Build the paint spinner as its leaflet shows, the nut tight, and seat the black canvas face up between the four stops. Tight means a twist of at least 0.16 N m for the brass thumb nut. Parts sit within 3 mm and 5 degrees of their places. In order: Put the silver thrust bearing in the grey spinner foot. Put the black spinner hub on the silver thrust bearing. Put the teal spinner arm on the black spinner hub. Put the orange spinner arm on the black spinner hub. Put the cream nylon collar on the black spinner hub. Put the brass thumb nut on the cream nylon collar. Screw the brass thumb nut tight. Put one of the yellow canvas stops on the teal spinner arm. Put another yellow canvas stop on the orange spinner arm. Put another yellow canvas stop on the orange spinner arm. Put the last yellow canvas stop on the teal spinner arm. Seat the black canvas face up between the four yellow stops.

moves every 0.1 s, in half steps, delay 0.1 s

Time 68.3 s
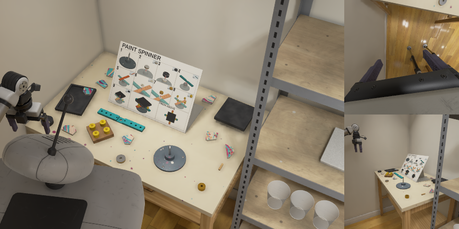C546 R380796511500600500599500488110e350777436

hold
B502502496
B506508487
B512517473
B518525460
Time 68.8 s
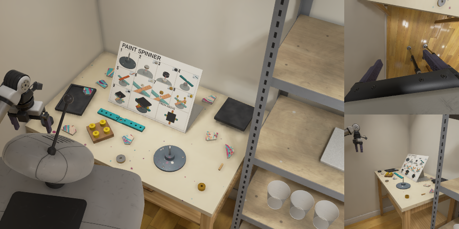C546 R382796513500600500599500486110e350777438

B524531449
B527535442
B529537438
B529538437
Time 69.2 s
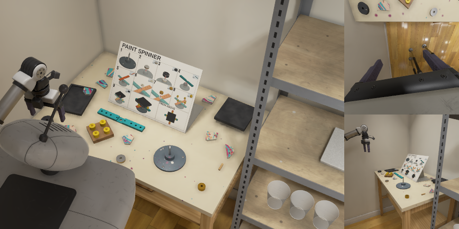C546 R393796531500600500596500471110e350777459

B528536440
B525532446
B521527455
B515520467
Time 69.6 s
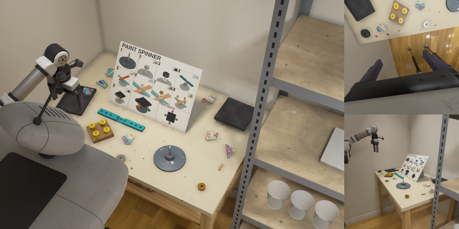C546 R407796546500600500590499457110e355777485

B509512480
hold
hold
hold
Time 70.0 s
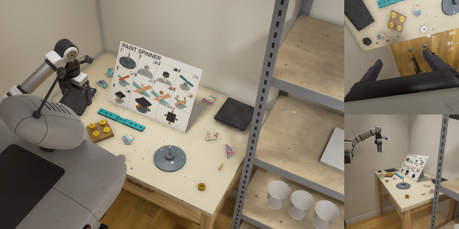C546 R414796552500600500587500451110e358777495

hold
hold
hold
hold
R500484500500492500460e502472489
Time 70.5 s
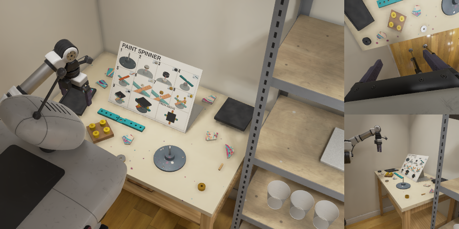C546 R414796552500600500587500451110e358777494

R503470499500484500460e506446480
R511462495500480500460e510444482
R520470492500478500460
R530494489500476500470
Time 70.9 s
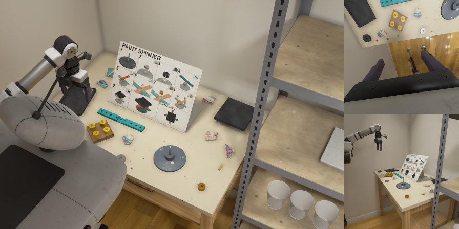C546 R415791552500600500591499459092e359769492

R537520484500472500500
R544548482500464500500
R550566481500458500500
R552580480501452498500e500500500
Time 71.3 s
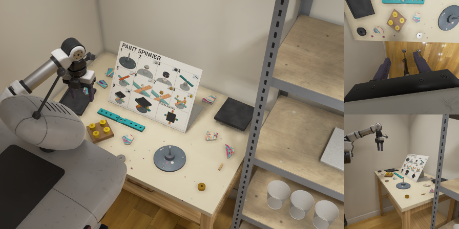C546 R422794549500600500598500479062e360766492

R551588479501448498500e502504504
R548592480500444500500e501518516
R550594481500444500500
R548596482501446498500
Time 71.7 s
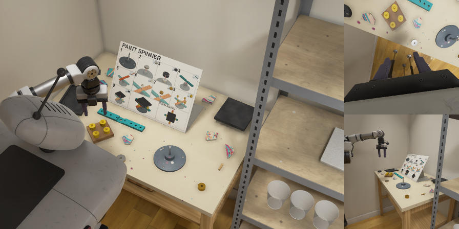C546 R433812545500600500599500516062e360768494

R547596481501446498500
R544596482501446498500
R541598482501446498500
R537596484501446498500
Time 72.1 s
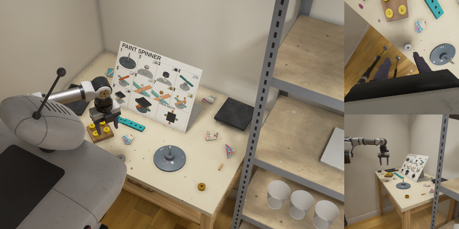C546 R442832541500600500585500552062e363770499

R535592485500448500500
R530582489500456500500
R520568492501464498500
R511550495501472498500
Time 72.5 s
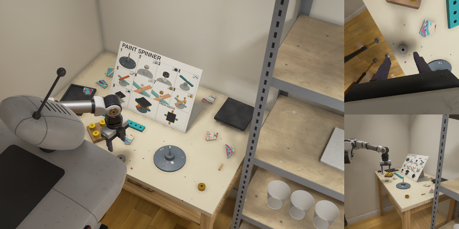C546 R449849538500600500564501577062e368774507

R505534496500480500500
R503518499
hold
hold
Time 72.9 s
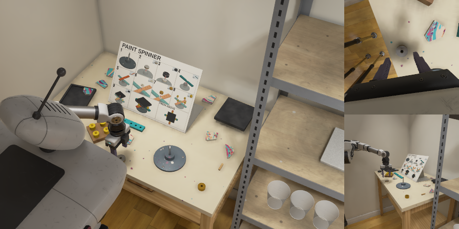C546 R452859537500600500549501587062e369777510

hold
R500520500
R500540500
R500550500
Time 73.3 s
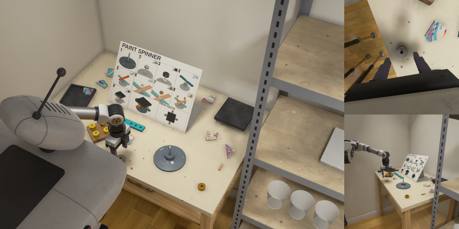C546 R451862537500600500549500587062e369778511

R497550501
R498542499
R500528500
R500514500
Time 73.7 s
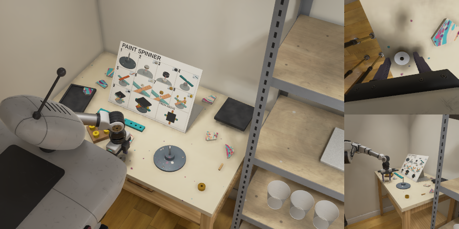C546 R451871537500600500549500587062e370783513

hold
R500500500
R500498500501500498460
R500498500501500498460
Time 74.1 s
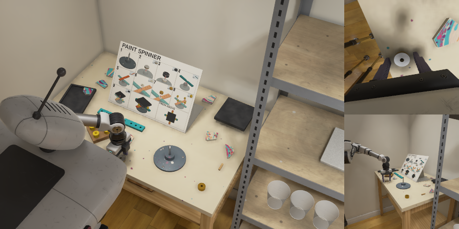C546 R451872537500600500549500587062e370784513

R500500500500500500460
R500500500500500500460
R500500500500500500461
hold
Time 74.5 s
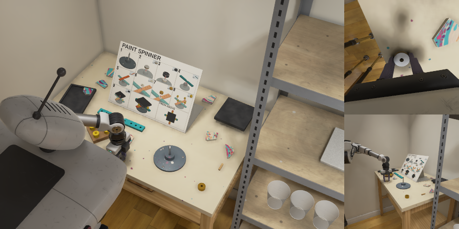C546 R451872537500600500549500587039e370784513

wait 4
R500480500
R503460499
R516446501
R537440503
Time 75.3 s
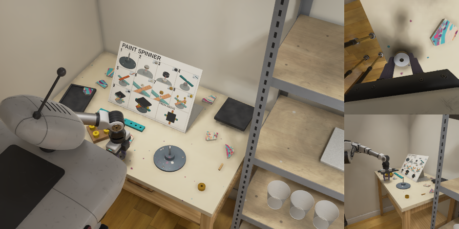C546 R452868537500600500549500587039e369782512

R563438507
R582440508
R596446508
R601452509
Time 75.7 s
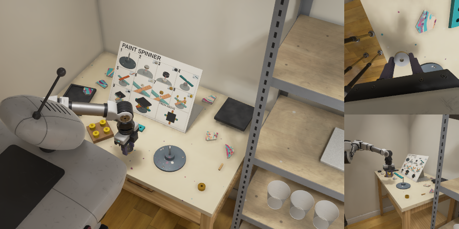C546 R463856539500600500549500587039e378776518

R602456510
R601460509
R595464507
R585472507
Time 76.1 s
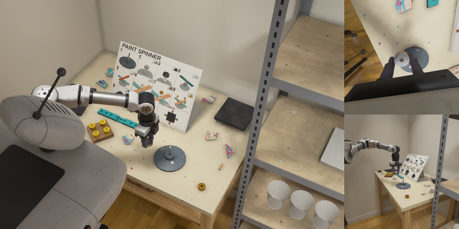C546 R483847541500600500549500587039e396772529

R564484505501500498500
R543494505
R520498502
hold
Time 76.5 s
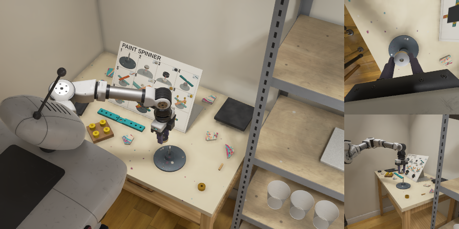C546 R497843542500600500549500587039e409771533

hold
hold
R513510492
R525518485
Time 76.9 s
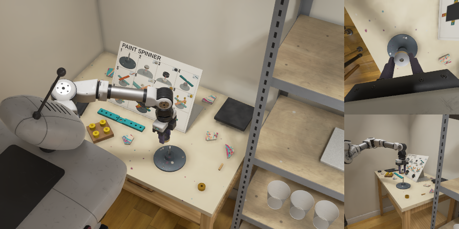C546 R498843542500600500549500587039e409771534

R526524484
R518522488
R507524493
R501524498
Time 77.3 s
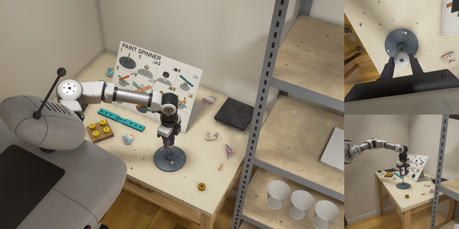C546 R503848539500600500549500587039e414773535

R500530500
R500538500
R500546500
R500550500
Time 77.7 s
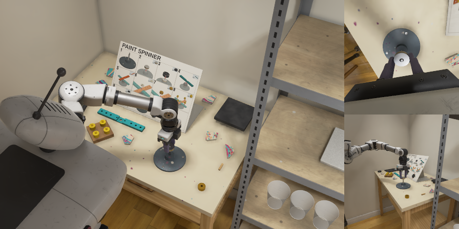C546 R503855539500600500549500587039e415776537

R500544500
R498534499
R500522500
R500518500
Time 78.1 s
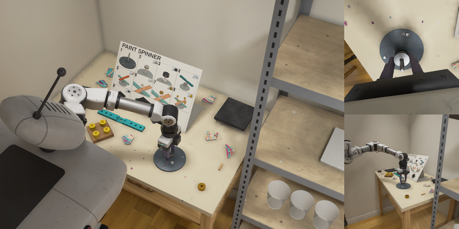C546 R503863539500600500549500587038e416781538

hold
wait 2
R500500500500500500516
hold
hold
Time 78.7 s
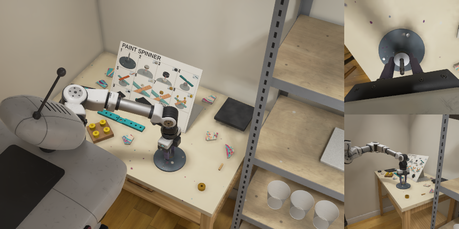C546 R503865539500600500549500587038e416782538

hold
hold
hold
R500490500
R500470500
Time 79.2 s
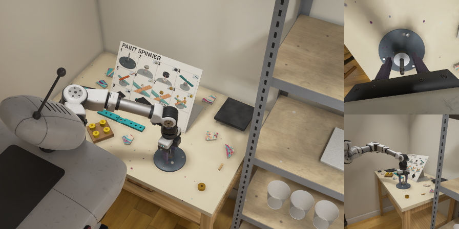C546 R503865539500600500549500587054e416782538

R500448500
R498434499
R497434501499500502526
R493446503
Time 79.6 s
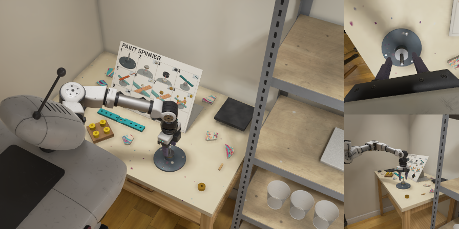C546 R503855539500600500549500587054e415777537

R477464509
R452476518500502500500
R428484528
R409492534500504500500
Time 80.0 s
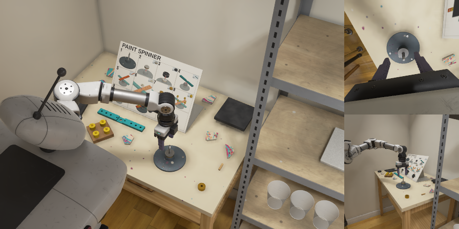C546 R498847541500600500549500587073e409773534

R399498537500504500500
R395500540500504500500
R395502540499504502500
R394504539499504502500
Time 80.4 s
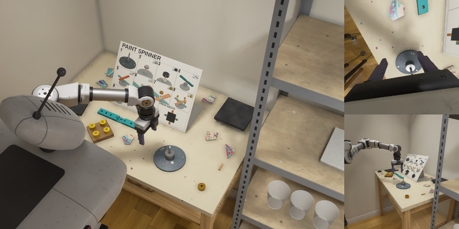C546 R478846548500600500552500586080e391773527

R392506540500504500500
R392506540500504500500
R395508540499506502500
R395508540
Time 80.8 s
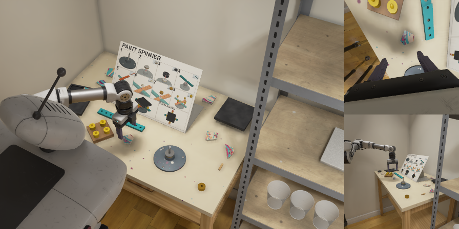C546 R456847556501600500554500584080e376775516

R395508540502504501500
R394508539502504501500
R394510539499504502500
R395510540499504502500
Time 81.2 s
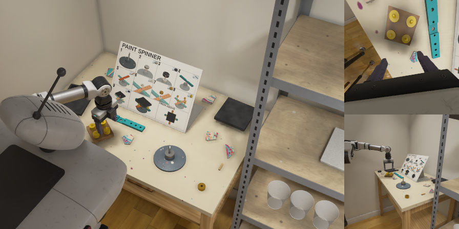C546 R434848564501600500557500582080e366777507

R396510538502504501500
R396510538502504501500
R395510540500504500500
R395510540500504500500
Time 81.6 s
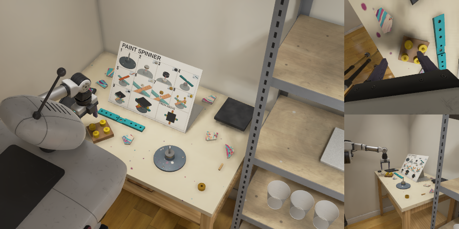C546 R413850572500600500560500580080e360781500

R395510537501504503500
R395512537501504503500
R396512538500504500500
R395512540500504500500
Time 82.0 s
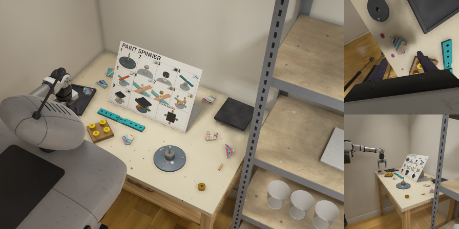C546 R391853580500600500562500578080e357784497

R401512539501504503500
R409514534501504503500
R426512527502504501500
R448512520
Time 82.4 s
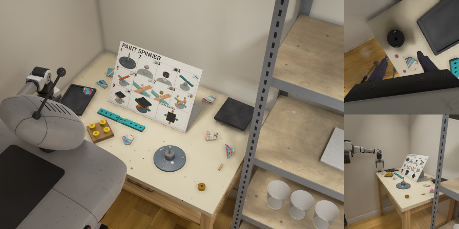C546 R371856587500600500565500576080e358788499

R469508513
hold
hold
R500500500
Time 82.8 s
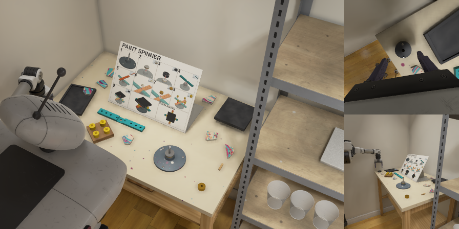C546 R363857590501600500565500576080e359790500

hold
R501508503
R502522504
R504536505
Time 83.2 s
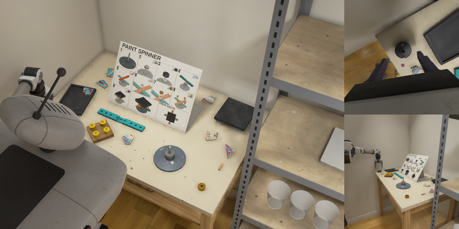C546 R363858590500600500565500576080e359790501

R503548507
R502550504
R502544504500502500500
R502532501
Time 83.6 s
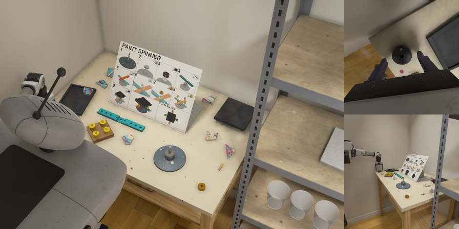C546 R363868591500600500565500576080e359795502

R500524500
R498516499
hold
R500502500
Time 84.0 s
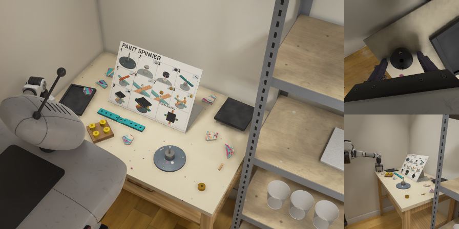C546 R363872591500600500566500575080e360798503

R500500500500500500460
R500500500500500500460
R500500500500500500460
hold
R500500500500500500460
R500500500500500500460
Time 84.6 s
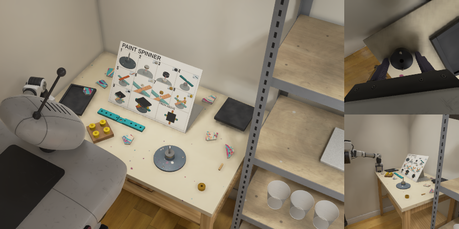C546 R363872591500600500566500575063e360798503

R500500500500500500490
R500500500500500500490
R500500500500500500490
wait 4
R500482500
R503464499
R513456495500498500500
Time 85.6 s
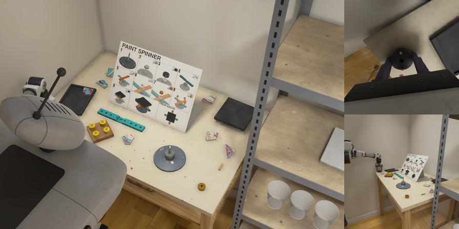C546 R363872591500600500566500575055e360797503

R530460489500496500500
R558464479500494500500
R581468471500494500500
R595472464498494499500
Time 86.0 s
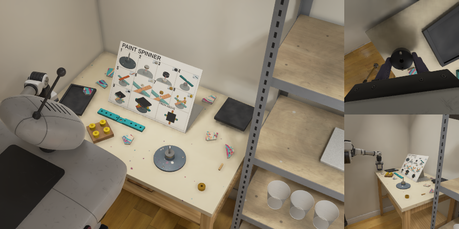C546 R370863589500600501564500577055e358792500

R599474461498492499500
R605476460498492499500
R605478460501492498500
R606480459501492498500
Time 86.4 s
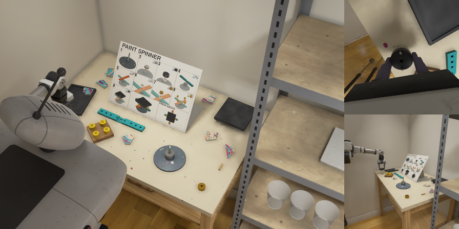C546 R390857581500600500560500580055e358786498

R606480459498492499500
R608480460498492499500
R608482460498492499500
R605484460501492498500
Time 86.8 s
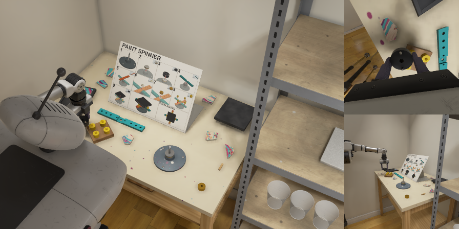C546 R409854574500600500556500583055e360782501

R605484460501494498500
R606484459498494499500
R608482460498492499500
R608484460500492500500
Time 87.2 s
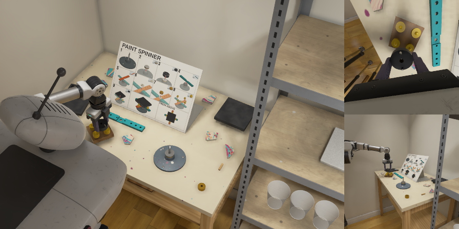C546 R433850565500600500551500586055e366778507

R606486459501492498500
R606486459499492497500
R606484459499492497500
R608484460500494500500
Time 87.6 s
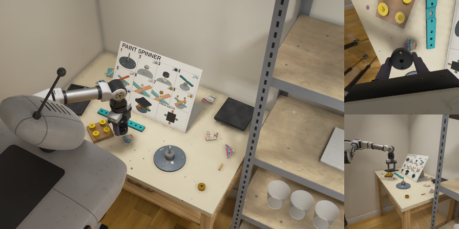C546 R455847557500600500545500589055e376774516

R608486460500494500500
R606488459500492500500
R603488459499492497500
R599490461501492498500
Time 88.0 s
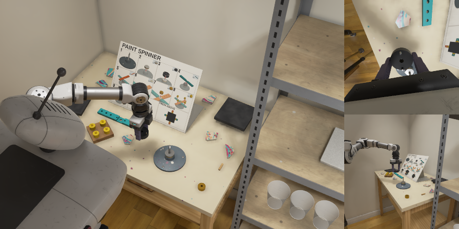C546 R477844548499600500541500591055e391771526

R589492466501494498500
R567498473500496500500
R546500483498496499500
R523502491
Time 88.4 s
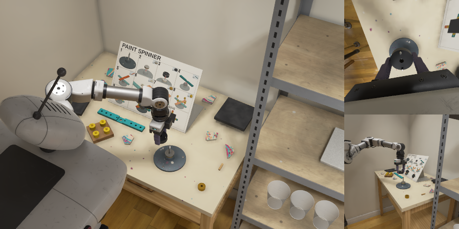C546 R495842542500600500536500593055e407770532

hold
R500500500
hold
R503500499
R515510496
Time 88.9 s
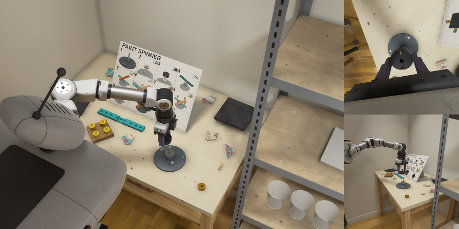C546 R498843540500600500535500594054e409770533

R526520491
R526526491
R516526494
R507524497
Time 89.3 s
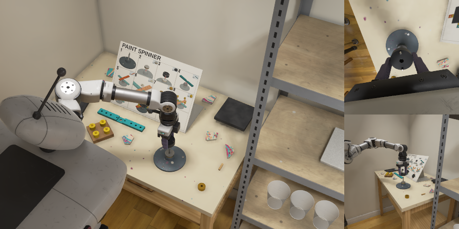C546 R502846539500600500535501594054e414771535

R501526498
R500536500
R500546500
R500546500
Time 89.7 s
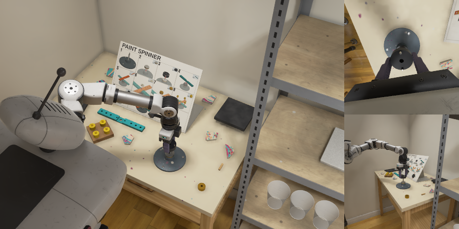C546 R503852539500600500535500594054e415774536

R498540499500502500500
R498528499
R498520499
hold
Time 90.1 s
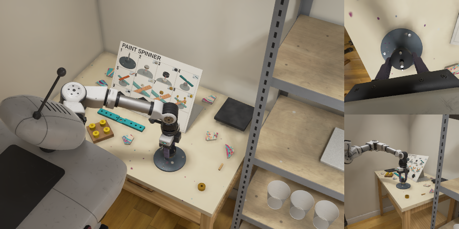C546 R503860539500600500536500593054e416778537

hold
R498500499
hold
R498500499500500500515
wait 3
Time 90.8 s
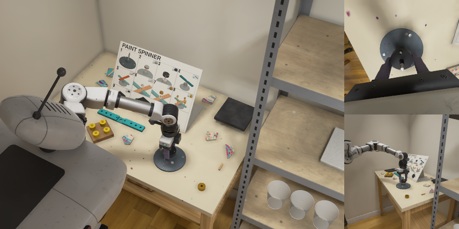C546 R503861539500600500536500593054e416779537

R500500500
hold
R500496500
R500478500
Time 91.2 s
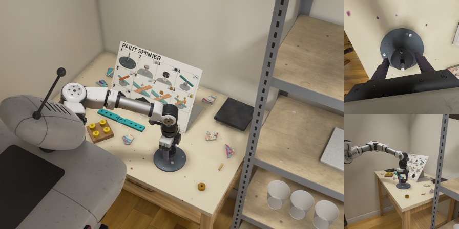C546 R503862539500600500536500593069e416779537

R500458500500500500476
R500438500
R498428503
R484434516
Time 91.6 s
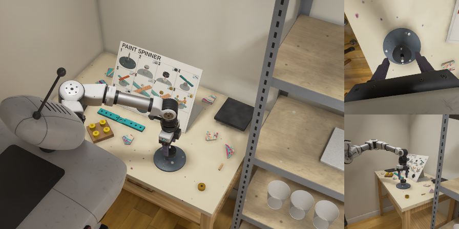C546 R503852539500600500536500593064e415775536

R466448532500502500500
R444468554499504502500
R428482569499504502500
R421496577500504500500
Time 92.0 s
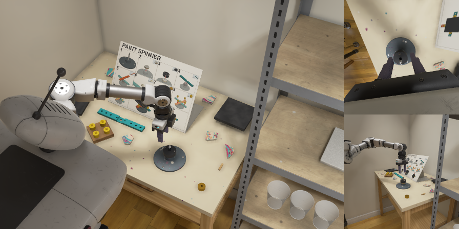C546 R496843545500600500538500593045e408770533

R418506577500504500500
R417512579502504501500
R417516579502504501500
R418518577502506501500
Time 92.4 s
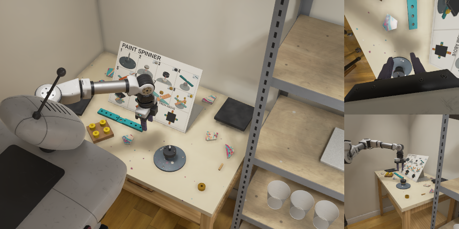C546 R477844563500600500541500591045e396773529

R418522577
R421524577499504502500
R421526577499504502500
R421530577502506501500
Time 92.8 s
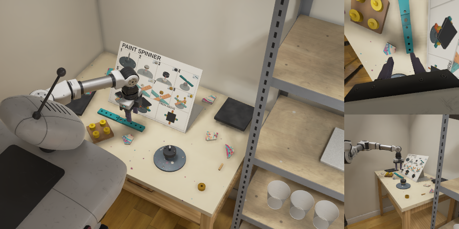C546 R461848579500600499544501590045e389778527

R420532574
R428534567502504501500
R439536560500504500500
R459534542
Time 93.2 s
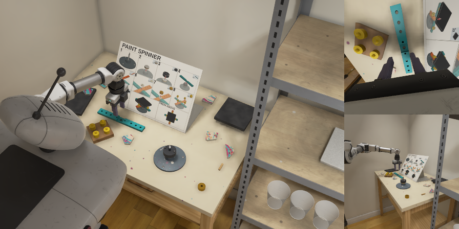C546 R445855593500600500547500589045e386784526

R474530524502502501500
R489518509
hold
hold
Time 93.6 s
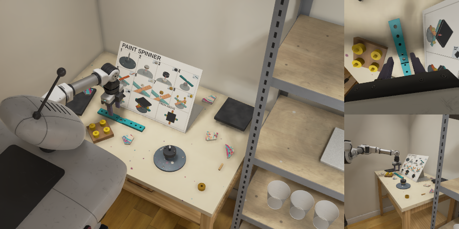C546 R440860598500600500548500588045e386788527

hold
R502518501
R502536501
R502548501
R500548500
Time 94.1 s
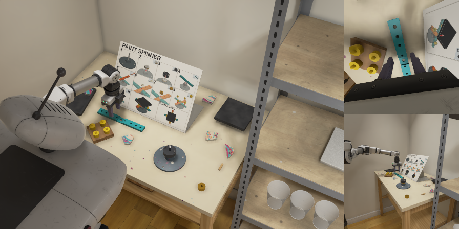C546 R441864598500600500548500588045e386790528

R500538500
R501526498
R500514500
hold
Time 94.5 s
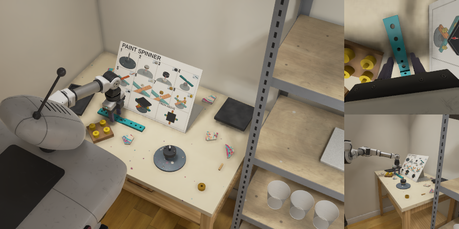C546 R441872598500600500547500588045e387794528

R500500500
R500500500500500500460
R500500500500500500460
R500500500500500500460
hold
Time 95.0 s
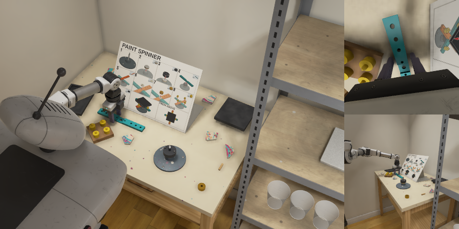C546 R441872598500600500547500588045e387794528

R500498500500500500470
hold
hold
R500500500
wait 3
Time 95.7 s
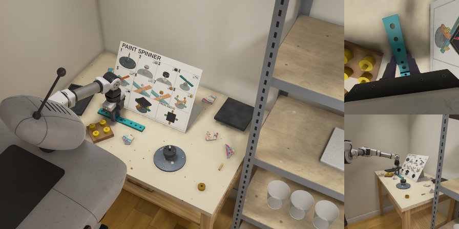C546 R441872598500600500547500588029e387794528

hold
R500482500
R501464498
R510452492
R521454483
R541456468
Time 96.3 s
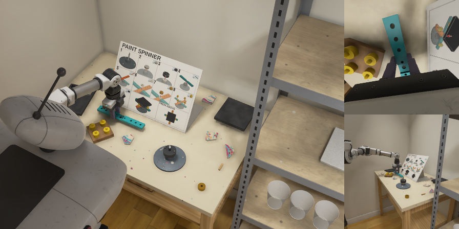C546 R441867597500600500548500588029e387791528

R559458453
R573462443
R578464439
R579468438
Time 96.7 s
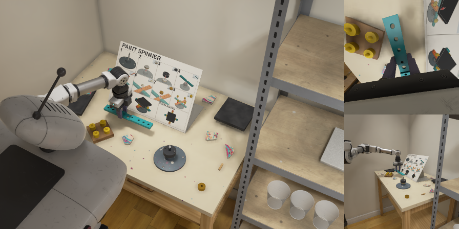C546 R452858589500600501548500588029e388785528

R581472439
R582474437
R582474437499500497500
R580476436
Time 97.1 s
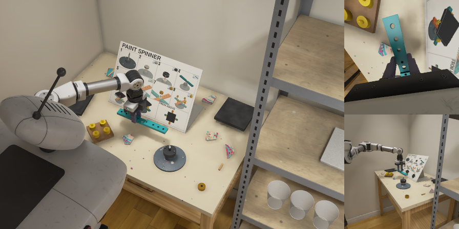C546 R469852576499600501548500588029e393780530

R582476437
R582478437
R580482436498502499500
R574484442
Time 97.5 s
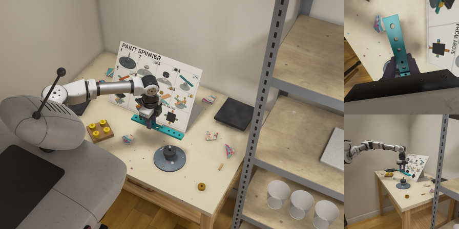C546 R486847563500600501548499588029e402776533

R564486449
R548494462
R533500474
R516502487
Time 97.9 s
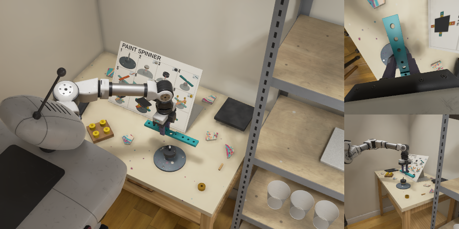C546 R499844553500600500548500588029e411774535

R506500495
hold
hold
R491502484
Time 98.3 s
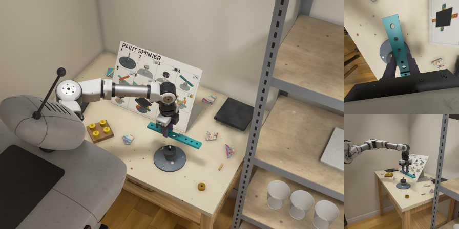C546 R501845551500600500548500588029e413774536

R483506469
R478508461501502498500
R480508462
R486514474
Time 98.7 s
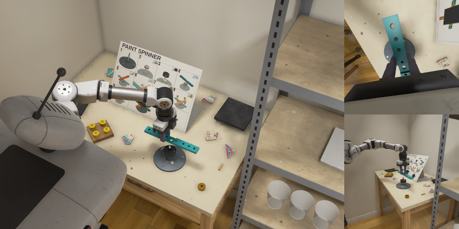C546 R498846545501600501549499587029e410774535

R494520488500500500500
R497524498
R500524500
R500524500
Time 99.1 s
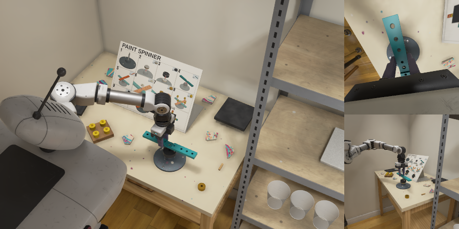C546 R496850542501600501549499587029e408775534

R500524500
R500522500
R500522500
R500526500
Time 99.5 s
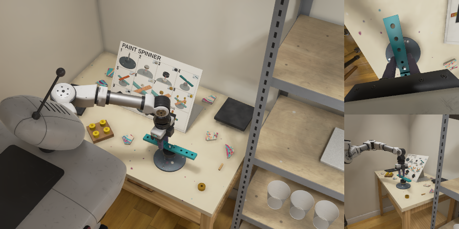C546 R496853542502600501549498587030e408777535

R499522497
R499508497
hold
hold
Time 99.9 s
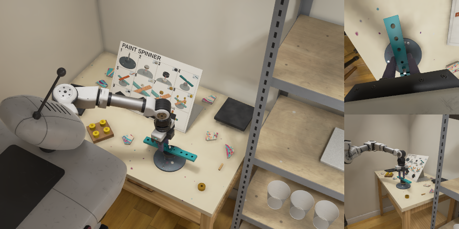C546 R497857543501600501549498587029e408779535

R499500497500502500515
hold
hold
hold
hold
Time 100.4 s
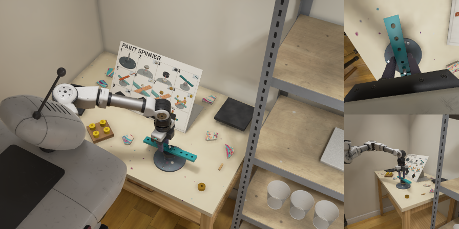C546 R497857542501600501549498587039e408778535

hold
R499490502
R500470500
R500446500500500500506
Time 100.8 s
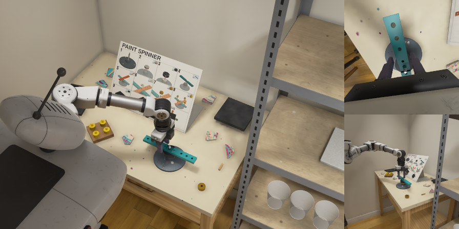C546 R496856542501600501549498587044e408778535

R500424500
R500406500
R501396498e497462486
R502392497e499486494
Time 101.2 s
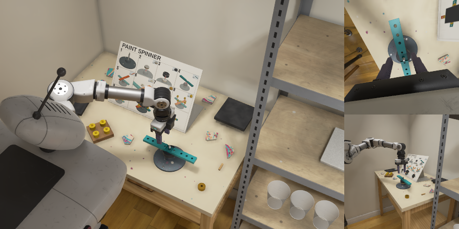C546 R496839542501600501549498587050e407771533

R501392498e501488496
R500396500
R500404500499498502500
R501422498
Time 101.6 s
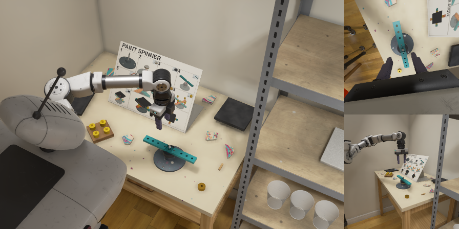C546 R496817542501600501549498587050e407766531

R500444500
R499466502500500500500
hold
R500498500
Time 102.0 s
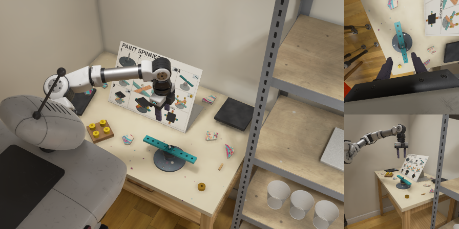C546 R496807542501600501549499587050e408761529

hold
hold
R500496500
R500482500e500484500
R500464500e500466500
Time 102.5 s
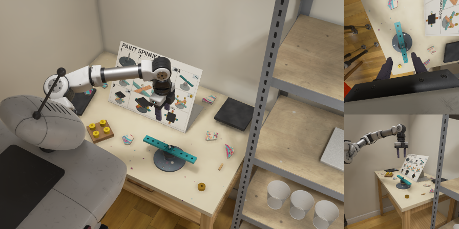C546 R496806542501600501549499587050e408761529

R500452500e500454500
R500452500e500454500
R502460501e500458500
R500474500e499468502
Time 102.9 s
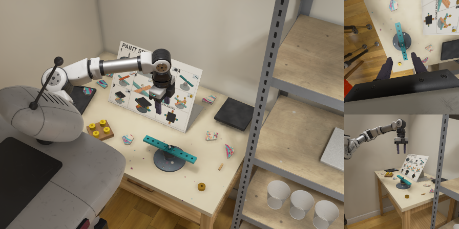C546 R496797542501600501549499587050e408753529

R500490500
hold
hold
hold
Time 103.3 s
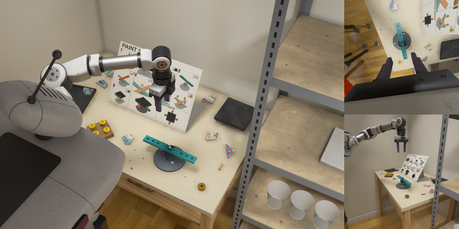C546 R496795542501600501549499587050e408749529

hold
B502501500
B508504500
B517510500
B528517500
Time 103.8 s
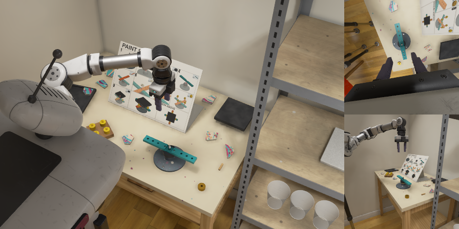C546 R496794544501600501549498587050e408749530

B538523500
B546528500
B551531500
B555534500
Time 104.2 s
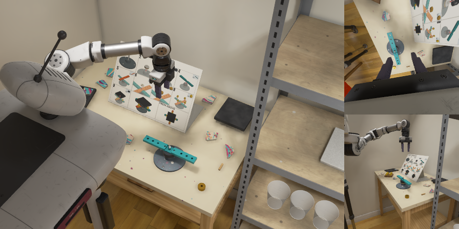C546 R496794563501600501549499587050e408749547

B558535500
B560536500
B558535500
B555534500
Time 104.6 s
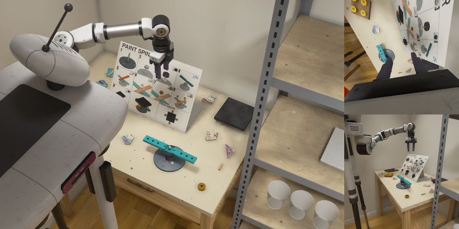C546 R495795592501600501549499587050e407749575

B550531500
B544527500
R501500498 B536521500
B527516500
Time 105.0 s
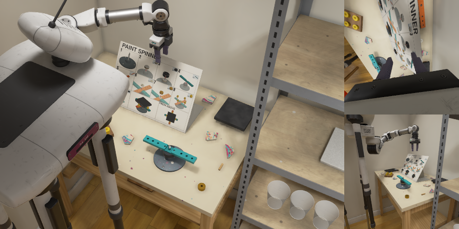C546 R494795615501600501549499587050e406749600

B517510500
B507505500
hold
hold
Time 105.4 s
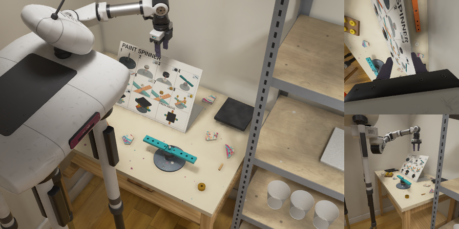C546 R494795623501600501549499587050e406749609

hold
hold
hold
hold
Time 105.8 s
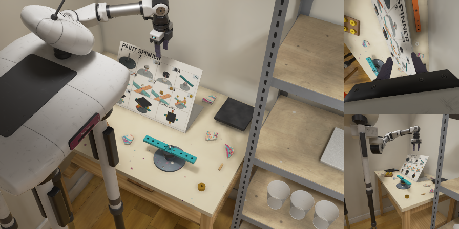C546 R494795622501600501549499587050e405749609

hold
R494490505494498498500
R484480513488494497500
R467480526479490495500
R453488540473490494500
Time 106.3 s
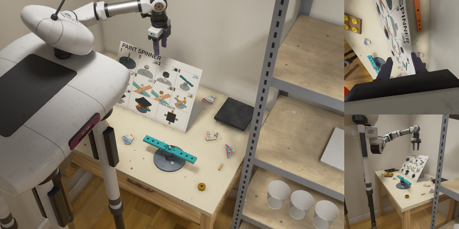C546 R492792624502600496547503588050e404749609

R439500553468488490500
R431510562465486488500
R427514564463486487500
R428516562463488487500e473538501
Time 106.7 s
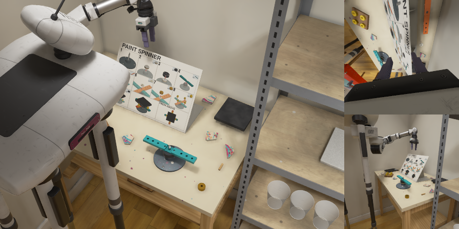C546 R479792635512596473540521590050e397758609

R430518563464490485500e481518496
R430520563468492483500e489508498
R430522563469494481500e498518503
R431522562469494481500e509520508
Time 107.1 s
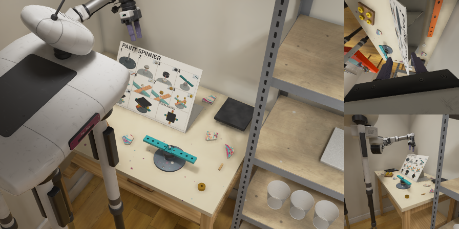C546 R464796648525584451537538585050e392763609

R440520556472496484500e523518516
R451518546480498486500e529508515
R466516532486498488500e528492512
R478514521491498492500e525478505
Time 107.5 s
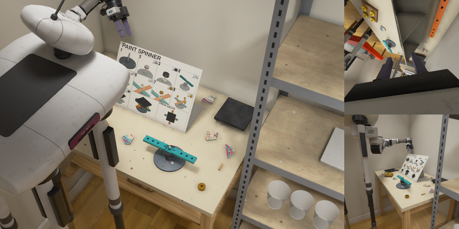C546 R452800659536570438541548578050e396767612

R489508509e517480504
hold
R500500500
hold
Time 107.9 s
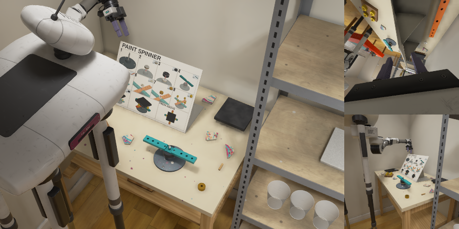C546 R450801660538567436542549576050e399764612

R503500499
R517502490
R535504478
R554504467
R565504462
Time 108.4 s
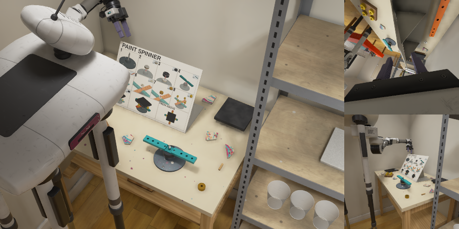C546 R454802658538567436541549577050e398763612

R570506458e499488497
R568508457e504486501
R564508459e506490502
R559508463e504494501
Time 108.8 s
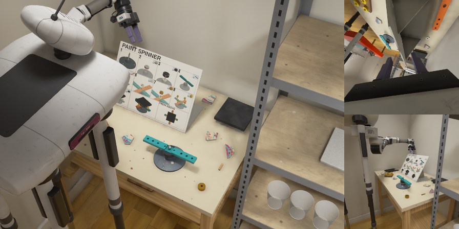C546 R468803650538567436541549576050e398761611

R546512468e502500501
R531516473e498498499
R519522476498500499500
R514524476
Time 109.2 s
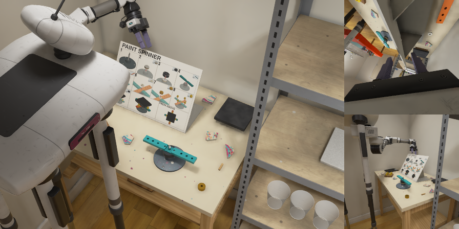C546 R478805643538567436541549576050e398760611

R513524477
R511520481
R506512487
hold
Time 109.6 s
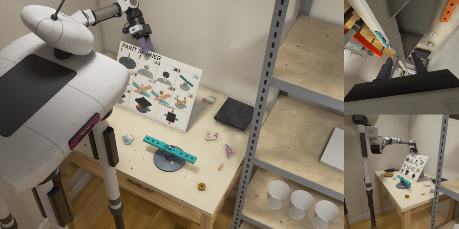C546 R480809639538567436542550576050e397761611

hold
R500500500500500500460
R500500500500500500460
R500500500500500500460
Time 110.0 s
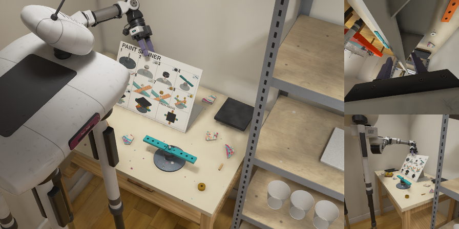C546 R481810638538567436542550576048e397762611

R500500500500500500460
hold
hold
R502502501
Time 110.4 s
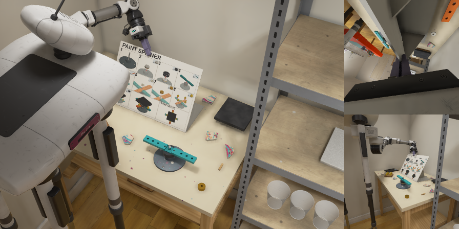C546 R480810638538566435542550576003e397761611

hold
hold
R497502493
R493502485
R491502482
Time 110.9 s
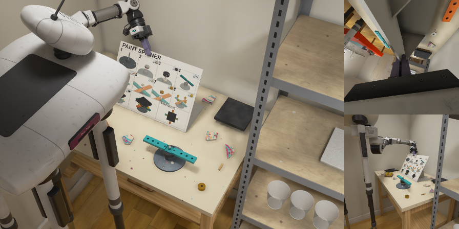C546 R480810637538566435542550576003e397762611

R488502482
R488502482
R489502480
R489502480
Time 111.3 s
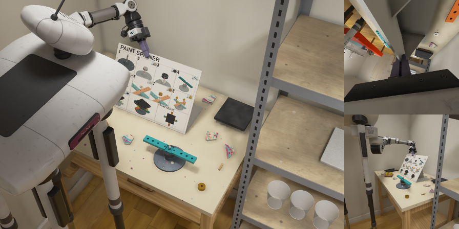C546 R479810634539566435541550576003e393761609

R489504480
R488504482
R488504482
hold
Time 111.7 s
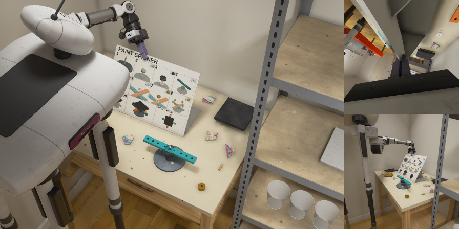C546 R477810630539566436541550576003e389760607

hold
hold
R499502497503502499540
R499502497503502499540
R499502497503502499540
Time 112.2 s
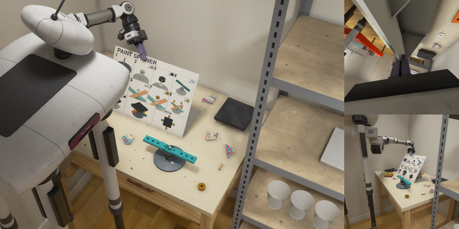C546 R476810629538566436541550576003e388760606

R500504500502502501540
R500502500502500501529
R500500500
hold
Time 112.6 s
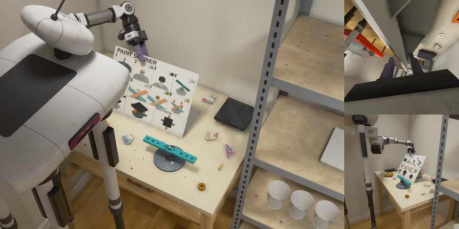C546 R476811629538567436542550576045e388760606

hold
R498498503
R492488512e504492501
R487476523e507488500
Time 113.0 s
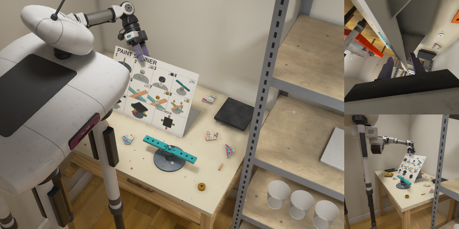C546 R476811629538567436541549576046e388759606

R482468529e509490501
R483466532e511492502
R482470529
R487476523
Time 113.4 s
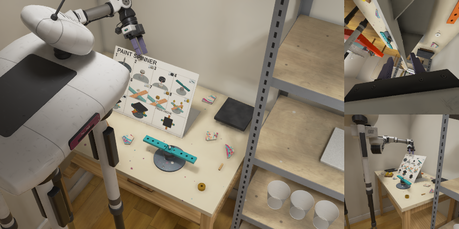C546 R473806633538567436541549576046e390757606

R493486514
hold
R500500500
hold
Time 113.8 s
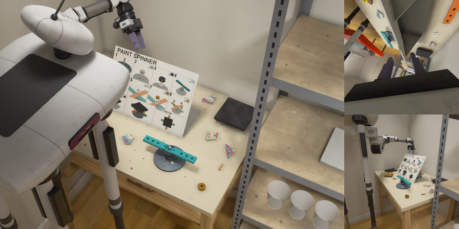C546 R470801638538567436542549576046e391757606

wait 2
R501490506503500502500
R502482511507500505500
R504492519509500508500
R506516531510500510500
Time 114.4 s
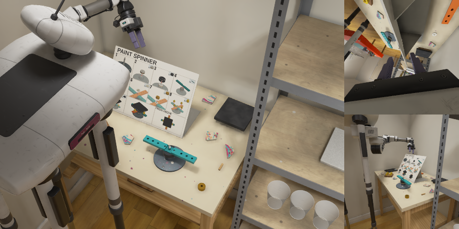C546 R471800639537569438541548577046e392755606

R508542544514502512500
R509562550520504514500
R509580554526504518500e539504517
R509590557531504519500e540502516
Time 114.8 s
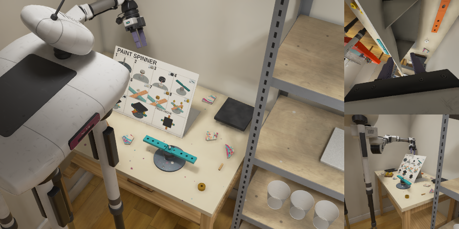C546 R472807647530577444538544581046e398756610

R509594557534506518500e536510515
R507598553534506518500e530518516
R505600549535508517500e525514513
R505600545536510515500
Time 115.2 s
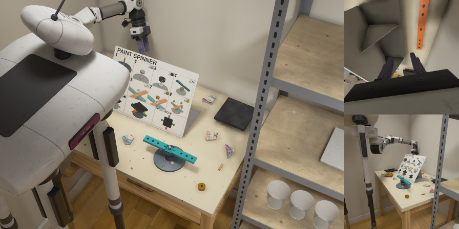C546 R474826658517591462536530588046e406759613

R504600539537510513500
R503598534535512512500
R502588526532512510500
R500574517526510508500
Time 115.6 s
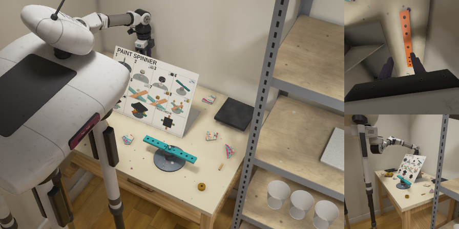C546 R475847666506599484540512591046e410762615

R498556511520506506500
R498538506515506503500
R501518503509504501500
R500506500
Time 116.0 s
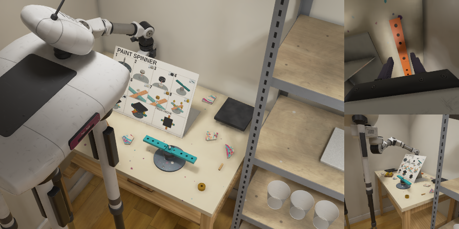C546 R475860669501600499545501589046e411764616

hold
hold
R500518500
R500536500500498500500
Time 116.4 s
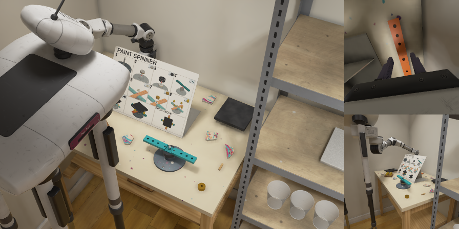C546 R475860669500600500546500589046e411764616

R500550500
R500550500
R499540502
R500526500
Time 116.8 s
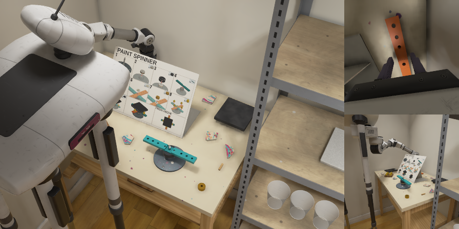C546 R475869669500600500545500589046e413769618

R500512500
R500506500
hold
hold
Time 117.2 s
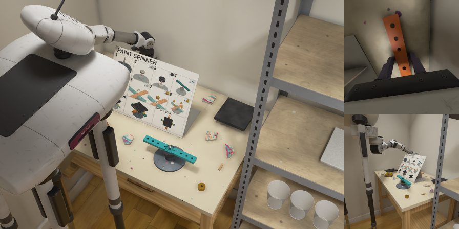C546 R475873669500600500545500589046e413771618

R500500500500500500460
R500500500500500500460
R500500500500498500460
hold
R500500500500500500500
R500500500500500500468
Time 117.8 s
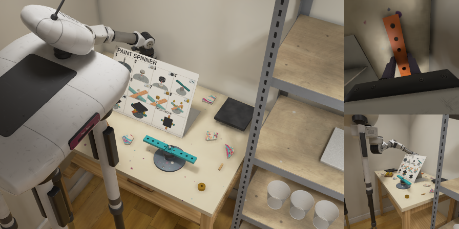C546 R475873669500600500544500590030e413772618

hold
hold
R501478498
R501456498500502500500
R501428498500508500500e495454489
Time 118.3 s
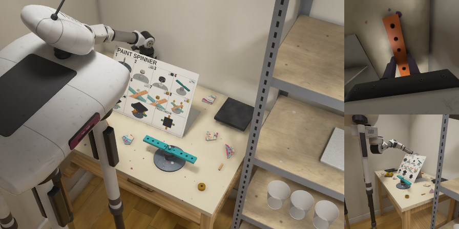C546 R475870669500600500544500590029e413771618

R502412497500516500500
R507398493500520500500
R511394488499520502500e481464485
R516392484497522501500e482474488
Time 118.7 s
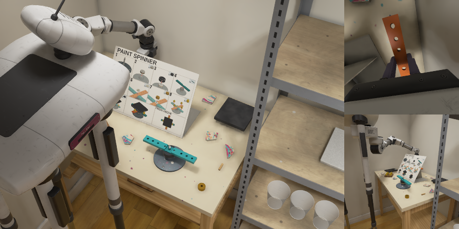C546 R476852668500600501554499584029e411760615

R519394479497522501500e481488492
R525396474499522502500e485498494
R530398467500522500500e493492495
R534402461500522500500e499492497
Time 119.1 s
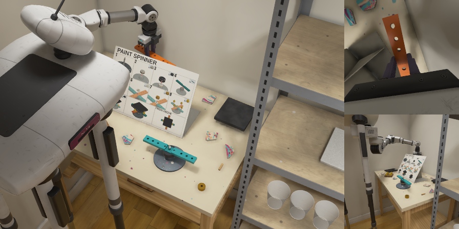C546 R480830663500600500567500574029e407757613

R538404456500522500500e504498501
R541412448497522501500e511500502
R542416442497522501500e520482499
R544420436500522500500
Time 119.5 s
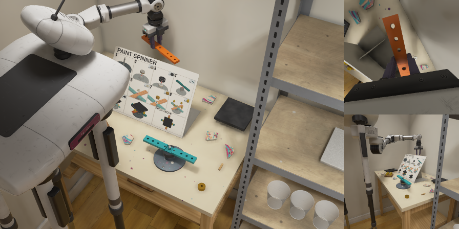C546 R488810654500600500578500562029e407756613

R546424430500522500500
R548432424498522499500e526482498
R547438421497522501500e528498505
R544446414499522502500e529494503
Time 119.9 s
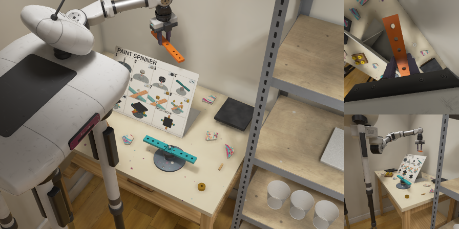C546 R497795639500600500587500549029e412750611

R544450411500522500500e534478497
R541456405500522500500
R540462399498522499500
R539470398498522499500
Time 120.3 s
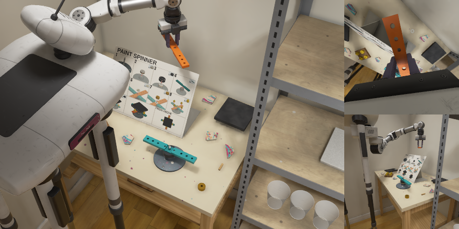C546 R506785621500600501594500535029e418747611

R535478396498522499500
R530486392499522502500e543508508
R526494392499522502500e548516511
R523504392497522501500e545506504
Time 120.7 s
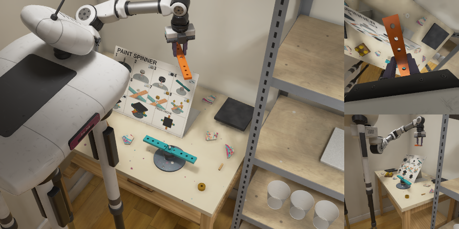C546 R513781599500600501598500519029e426744611

R519510392498522499500
R515520389498524499500
R511532391500524500500e553516505
R507544398499522502500e560536512
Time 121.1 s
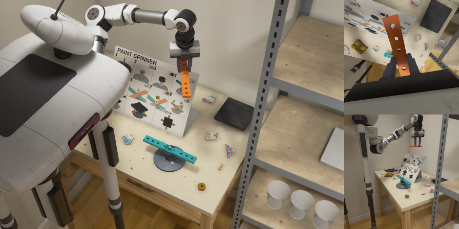C546 R517784577500600501600500503029e435744611

R504554403497522501500e558534508
R499564410498522499500e549524502
R496574417500522500500
R495584429500522500500
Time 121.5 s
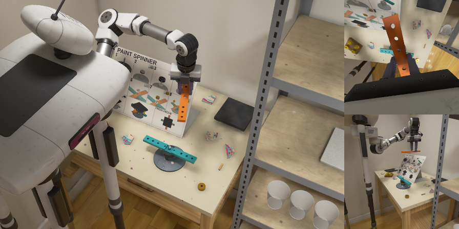C546 R517796557500600501599500487029e447750612

R495592441498522499500
R492596451498522499500
R492600458499522502500
R494604469499524502500
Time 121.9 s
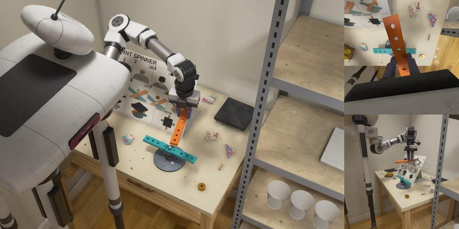C546 R516815545500600501596500472029e456756612

R496606478500522500500
R496600485500520500500
R497586491500518500500
R498566496498514499500
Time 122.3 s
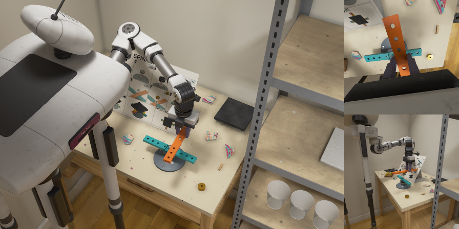C546 R515836541499600500590501457029e463766613

R500546500498510499500
R500522500
R500506500
hold
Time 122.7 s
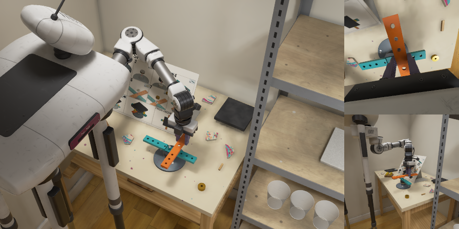C546 R515845540500600500588500452029e465771614

hold
R483502510
R466504521501500498500
R456506528
R457508527
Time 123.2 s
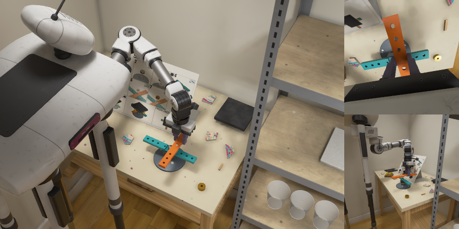C546 R512845542500600500588500452029e461771615

R470514518502500501500
R486520510
R495522504
R497524501
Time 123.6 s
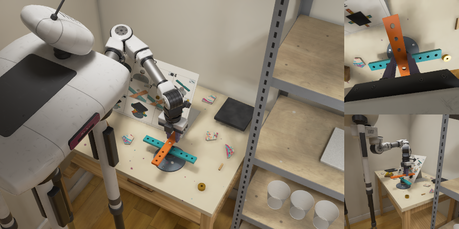C546 R506848546501600501588500452029e454772617

R500524500
R500526500
R500522500
R499518502
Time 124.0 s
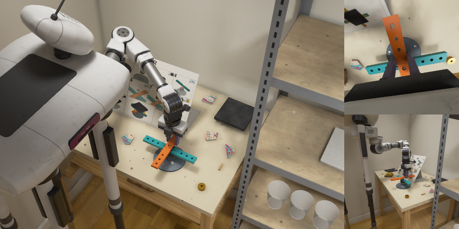C546 R506853546501600501588500452029e455774617

R499518502500502500500
R499516502
hold
R497504501
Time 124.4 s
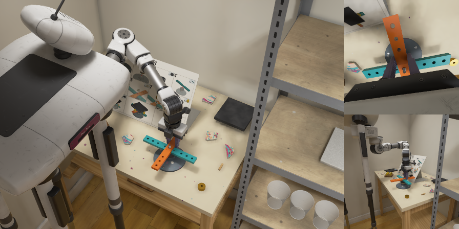C546 R506856546501600500587499452029e455776618

R497502501
hold
R497502501500500500515
hold
hold
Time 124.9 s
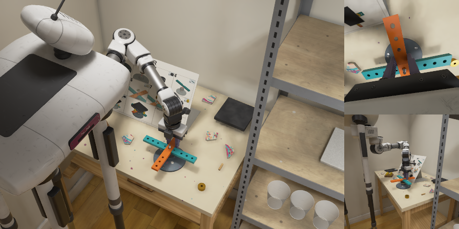C546 R506857546502600501587499452029e455776618

hold
hold
hold
R500496500
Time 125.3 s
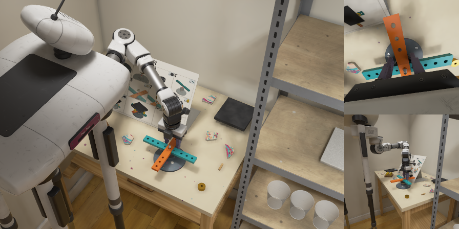C546 R505857546501600501587499452044e455776618

R500480500
R503462499500500500504
R507450500500496500500
R513450502500488500500
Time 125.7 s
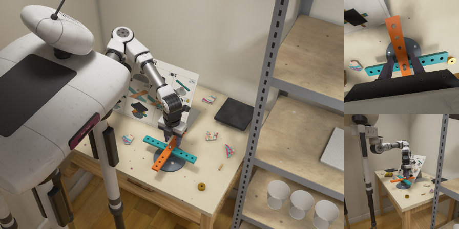C546 R506852546501600501588499452044e454774618

R536458508500478500500
R562466516500470500500
R585474524500462500500
R597480532500454500500
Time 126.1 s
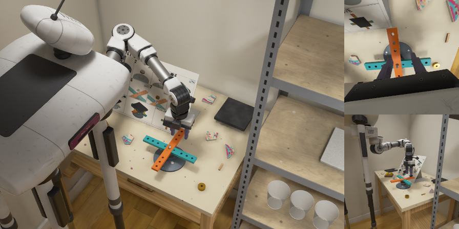C546 R515844549501600501594499467048e456770616

R601486540500452500500
R601490547500452500500
R595494556501452498500
R592498563501450498500
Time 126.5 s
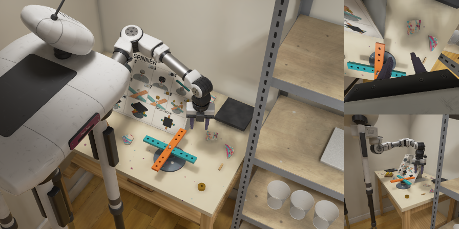C546 R535841557499600501600501501048e465769613

R584502572499450497500
R575506581499452497500
R560510592501452498500
R545512601501450498500
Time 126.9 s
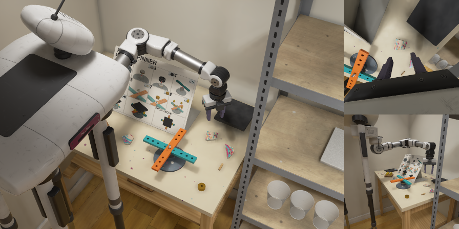C546 R552841573500600500593500536048e471771611

R524514606501450498500
R505518610501452498500
R486520609501452498500
R470520608501452498500
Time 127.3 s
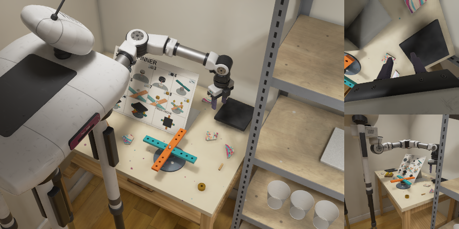C546 R556845595499600500575500566048e470773612

R455522600501452498500
R446524596501452498500
R438526591500452500500
R431526586500450500500
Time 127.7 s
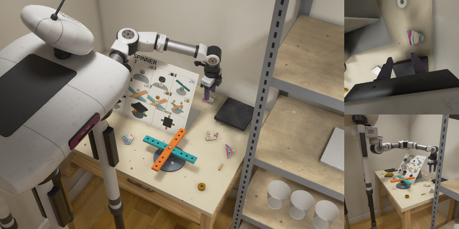C546 R546849615500600500548500588048e459775616

R426530580500452500500
R426532573501454498500
R435534560501460498500
R445534545500464500500
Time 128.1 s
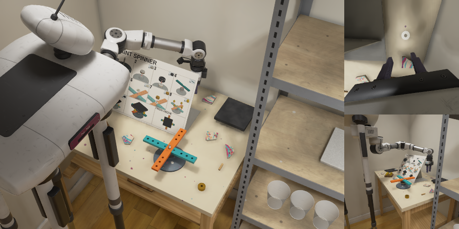C546 R531856631500600500516500599048e446777620

R464532528500474500500
R479528517500482500500
R490518508
hold
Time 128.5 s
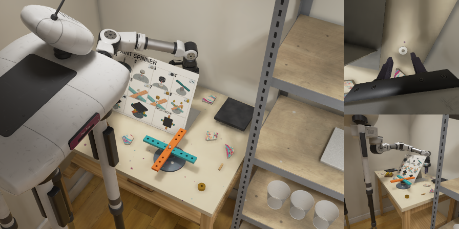C546 R525862636500600500499500600048e439780621

hold
hold
Re506490499
R503498499e512456494
Re525430488
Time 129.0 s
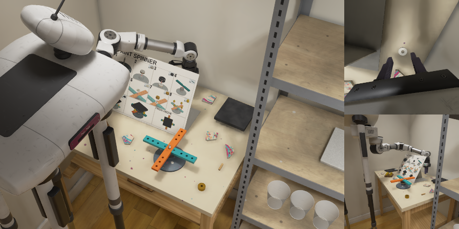C546 R524862636500600500499500600048e439779621

R502496501e531422483
Re534428479
Re536432476
R502498501e538436473
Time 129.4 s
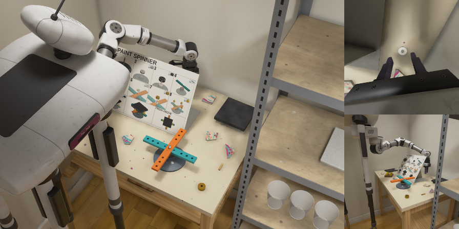C546 R525862636500600500499500600048e445765618

R502496501501500498500e540440469
Re540448469
hold
hold
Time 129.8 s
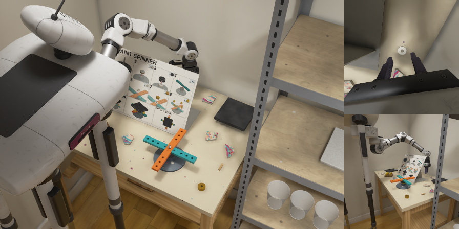C546 R525862636500600500498500600048e454753612

R499500502
hold
hold
R497516501
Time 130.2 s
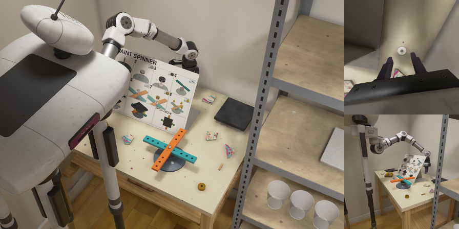C546 R525862636500600500498500600048e454752611

R496534502e495530514
R493546503e488546521
R495544504e485550521
R496536502e490538515
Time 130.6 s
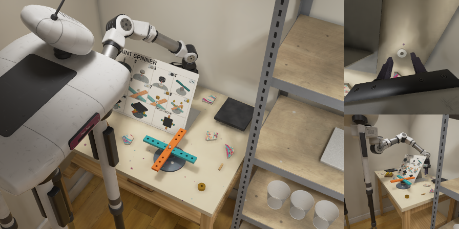C546 R524868637500600500498500600048e453757614

R500524500e495530511
R500512500500500500500
hold
hold
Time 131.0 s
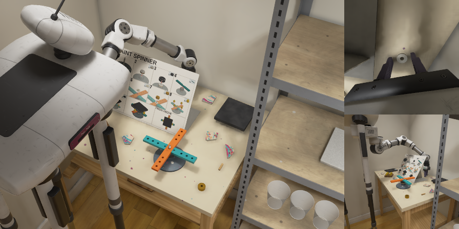C546 R524873637500600500498500600048e452763616

R500500500500500500460
R500500500500500500460
R500500500500500500460
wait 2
R500500500500500500464
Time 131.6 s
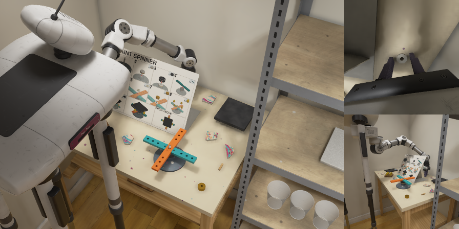C546 R524873637500600500498500600036e452763616

hold
hold
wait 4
R500482500e489498502
R502464497e479500505
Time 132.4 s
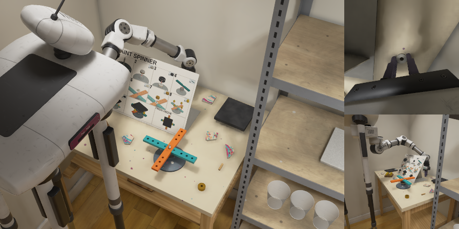C546 R524873637500600500498500600026e452763616

R510456490500508500500e479500505
R521458480499520502500e491504503
R543458466499530502500e514502497
R559460453499538502500
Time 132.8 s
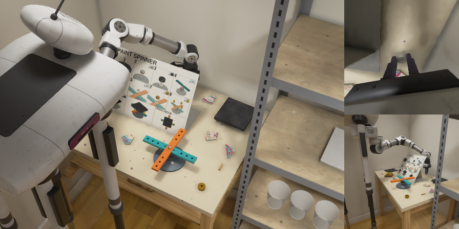C546 R527864634500600500508500600026e448763617

R570460437500544500500
R573462426500546500500
R570466419500546500500
R567468417500546500500
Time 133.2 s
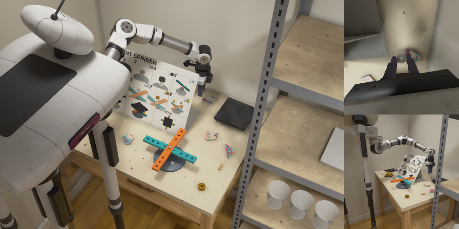C546 R541856621500600500538500593026e457762614

R560470413500546500500
R553470408500548500500
R543470401500548500500
R533470399500546500500
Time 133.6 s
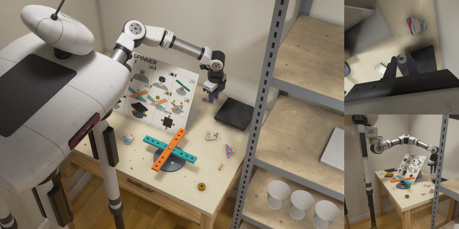C546 R553849603500600500567500574026e467761610

R515470396499546502500
R499474395499546502500e516490487
R479476396499548502500e505498496
R464478400500548500500e492500504
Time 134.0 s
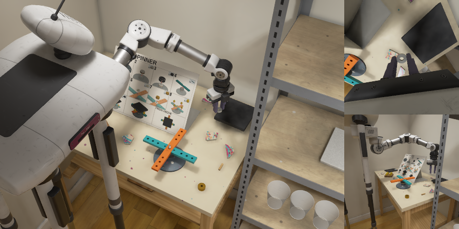C546 R555843582500600500588500548026e472758606

R446482409500546500500e483514515
R431486416499546502500e477512516
R420490426499546502500
R414492434499548502500
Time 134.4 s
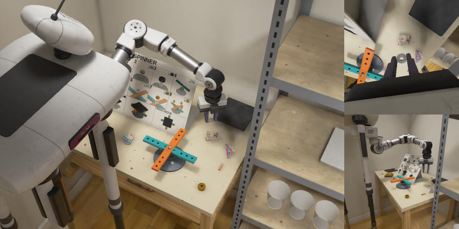C546 R543840563501600500599499516026e469759608

R407496441499548502500
R401502449499546502500e463514518
R399508457501546503500e460532526
R402512462501544503500e463528523
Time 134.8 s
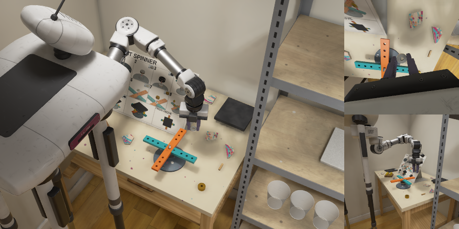C546 R524839551501600500598499482026e462758611

R414518470499540502500
R430522479499534502500
R452526489499524502500
R472524495499516502500
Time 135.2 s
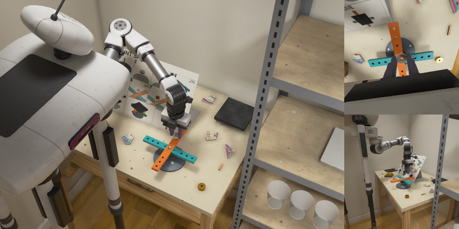C546 R507843546501600500590499456026e454763615

R487516498499508502500
R497506498502504501500
hold
hold
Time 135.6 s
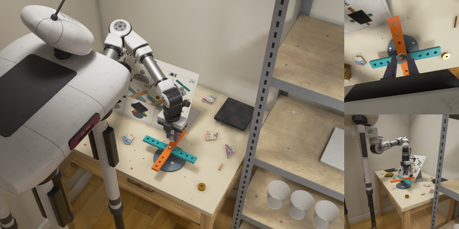C546 R505845545500600500587500451026e453764616

R492502487
R485506473
R485512473
R491516482
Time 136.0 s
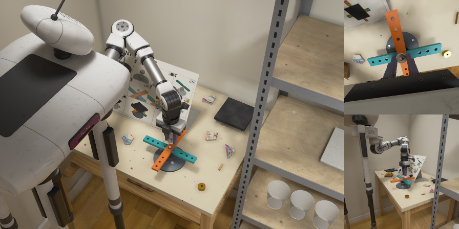C546 R503846542500600501587500451026e456764615

R496520492
R498522496
R498524499
R500522500
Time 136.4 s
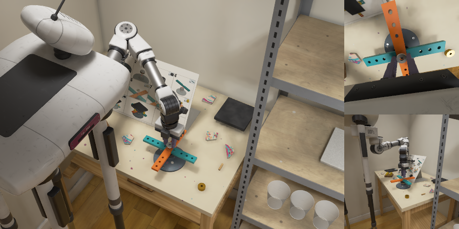C546 R502850540500600500587500451026e459766615

R502520501
R500516500
R500510500
hold
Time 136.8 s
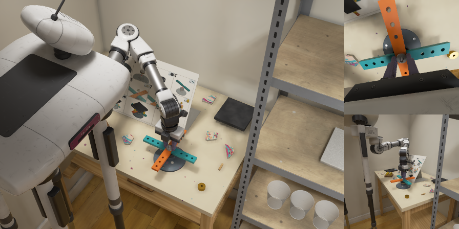C546 R502854540500600500587500451026e460768615

hold
R500502500500500500515
hold
hold
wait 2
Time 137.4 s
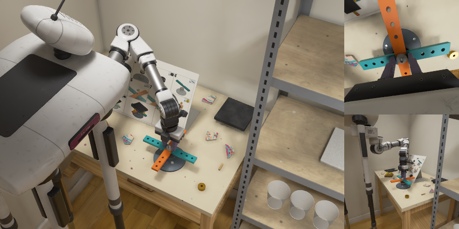C546 R502854540500600500587500451035e460769615

R500500500
R500492500
R500480500
R500466500500500500511
R500456500
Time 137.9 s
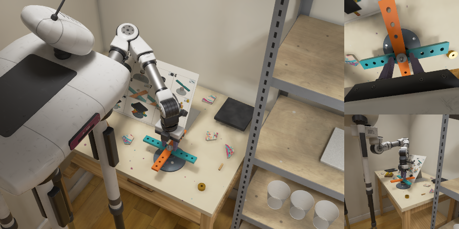C546 R502853540500600500587500451041e460768615

R500456500
R501464498
R500478500
hold
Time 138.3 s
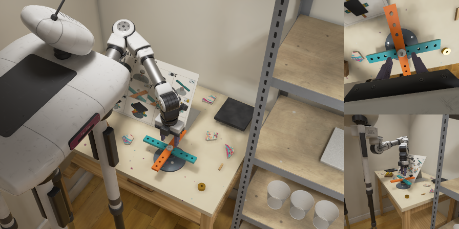C546 R502844540500600500587500451052e457763614

hold
hold
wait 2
B498499500
B495495500
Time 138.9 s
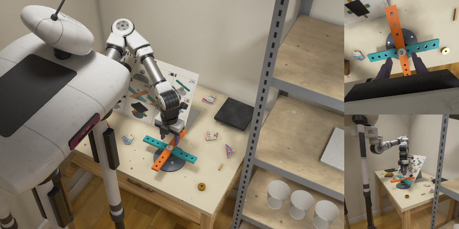C546 R502843540500600501587500451052e457762614

B490490500
B484485500
B478481500
B473476500
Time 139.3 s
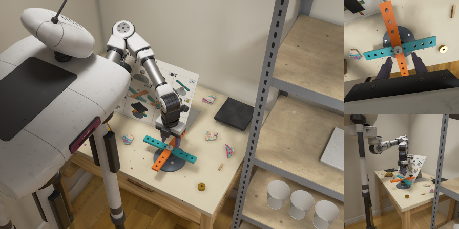C546 R504843535500600500587500451052e458762609

B468471501
B464467501
B460464500
B457462500
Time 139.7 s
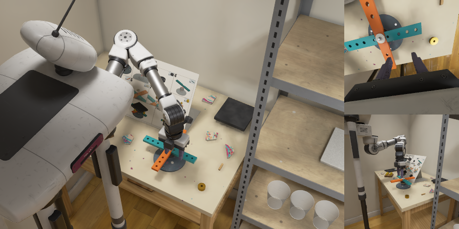C546 R507843519500600500587500452052e461762593

B454459500
B452457501
B451455501
B450455501
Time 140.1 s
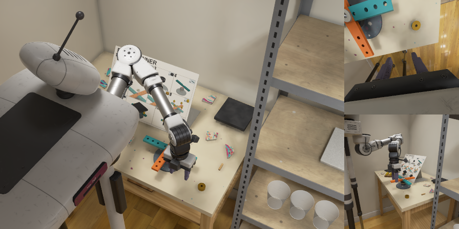C546 R512843494500600500587500452052e467762568

B449455500
B450455500
B451456500
B453457500
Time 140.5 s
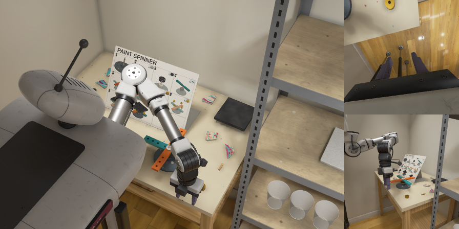C546 R519843467500600501588500452052e473762541

R500500500 B455459500
B458462501
B462466501
B466470500
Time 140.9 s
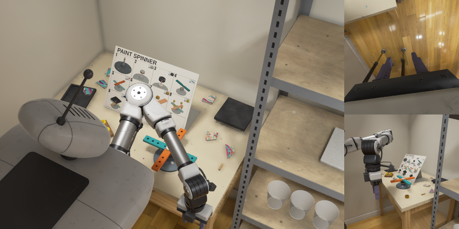C546 R524843442500600501588500452052e479762516

B470473500
B475477500
B481482500
B486488500
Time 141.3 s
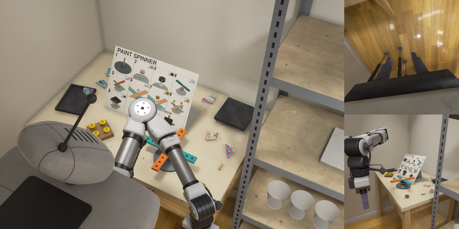C546 R528843425500600501588500452052e482762500

B492493500
hold
hold
hold
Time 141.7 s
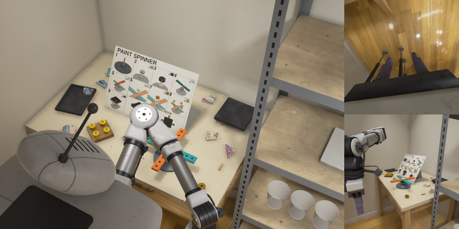C546 R529843420500600501588500452052e484762494

hold
hold
hold
hold
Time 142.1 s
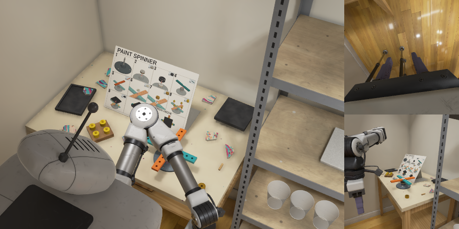C546 R529843421500600501588500452052e484762495

R507492507500490500500
R516484516500478500500
R530484530500466500500
R540492544500456500500
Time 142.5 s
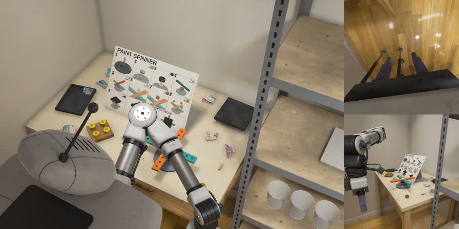C546 R531841423500600501592500461052e482761495

R546500563500442500500
R551506578500432500500
R549512587501428498500
R543516593501426498500
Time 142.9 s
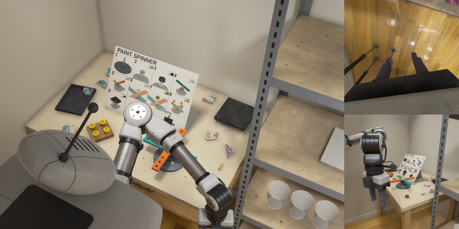C546 R541841436499600500600501503052e478761496

R535520597501426498500
R526522600501426498500
R516524601501426498500
R509524601499424497500
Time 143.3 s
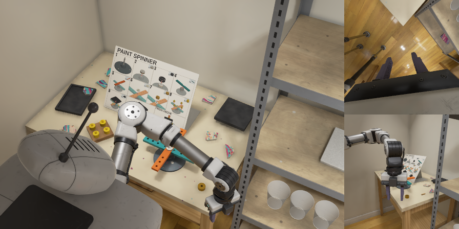C546 R548846456499600500585501553052e473762497

R499526601501424498500
R491526601501426498500
R483526600501426498500
R475526597501426498500
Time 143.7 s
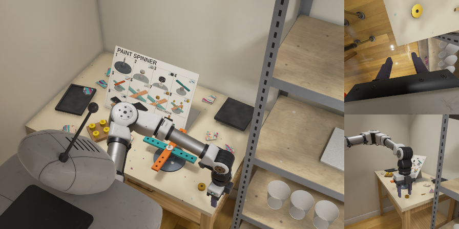C546 R547851477500600500545500589052e465765499

R468526592501428498500
R464526584501432498500
R464522570500442500500
R467520555500452500500
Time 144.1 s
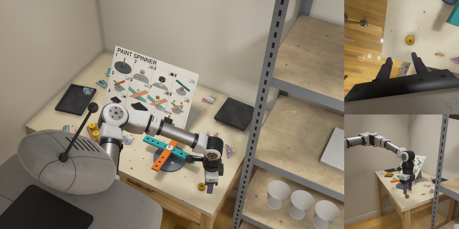C546 R541856495500600500495500600052e457767499

R477516537501466498500
R483512525503476499500
R489508512502488501500
hold
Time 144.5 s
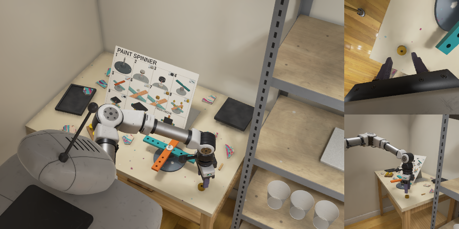C546 R536860502500600500472500596052e452768499

hold
hold
R501516498
R499536497
R498550496
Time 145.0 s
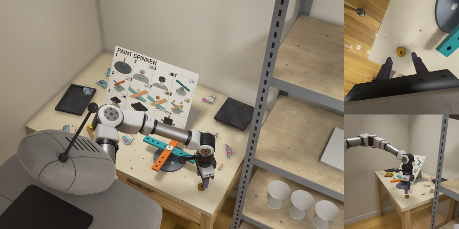C546 R536862502500600500472500596052e452769500

R499550497
R498540499
R498528499
R500514500
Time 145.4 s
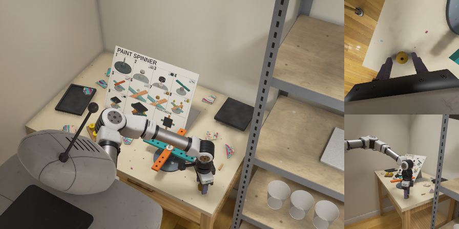C546 R535871502500600500472500596052e454774501

hold
hold
R500500500500500500460
R500500500500500500460
R500500500500500500460
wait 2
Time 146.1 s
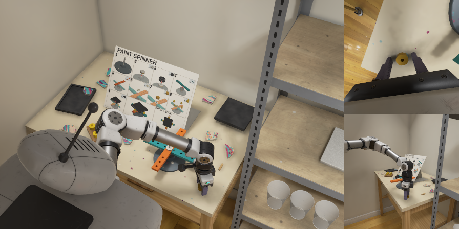C546 R536872502500600500472500596052e454775501

R500500500500500500460
R500500500500500500469
hold
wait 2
R500482500
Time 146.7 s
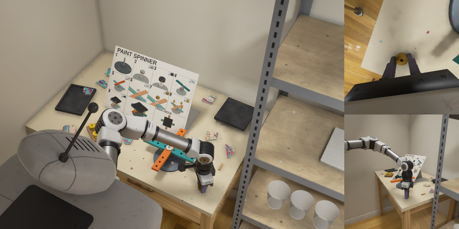C546 R536872502500600500472500596030e454775501

R500464500500498500500
R500460500500488500500
R499466502498474499500
R493466507498458499500
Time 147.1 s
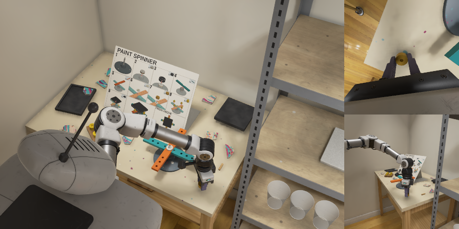C546 R536867502500600500469500595030e453772500

R488458514500446500500
R484454520500436500500
R477454526501428498500
R473458532501426498500
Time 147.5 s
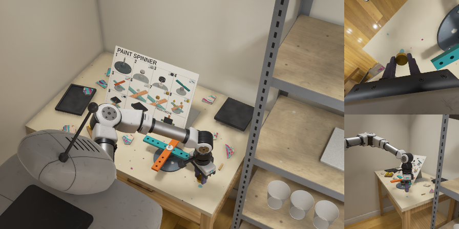C546 R533859504500600500437500578030e450767499

R471460536500426500500
R470464537500426500500
R467468538500424500500
R466470539500424500500e466498493
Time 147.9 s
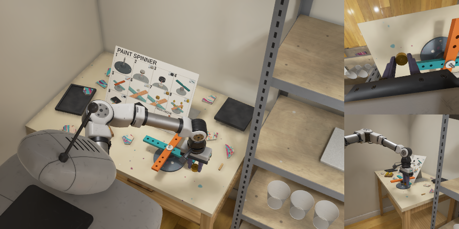C546 R528851510500600500409500541030e444760497

R464472541501426498500e465506495
R464474541501426498500
R464474541501426498500e471496492
R463476543500426500500e469510496
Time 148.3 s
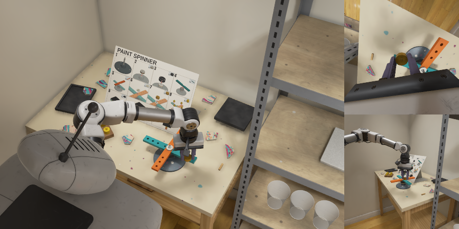C546 R520845519500600500402500482030e438759495

R463480543500426500500
R462482544500424500500
R463482543501426498500
R462484544501426498500
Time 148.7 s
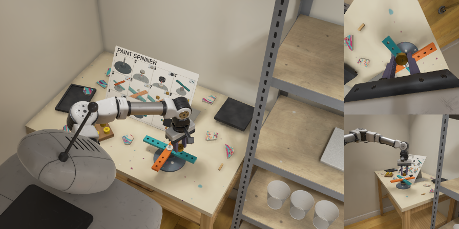C546 R513840528500600500425500434030e433759493

R462490542500428500500e480514498
R466498539500434500500e480524501
R472506534500444500500
R483510522500458500500
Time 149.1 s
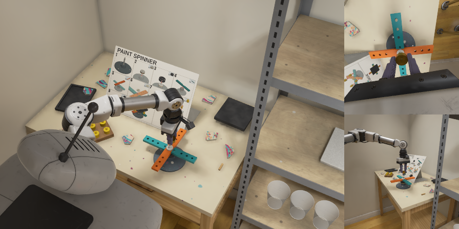C546 R505838537500600500467500406030e429760493

R492512509501472498500
R496508502501486498500
hold
R500500500
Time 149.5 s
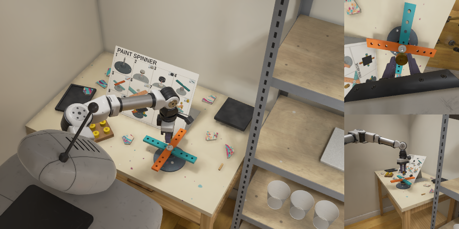C546 R502840540500600500489500401030e428760492

hold
R502502501
R504514498
R505528496498500499500
R506534495
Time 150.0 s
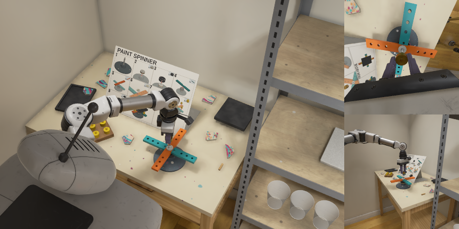C546 R503842540500600500489500401030e429761493

R505528496498500499500
R504522498
R500518500
R500516500
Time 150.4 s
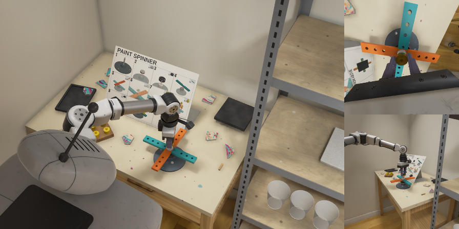C546 R504848539501600499489499401030e429764494

R500514500
R500514500
R500514500
hold
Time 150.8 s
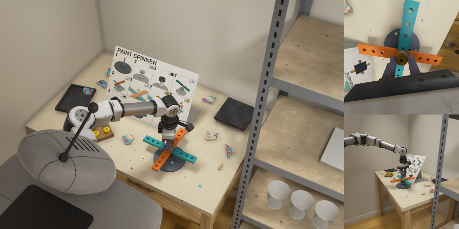C546 R504851539501600499489499401030e430766494

hold
R500504500500548500500
R500504500500596500500
R500504500500618500500
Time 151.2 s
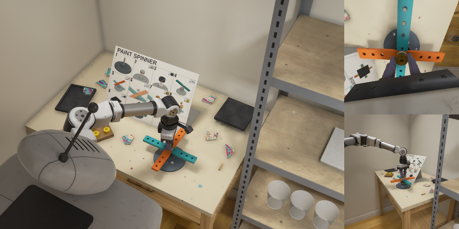C546 R504852539501600498468499405030e430767495

R500506500500620500500
R500506500501622498500
R500506500501622498500
R503506499501622498500
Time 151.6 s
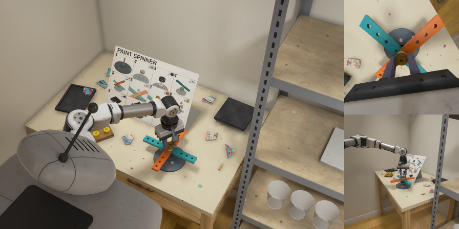C546 R504852539501600498413500451030e428770495

R503506499501622498500
R503506499501622498500
R501506498501622498500
R501506498501622498500
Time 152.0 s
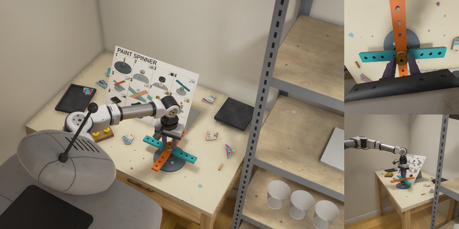C546 R503852539501600498410502544030e428773495

R501506498501622498500
R503506499500622500500
R503506499500622500500
R503506499500622500500e499520502
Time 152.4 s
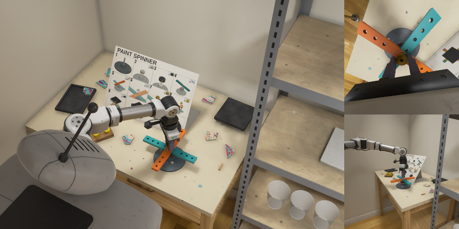C546 R503852539501600499475502597030e427776495

R501506498500622500500
R501506498500622500500
R501506498500622500500
R501506498500622500500
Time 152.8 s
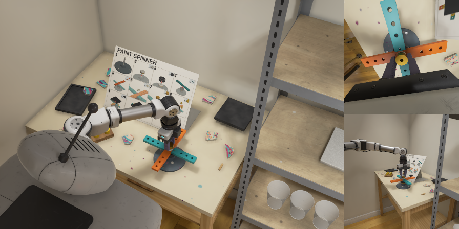C546 R503852539501600498557501582030e426778495

R501506498500622500500
R501506498500622500500
R501506498500622500500
R501506498498622499500
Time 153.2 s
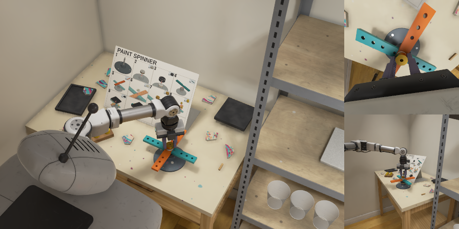C546 R503852539501600498599499510030e426780495

R501506498498614499500
R501506498500574500500
R501506498501532498500
hold
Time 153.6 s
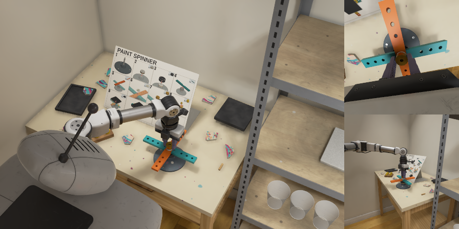C546 R503852539500600498586499449030e426781495

hold
R501508498498500499514
R501508498498500499512
hold
hold
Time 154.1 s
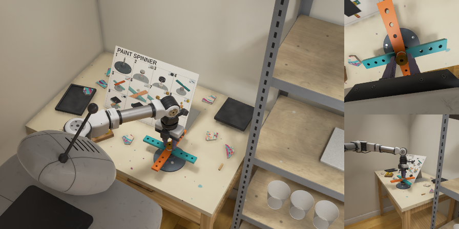C546 R504852539501600499585498448034e426781495

hold
R500498500
R500498500500492500500
R500500500500452500500
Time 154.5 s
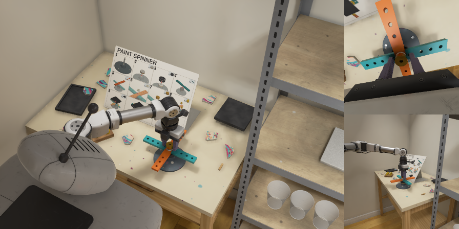C546 R504853539501600498585498448042e426782495

R500500500499408502500
R500498500499384502500
R500498500500380500500
R500500500500380500500
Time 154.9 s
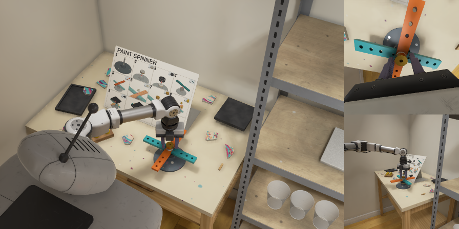C546 R504852539501600498600499509042e426780496

R500500500500380500500e500498500
R500500500500380500500
R500500500500380500500
R499500502500380500500
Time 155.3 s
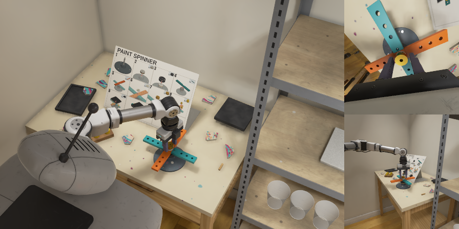C546 R504852539501600498558500581042e426779495

R500500500500380500500
R500500500498380499500
R500500500498380499500
R500500500499378502500
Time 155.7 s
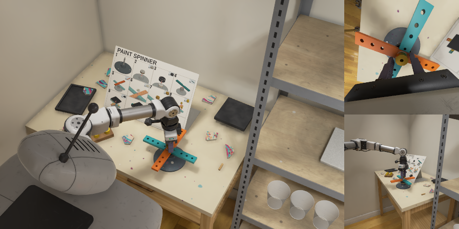C546 R504852539502600498477502597042e426777495

R500500500499378502500
R500498500500380500500
R500498500500380500500
R500500500500380500500
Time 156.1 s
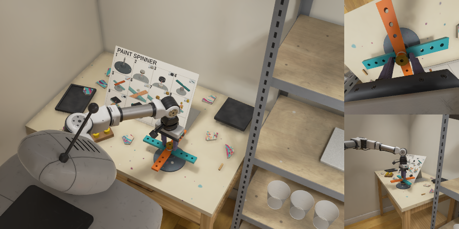C546 R504852539501600498411502545042e427775495

R500500500500380500500
R500500500500380500500
R500498500500380500500
R500500500498380499500
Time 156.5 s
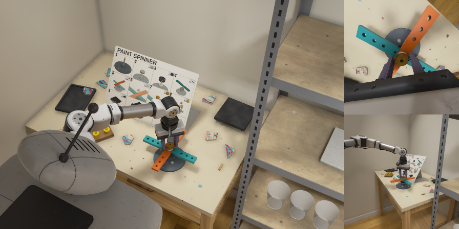C546 R504852539501600499407501462042e428771495

R500500500497380501500e503492499
R500500500497380501500
R500500500500388500500
R500500500500426500500
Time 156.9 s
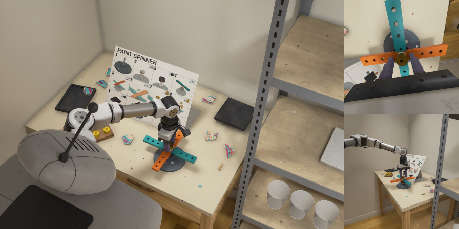C546 R504852539501600498468499405042e429769495

R500498500500470500460
R499500502500496500460
R499500502500500500460
R500500500500500500463
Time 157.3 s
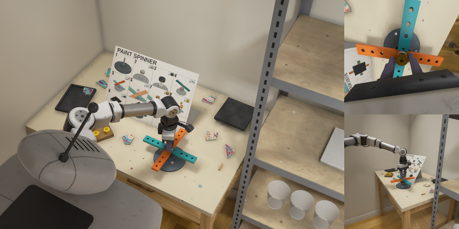C546 R504852539502600498489499401031e429767495

hold
hold
R500500500500508500500
R500500500500548500500
R500500500500592500500
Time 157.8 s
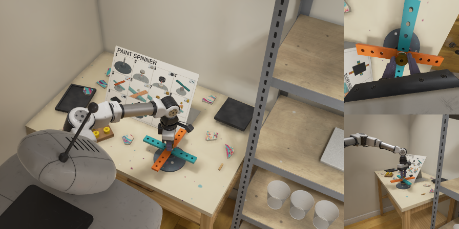C546 R504852539502600498488499401030e429767495

R500500500500616500500
R500500500502620501500
R500500500503620499500
R500500500501620498500
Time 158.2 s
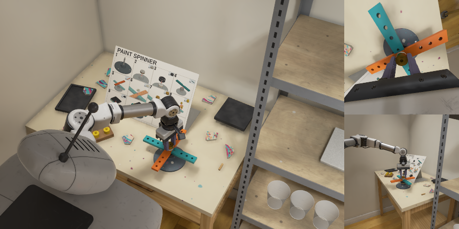C546 R504852539501600498425500434030e429770495

R500500500500620500500
R500500500501620498500
R500500500501622498500
R500500500500622500500
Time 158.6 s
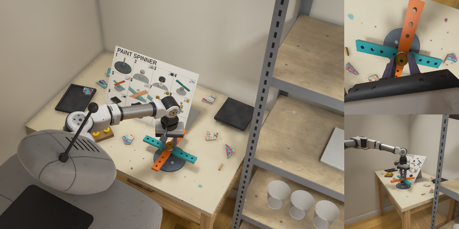C546 R503852539501600498401501514030e428773495

R501502498500620500500
R501502498501620498500
R501502498501620498500
R501502498500620500500
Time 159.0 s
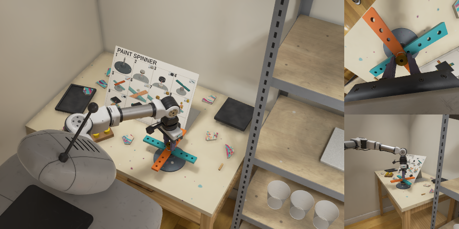C546 R503852539501600499446502584030e427776495

R501502498500620500500
R501502498500622500500e497516501
R501502498500622500500
R501502498500620500500
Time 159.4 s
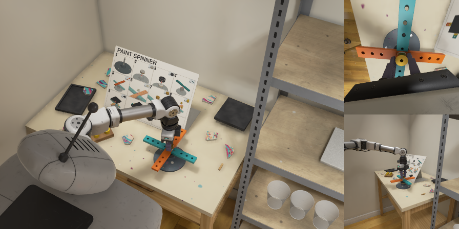C546 R503852539501600499529501596030e426778495

R501502498500620500500
R501502498501622498500
R501502498501622498500
R501502498500620500500
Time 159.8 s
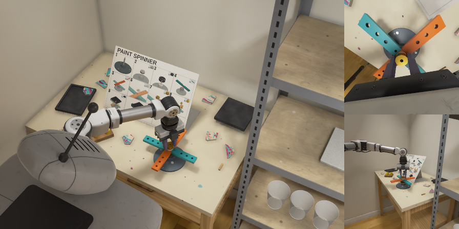C546 R503852539501600499591500541030e426780495

R501502498498620499500
R501502498498612499500
R501502498500574500500
hold
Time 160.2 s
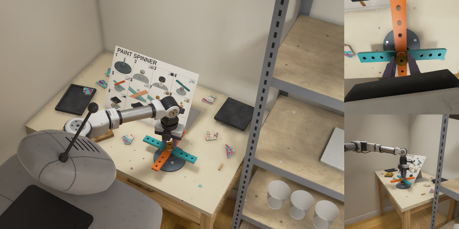C546 R503852539501600499591499459030e426781495

hold
hold
R501502498498500499514
R501502498498500499512
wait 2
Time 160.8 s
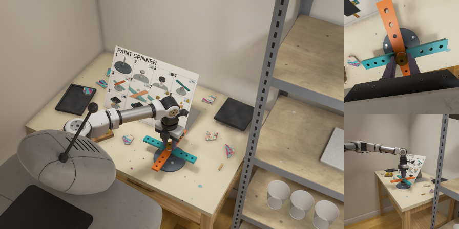C546 R503852539501600498585498447030e426781495

hold
hold
R500500500500474500500
R500500500500428500500
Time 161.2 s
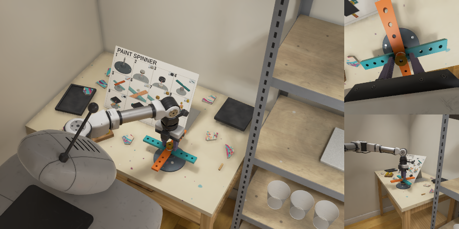C546 R504853539501600498586498448042e426782495

R500500500500394500500
R499498502500382500500e502500501
R499498502500380500500
R500500500500378500500
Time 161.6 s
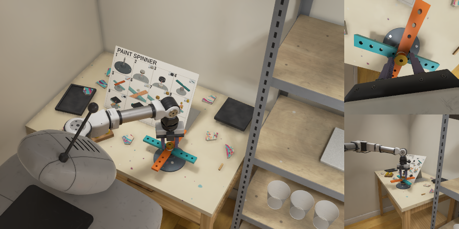C546 R504853539501600498598499519042e426781495

R500500500499378502500
R500500500497380501500
R500500500500380500500
R498500499500380500500
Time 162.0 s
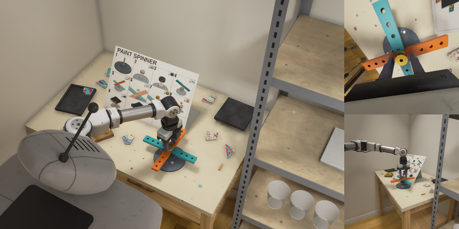C546 R504853539501600498549501587042e426780495

R500500500500380500500
R500500500500380500500
R500500500500380500500
R500500500500380500500
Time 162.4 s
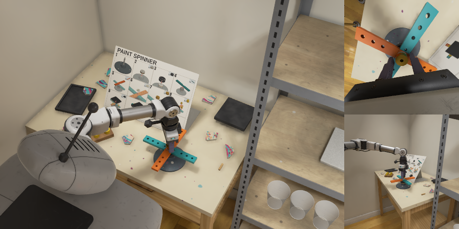C546 R504853539501600499466502594042e427778495

R500500500500380500500
R500500500500380500500
R500498500498380499500
R500498500498378499500
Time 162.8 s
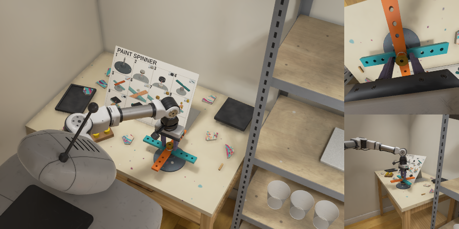C546 R504853539501600499407502536042e427775495

R500500500499378502500
R500500500499380502500
R502500501500380500500
R500500500500380500500
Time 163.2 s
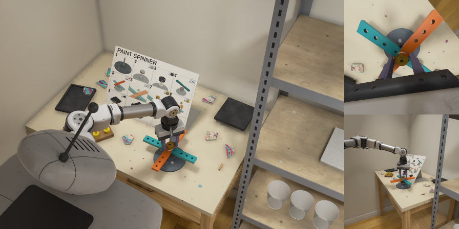C546 R504852539501600498412500452042e428772495

R500500500500380500500
R500498500500380500500
R500500500500406500500
R500500500500450500500
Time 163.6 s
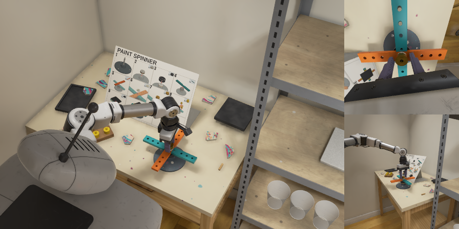C546 R504853539501600499477499403042e429768495

R500500500498486499460
R500500500498500499460
R499500502500500500460
R500500500500500500460
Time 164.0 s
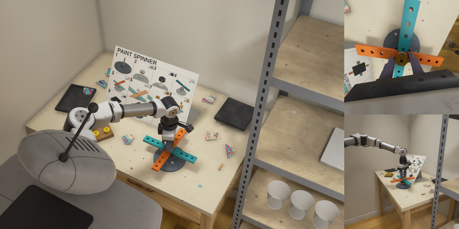C546 R504853539502600498489498401033e429767495

hold
R500500500
R500500500502526501500
R500500500502572501500
R500500500500606500500
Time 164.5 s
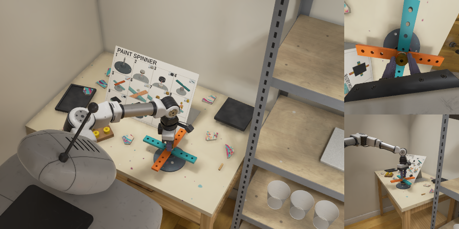C546 R504853539501600498484499401031e429768495

R500500500500618500500
R500500500500620500500
R500502500501620498500e492524502
R500502500501620498500
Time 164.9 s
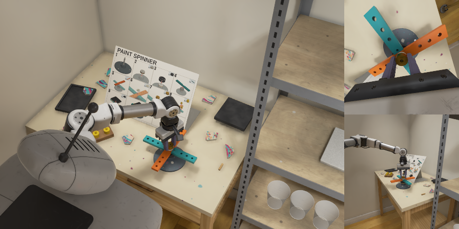C546 R504853539501600498418500443031e429771495

R500502500501622498500
R502502501501622498500
R502502501501620498500
R502502501501620498500
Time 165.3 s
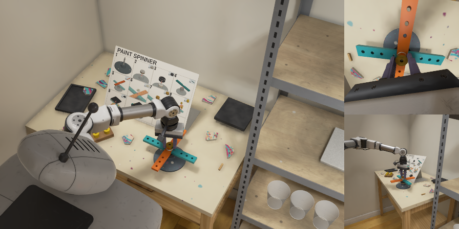C546 R503853539501600498403501525031e427774495

R502502501501620498500
R502502501500620500500
R503502499500620500500
R503502499501622498500
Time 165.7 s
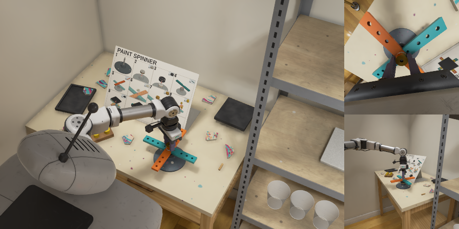C546 R503853539501600498455502589031e427777495

R503502499501622498500
R503502499501620498500
R503502499500620500500
R501502498500622500500
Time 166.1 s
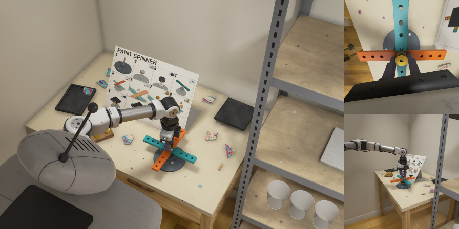C546 R503853539501600499539501592031e426778495

R501502498498622499500
R501502498498620499500
R502502497501620498500
R502502497501620498500e497518501
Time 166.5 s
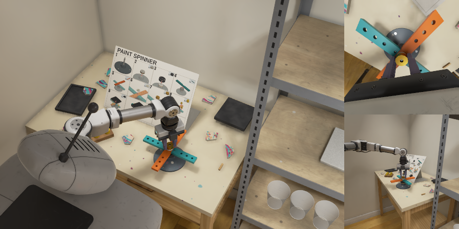C546 R503853539501600498595500531031e426780495

R502502497500622500500
R501502498498596499500
R501502498498550499500
hold
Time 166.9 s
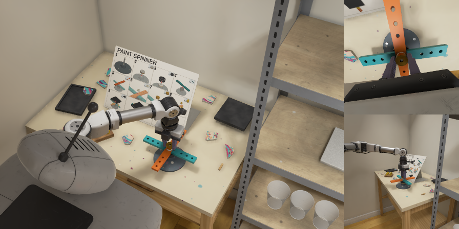C546 R504853539501600499588498453031e426782495

hold
hold
R501502498500500500514
R501502498500500500511
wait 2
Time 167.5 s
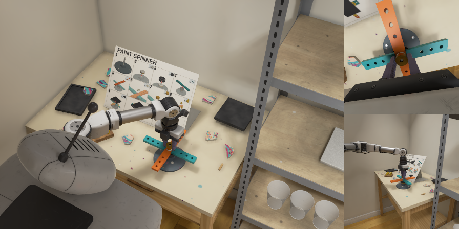C546 R504853539501600499585498447031e426782495

hold
hold
R498500499500474500500
R500500500500428500500
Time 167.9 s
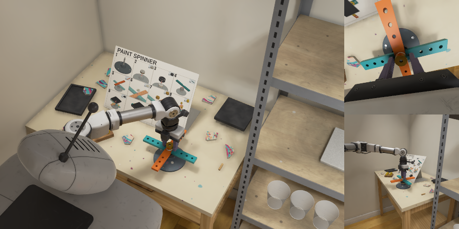C546 R504853539501600499586498448042e426782495

R500500500498392499500
R500500500498380499500
R499500502499380502500
R500500500499380502500
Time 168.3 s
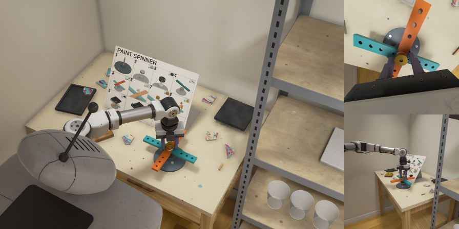C546 R504853539502600498598499520042e426782495

R500500500500380500500
R500498500500380500500
R500498500500380500500
R500500500500380500500
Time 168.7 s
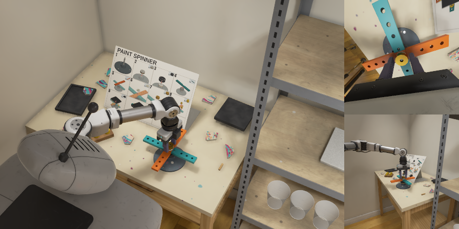C546 R504853539501600498549501587042e426780495

R500502500500380500500
R500500500500378500500
R500498500498378499500
R500498500498380499500
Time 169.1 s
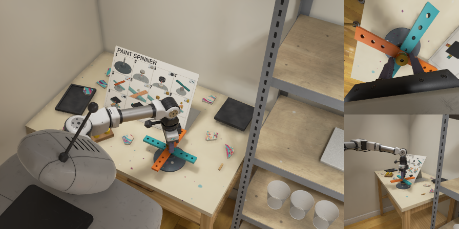C546 R504853539501600499466502594042e426778495

R499500502500380500500
R500500500499380502500
R500500500499380502500
R500500500500380500500
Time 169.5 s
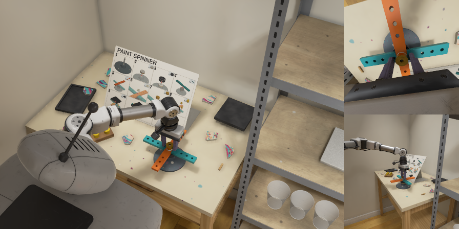C546 R504853539501600498407502535042e427776495

R500500500500380500500
R500500500500380500500
R502500501500380500500
R500500500500380500500
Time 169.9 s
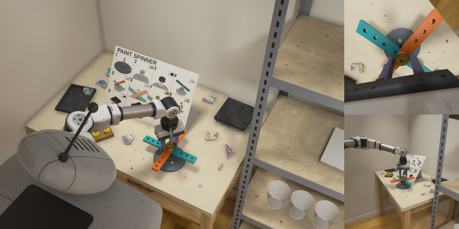C546 R504853539501600499412500452042e428773495

R500500500498380499500
R500498500498380499500
R500498500499404502500
R500500500499450502500
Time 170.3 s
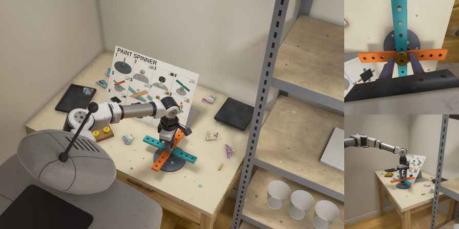C546 R504853539502600498477499403042e429769495

R500500500500486500460
R500500500500500500460
R500500500500502500460
R500500500500500500464
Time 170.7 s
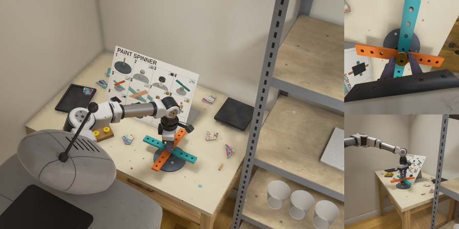C546 R504853539501600498489498401032e429768495

hold
hold
R500500500500526500500
R500500500500572500500
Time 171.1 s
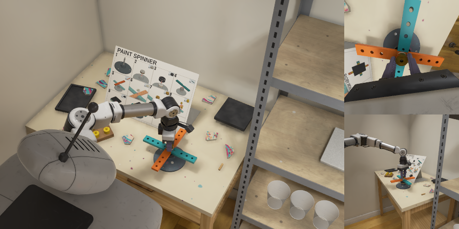C546 R504853539501600498488498401031e430768495

R500500500500606500500
R500502500501618498500
R500502500501620498500
R500502500500622500500e493520500
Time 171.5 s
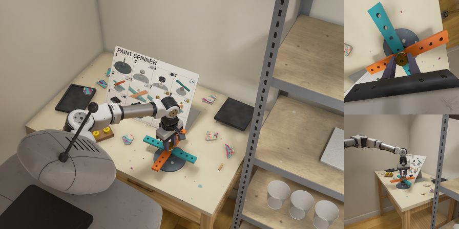C546 R504853539501600498425500434031e429771495

R500502500501622498500
R500502500501620498500
R502502501501620498500
R502502501501620498500
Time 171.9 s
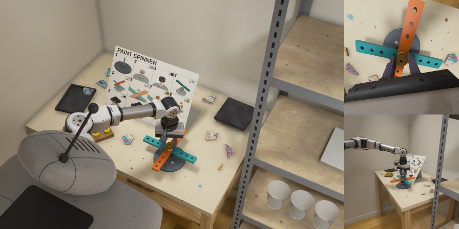C546 R503853539501600498401501514031e427774495

R502502501501620498500
R502502501501620498500
R502502501501622498500
R503502499501622498500
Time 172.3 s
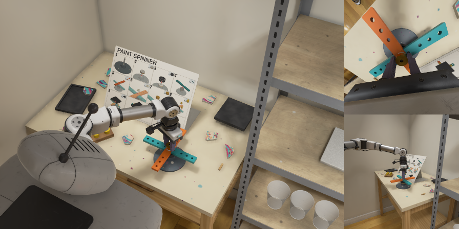C546 R503853539501600498446502584031e427776495

R503502499501620498500
R503502499500620500500
R503502499500620500500
R503502499501622498500
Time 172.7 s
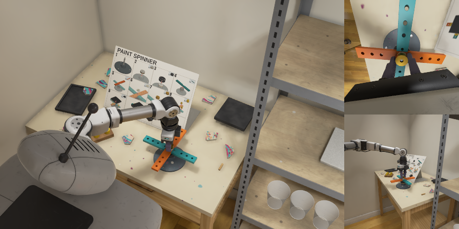C546 R503853539501600499529501596031e426778495

R501502498499622497500
R501502498498620499500
R502502497500620500500
R502502497501620498500
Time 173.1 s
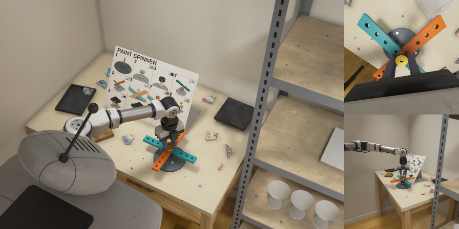C546 R503853539501600498591500541031e426780495

R502502497500622500500
R501502498500622500500
R501502498498596499500
R501502498498548499500
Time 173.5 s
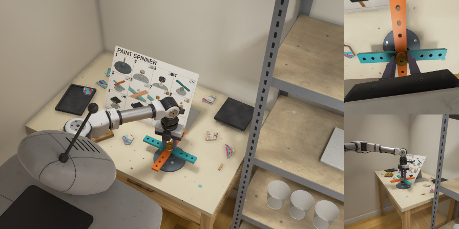C546 R504853539501600499591499458031e426781495

R501502498500514500500
hold
hold
R501502498498500499514
R501502498498500499511
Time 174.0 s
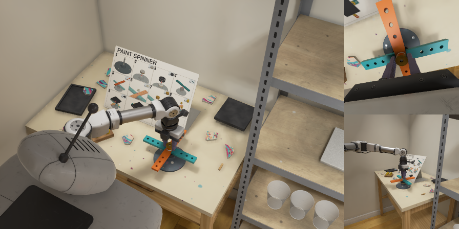C546 R504853539501600499585499447031e426781495

hold
hold
R500502500500498500500
hold
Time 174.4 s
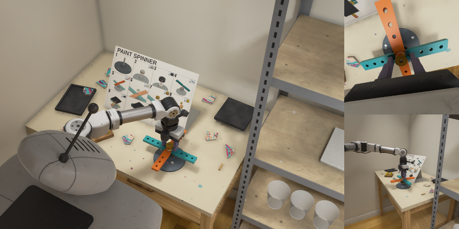C546 R504853539501600498585498447045e426782495

R500500500500474500500e497506501
R500498500500428500500
R500500500500394500500
R498502499500382500500
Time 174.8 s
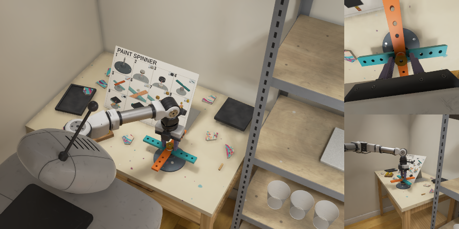C546 R504853539501600498595498468042e426782495

R500500500500380500500
R500498500499380502500
R500498500499380502500
R500500500500380500500
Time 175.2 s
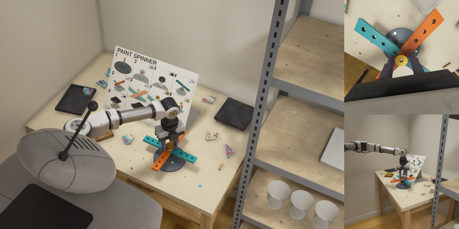C546 R504853539501600498587500550042e426781495

R500500500500378500500
R500500500500378500500
R500500500500380500500
R500500500500380500500
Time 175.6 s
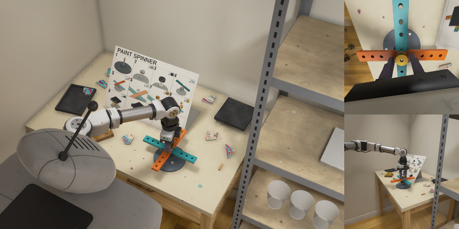C546 R504853539501600498518501598042e426779496

R500500500500380500500
R500500500500380500500
R500500500500380500500
R500500500500380500500
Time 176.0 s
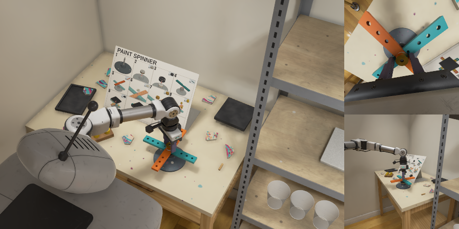C546 R504853539501600498438502578042e427778495

R500500500500380500500
R500500500500380500500
R500500500500380500500
R500500500500380500500
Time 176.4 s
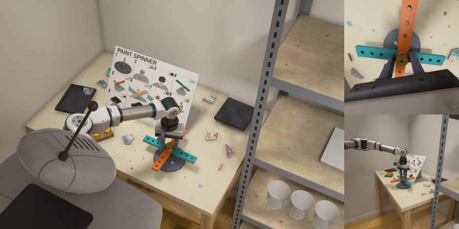C546 R504853539501600499400501504042e427775495

R500498500498380499500
R500498500498380499500
R499500502500378500500
R502500501499378502500
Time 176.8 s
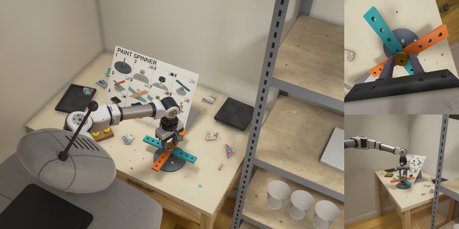C546 R504853539502600498431500427042e428773495

R500500500499406502500
R500500500500452500500
R500500500500486500460
R500500500500498500460
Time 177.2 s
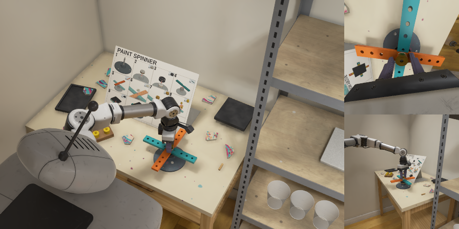C546 R504853539501600498489499401042e429770495

R500500500500500500460
hold
R499500502500502500464
hold
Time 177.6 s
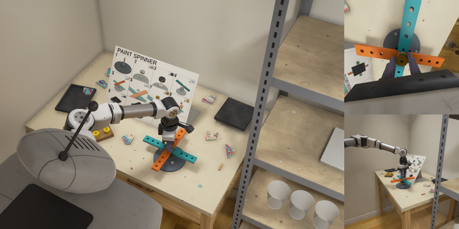C546 R504853539501600498490499401031e429770495

R500500500500526500500
R500500500500570500500
R500500500500606500500
R500500500500618500500
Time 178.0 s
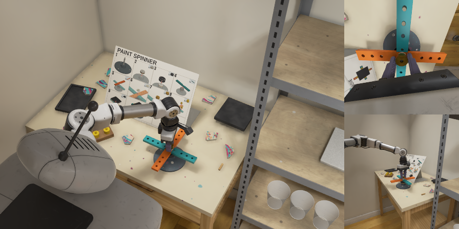C546 R504853539501600498468499405031e429771495

R500500500501620498500
R500500500501620498500
R500500500500622500500
R500500500501622498500
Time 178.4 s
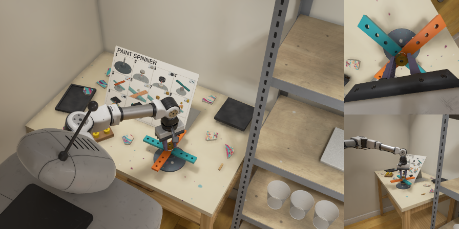C546 R504853539501600498408500461031e428773495

R502500501501620498500
R502500501501620498500
R502500501501620498500
R502500501501620498500
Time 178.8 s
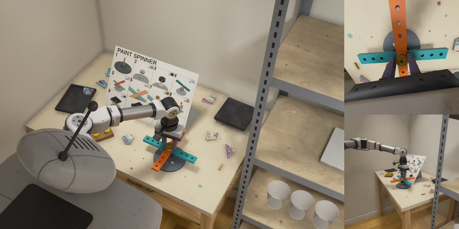C546 R503853539501600498411502545031e427776495

R502502501501620498500e496518499
R503502499501622498500
R503502499501622498500
R503502499500620500500
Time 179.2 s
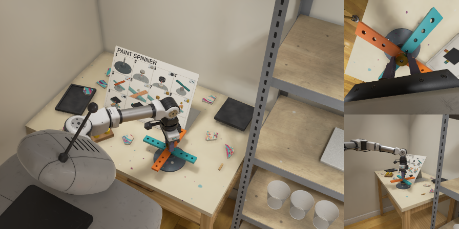C546 R503853539501600499476502597031e426778495

R503502499500620500500
R503502499499622497500
R504502498499622497500
R502502497500620500500
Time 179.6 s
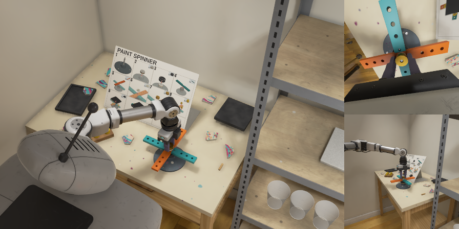C546 R503853539501600499558501582031e426780495

R502502497500620500500
R502502497501620498500
R502502497498622499500
R503500499499622497500
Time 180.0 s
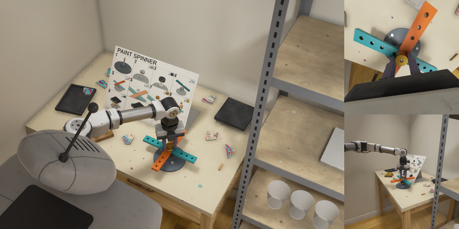C546 R503853539501600499599500510031e426781495

R502500501501596498500
R503500499501552498500
hold
hold
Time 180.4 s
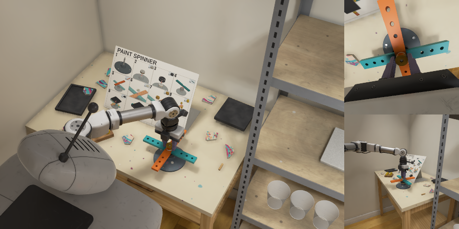C546 R503853539501600499586499449031e426782495

hold
R503500499500514500500
R503500499500526500500
R501500498498520499500
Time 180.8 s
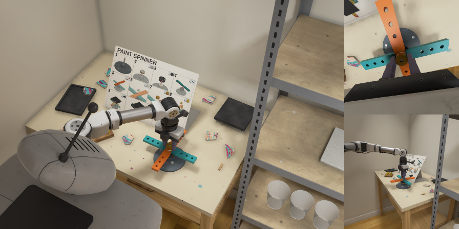C546 R503853539501600499584499445031e426782495

R501500498498508499500
hold
hold
R501500498501502498514
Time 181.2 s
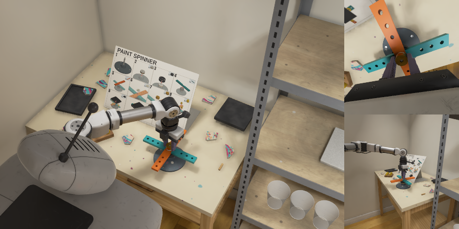C546 R503853539501600498579498438030e426782495

hold
hold
hold
hold
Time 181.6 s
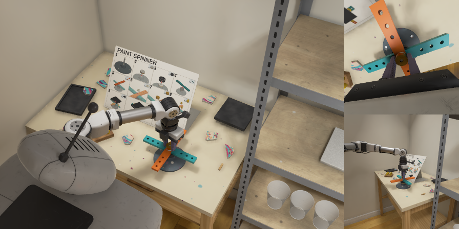C546 R504853539501600499578498438036e426782495

hold
R499498502500500500496
R500484500
R499470502500498500500
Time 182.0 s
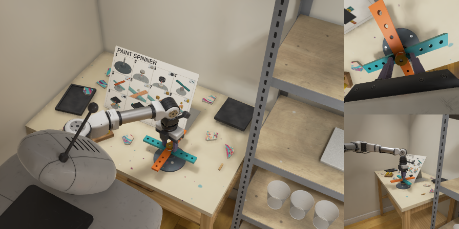C546 R504853539501600499578498438044e426782495

R489464505500488500507
R478468511500476500500
R456476521500464500500e474496489
R438484530500452500500e466500486
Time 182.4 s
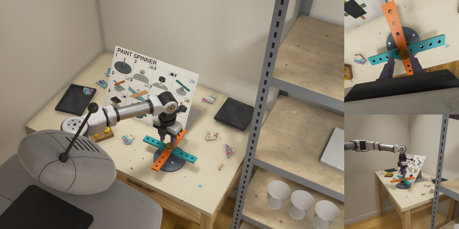C546 R501846540501600499585498447040e424778494

R418492541500440500500e459498482
R407496548500432500500e460494480
R398500549500428500500
R397502551502426501500
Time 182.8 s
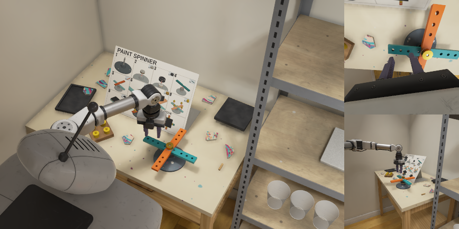C546 R483845549502600499599498488040e416778491

R396506550502424501500
R396508550502424501500
R397510551500426500500
R400512550500426500500
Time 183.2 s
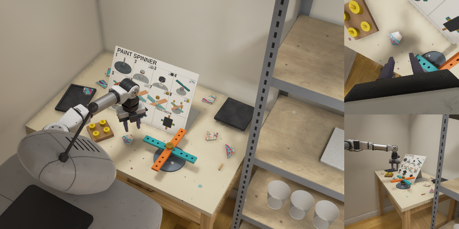C546 R462846559501600500591499541040e410778487

R402514547502428501500
R407514543502434501500
R421512538502444501500
R437512532502454501500
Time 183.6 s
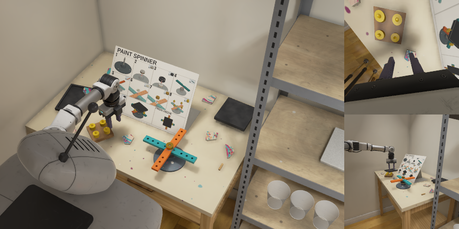C546 R442849568501600500560500580040e408780486

R455512523502466501500
R469510513500476500500
R485506507500488500500
hold
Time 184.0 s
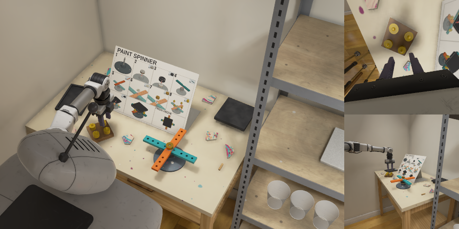C546 R434851573501600500540500591040e409782487

hold
hold
R500516500
R500534500
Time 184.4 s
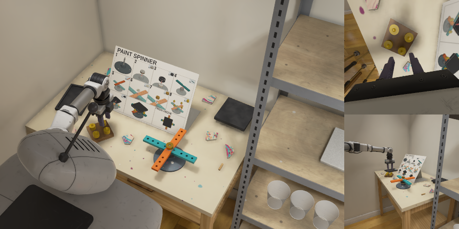C546 R434851573500600500540500592040e409782487

R503550499
R504552501
R503550499
R500544500
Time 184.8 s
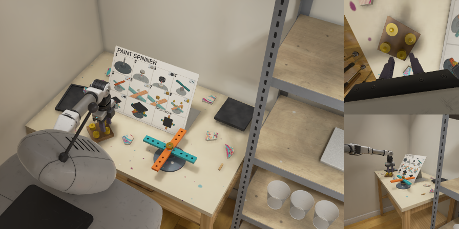C546 R434861573500600500540500592040e410787487

R500534500
R500522500
R500510500
R500504500
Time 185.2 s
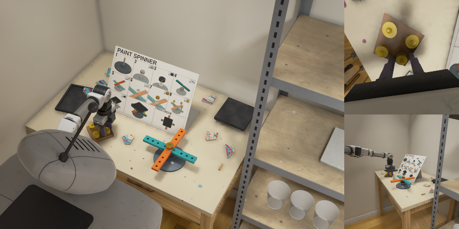C546 R434867573500600500540500592040e410791488

hold
R500500500499500502460
hold
hold
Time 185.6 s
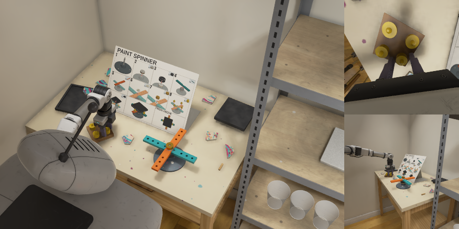C546 R434868573500600500540500592040e411791488

hold
hold
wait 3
R500480500
R500460500
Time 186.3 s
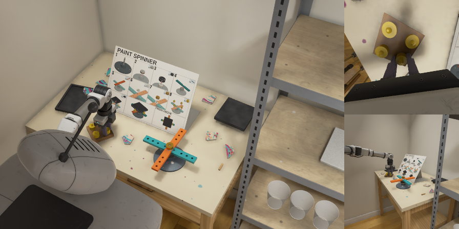C546 R434868573500600500540501592026e411791488

R500444500
R504444498
R521450490
R541460479
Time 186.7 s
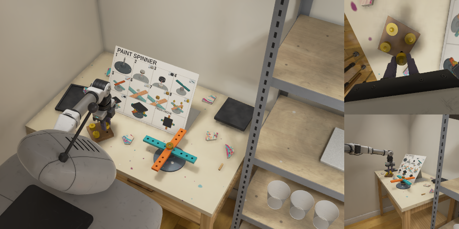C546 R434858573500600500540500592026e410786487

R566466468501500498500
R582470459
R593476452
R597480450
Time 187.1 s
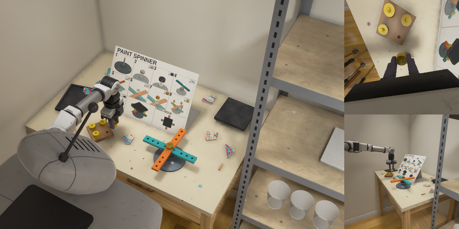C546 R444851568500600500540500592026e408780486

R600484450
R599484451
R599486451
R600488450
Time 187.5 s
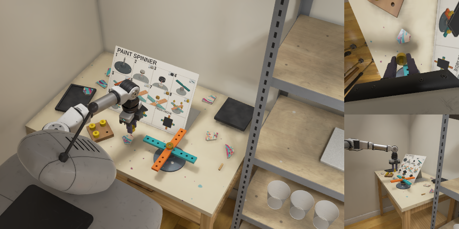C546 R466846557500600500540500592026e410776487

R598488449
R600488450
R600490450
R600492450
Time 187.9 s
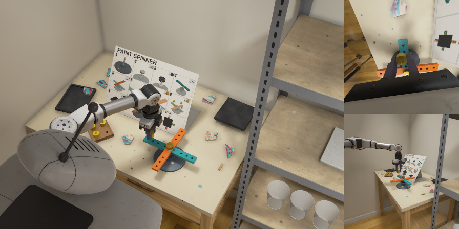C546 R487844546499600500540500592026e417773491

R598492449
R597494450
R591496453
R582498459
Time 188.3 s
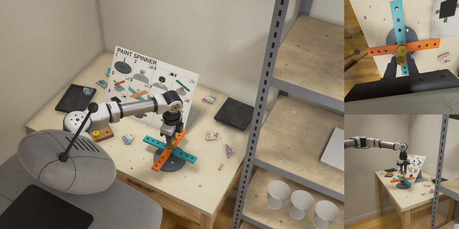C546 R507842536499600500540500592026e429772495

R562500470
R541504479
R520504489
hold
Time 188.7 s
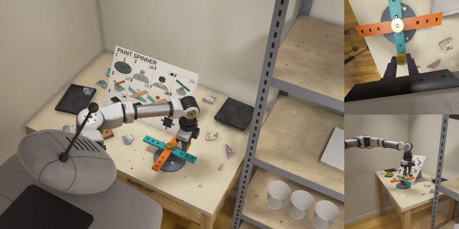C546 R521842529499600500540501592026e438772498

R500500500501500498500
R500500500
hold
R500502500
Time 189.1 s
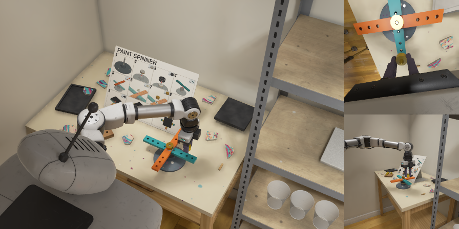C546 R521843529500600500540500592026e438772498

R499516502498500499500
R497530501
R497534501
R497528501
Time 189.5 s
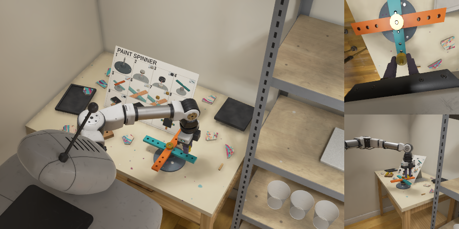C546 R521846529500600500540500592026e438774498

R497522501
R497518501
R500516500
R500516500
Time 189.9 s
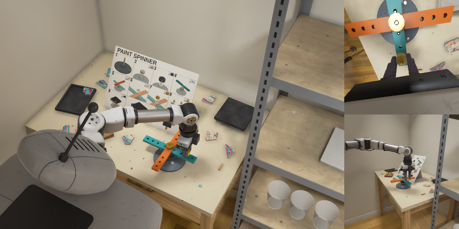C546 R521851529500600500540500592026e438776499

R500516500
R500516500
hold
R500504500
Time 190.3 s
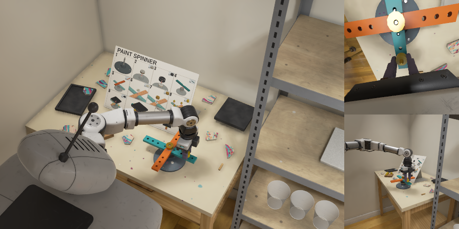C546 R521854529500600500540500592026e438778499

hold
hold
R500500500499500502516
hold
R500500500500500500500
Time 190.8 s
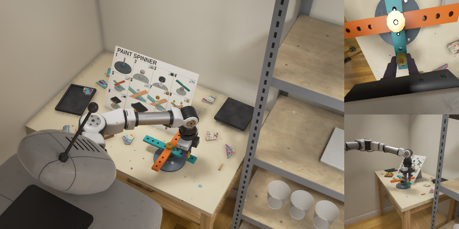C546 R521854529500600499540501592026e438778499

hold
R500500500
hold
R500490500
R500470500
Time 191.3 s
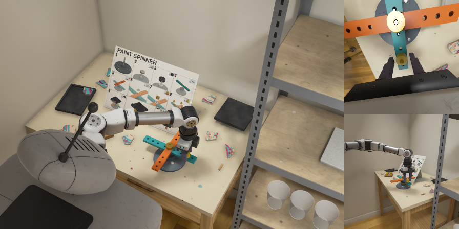C546 R521854529500600499540501592042e438778499

R496450502500500500503
R489442505500498500500
R469446513500496500500
R440456524500494500500
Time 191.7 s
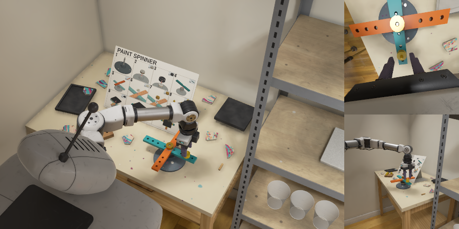C546 R520847529500600499540500592042e437774498

R414470533500494500495
R401482539500492500500
R397490541500492500500
R393496543499492502505
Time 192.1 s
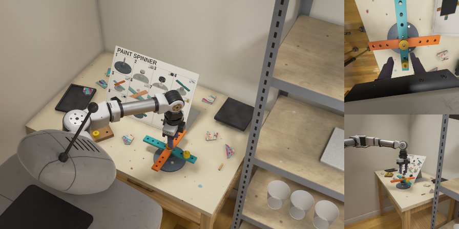C546 R507839534500600500536500593045e425770494

R393502543499492502500
R394506541500492500500
R394508541500492500500
R394508541500492500500
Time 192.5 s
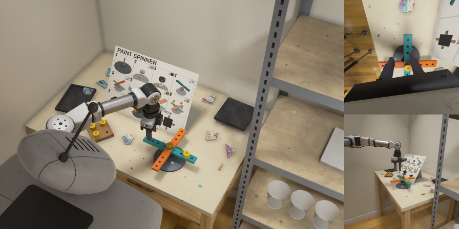C546 R483839544500600500530500595040e413770488

R394510541499492502500
R396512542501492503500
R396514542502492501500
R396516542502492501500
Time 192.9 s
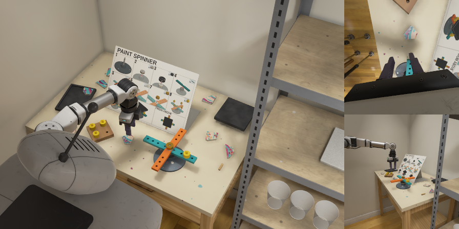C546 R461841552500600499525501597040e405772483

R394518541500492500500
R397522541500494500500
R401524539502494501500
R410526535502494501500
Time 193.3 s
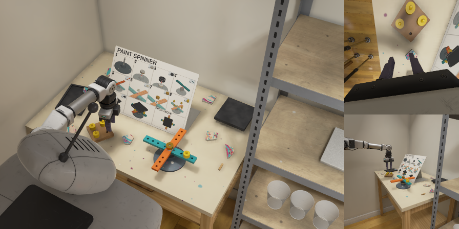C546 R439845561501600499519501598040e401776480

R430528527501494503500
R453528519
R476522510502498501500
hold
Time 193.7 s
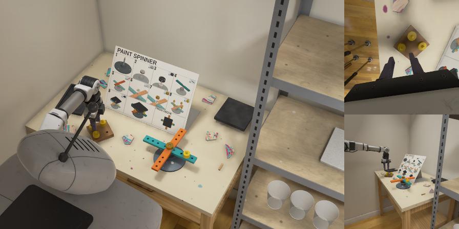C546 R424851567500600500516501599040e401780481

hold
hold
hold
R500516500
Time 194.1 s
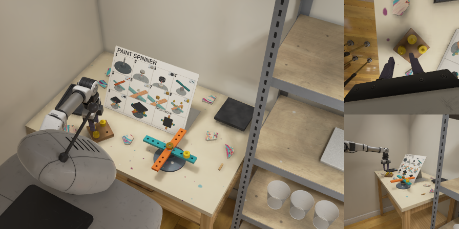C546 R423852567500600500515500599040e401781481

R500532500
R500546500
R500550500
R500546500
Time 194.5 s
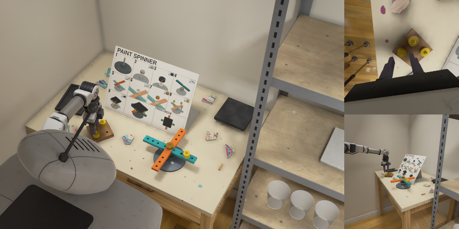C546 R423859567500600500515500599040e401784481

R500540500
R500530500
R500522500
R500512500
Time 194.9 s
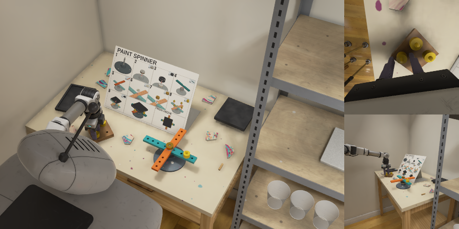C546 R423866567500600500515500599040e402788482

hold
hold
R500500500500500500460
hold
hold
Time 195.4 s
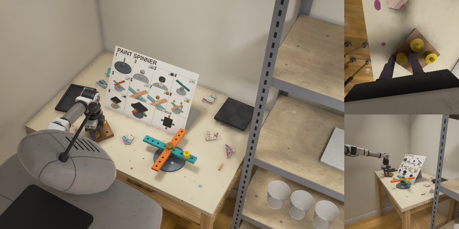C546 R423867567500600500515500599040e402789482

hold
hold
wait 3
R500478500
R500456500
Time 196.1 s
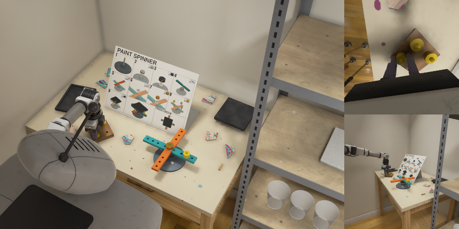C546 R423867567500600500515500599026e402789482

R500442500
R506442499
R527450496
R552458495
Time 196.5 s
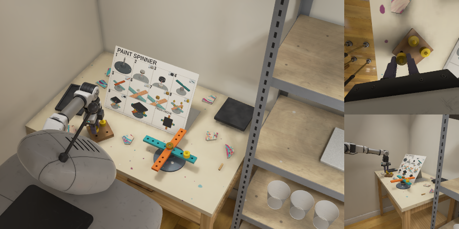C546 R423857567500600500515500599026e401784481

R582466491
R598470487
R609476485
R614480486
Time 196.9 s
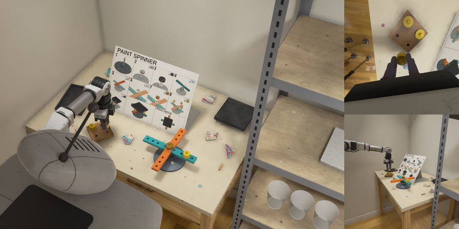C546 R438849565499600500515500599026e404779483

R616482487
R614484486
R614486486499500497500
R614486486
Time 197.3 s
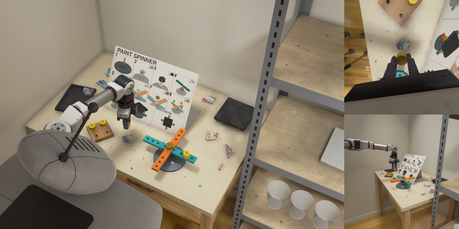C546 R462846563499600500515500599026e412776488

R614488486
R614490486
R614490486
R611492487
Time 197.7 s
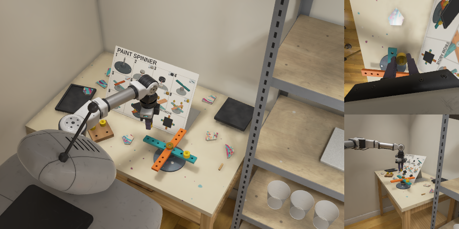C546 R485843560500600500515500599026e425775494

R606494488
R596496488
R572500491
R548504494
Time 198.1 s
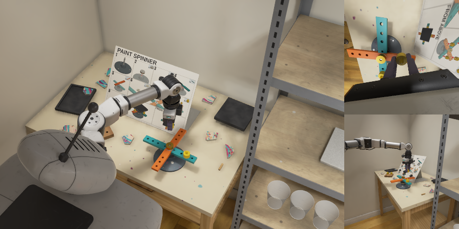C546 R507842557500600499515501599026e439775499

R524504497
hold
hold
hold
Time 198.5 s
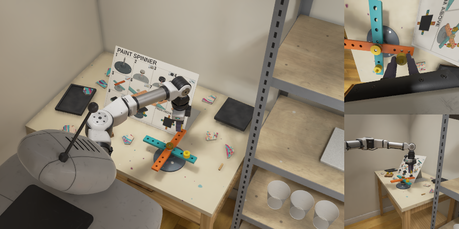C546 R513842557500600500515500599026e444775500

R500516500
R502532501498500499500
R502536501
R502530501
R500522500
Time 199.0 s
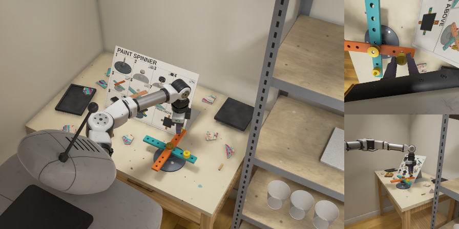C546 R513847557500600499515501599026e445778500

R500518500
R500518500
R500518500
R500516500
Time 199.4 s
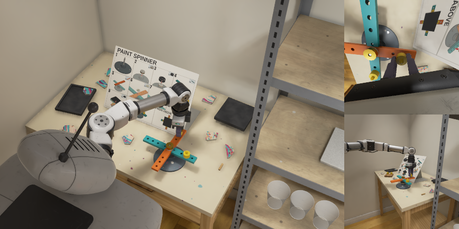C546 R513851557500600499515501599026e445780500

R500514500
hold
R498504499
hold
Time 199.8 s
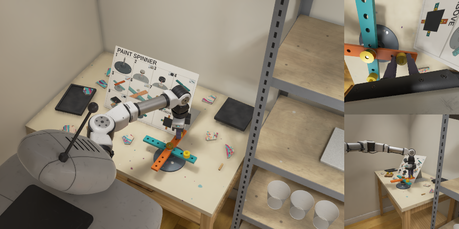C546 R514854557501600499515501599026e445782500

hold
hold
R500500500498500499515
hold
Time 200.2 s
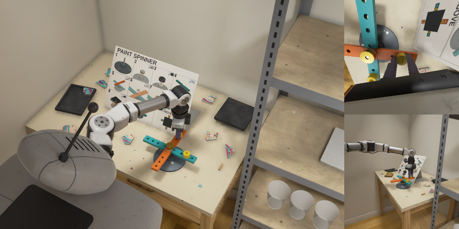C546 R513854557501600499515501599026e445782500

R500500500500500500500
hold
hold
hold
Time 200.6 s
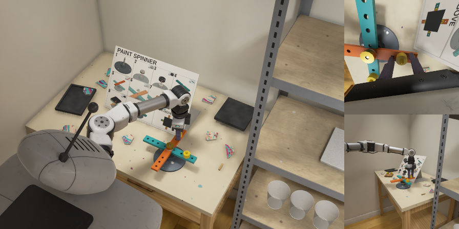C546 R513854557501600499515501599041e445782500

R500496500
R500480500
R499462502
R493446503500498500503
R484440506500496500500
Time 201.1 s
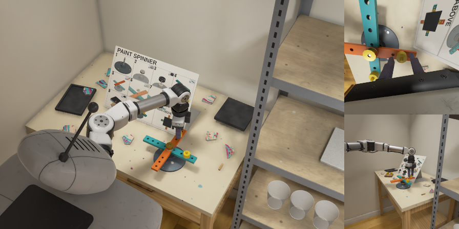C546 R513851557501600499515501599041e444780500

R458448515500494500500
R432460521500494500500
R409474530500492500496
R400486533500492500500
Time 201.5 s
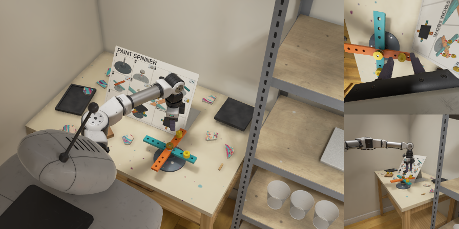C546 R505840559501600499512501599044e439774499

R394496534500490500500
R394502534500492500506
R394506534502492501500
R396508535501492503500
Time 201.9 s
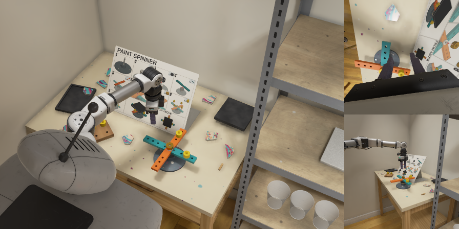C546 R484838566501600499506501600044e428774496

R397510534501492503500
R397514534500492500500
R394516534500490500500
R396518535502490501500
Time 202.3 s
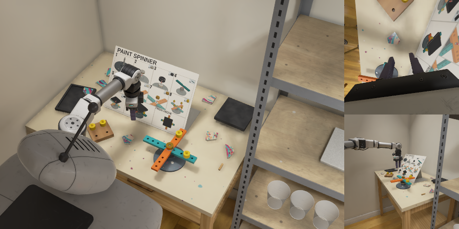C546 R463841573501600499500501600040e422776493

R397520534502492501500
R400524533502492501500
R409526530502492501500
R423530524501492503500
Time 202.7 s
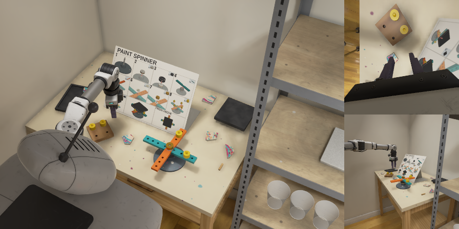C546 R441845580501600500493500600040e420780493

R444528518
R466526511500496500500
R487516505
R496506502
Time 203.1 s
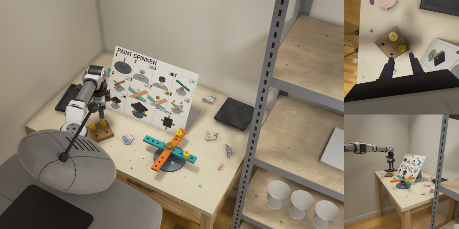C546 R429851584500600500489500599040e422784494

hold
hold
R500516500
R500532500
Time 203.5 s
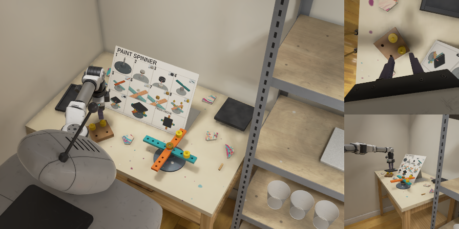C546 R428852584500600500489500599040e423785494

R500548500
R500552500
R498550499
R499542502502500501500
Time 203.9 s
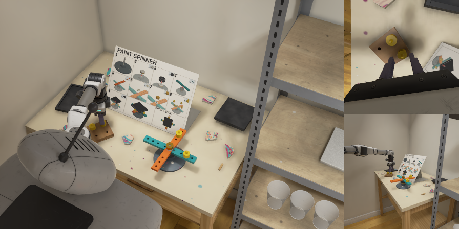C546 R428862584500600500489500599040e424789495

R500532500
R500522500
R500510500
hold
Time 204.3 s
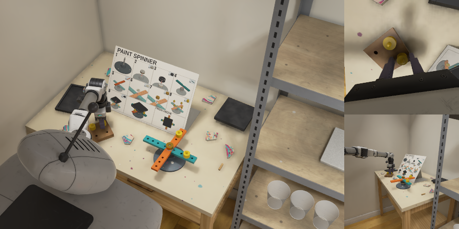C546 R428867584500600500488500599040e424793495

hold
hold
R500500500500500500460
hold
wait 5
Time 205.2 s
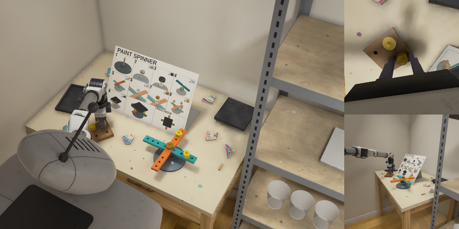C546 R428868584500600501488499599039e424793495

hold
hold
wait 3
R500480500
R500458500
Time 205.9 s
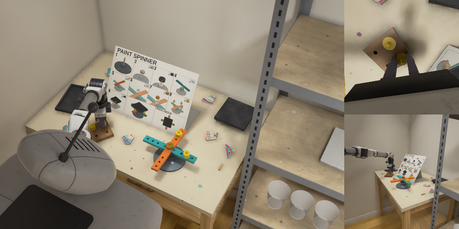C546 R428868584500600501488499599026e424793495

R500442500
R503442495
R520450482
R538458466
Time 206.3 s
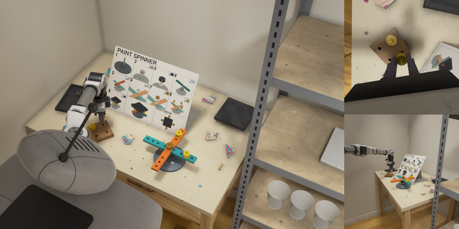C546 R429858583500600501489499599026e422788494

R557466445
R570472429498500499500
R578476422
R582480420
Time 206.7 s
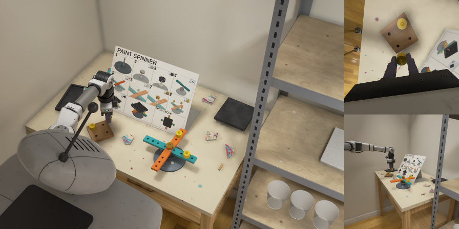C546 R439850573499600501489499599026e411780488

R584484420
R584484420
R583486421
R583488421e495488494
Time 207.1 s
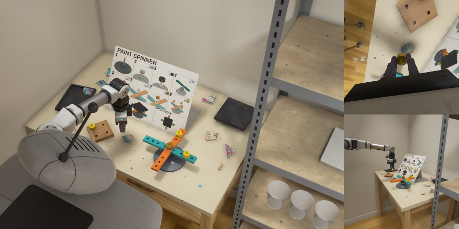C546 R456846557499600501489499599026e405774484

R584490420
R584490420
R584490420499500497500
R583492421
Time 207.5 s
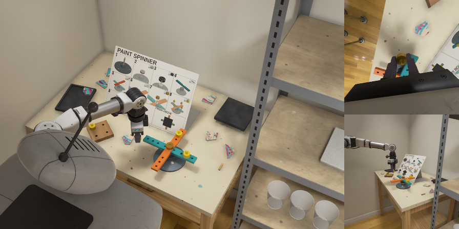C546 R473843541499600501489499599026e406771483

R577494427
R570496434
R552500449
R535504466
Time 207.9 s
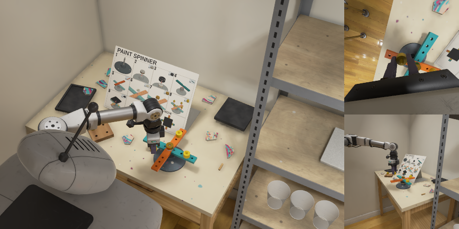C546 R489842525500600501489499599026e410768485

R519504484
R506502495
hold
hold
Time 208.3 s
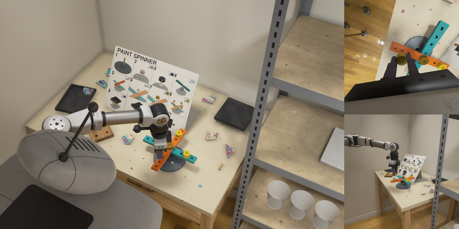C546 R494842521500600500489500599026e412768487

R497516501498500499500
R496532502
R495536504
R498528503
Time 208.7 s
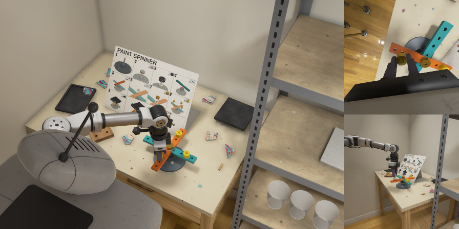C546 R493846521500600499489501599026e412770487

R499520502
R500518500
R500518500
R500518500
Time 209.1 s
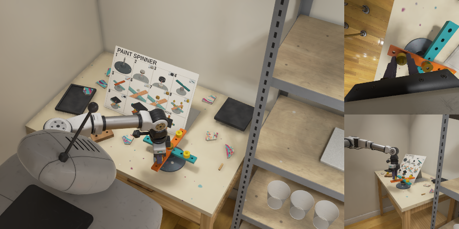C546 R493851521501600500489501599026e412772487

R501516498
R502514497
R502510497
R501504498
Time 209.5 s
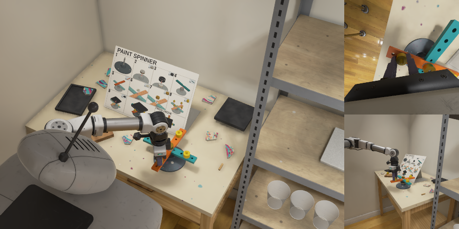C546 R493854521501600500488500599026e412774488

hold
hold
R501502498497500501516
hold
hold
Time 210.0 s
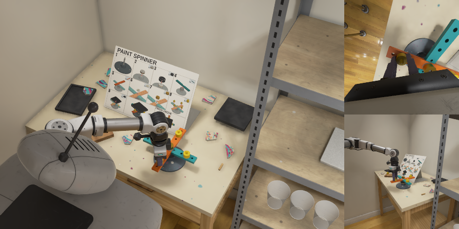C546 R494854521500600499488501599026e412774488

hold
hold
hold
R499488502
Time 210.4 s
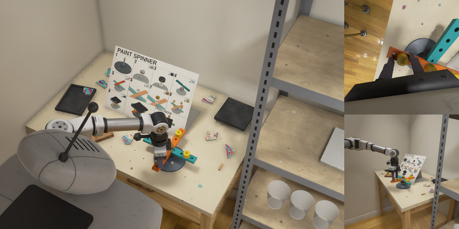C546 R494854521500600499489501599042e412775488

R500468500
R495450504
R489440509
R469444525500500500503
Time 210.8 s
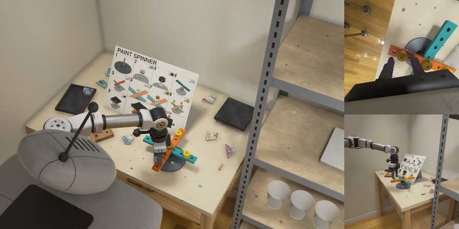C546 R493847521500600499489501599042e412772487

R445456542
R423472559
R413484567
R408494568500500500503
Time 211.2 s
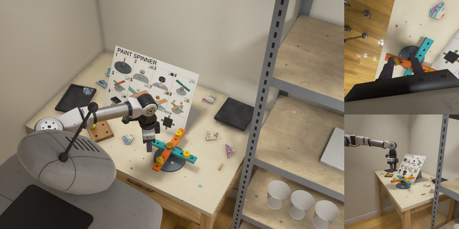C546 R481839531501600499489501599045e407768483

R408500568502500501495
R408504570
R408508570
R409510569502500501505
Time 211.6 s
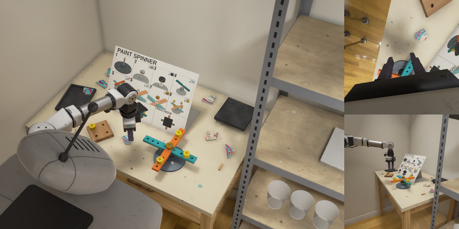C546 R462839545501600499489501599040e401769479

R409512569
R409514569
R409516569501500503500
R410518567
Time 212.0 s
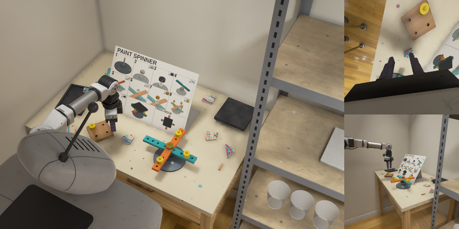C546 R443842559501600500489501599040e401773480

R412520568
R414524565
R423528559
R440530549
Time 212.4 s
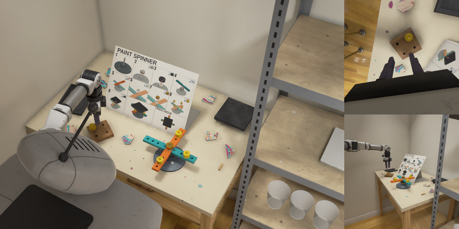C546 R425846572500600499489501599040e405779484

R461530532
R480522518
R493510507
hold
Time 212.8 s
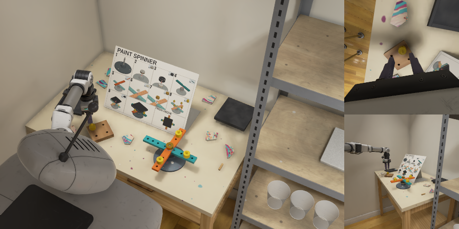C546 R417852578500600500489501599040e412784489

R502500501
hold
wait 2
R500516500
R502532501
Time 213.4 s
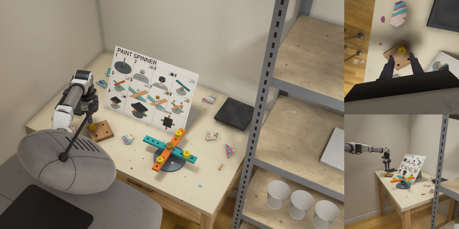C546 R417852578500600500489500599040e412784489

R502546501
R503550499
R500548500
R500542500
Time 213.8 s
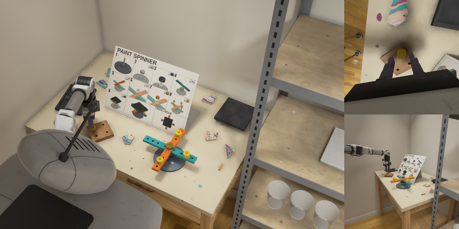C546 R418861578500600500489500599040e413788489

R498530499
R500522500
hold
hold
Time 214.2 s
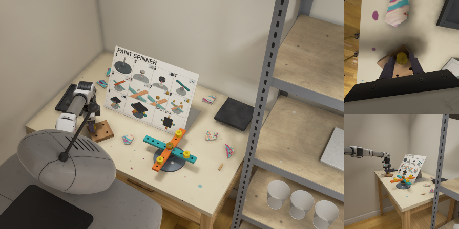C546 R417867578500600500489500599040e414792490

R500500500
R500500500500500500460
hold
hold
hold
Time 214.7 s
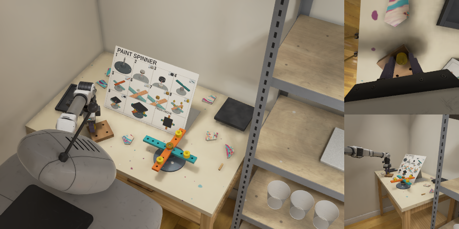C546 R418868578500600500489500599030e414792490

hold
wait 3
R500480500
R500460500
R500444500
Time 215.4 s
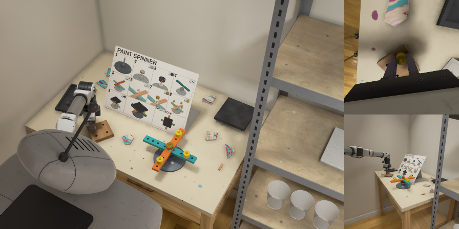C546 R418866578500600500489500599026e414792490

R505442496
R520446489
R542456481
R566464470
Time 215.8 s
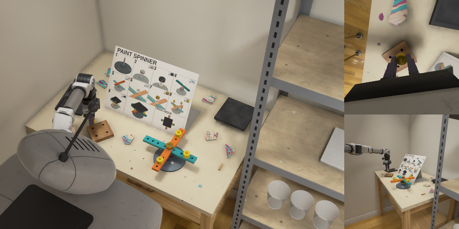C546 R419855578500600500489500599026e411785488

R584468463
R596474459
R600478457
R601482455
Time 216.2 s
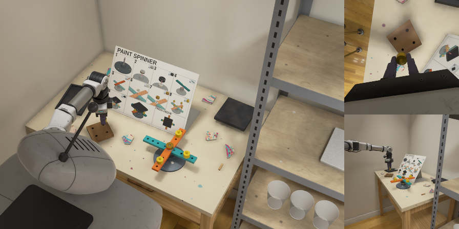C546 R435848571499600500489500599026e407779486

R601484455
R601486455
R601488455
R600488457
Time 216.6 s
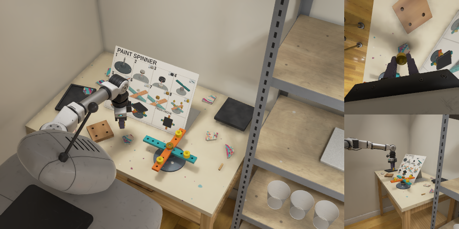C546 R456844561499600500489500599026e409775486

R600490457501500498500
R592492459
R581496463
R561500474
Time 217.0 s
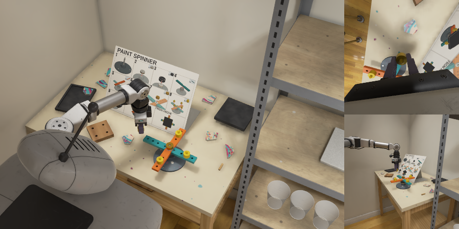C546 R476842553499600501489499599026e414772489

R541504482
R521504490
hold
hold
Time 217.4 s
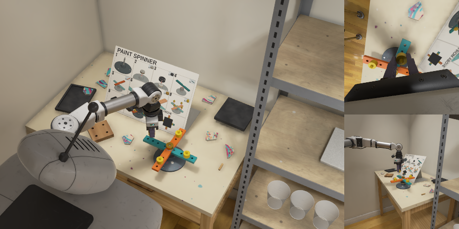C546 R485842548500600500489500599026e418772491

hold
hold
R499516502498500499500
R501530503
R502534504497500501500
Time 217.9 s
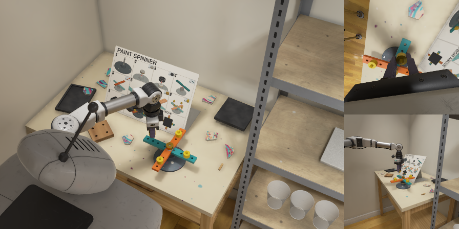C546 R486843548500600500489500599026e418773491

R502528501
R500522500
R500518500
R500516500
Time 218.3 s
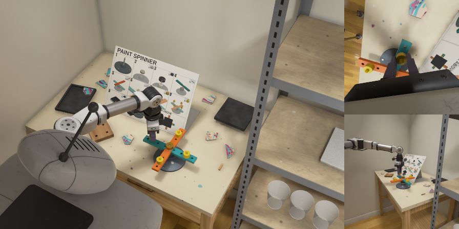C546 R486850549500600499489501599026e419776492

R500516500
R500516500
R500514500
R500510500
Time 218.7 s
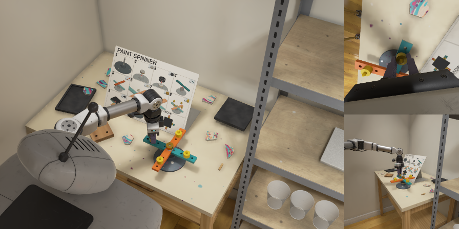C546 R486853549500600499489501599026e419778492

hold
hold
hold
R500500500500500500516
hold
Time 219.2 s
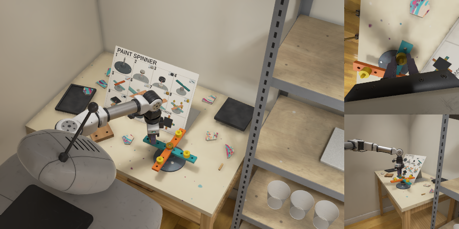C546 R486854549500600499489501599026e419778492

hold
hold
hold
hold
R500492500
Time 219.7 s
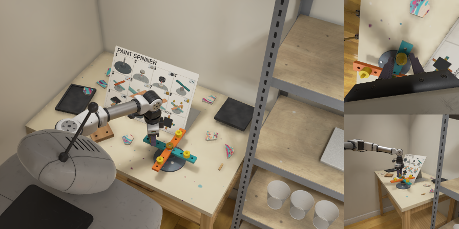C546 R486854549500600499489501599042e419778492

R500476500
R500458500500500500540
R500448500500500500540
R500448500500500500540
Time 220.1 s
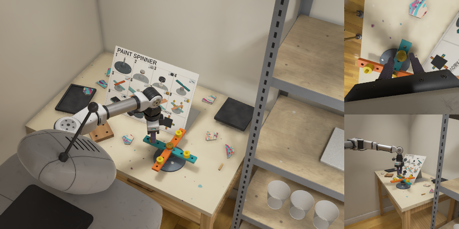C546 R486848549500600499489501599042e419776492

R500456500500500500540
R500472500500500500540
R500488500500500500528
hold
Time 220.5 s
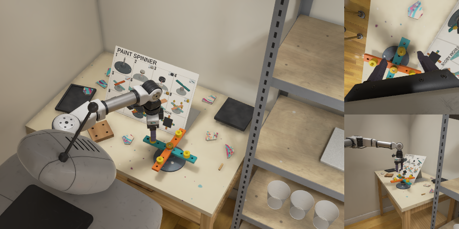C546 R486840549500600499489501599082e419771491

hold
hold
hold
hold
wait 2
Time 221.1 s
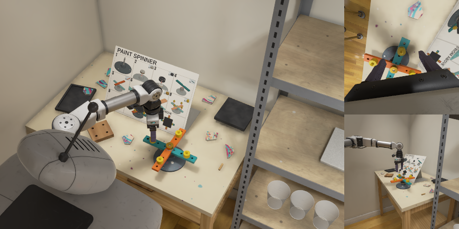C546 R486840549500600499489501599096e418771491

hold
R503500499498500499500
R511502498498500496500
R528506498500498490500
R551510496498494482500e510510507
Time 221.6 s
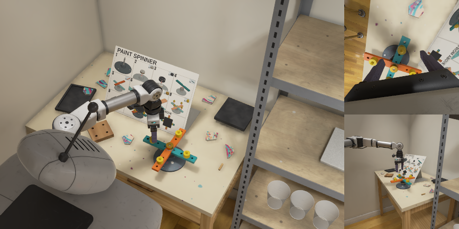C546 R487841549502600498489502599096e419772491

R575512493495492475500e519502508
R596512491494488469500e524506511
R614508489493484461500e527510514
R630504487490480454500e528506512
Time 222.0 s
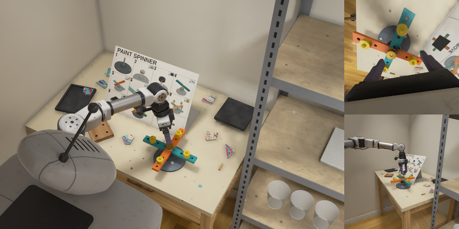C546 R504843547520598496482508598096e422773493

R642498488487476452500e534512514
R652488490485470448500e540512516
R656480495481464446500e543514515
R654472502478458444500e547514516
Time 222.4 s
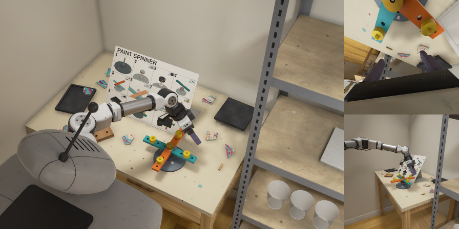C546 R534842545553584494470526592096e430775496

R649466513474452443500e549516514
R639464523471446444500e551516513
R625464533469442447500e553518512
R608468545466440450500e556512510
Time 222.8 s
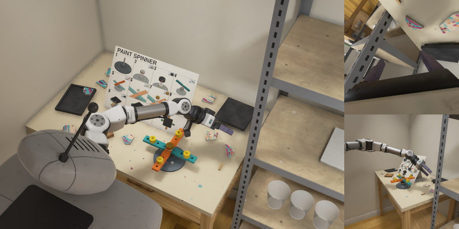C546 R560836548579561502458552574096e440778499

R589476554467438453500
R569486562466434457500
R549498563466434462500
R529508564467434467500e552512502
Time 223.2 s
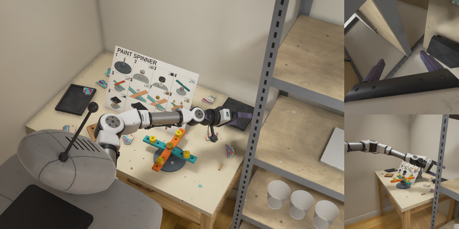C546 R581831560588535531455584532096e452781501

R514520558470436472500e549512500
R500530553474440477500
R489532544476444481500
R482538534479448485500e541508497
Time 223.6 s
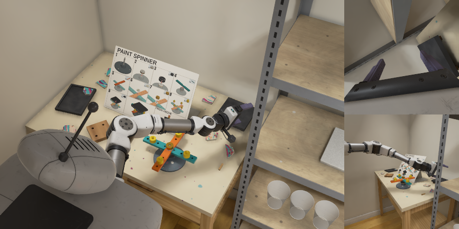C546 R583836572574530560466594495096e462784501

R477536526484454489500
R478532519487460491500e534504497
R478528514489466495500e527502496
R484520509492474497500e524500497
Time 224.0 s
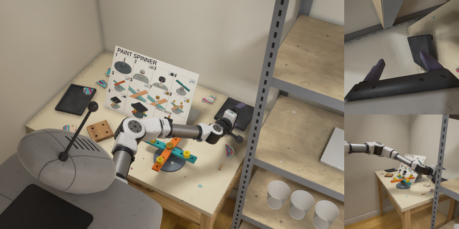C546 R578843577555533577478594475096e469786501

R487516505494484498500e513502499
R493506503498492499500e508498498
Re503498499
R500500500
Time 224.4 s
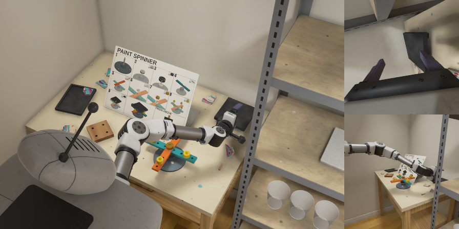C546 R576846578547535581482594469096e473786500

hold
hold
R503518502498500499500
R507536507497500498500
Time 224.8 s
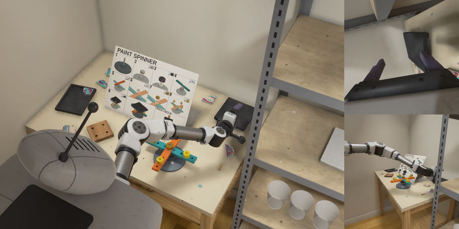C546 R576846578547535581482594470096e473786500

R510552510
R511552512496502499500
R509542511
R508526513
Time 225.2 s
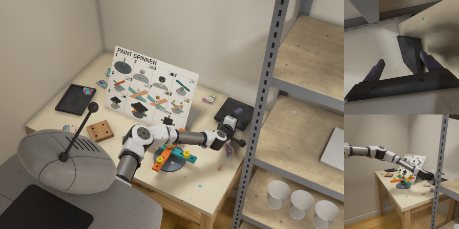C546 R578856580548537579483593467096e476794499

R511516512
R509508516
R510504517
R510502517
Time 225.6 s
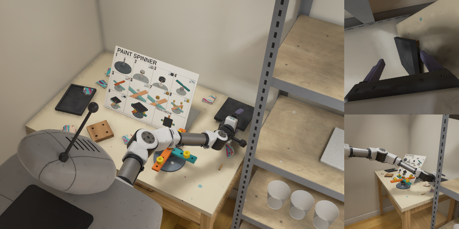C546 R580859583548537579483593467096e480798498

R511504515
R510504514
hold
R501500503501500498460
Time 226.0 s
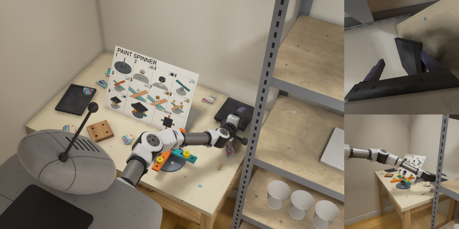C546 R582860586548537579483593467096e484800497

R500496500505500496460
R498494499509500494460
hold
hold
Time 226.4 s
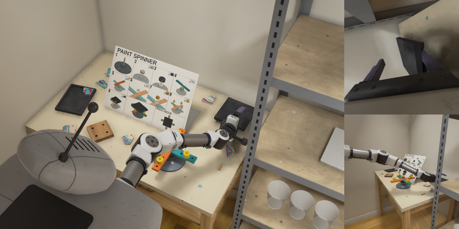C546 R582860586549534580485594470096e484802497

R500498500501500498460
R500500500500500500460
R500500500500500500460
R500498500500500500460
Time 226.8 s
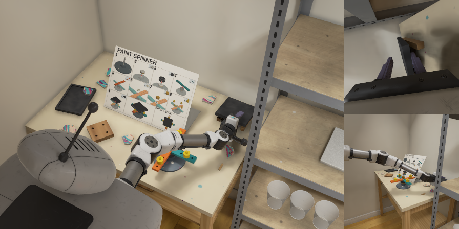C546 R582860586549532581486595471040e483802497

R500500500500500500467
hold
hold
hold
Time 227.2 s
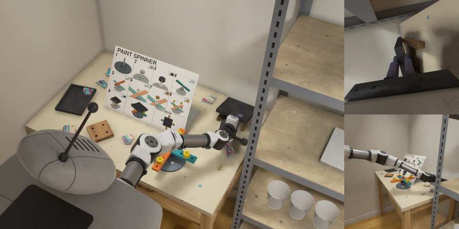C546 R582859586549532581486595471015e483802497

hold
hold
R500504500
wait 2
R500502500
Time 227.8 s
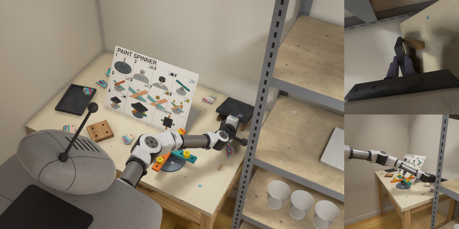C546 R582859586549531581486595472015e483803497

hold
R500492500
R500472500e495468507
R500452500e492454509
R500440500
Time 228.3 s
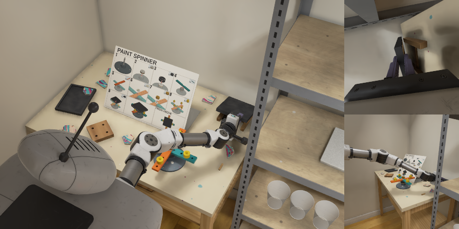C546 R582856586549533581486595471015e483800497

R497444491
R493456475504500498500
R485468455507500497500
R476474433508498496500e449474511
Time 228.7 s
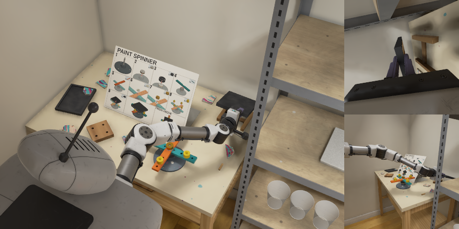C546 R581846583549531581486595472015e478792499

R464478417508498496500
R454484408508500496500
R447488408508500496500e432492507
R441492409509498494500e436492505
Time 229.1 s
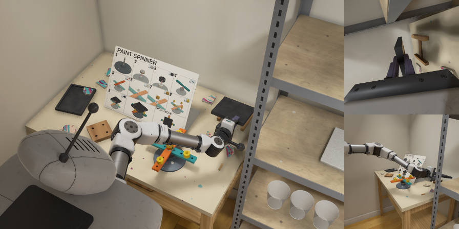C546 R573842565549526583489597477015e466787501

R433494413511498495500
R428494417511498495500
R422496422509500497500e435500496
R419498427508500496500e434498494
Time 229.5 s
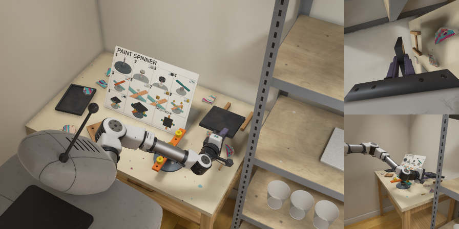C546 R559840547549519585492598483015e453787501

R413496436509498494500e431498491
R408498439511498495500e430502489
R404498446511498495500
R401500449509500497500
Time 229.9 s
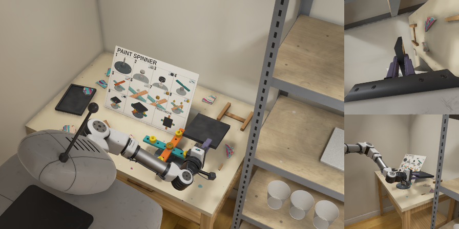C546 R541839533549512587495599489015e438786499

R399502457509500497500e419498473
R396502465509498497500e421492470
R397504473508498496500e426490466
R405504479508500496500e430488464
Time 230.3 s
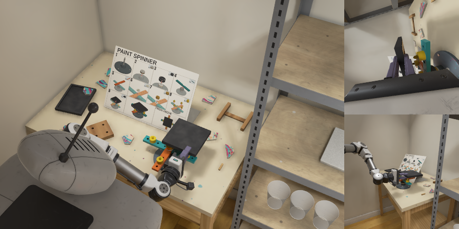C546 R520839525548506588497600495015e422785494

R421506487508500496500e434496465
R441508494e438518463
R465506498503498499500e454522471
Re480514486
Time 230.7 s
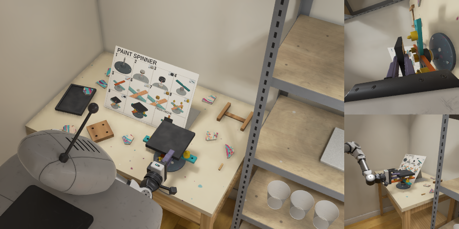C546 R506840522548501588500600499015e408785486

R497502501503500499500
hold
hold
hold
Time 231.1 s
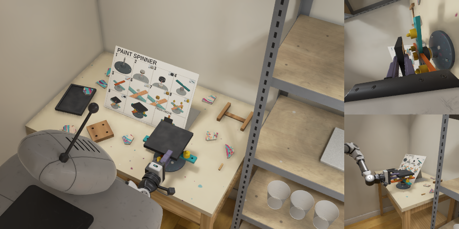C546 R505840522548500588500600500015e405787484

hold
hold
R500498500
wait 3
R501510503498502499500
R502520504498504499500
R502522504498504499500e495516497
R502516501e485524490
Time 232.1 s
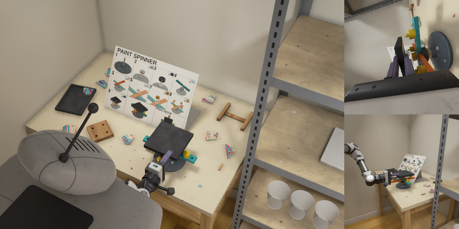C546 R505842523549501587501600499015e405788484

R500512500e486528488
R500512500e486528488
R500512500500500500500
R500512500
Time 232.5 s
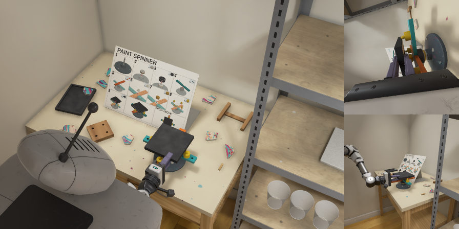C546 R505845523549501587501600499015e403793482

R501510498
R500510500
R500506500
hold
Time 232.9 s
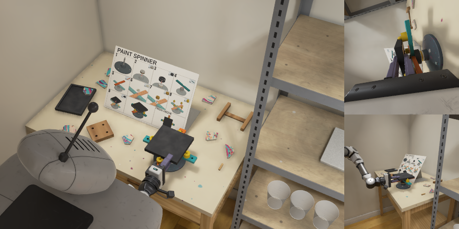C546 R505848523549501587501600498015e403795482

hold
R500500500500500500515
hold
hold
hold
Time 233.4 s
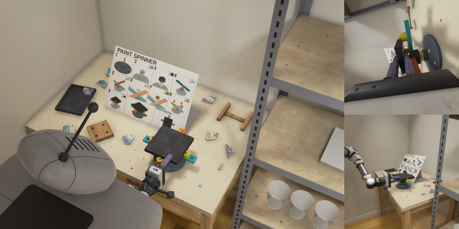C546 R505848523549501587501600498024e403796482

hold
hold
R496500492
R489500480
R483496471
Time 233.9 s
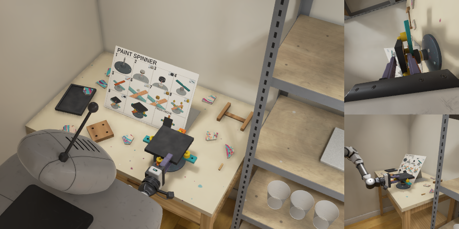C546 R505848522549501587501600498030e403796482

R481492468
R482476473500500500540
R489456480
R492440487e488450492
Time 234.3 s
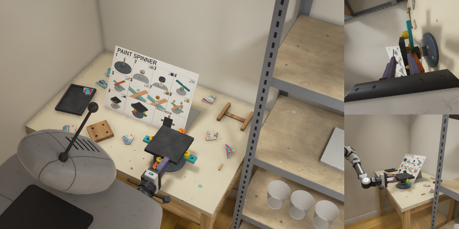C546 R501844516549501587501600498030e399794479

R494432488
R494438491
R497458493
R499482497
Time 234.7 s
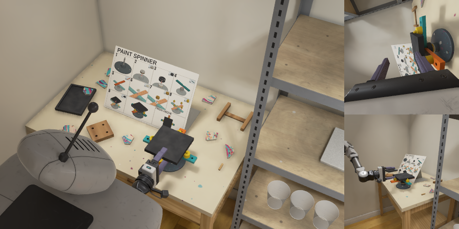C546 R500832513550501587501600498070e396783476

R499496502
hold
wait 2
B496500500
B484500500
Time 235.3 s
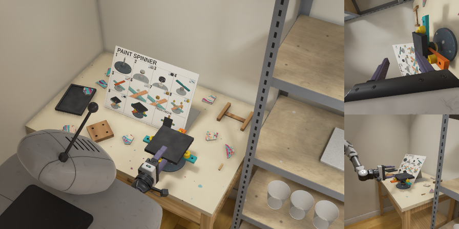C546 R500831513550501587501600498070e395782476

B468500500
B456500500
B456500500
B466500500
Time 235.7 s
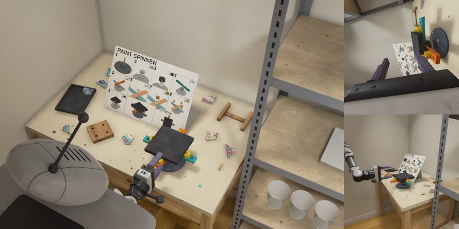C546 R494831504550501587501600498070e390782466

B483500500
hold
hold
hold
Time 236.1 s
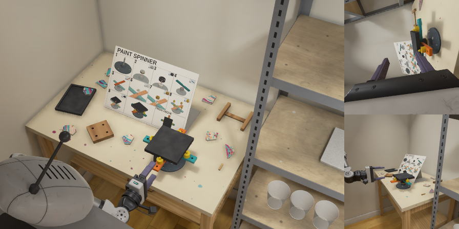C546 R490830495550501587501600498070e385782458

hold
hold
hold
hold
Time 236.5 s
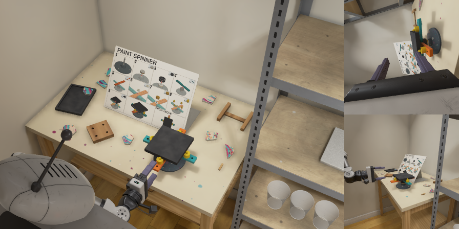C546 R490831496550501587501600498070e386782459

hold
hold
hold
hold
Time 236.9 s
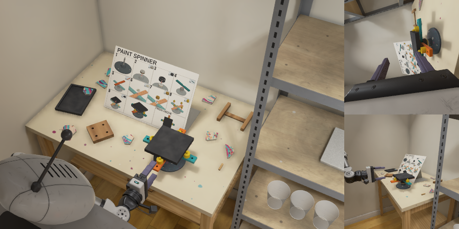C546 R490831496550501587501600498070e386782458

hold
hold
hold
hold
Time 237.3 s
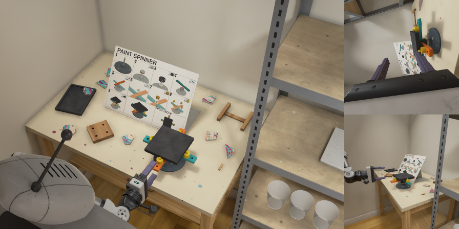C546 R490831496550501587501600498070e386782458

hold
hold
hold
hold
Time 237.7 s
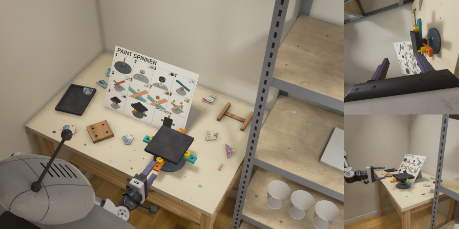C546 R490831496550501587501600498070e386782458

done
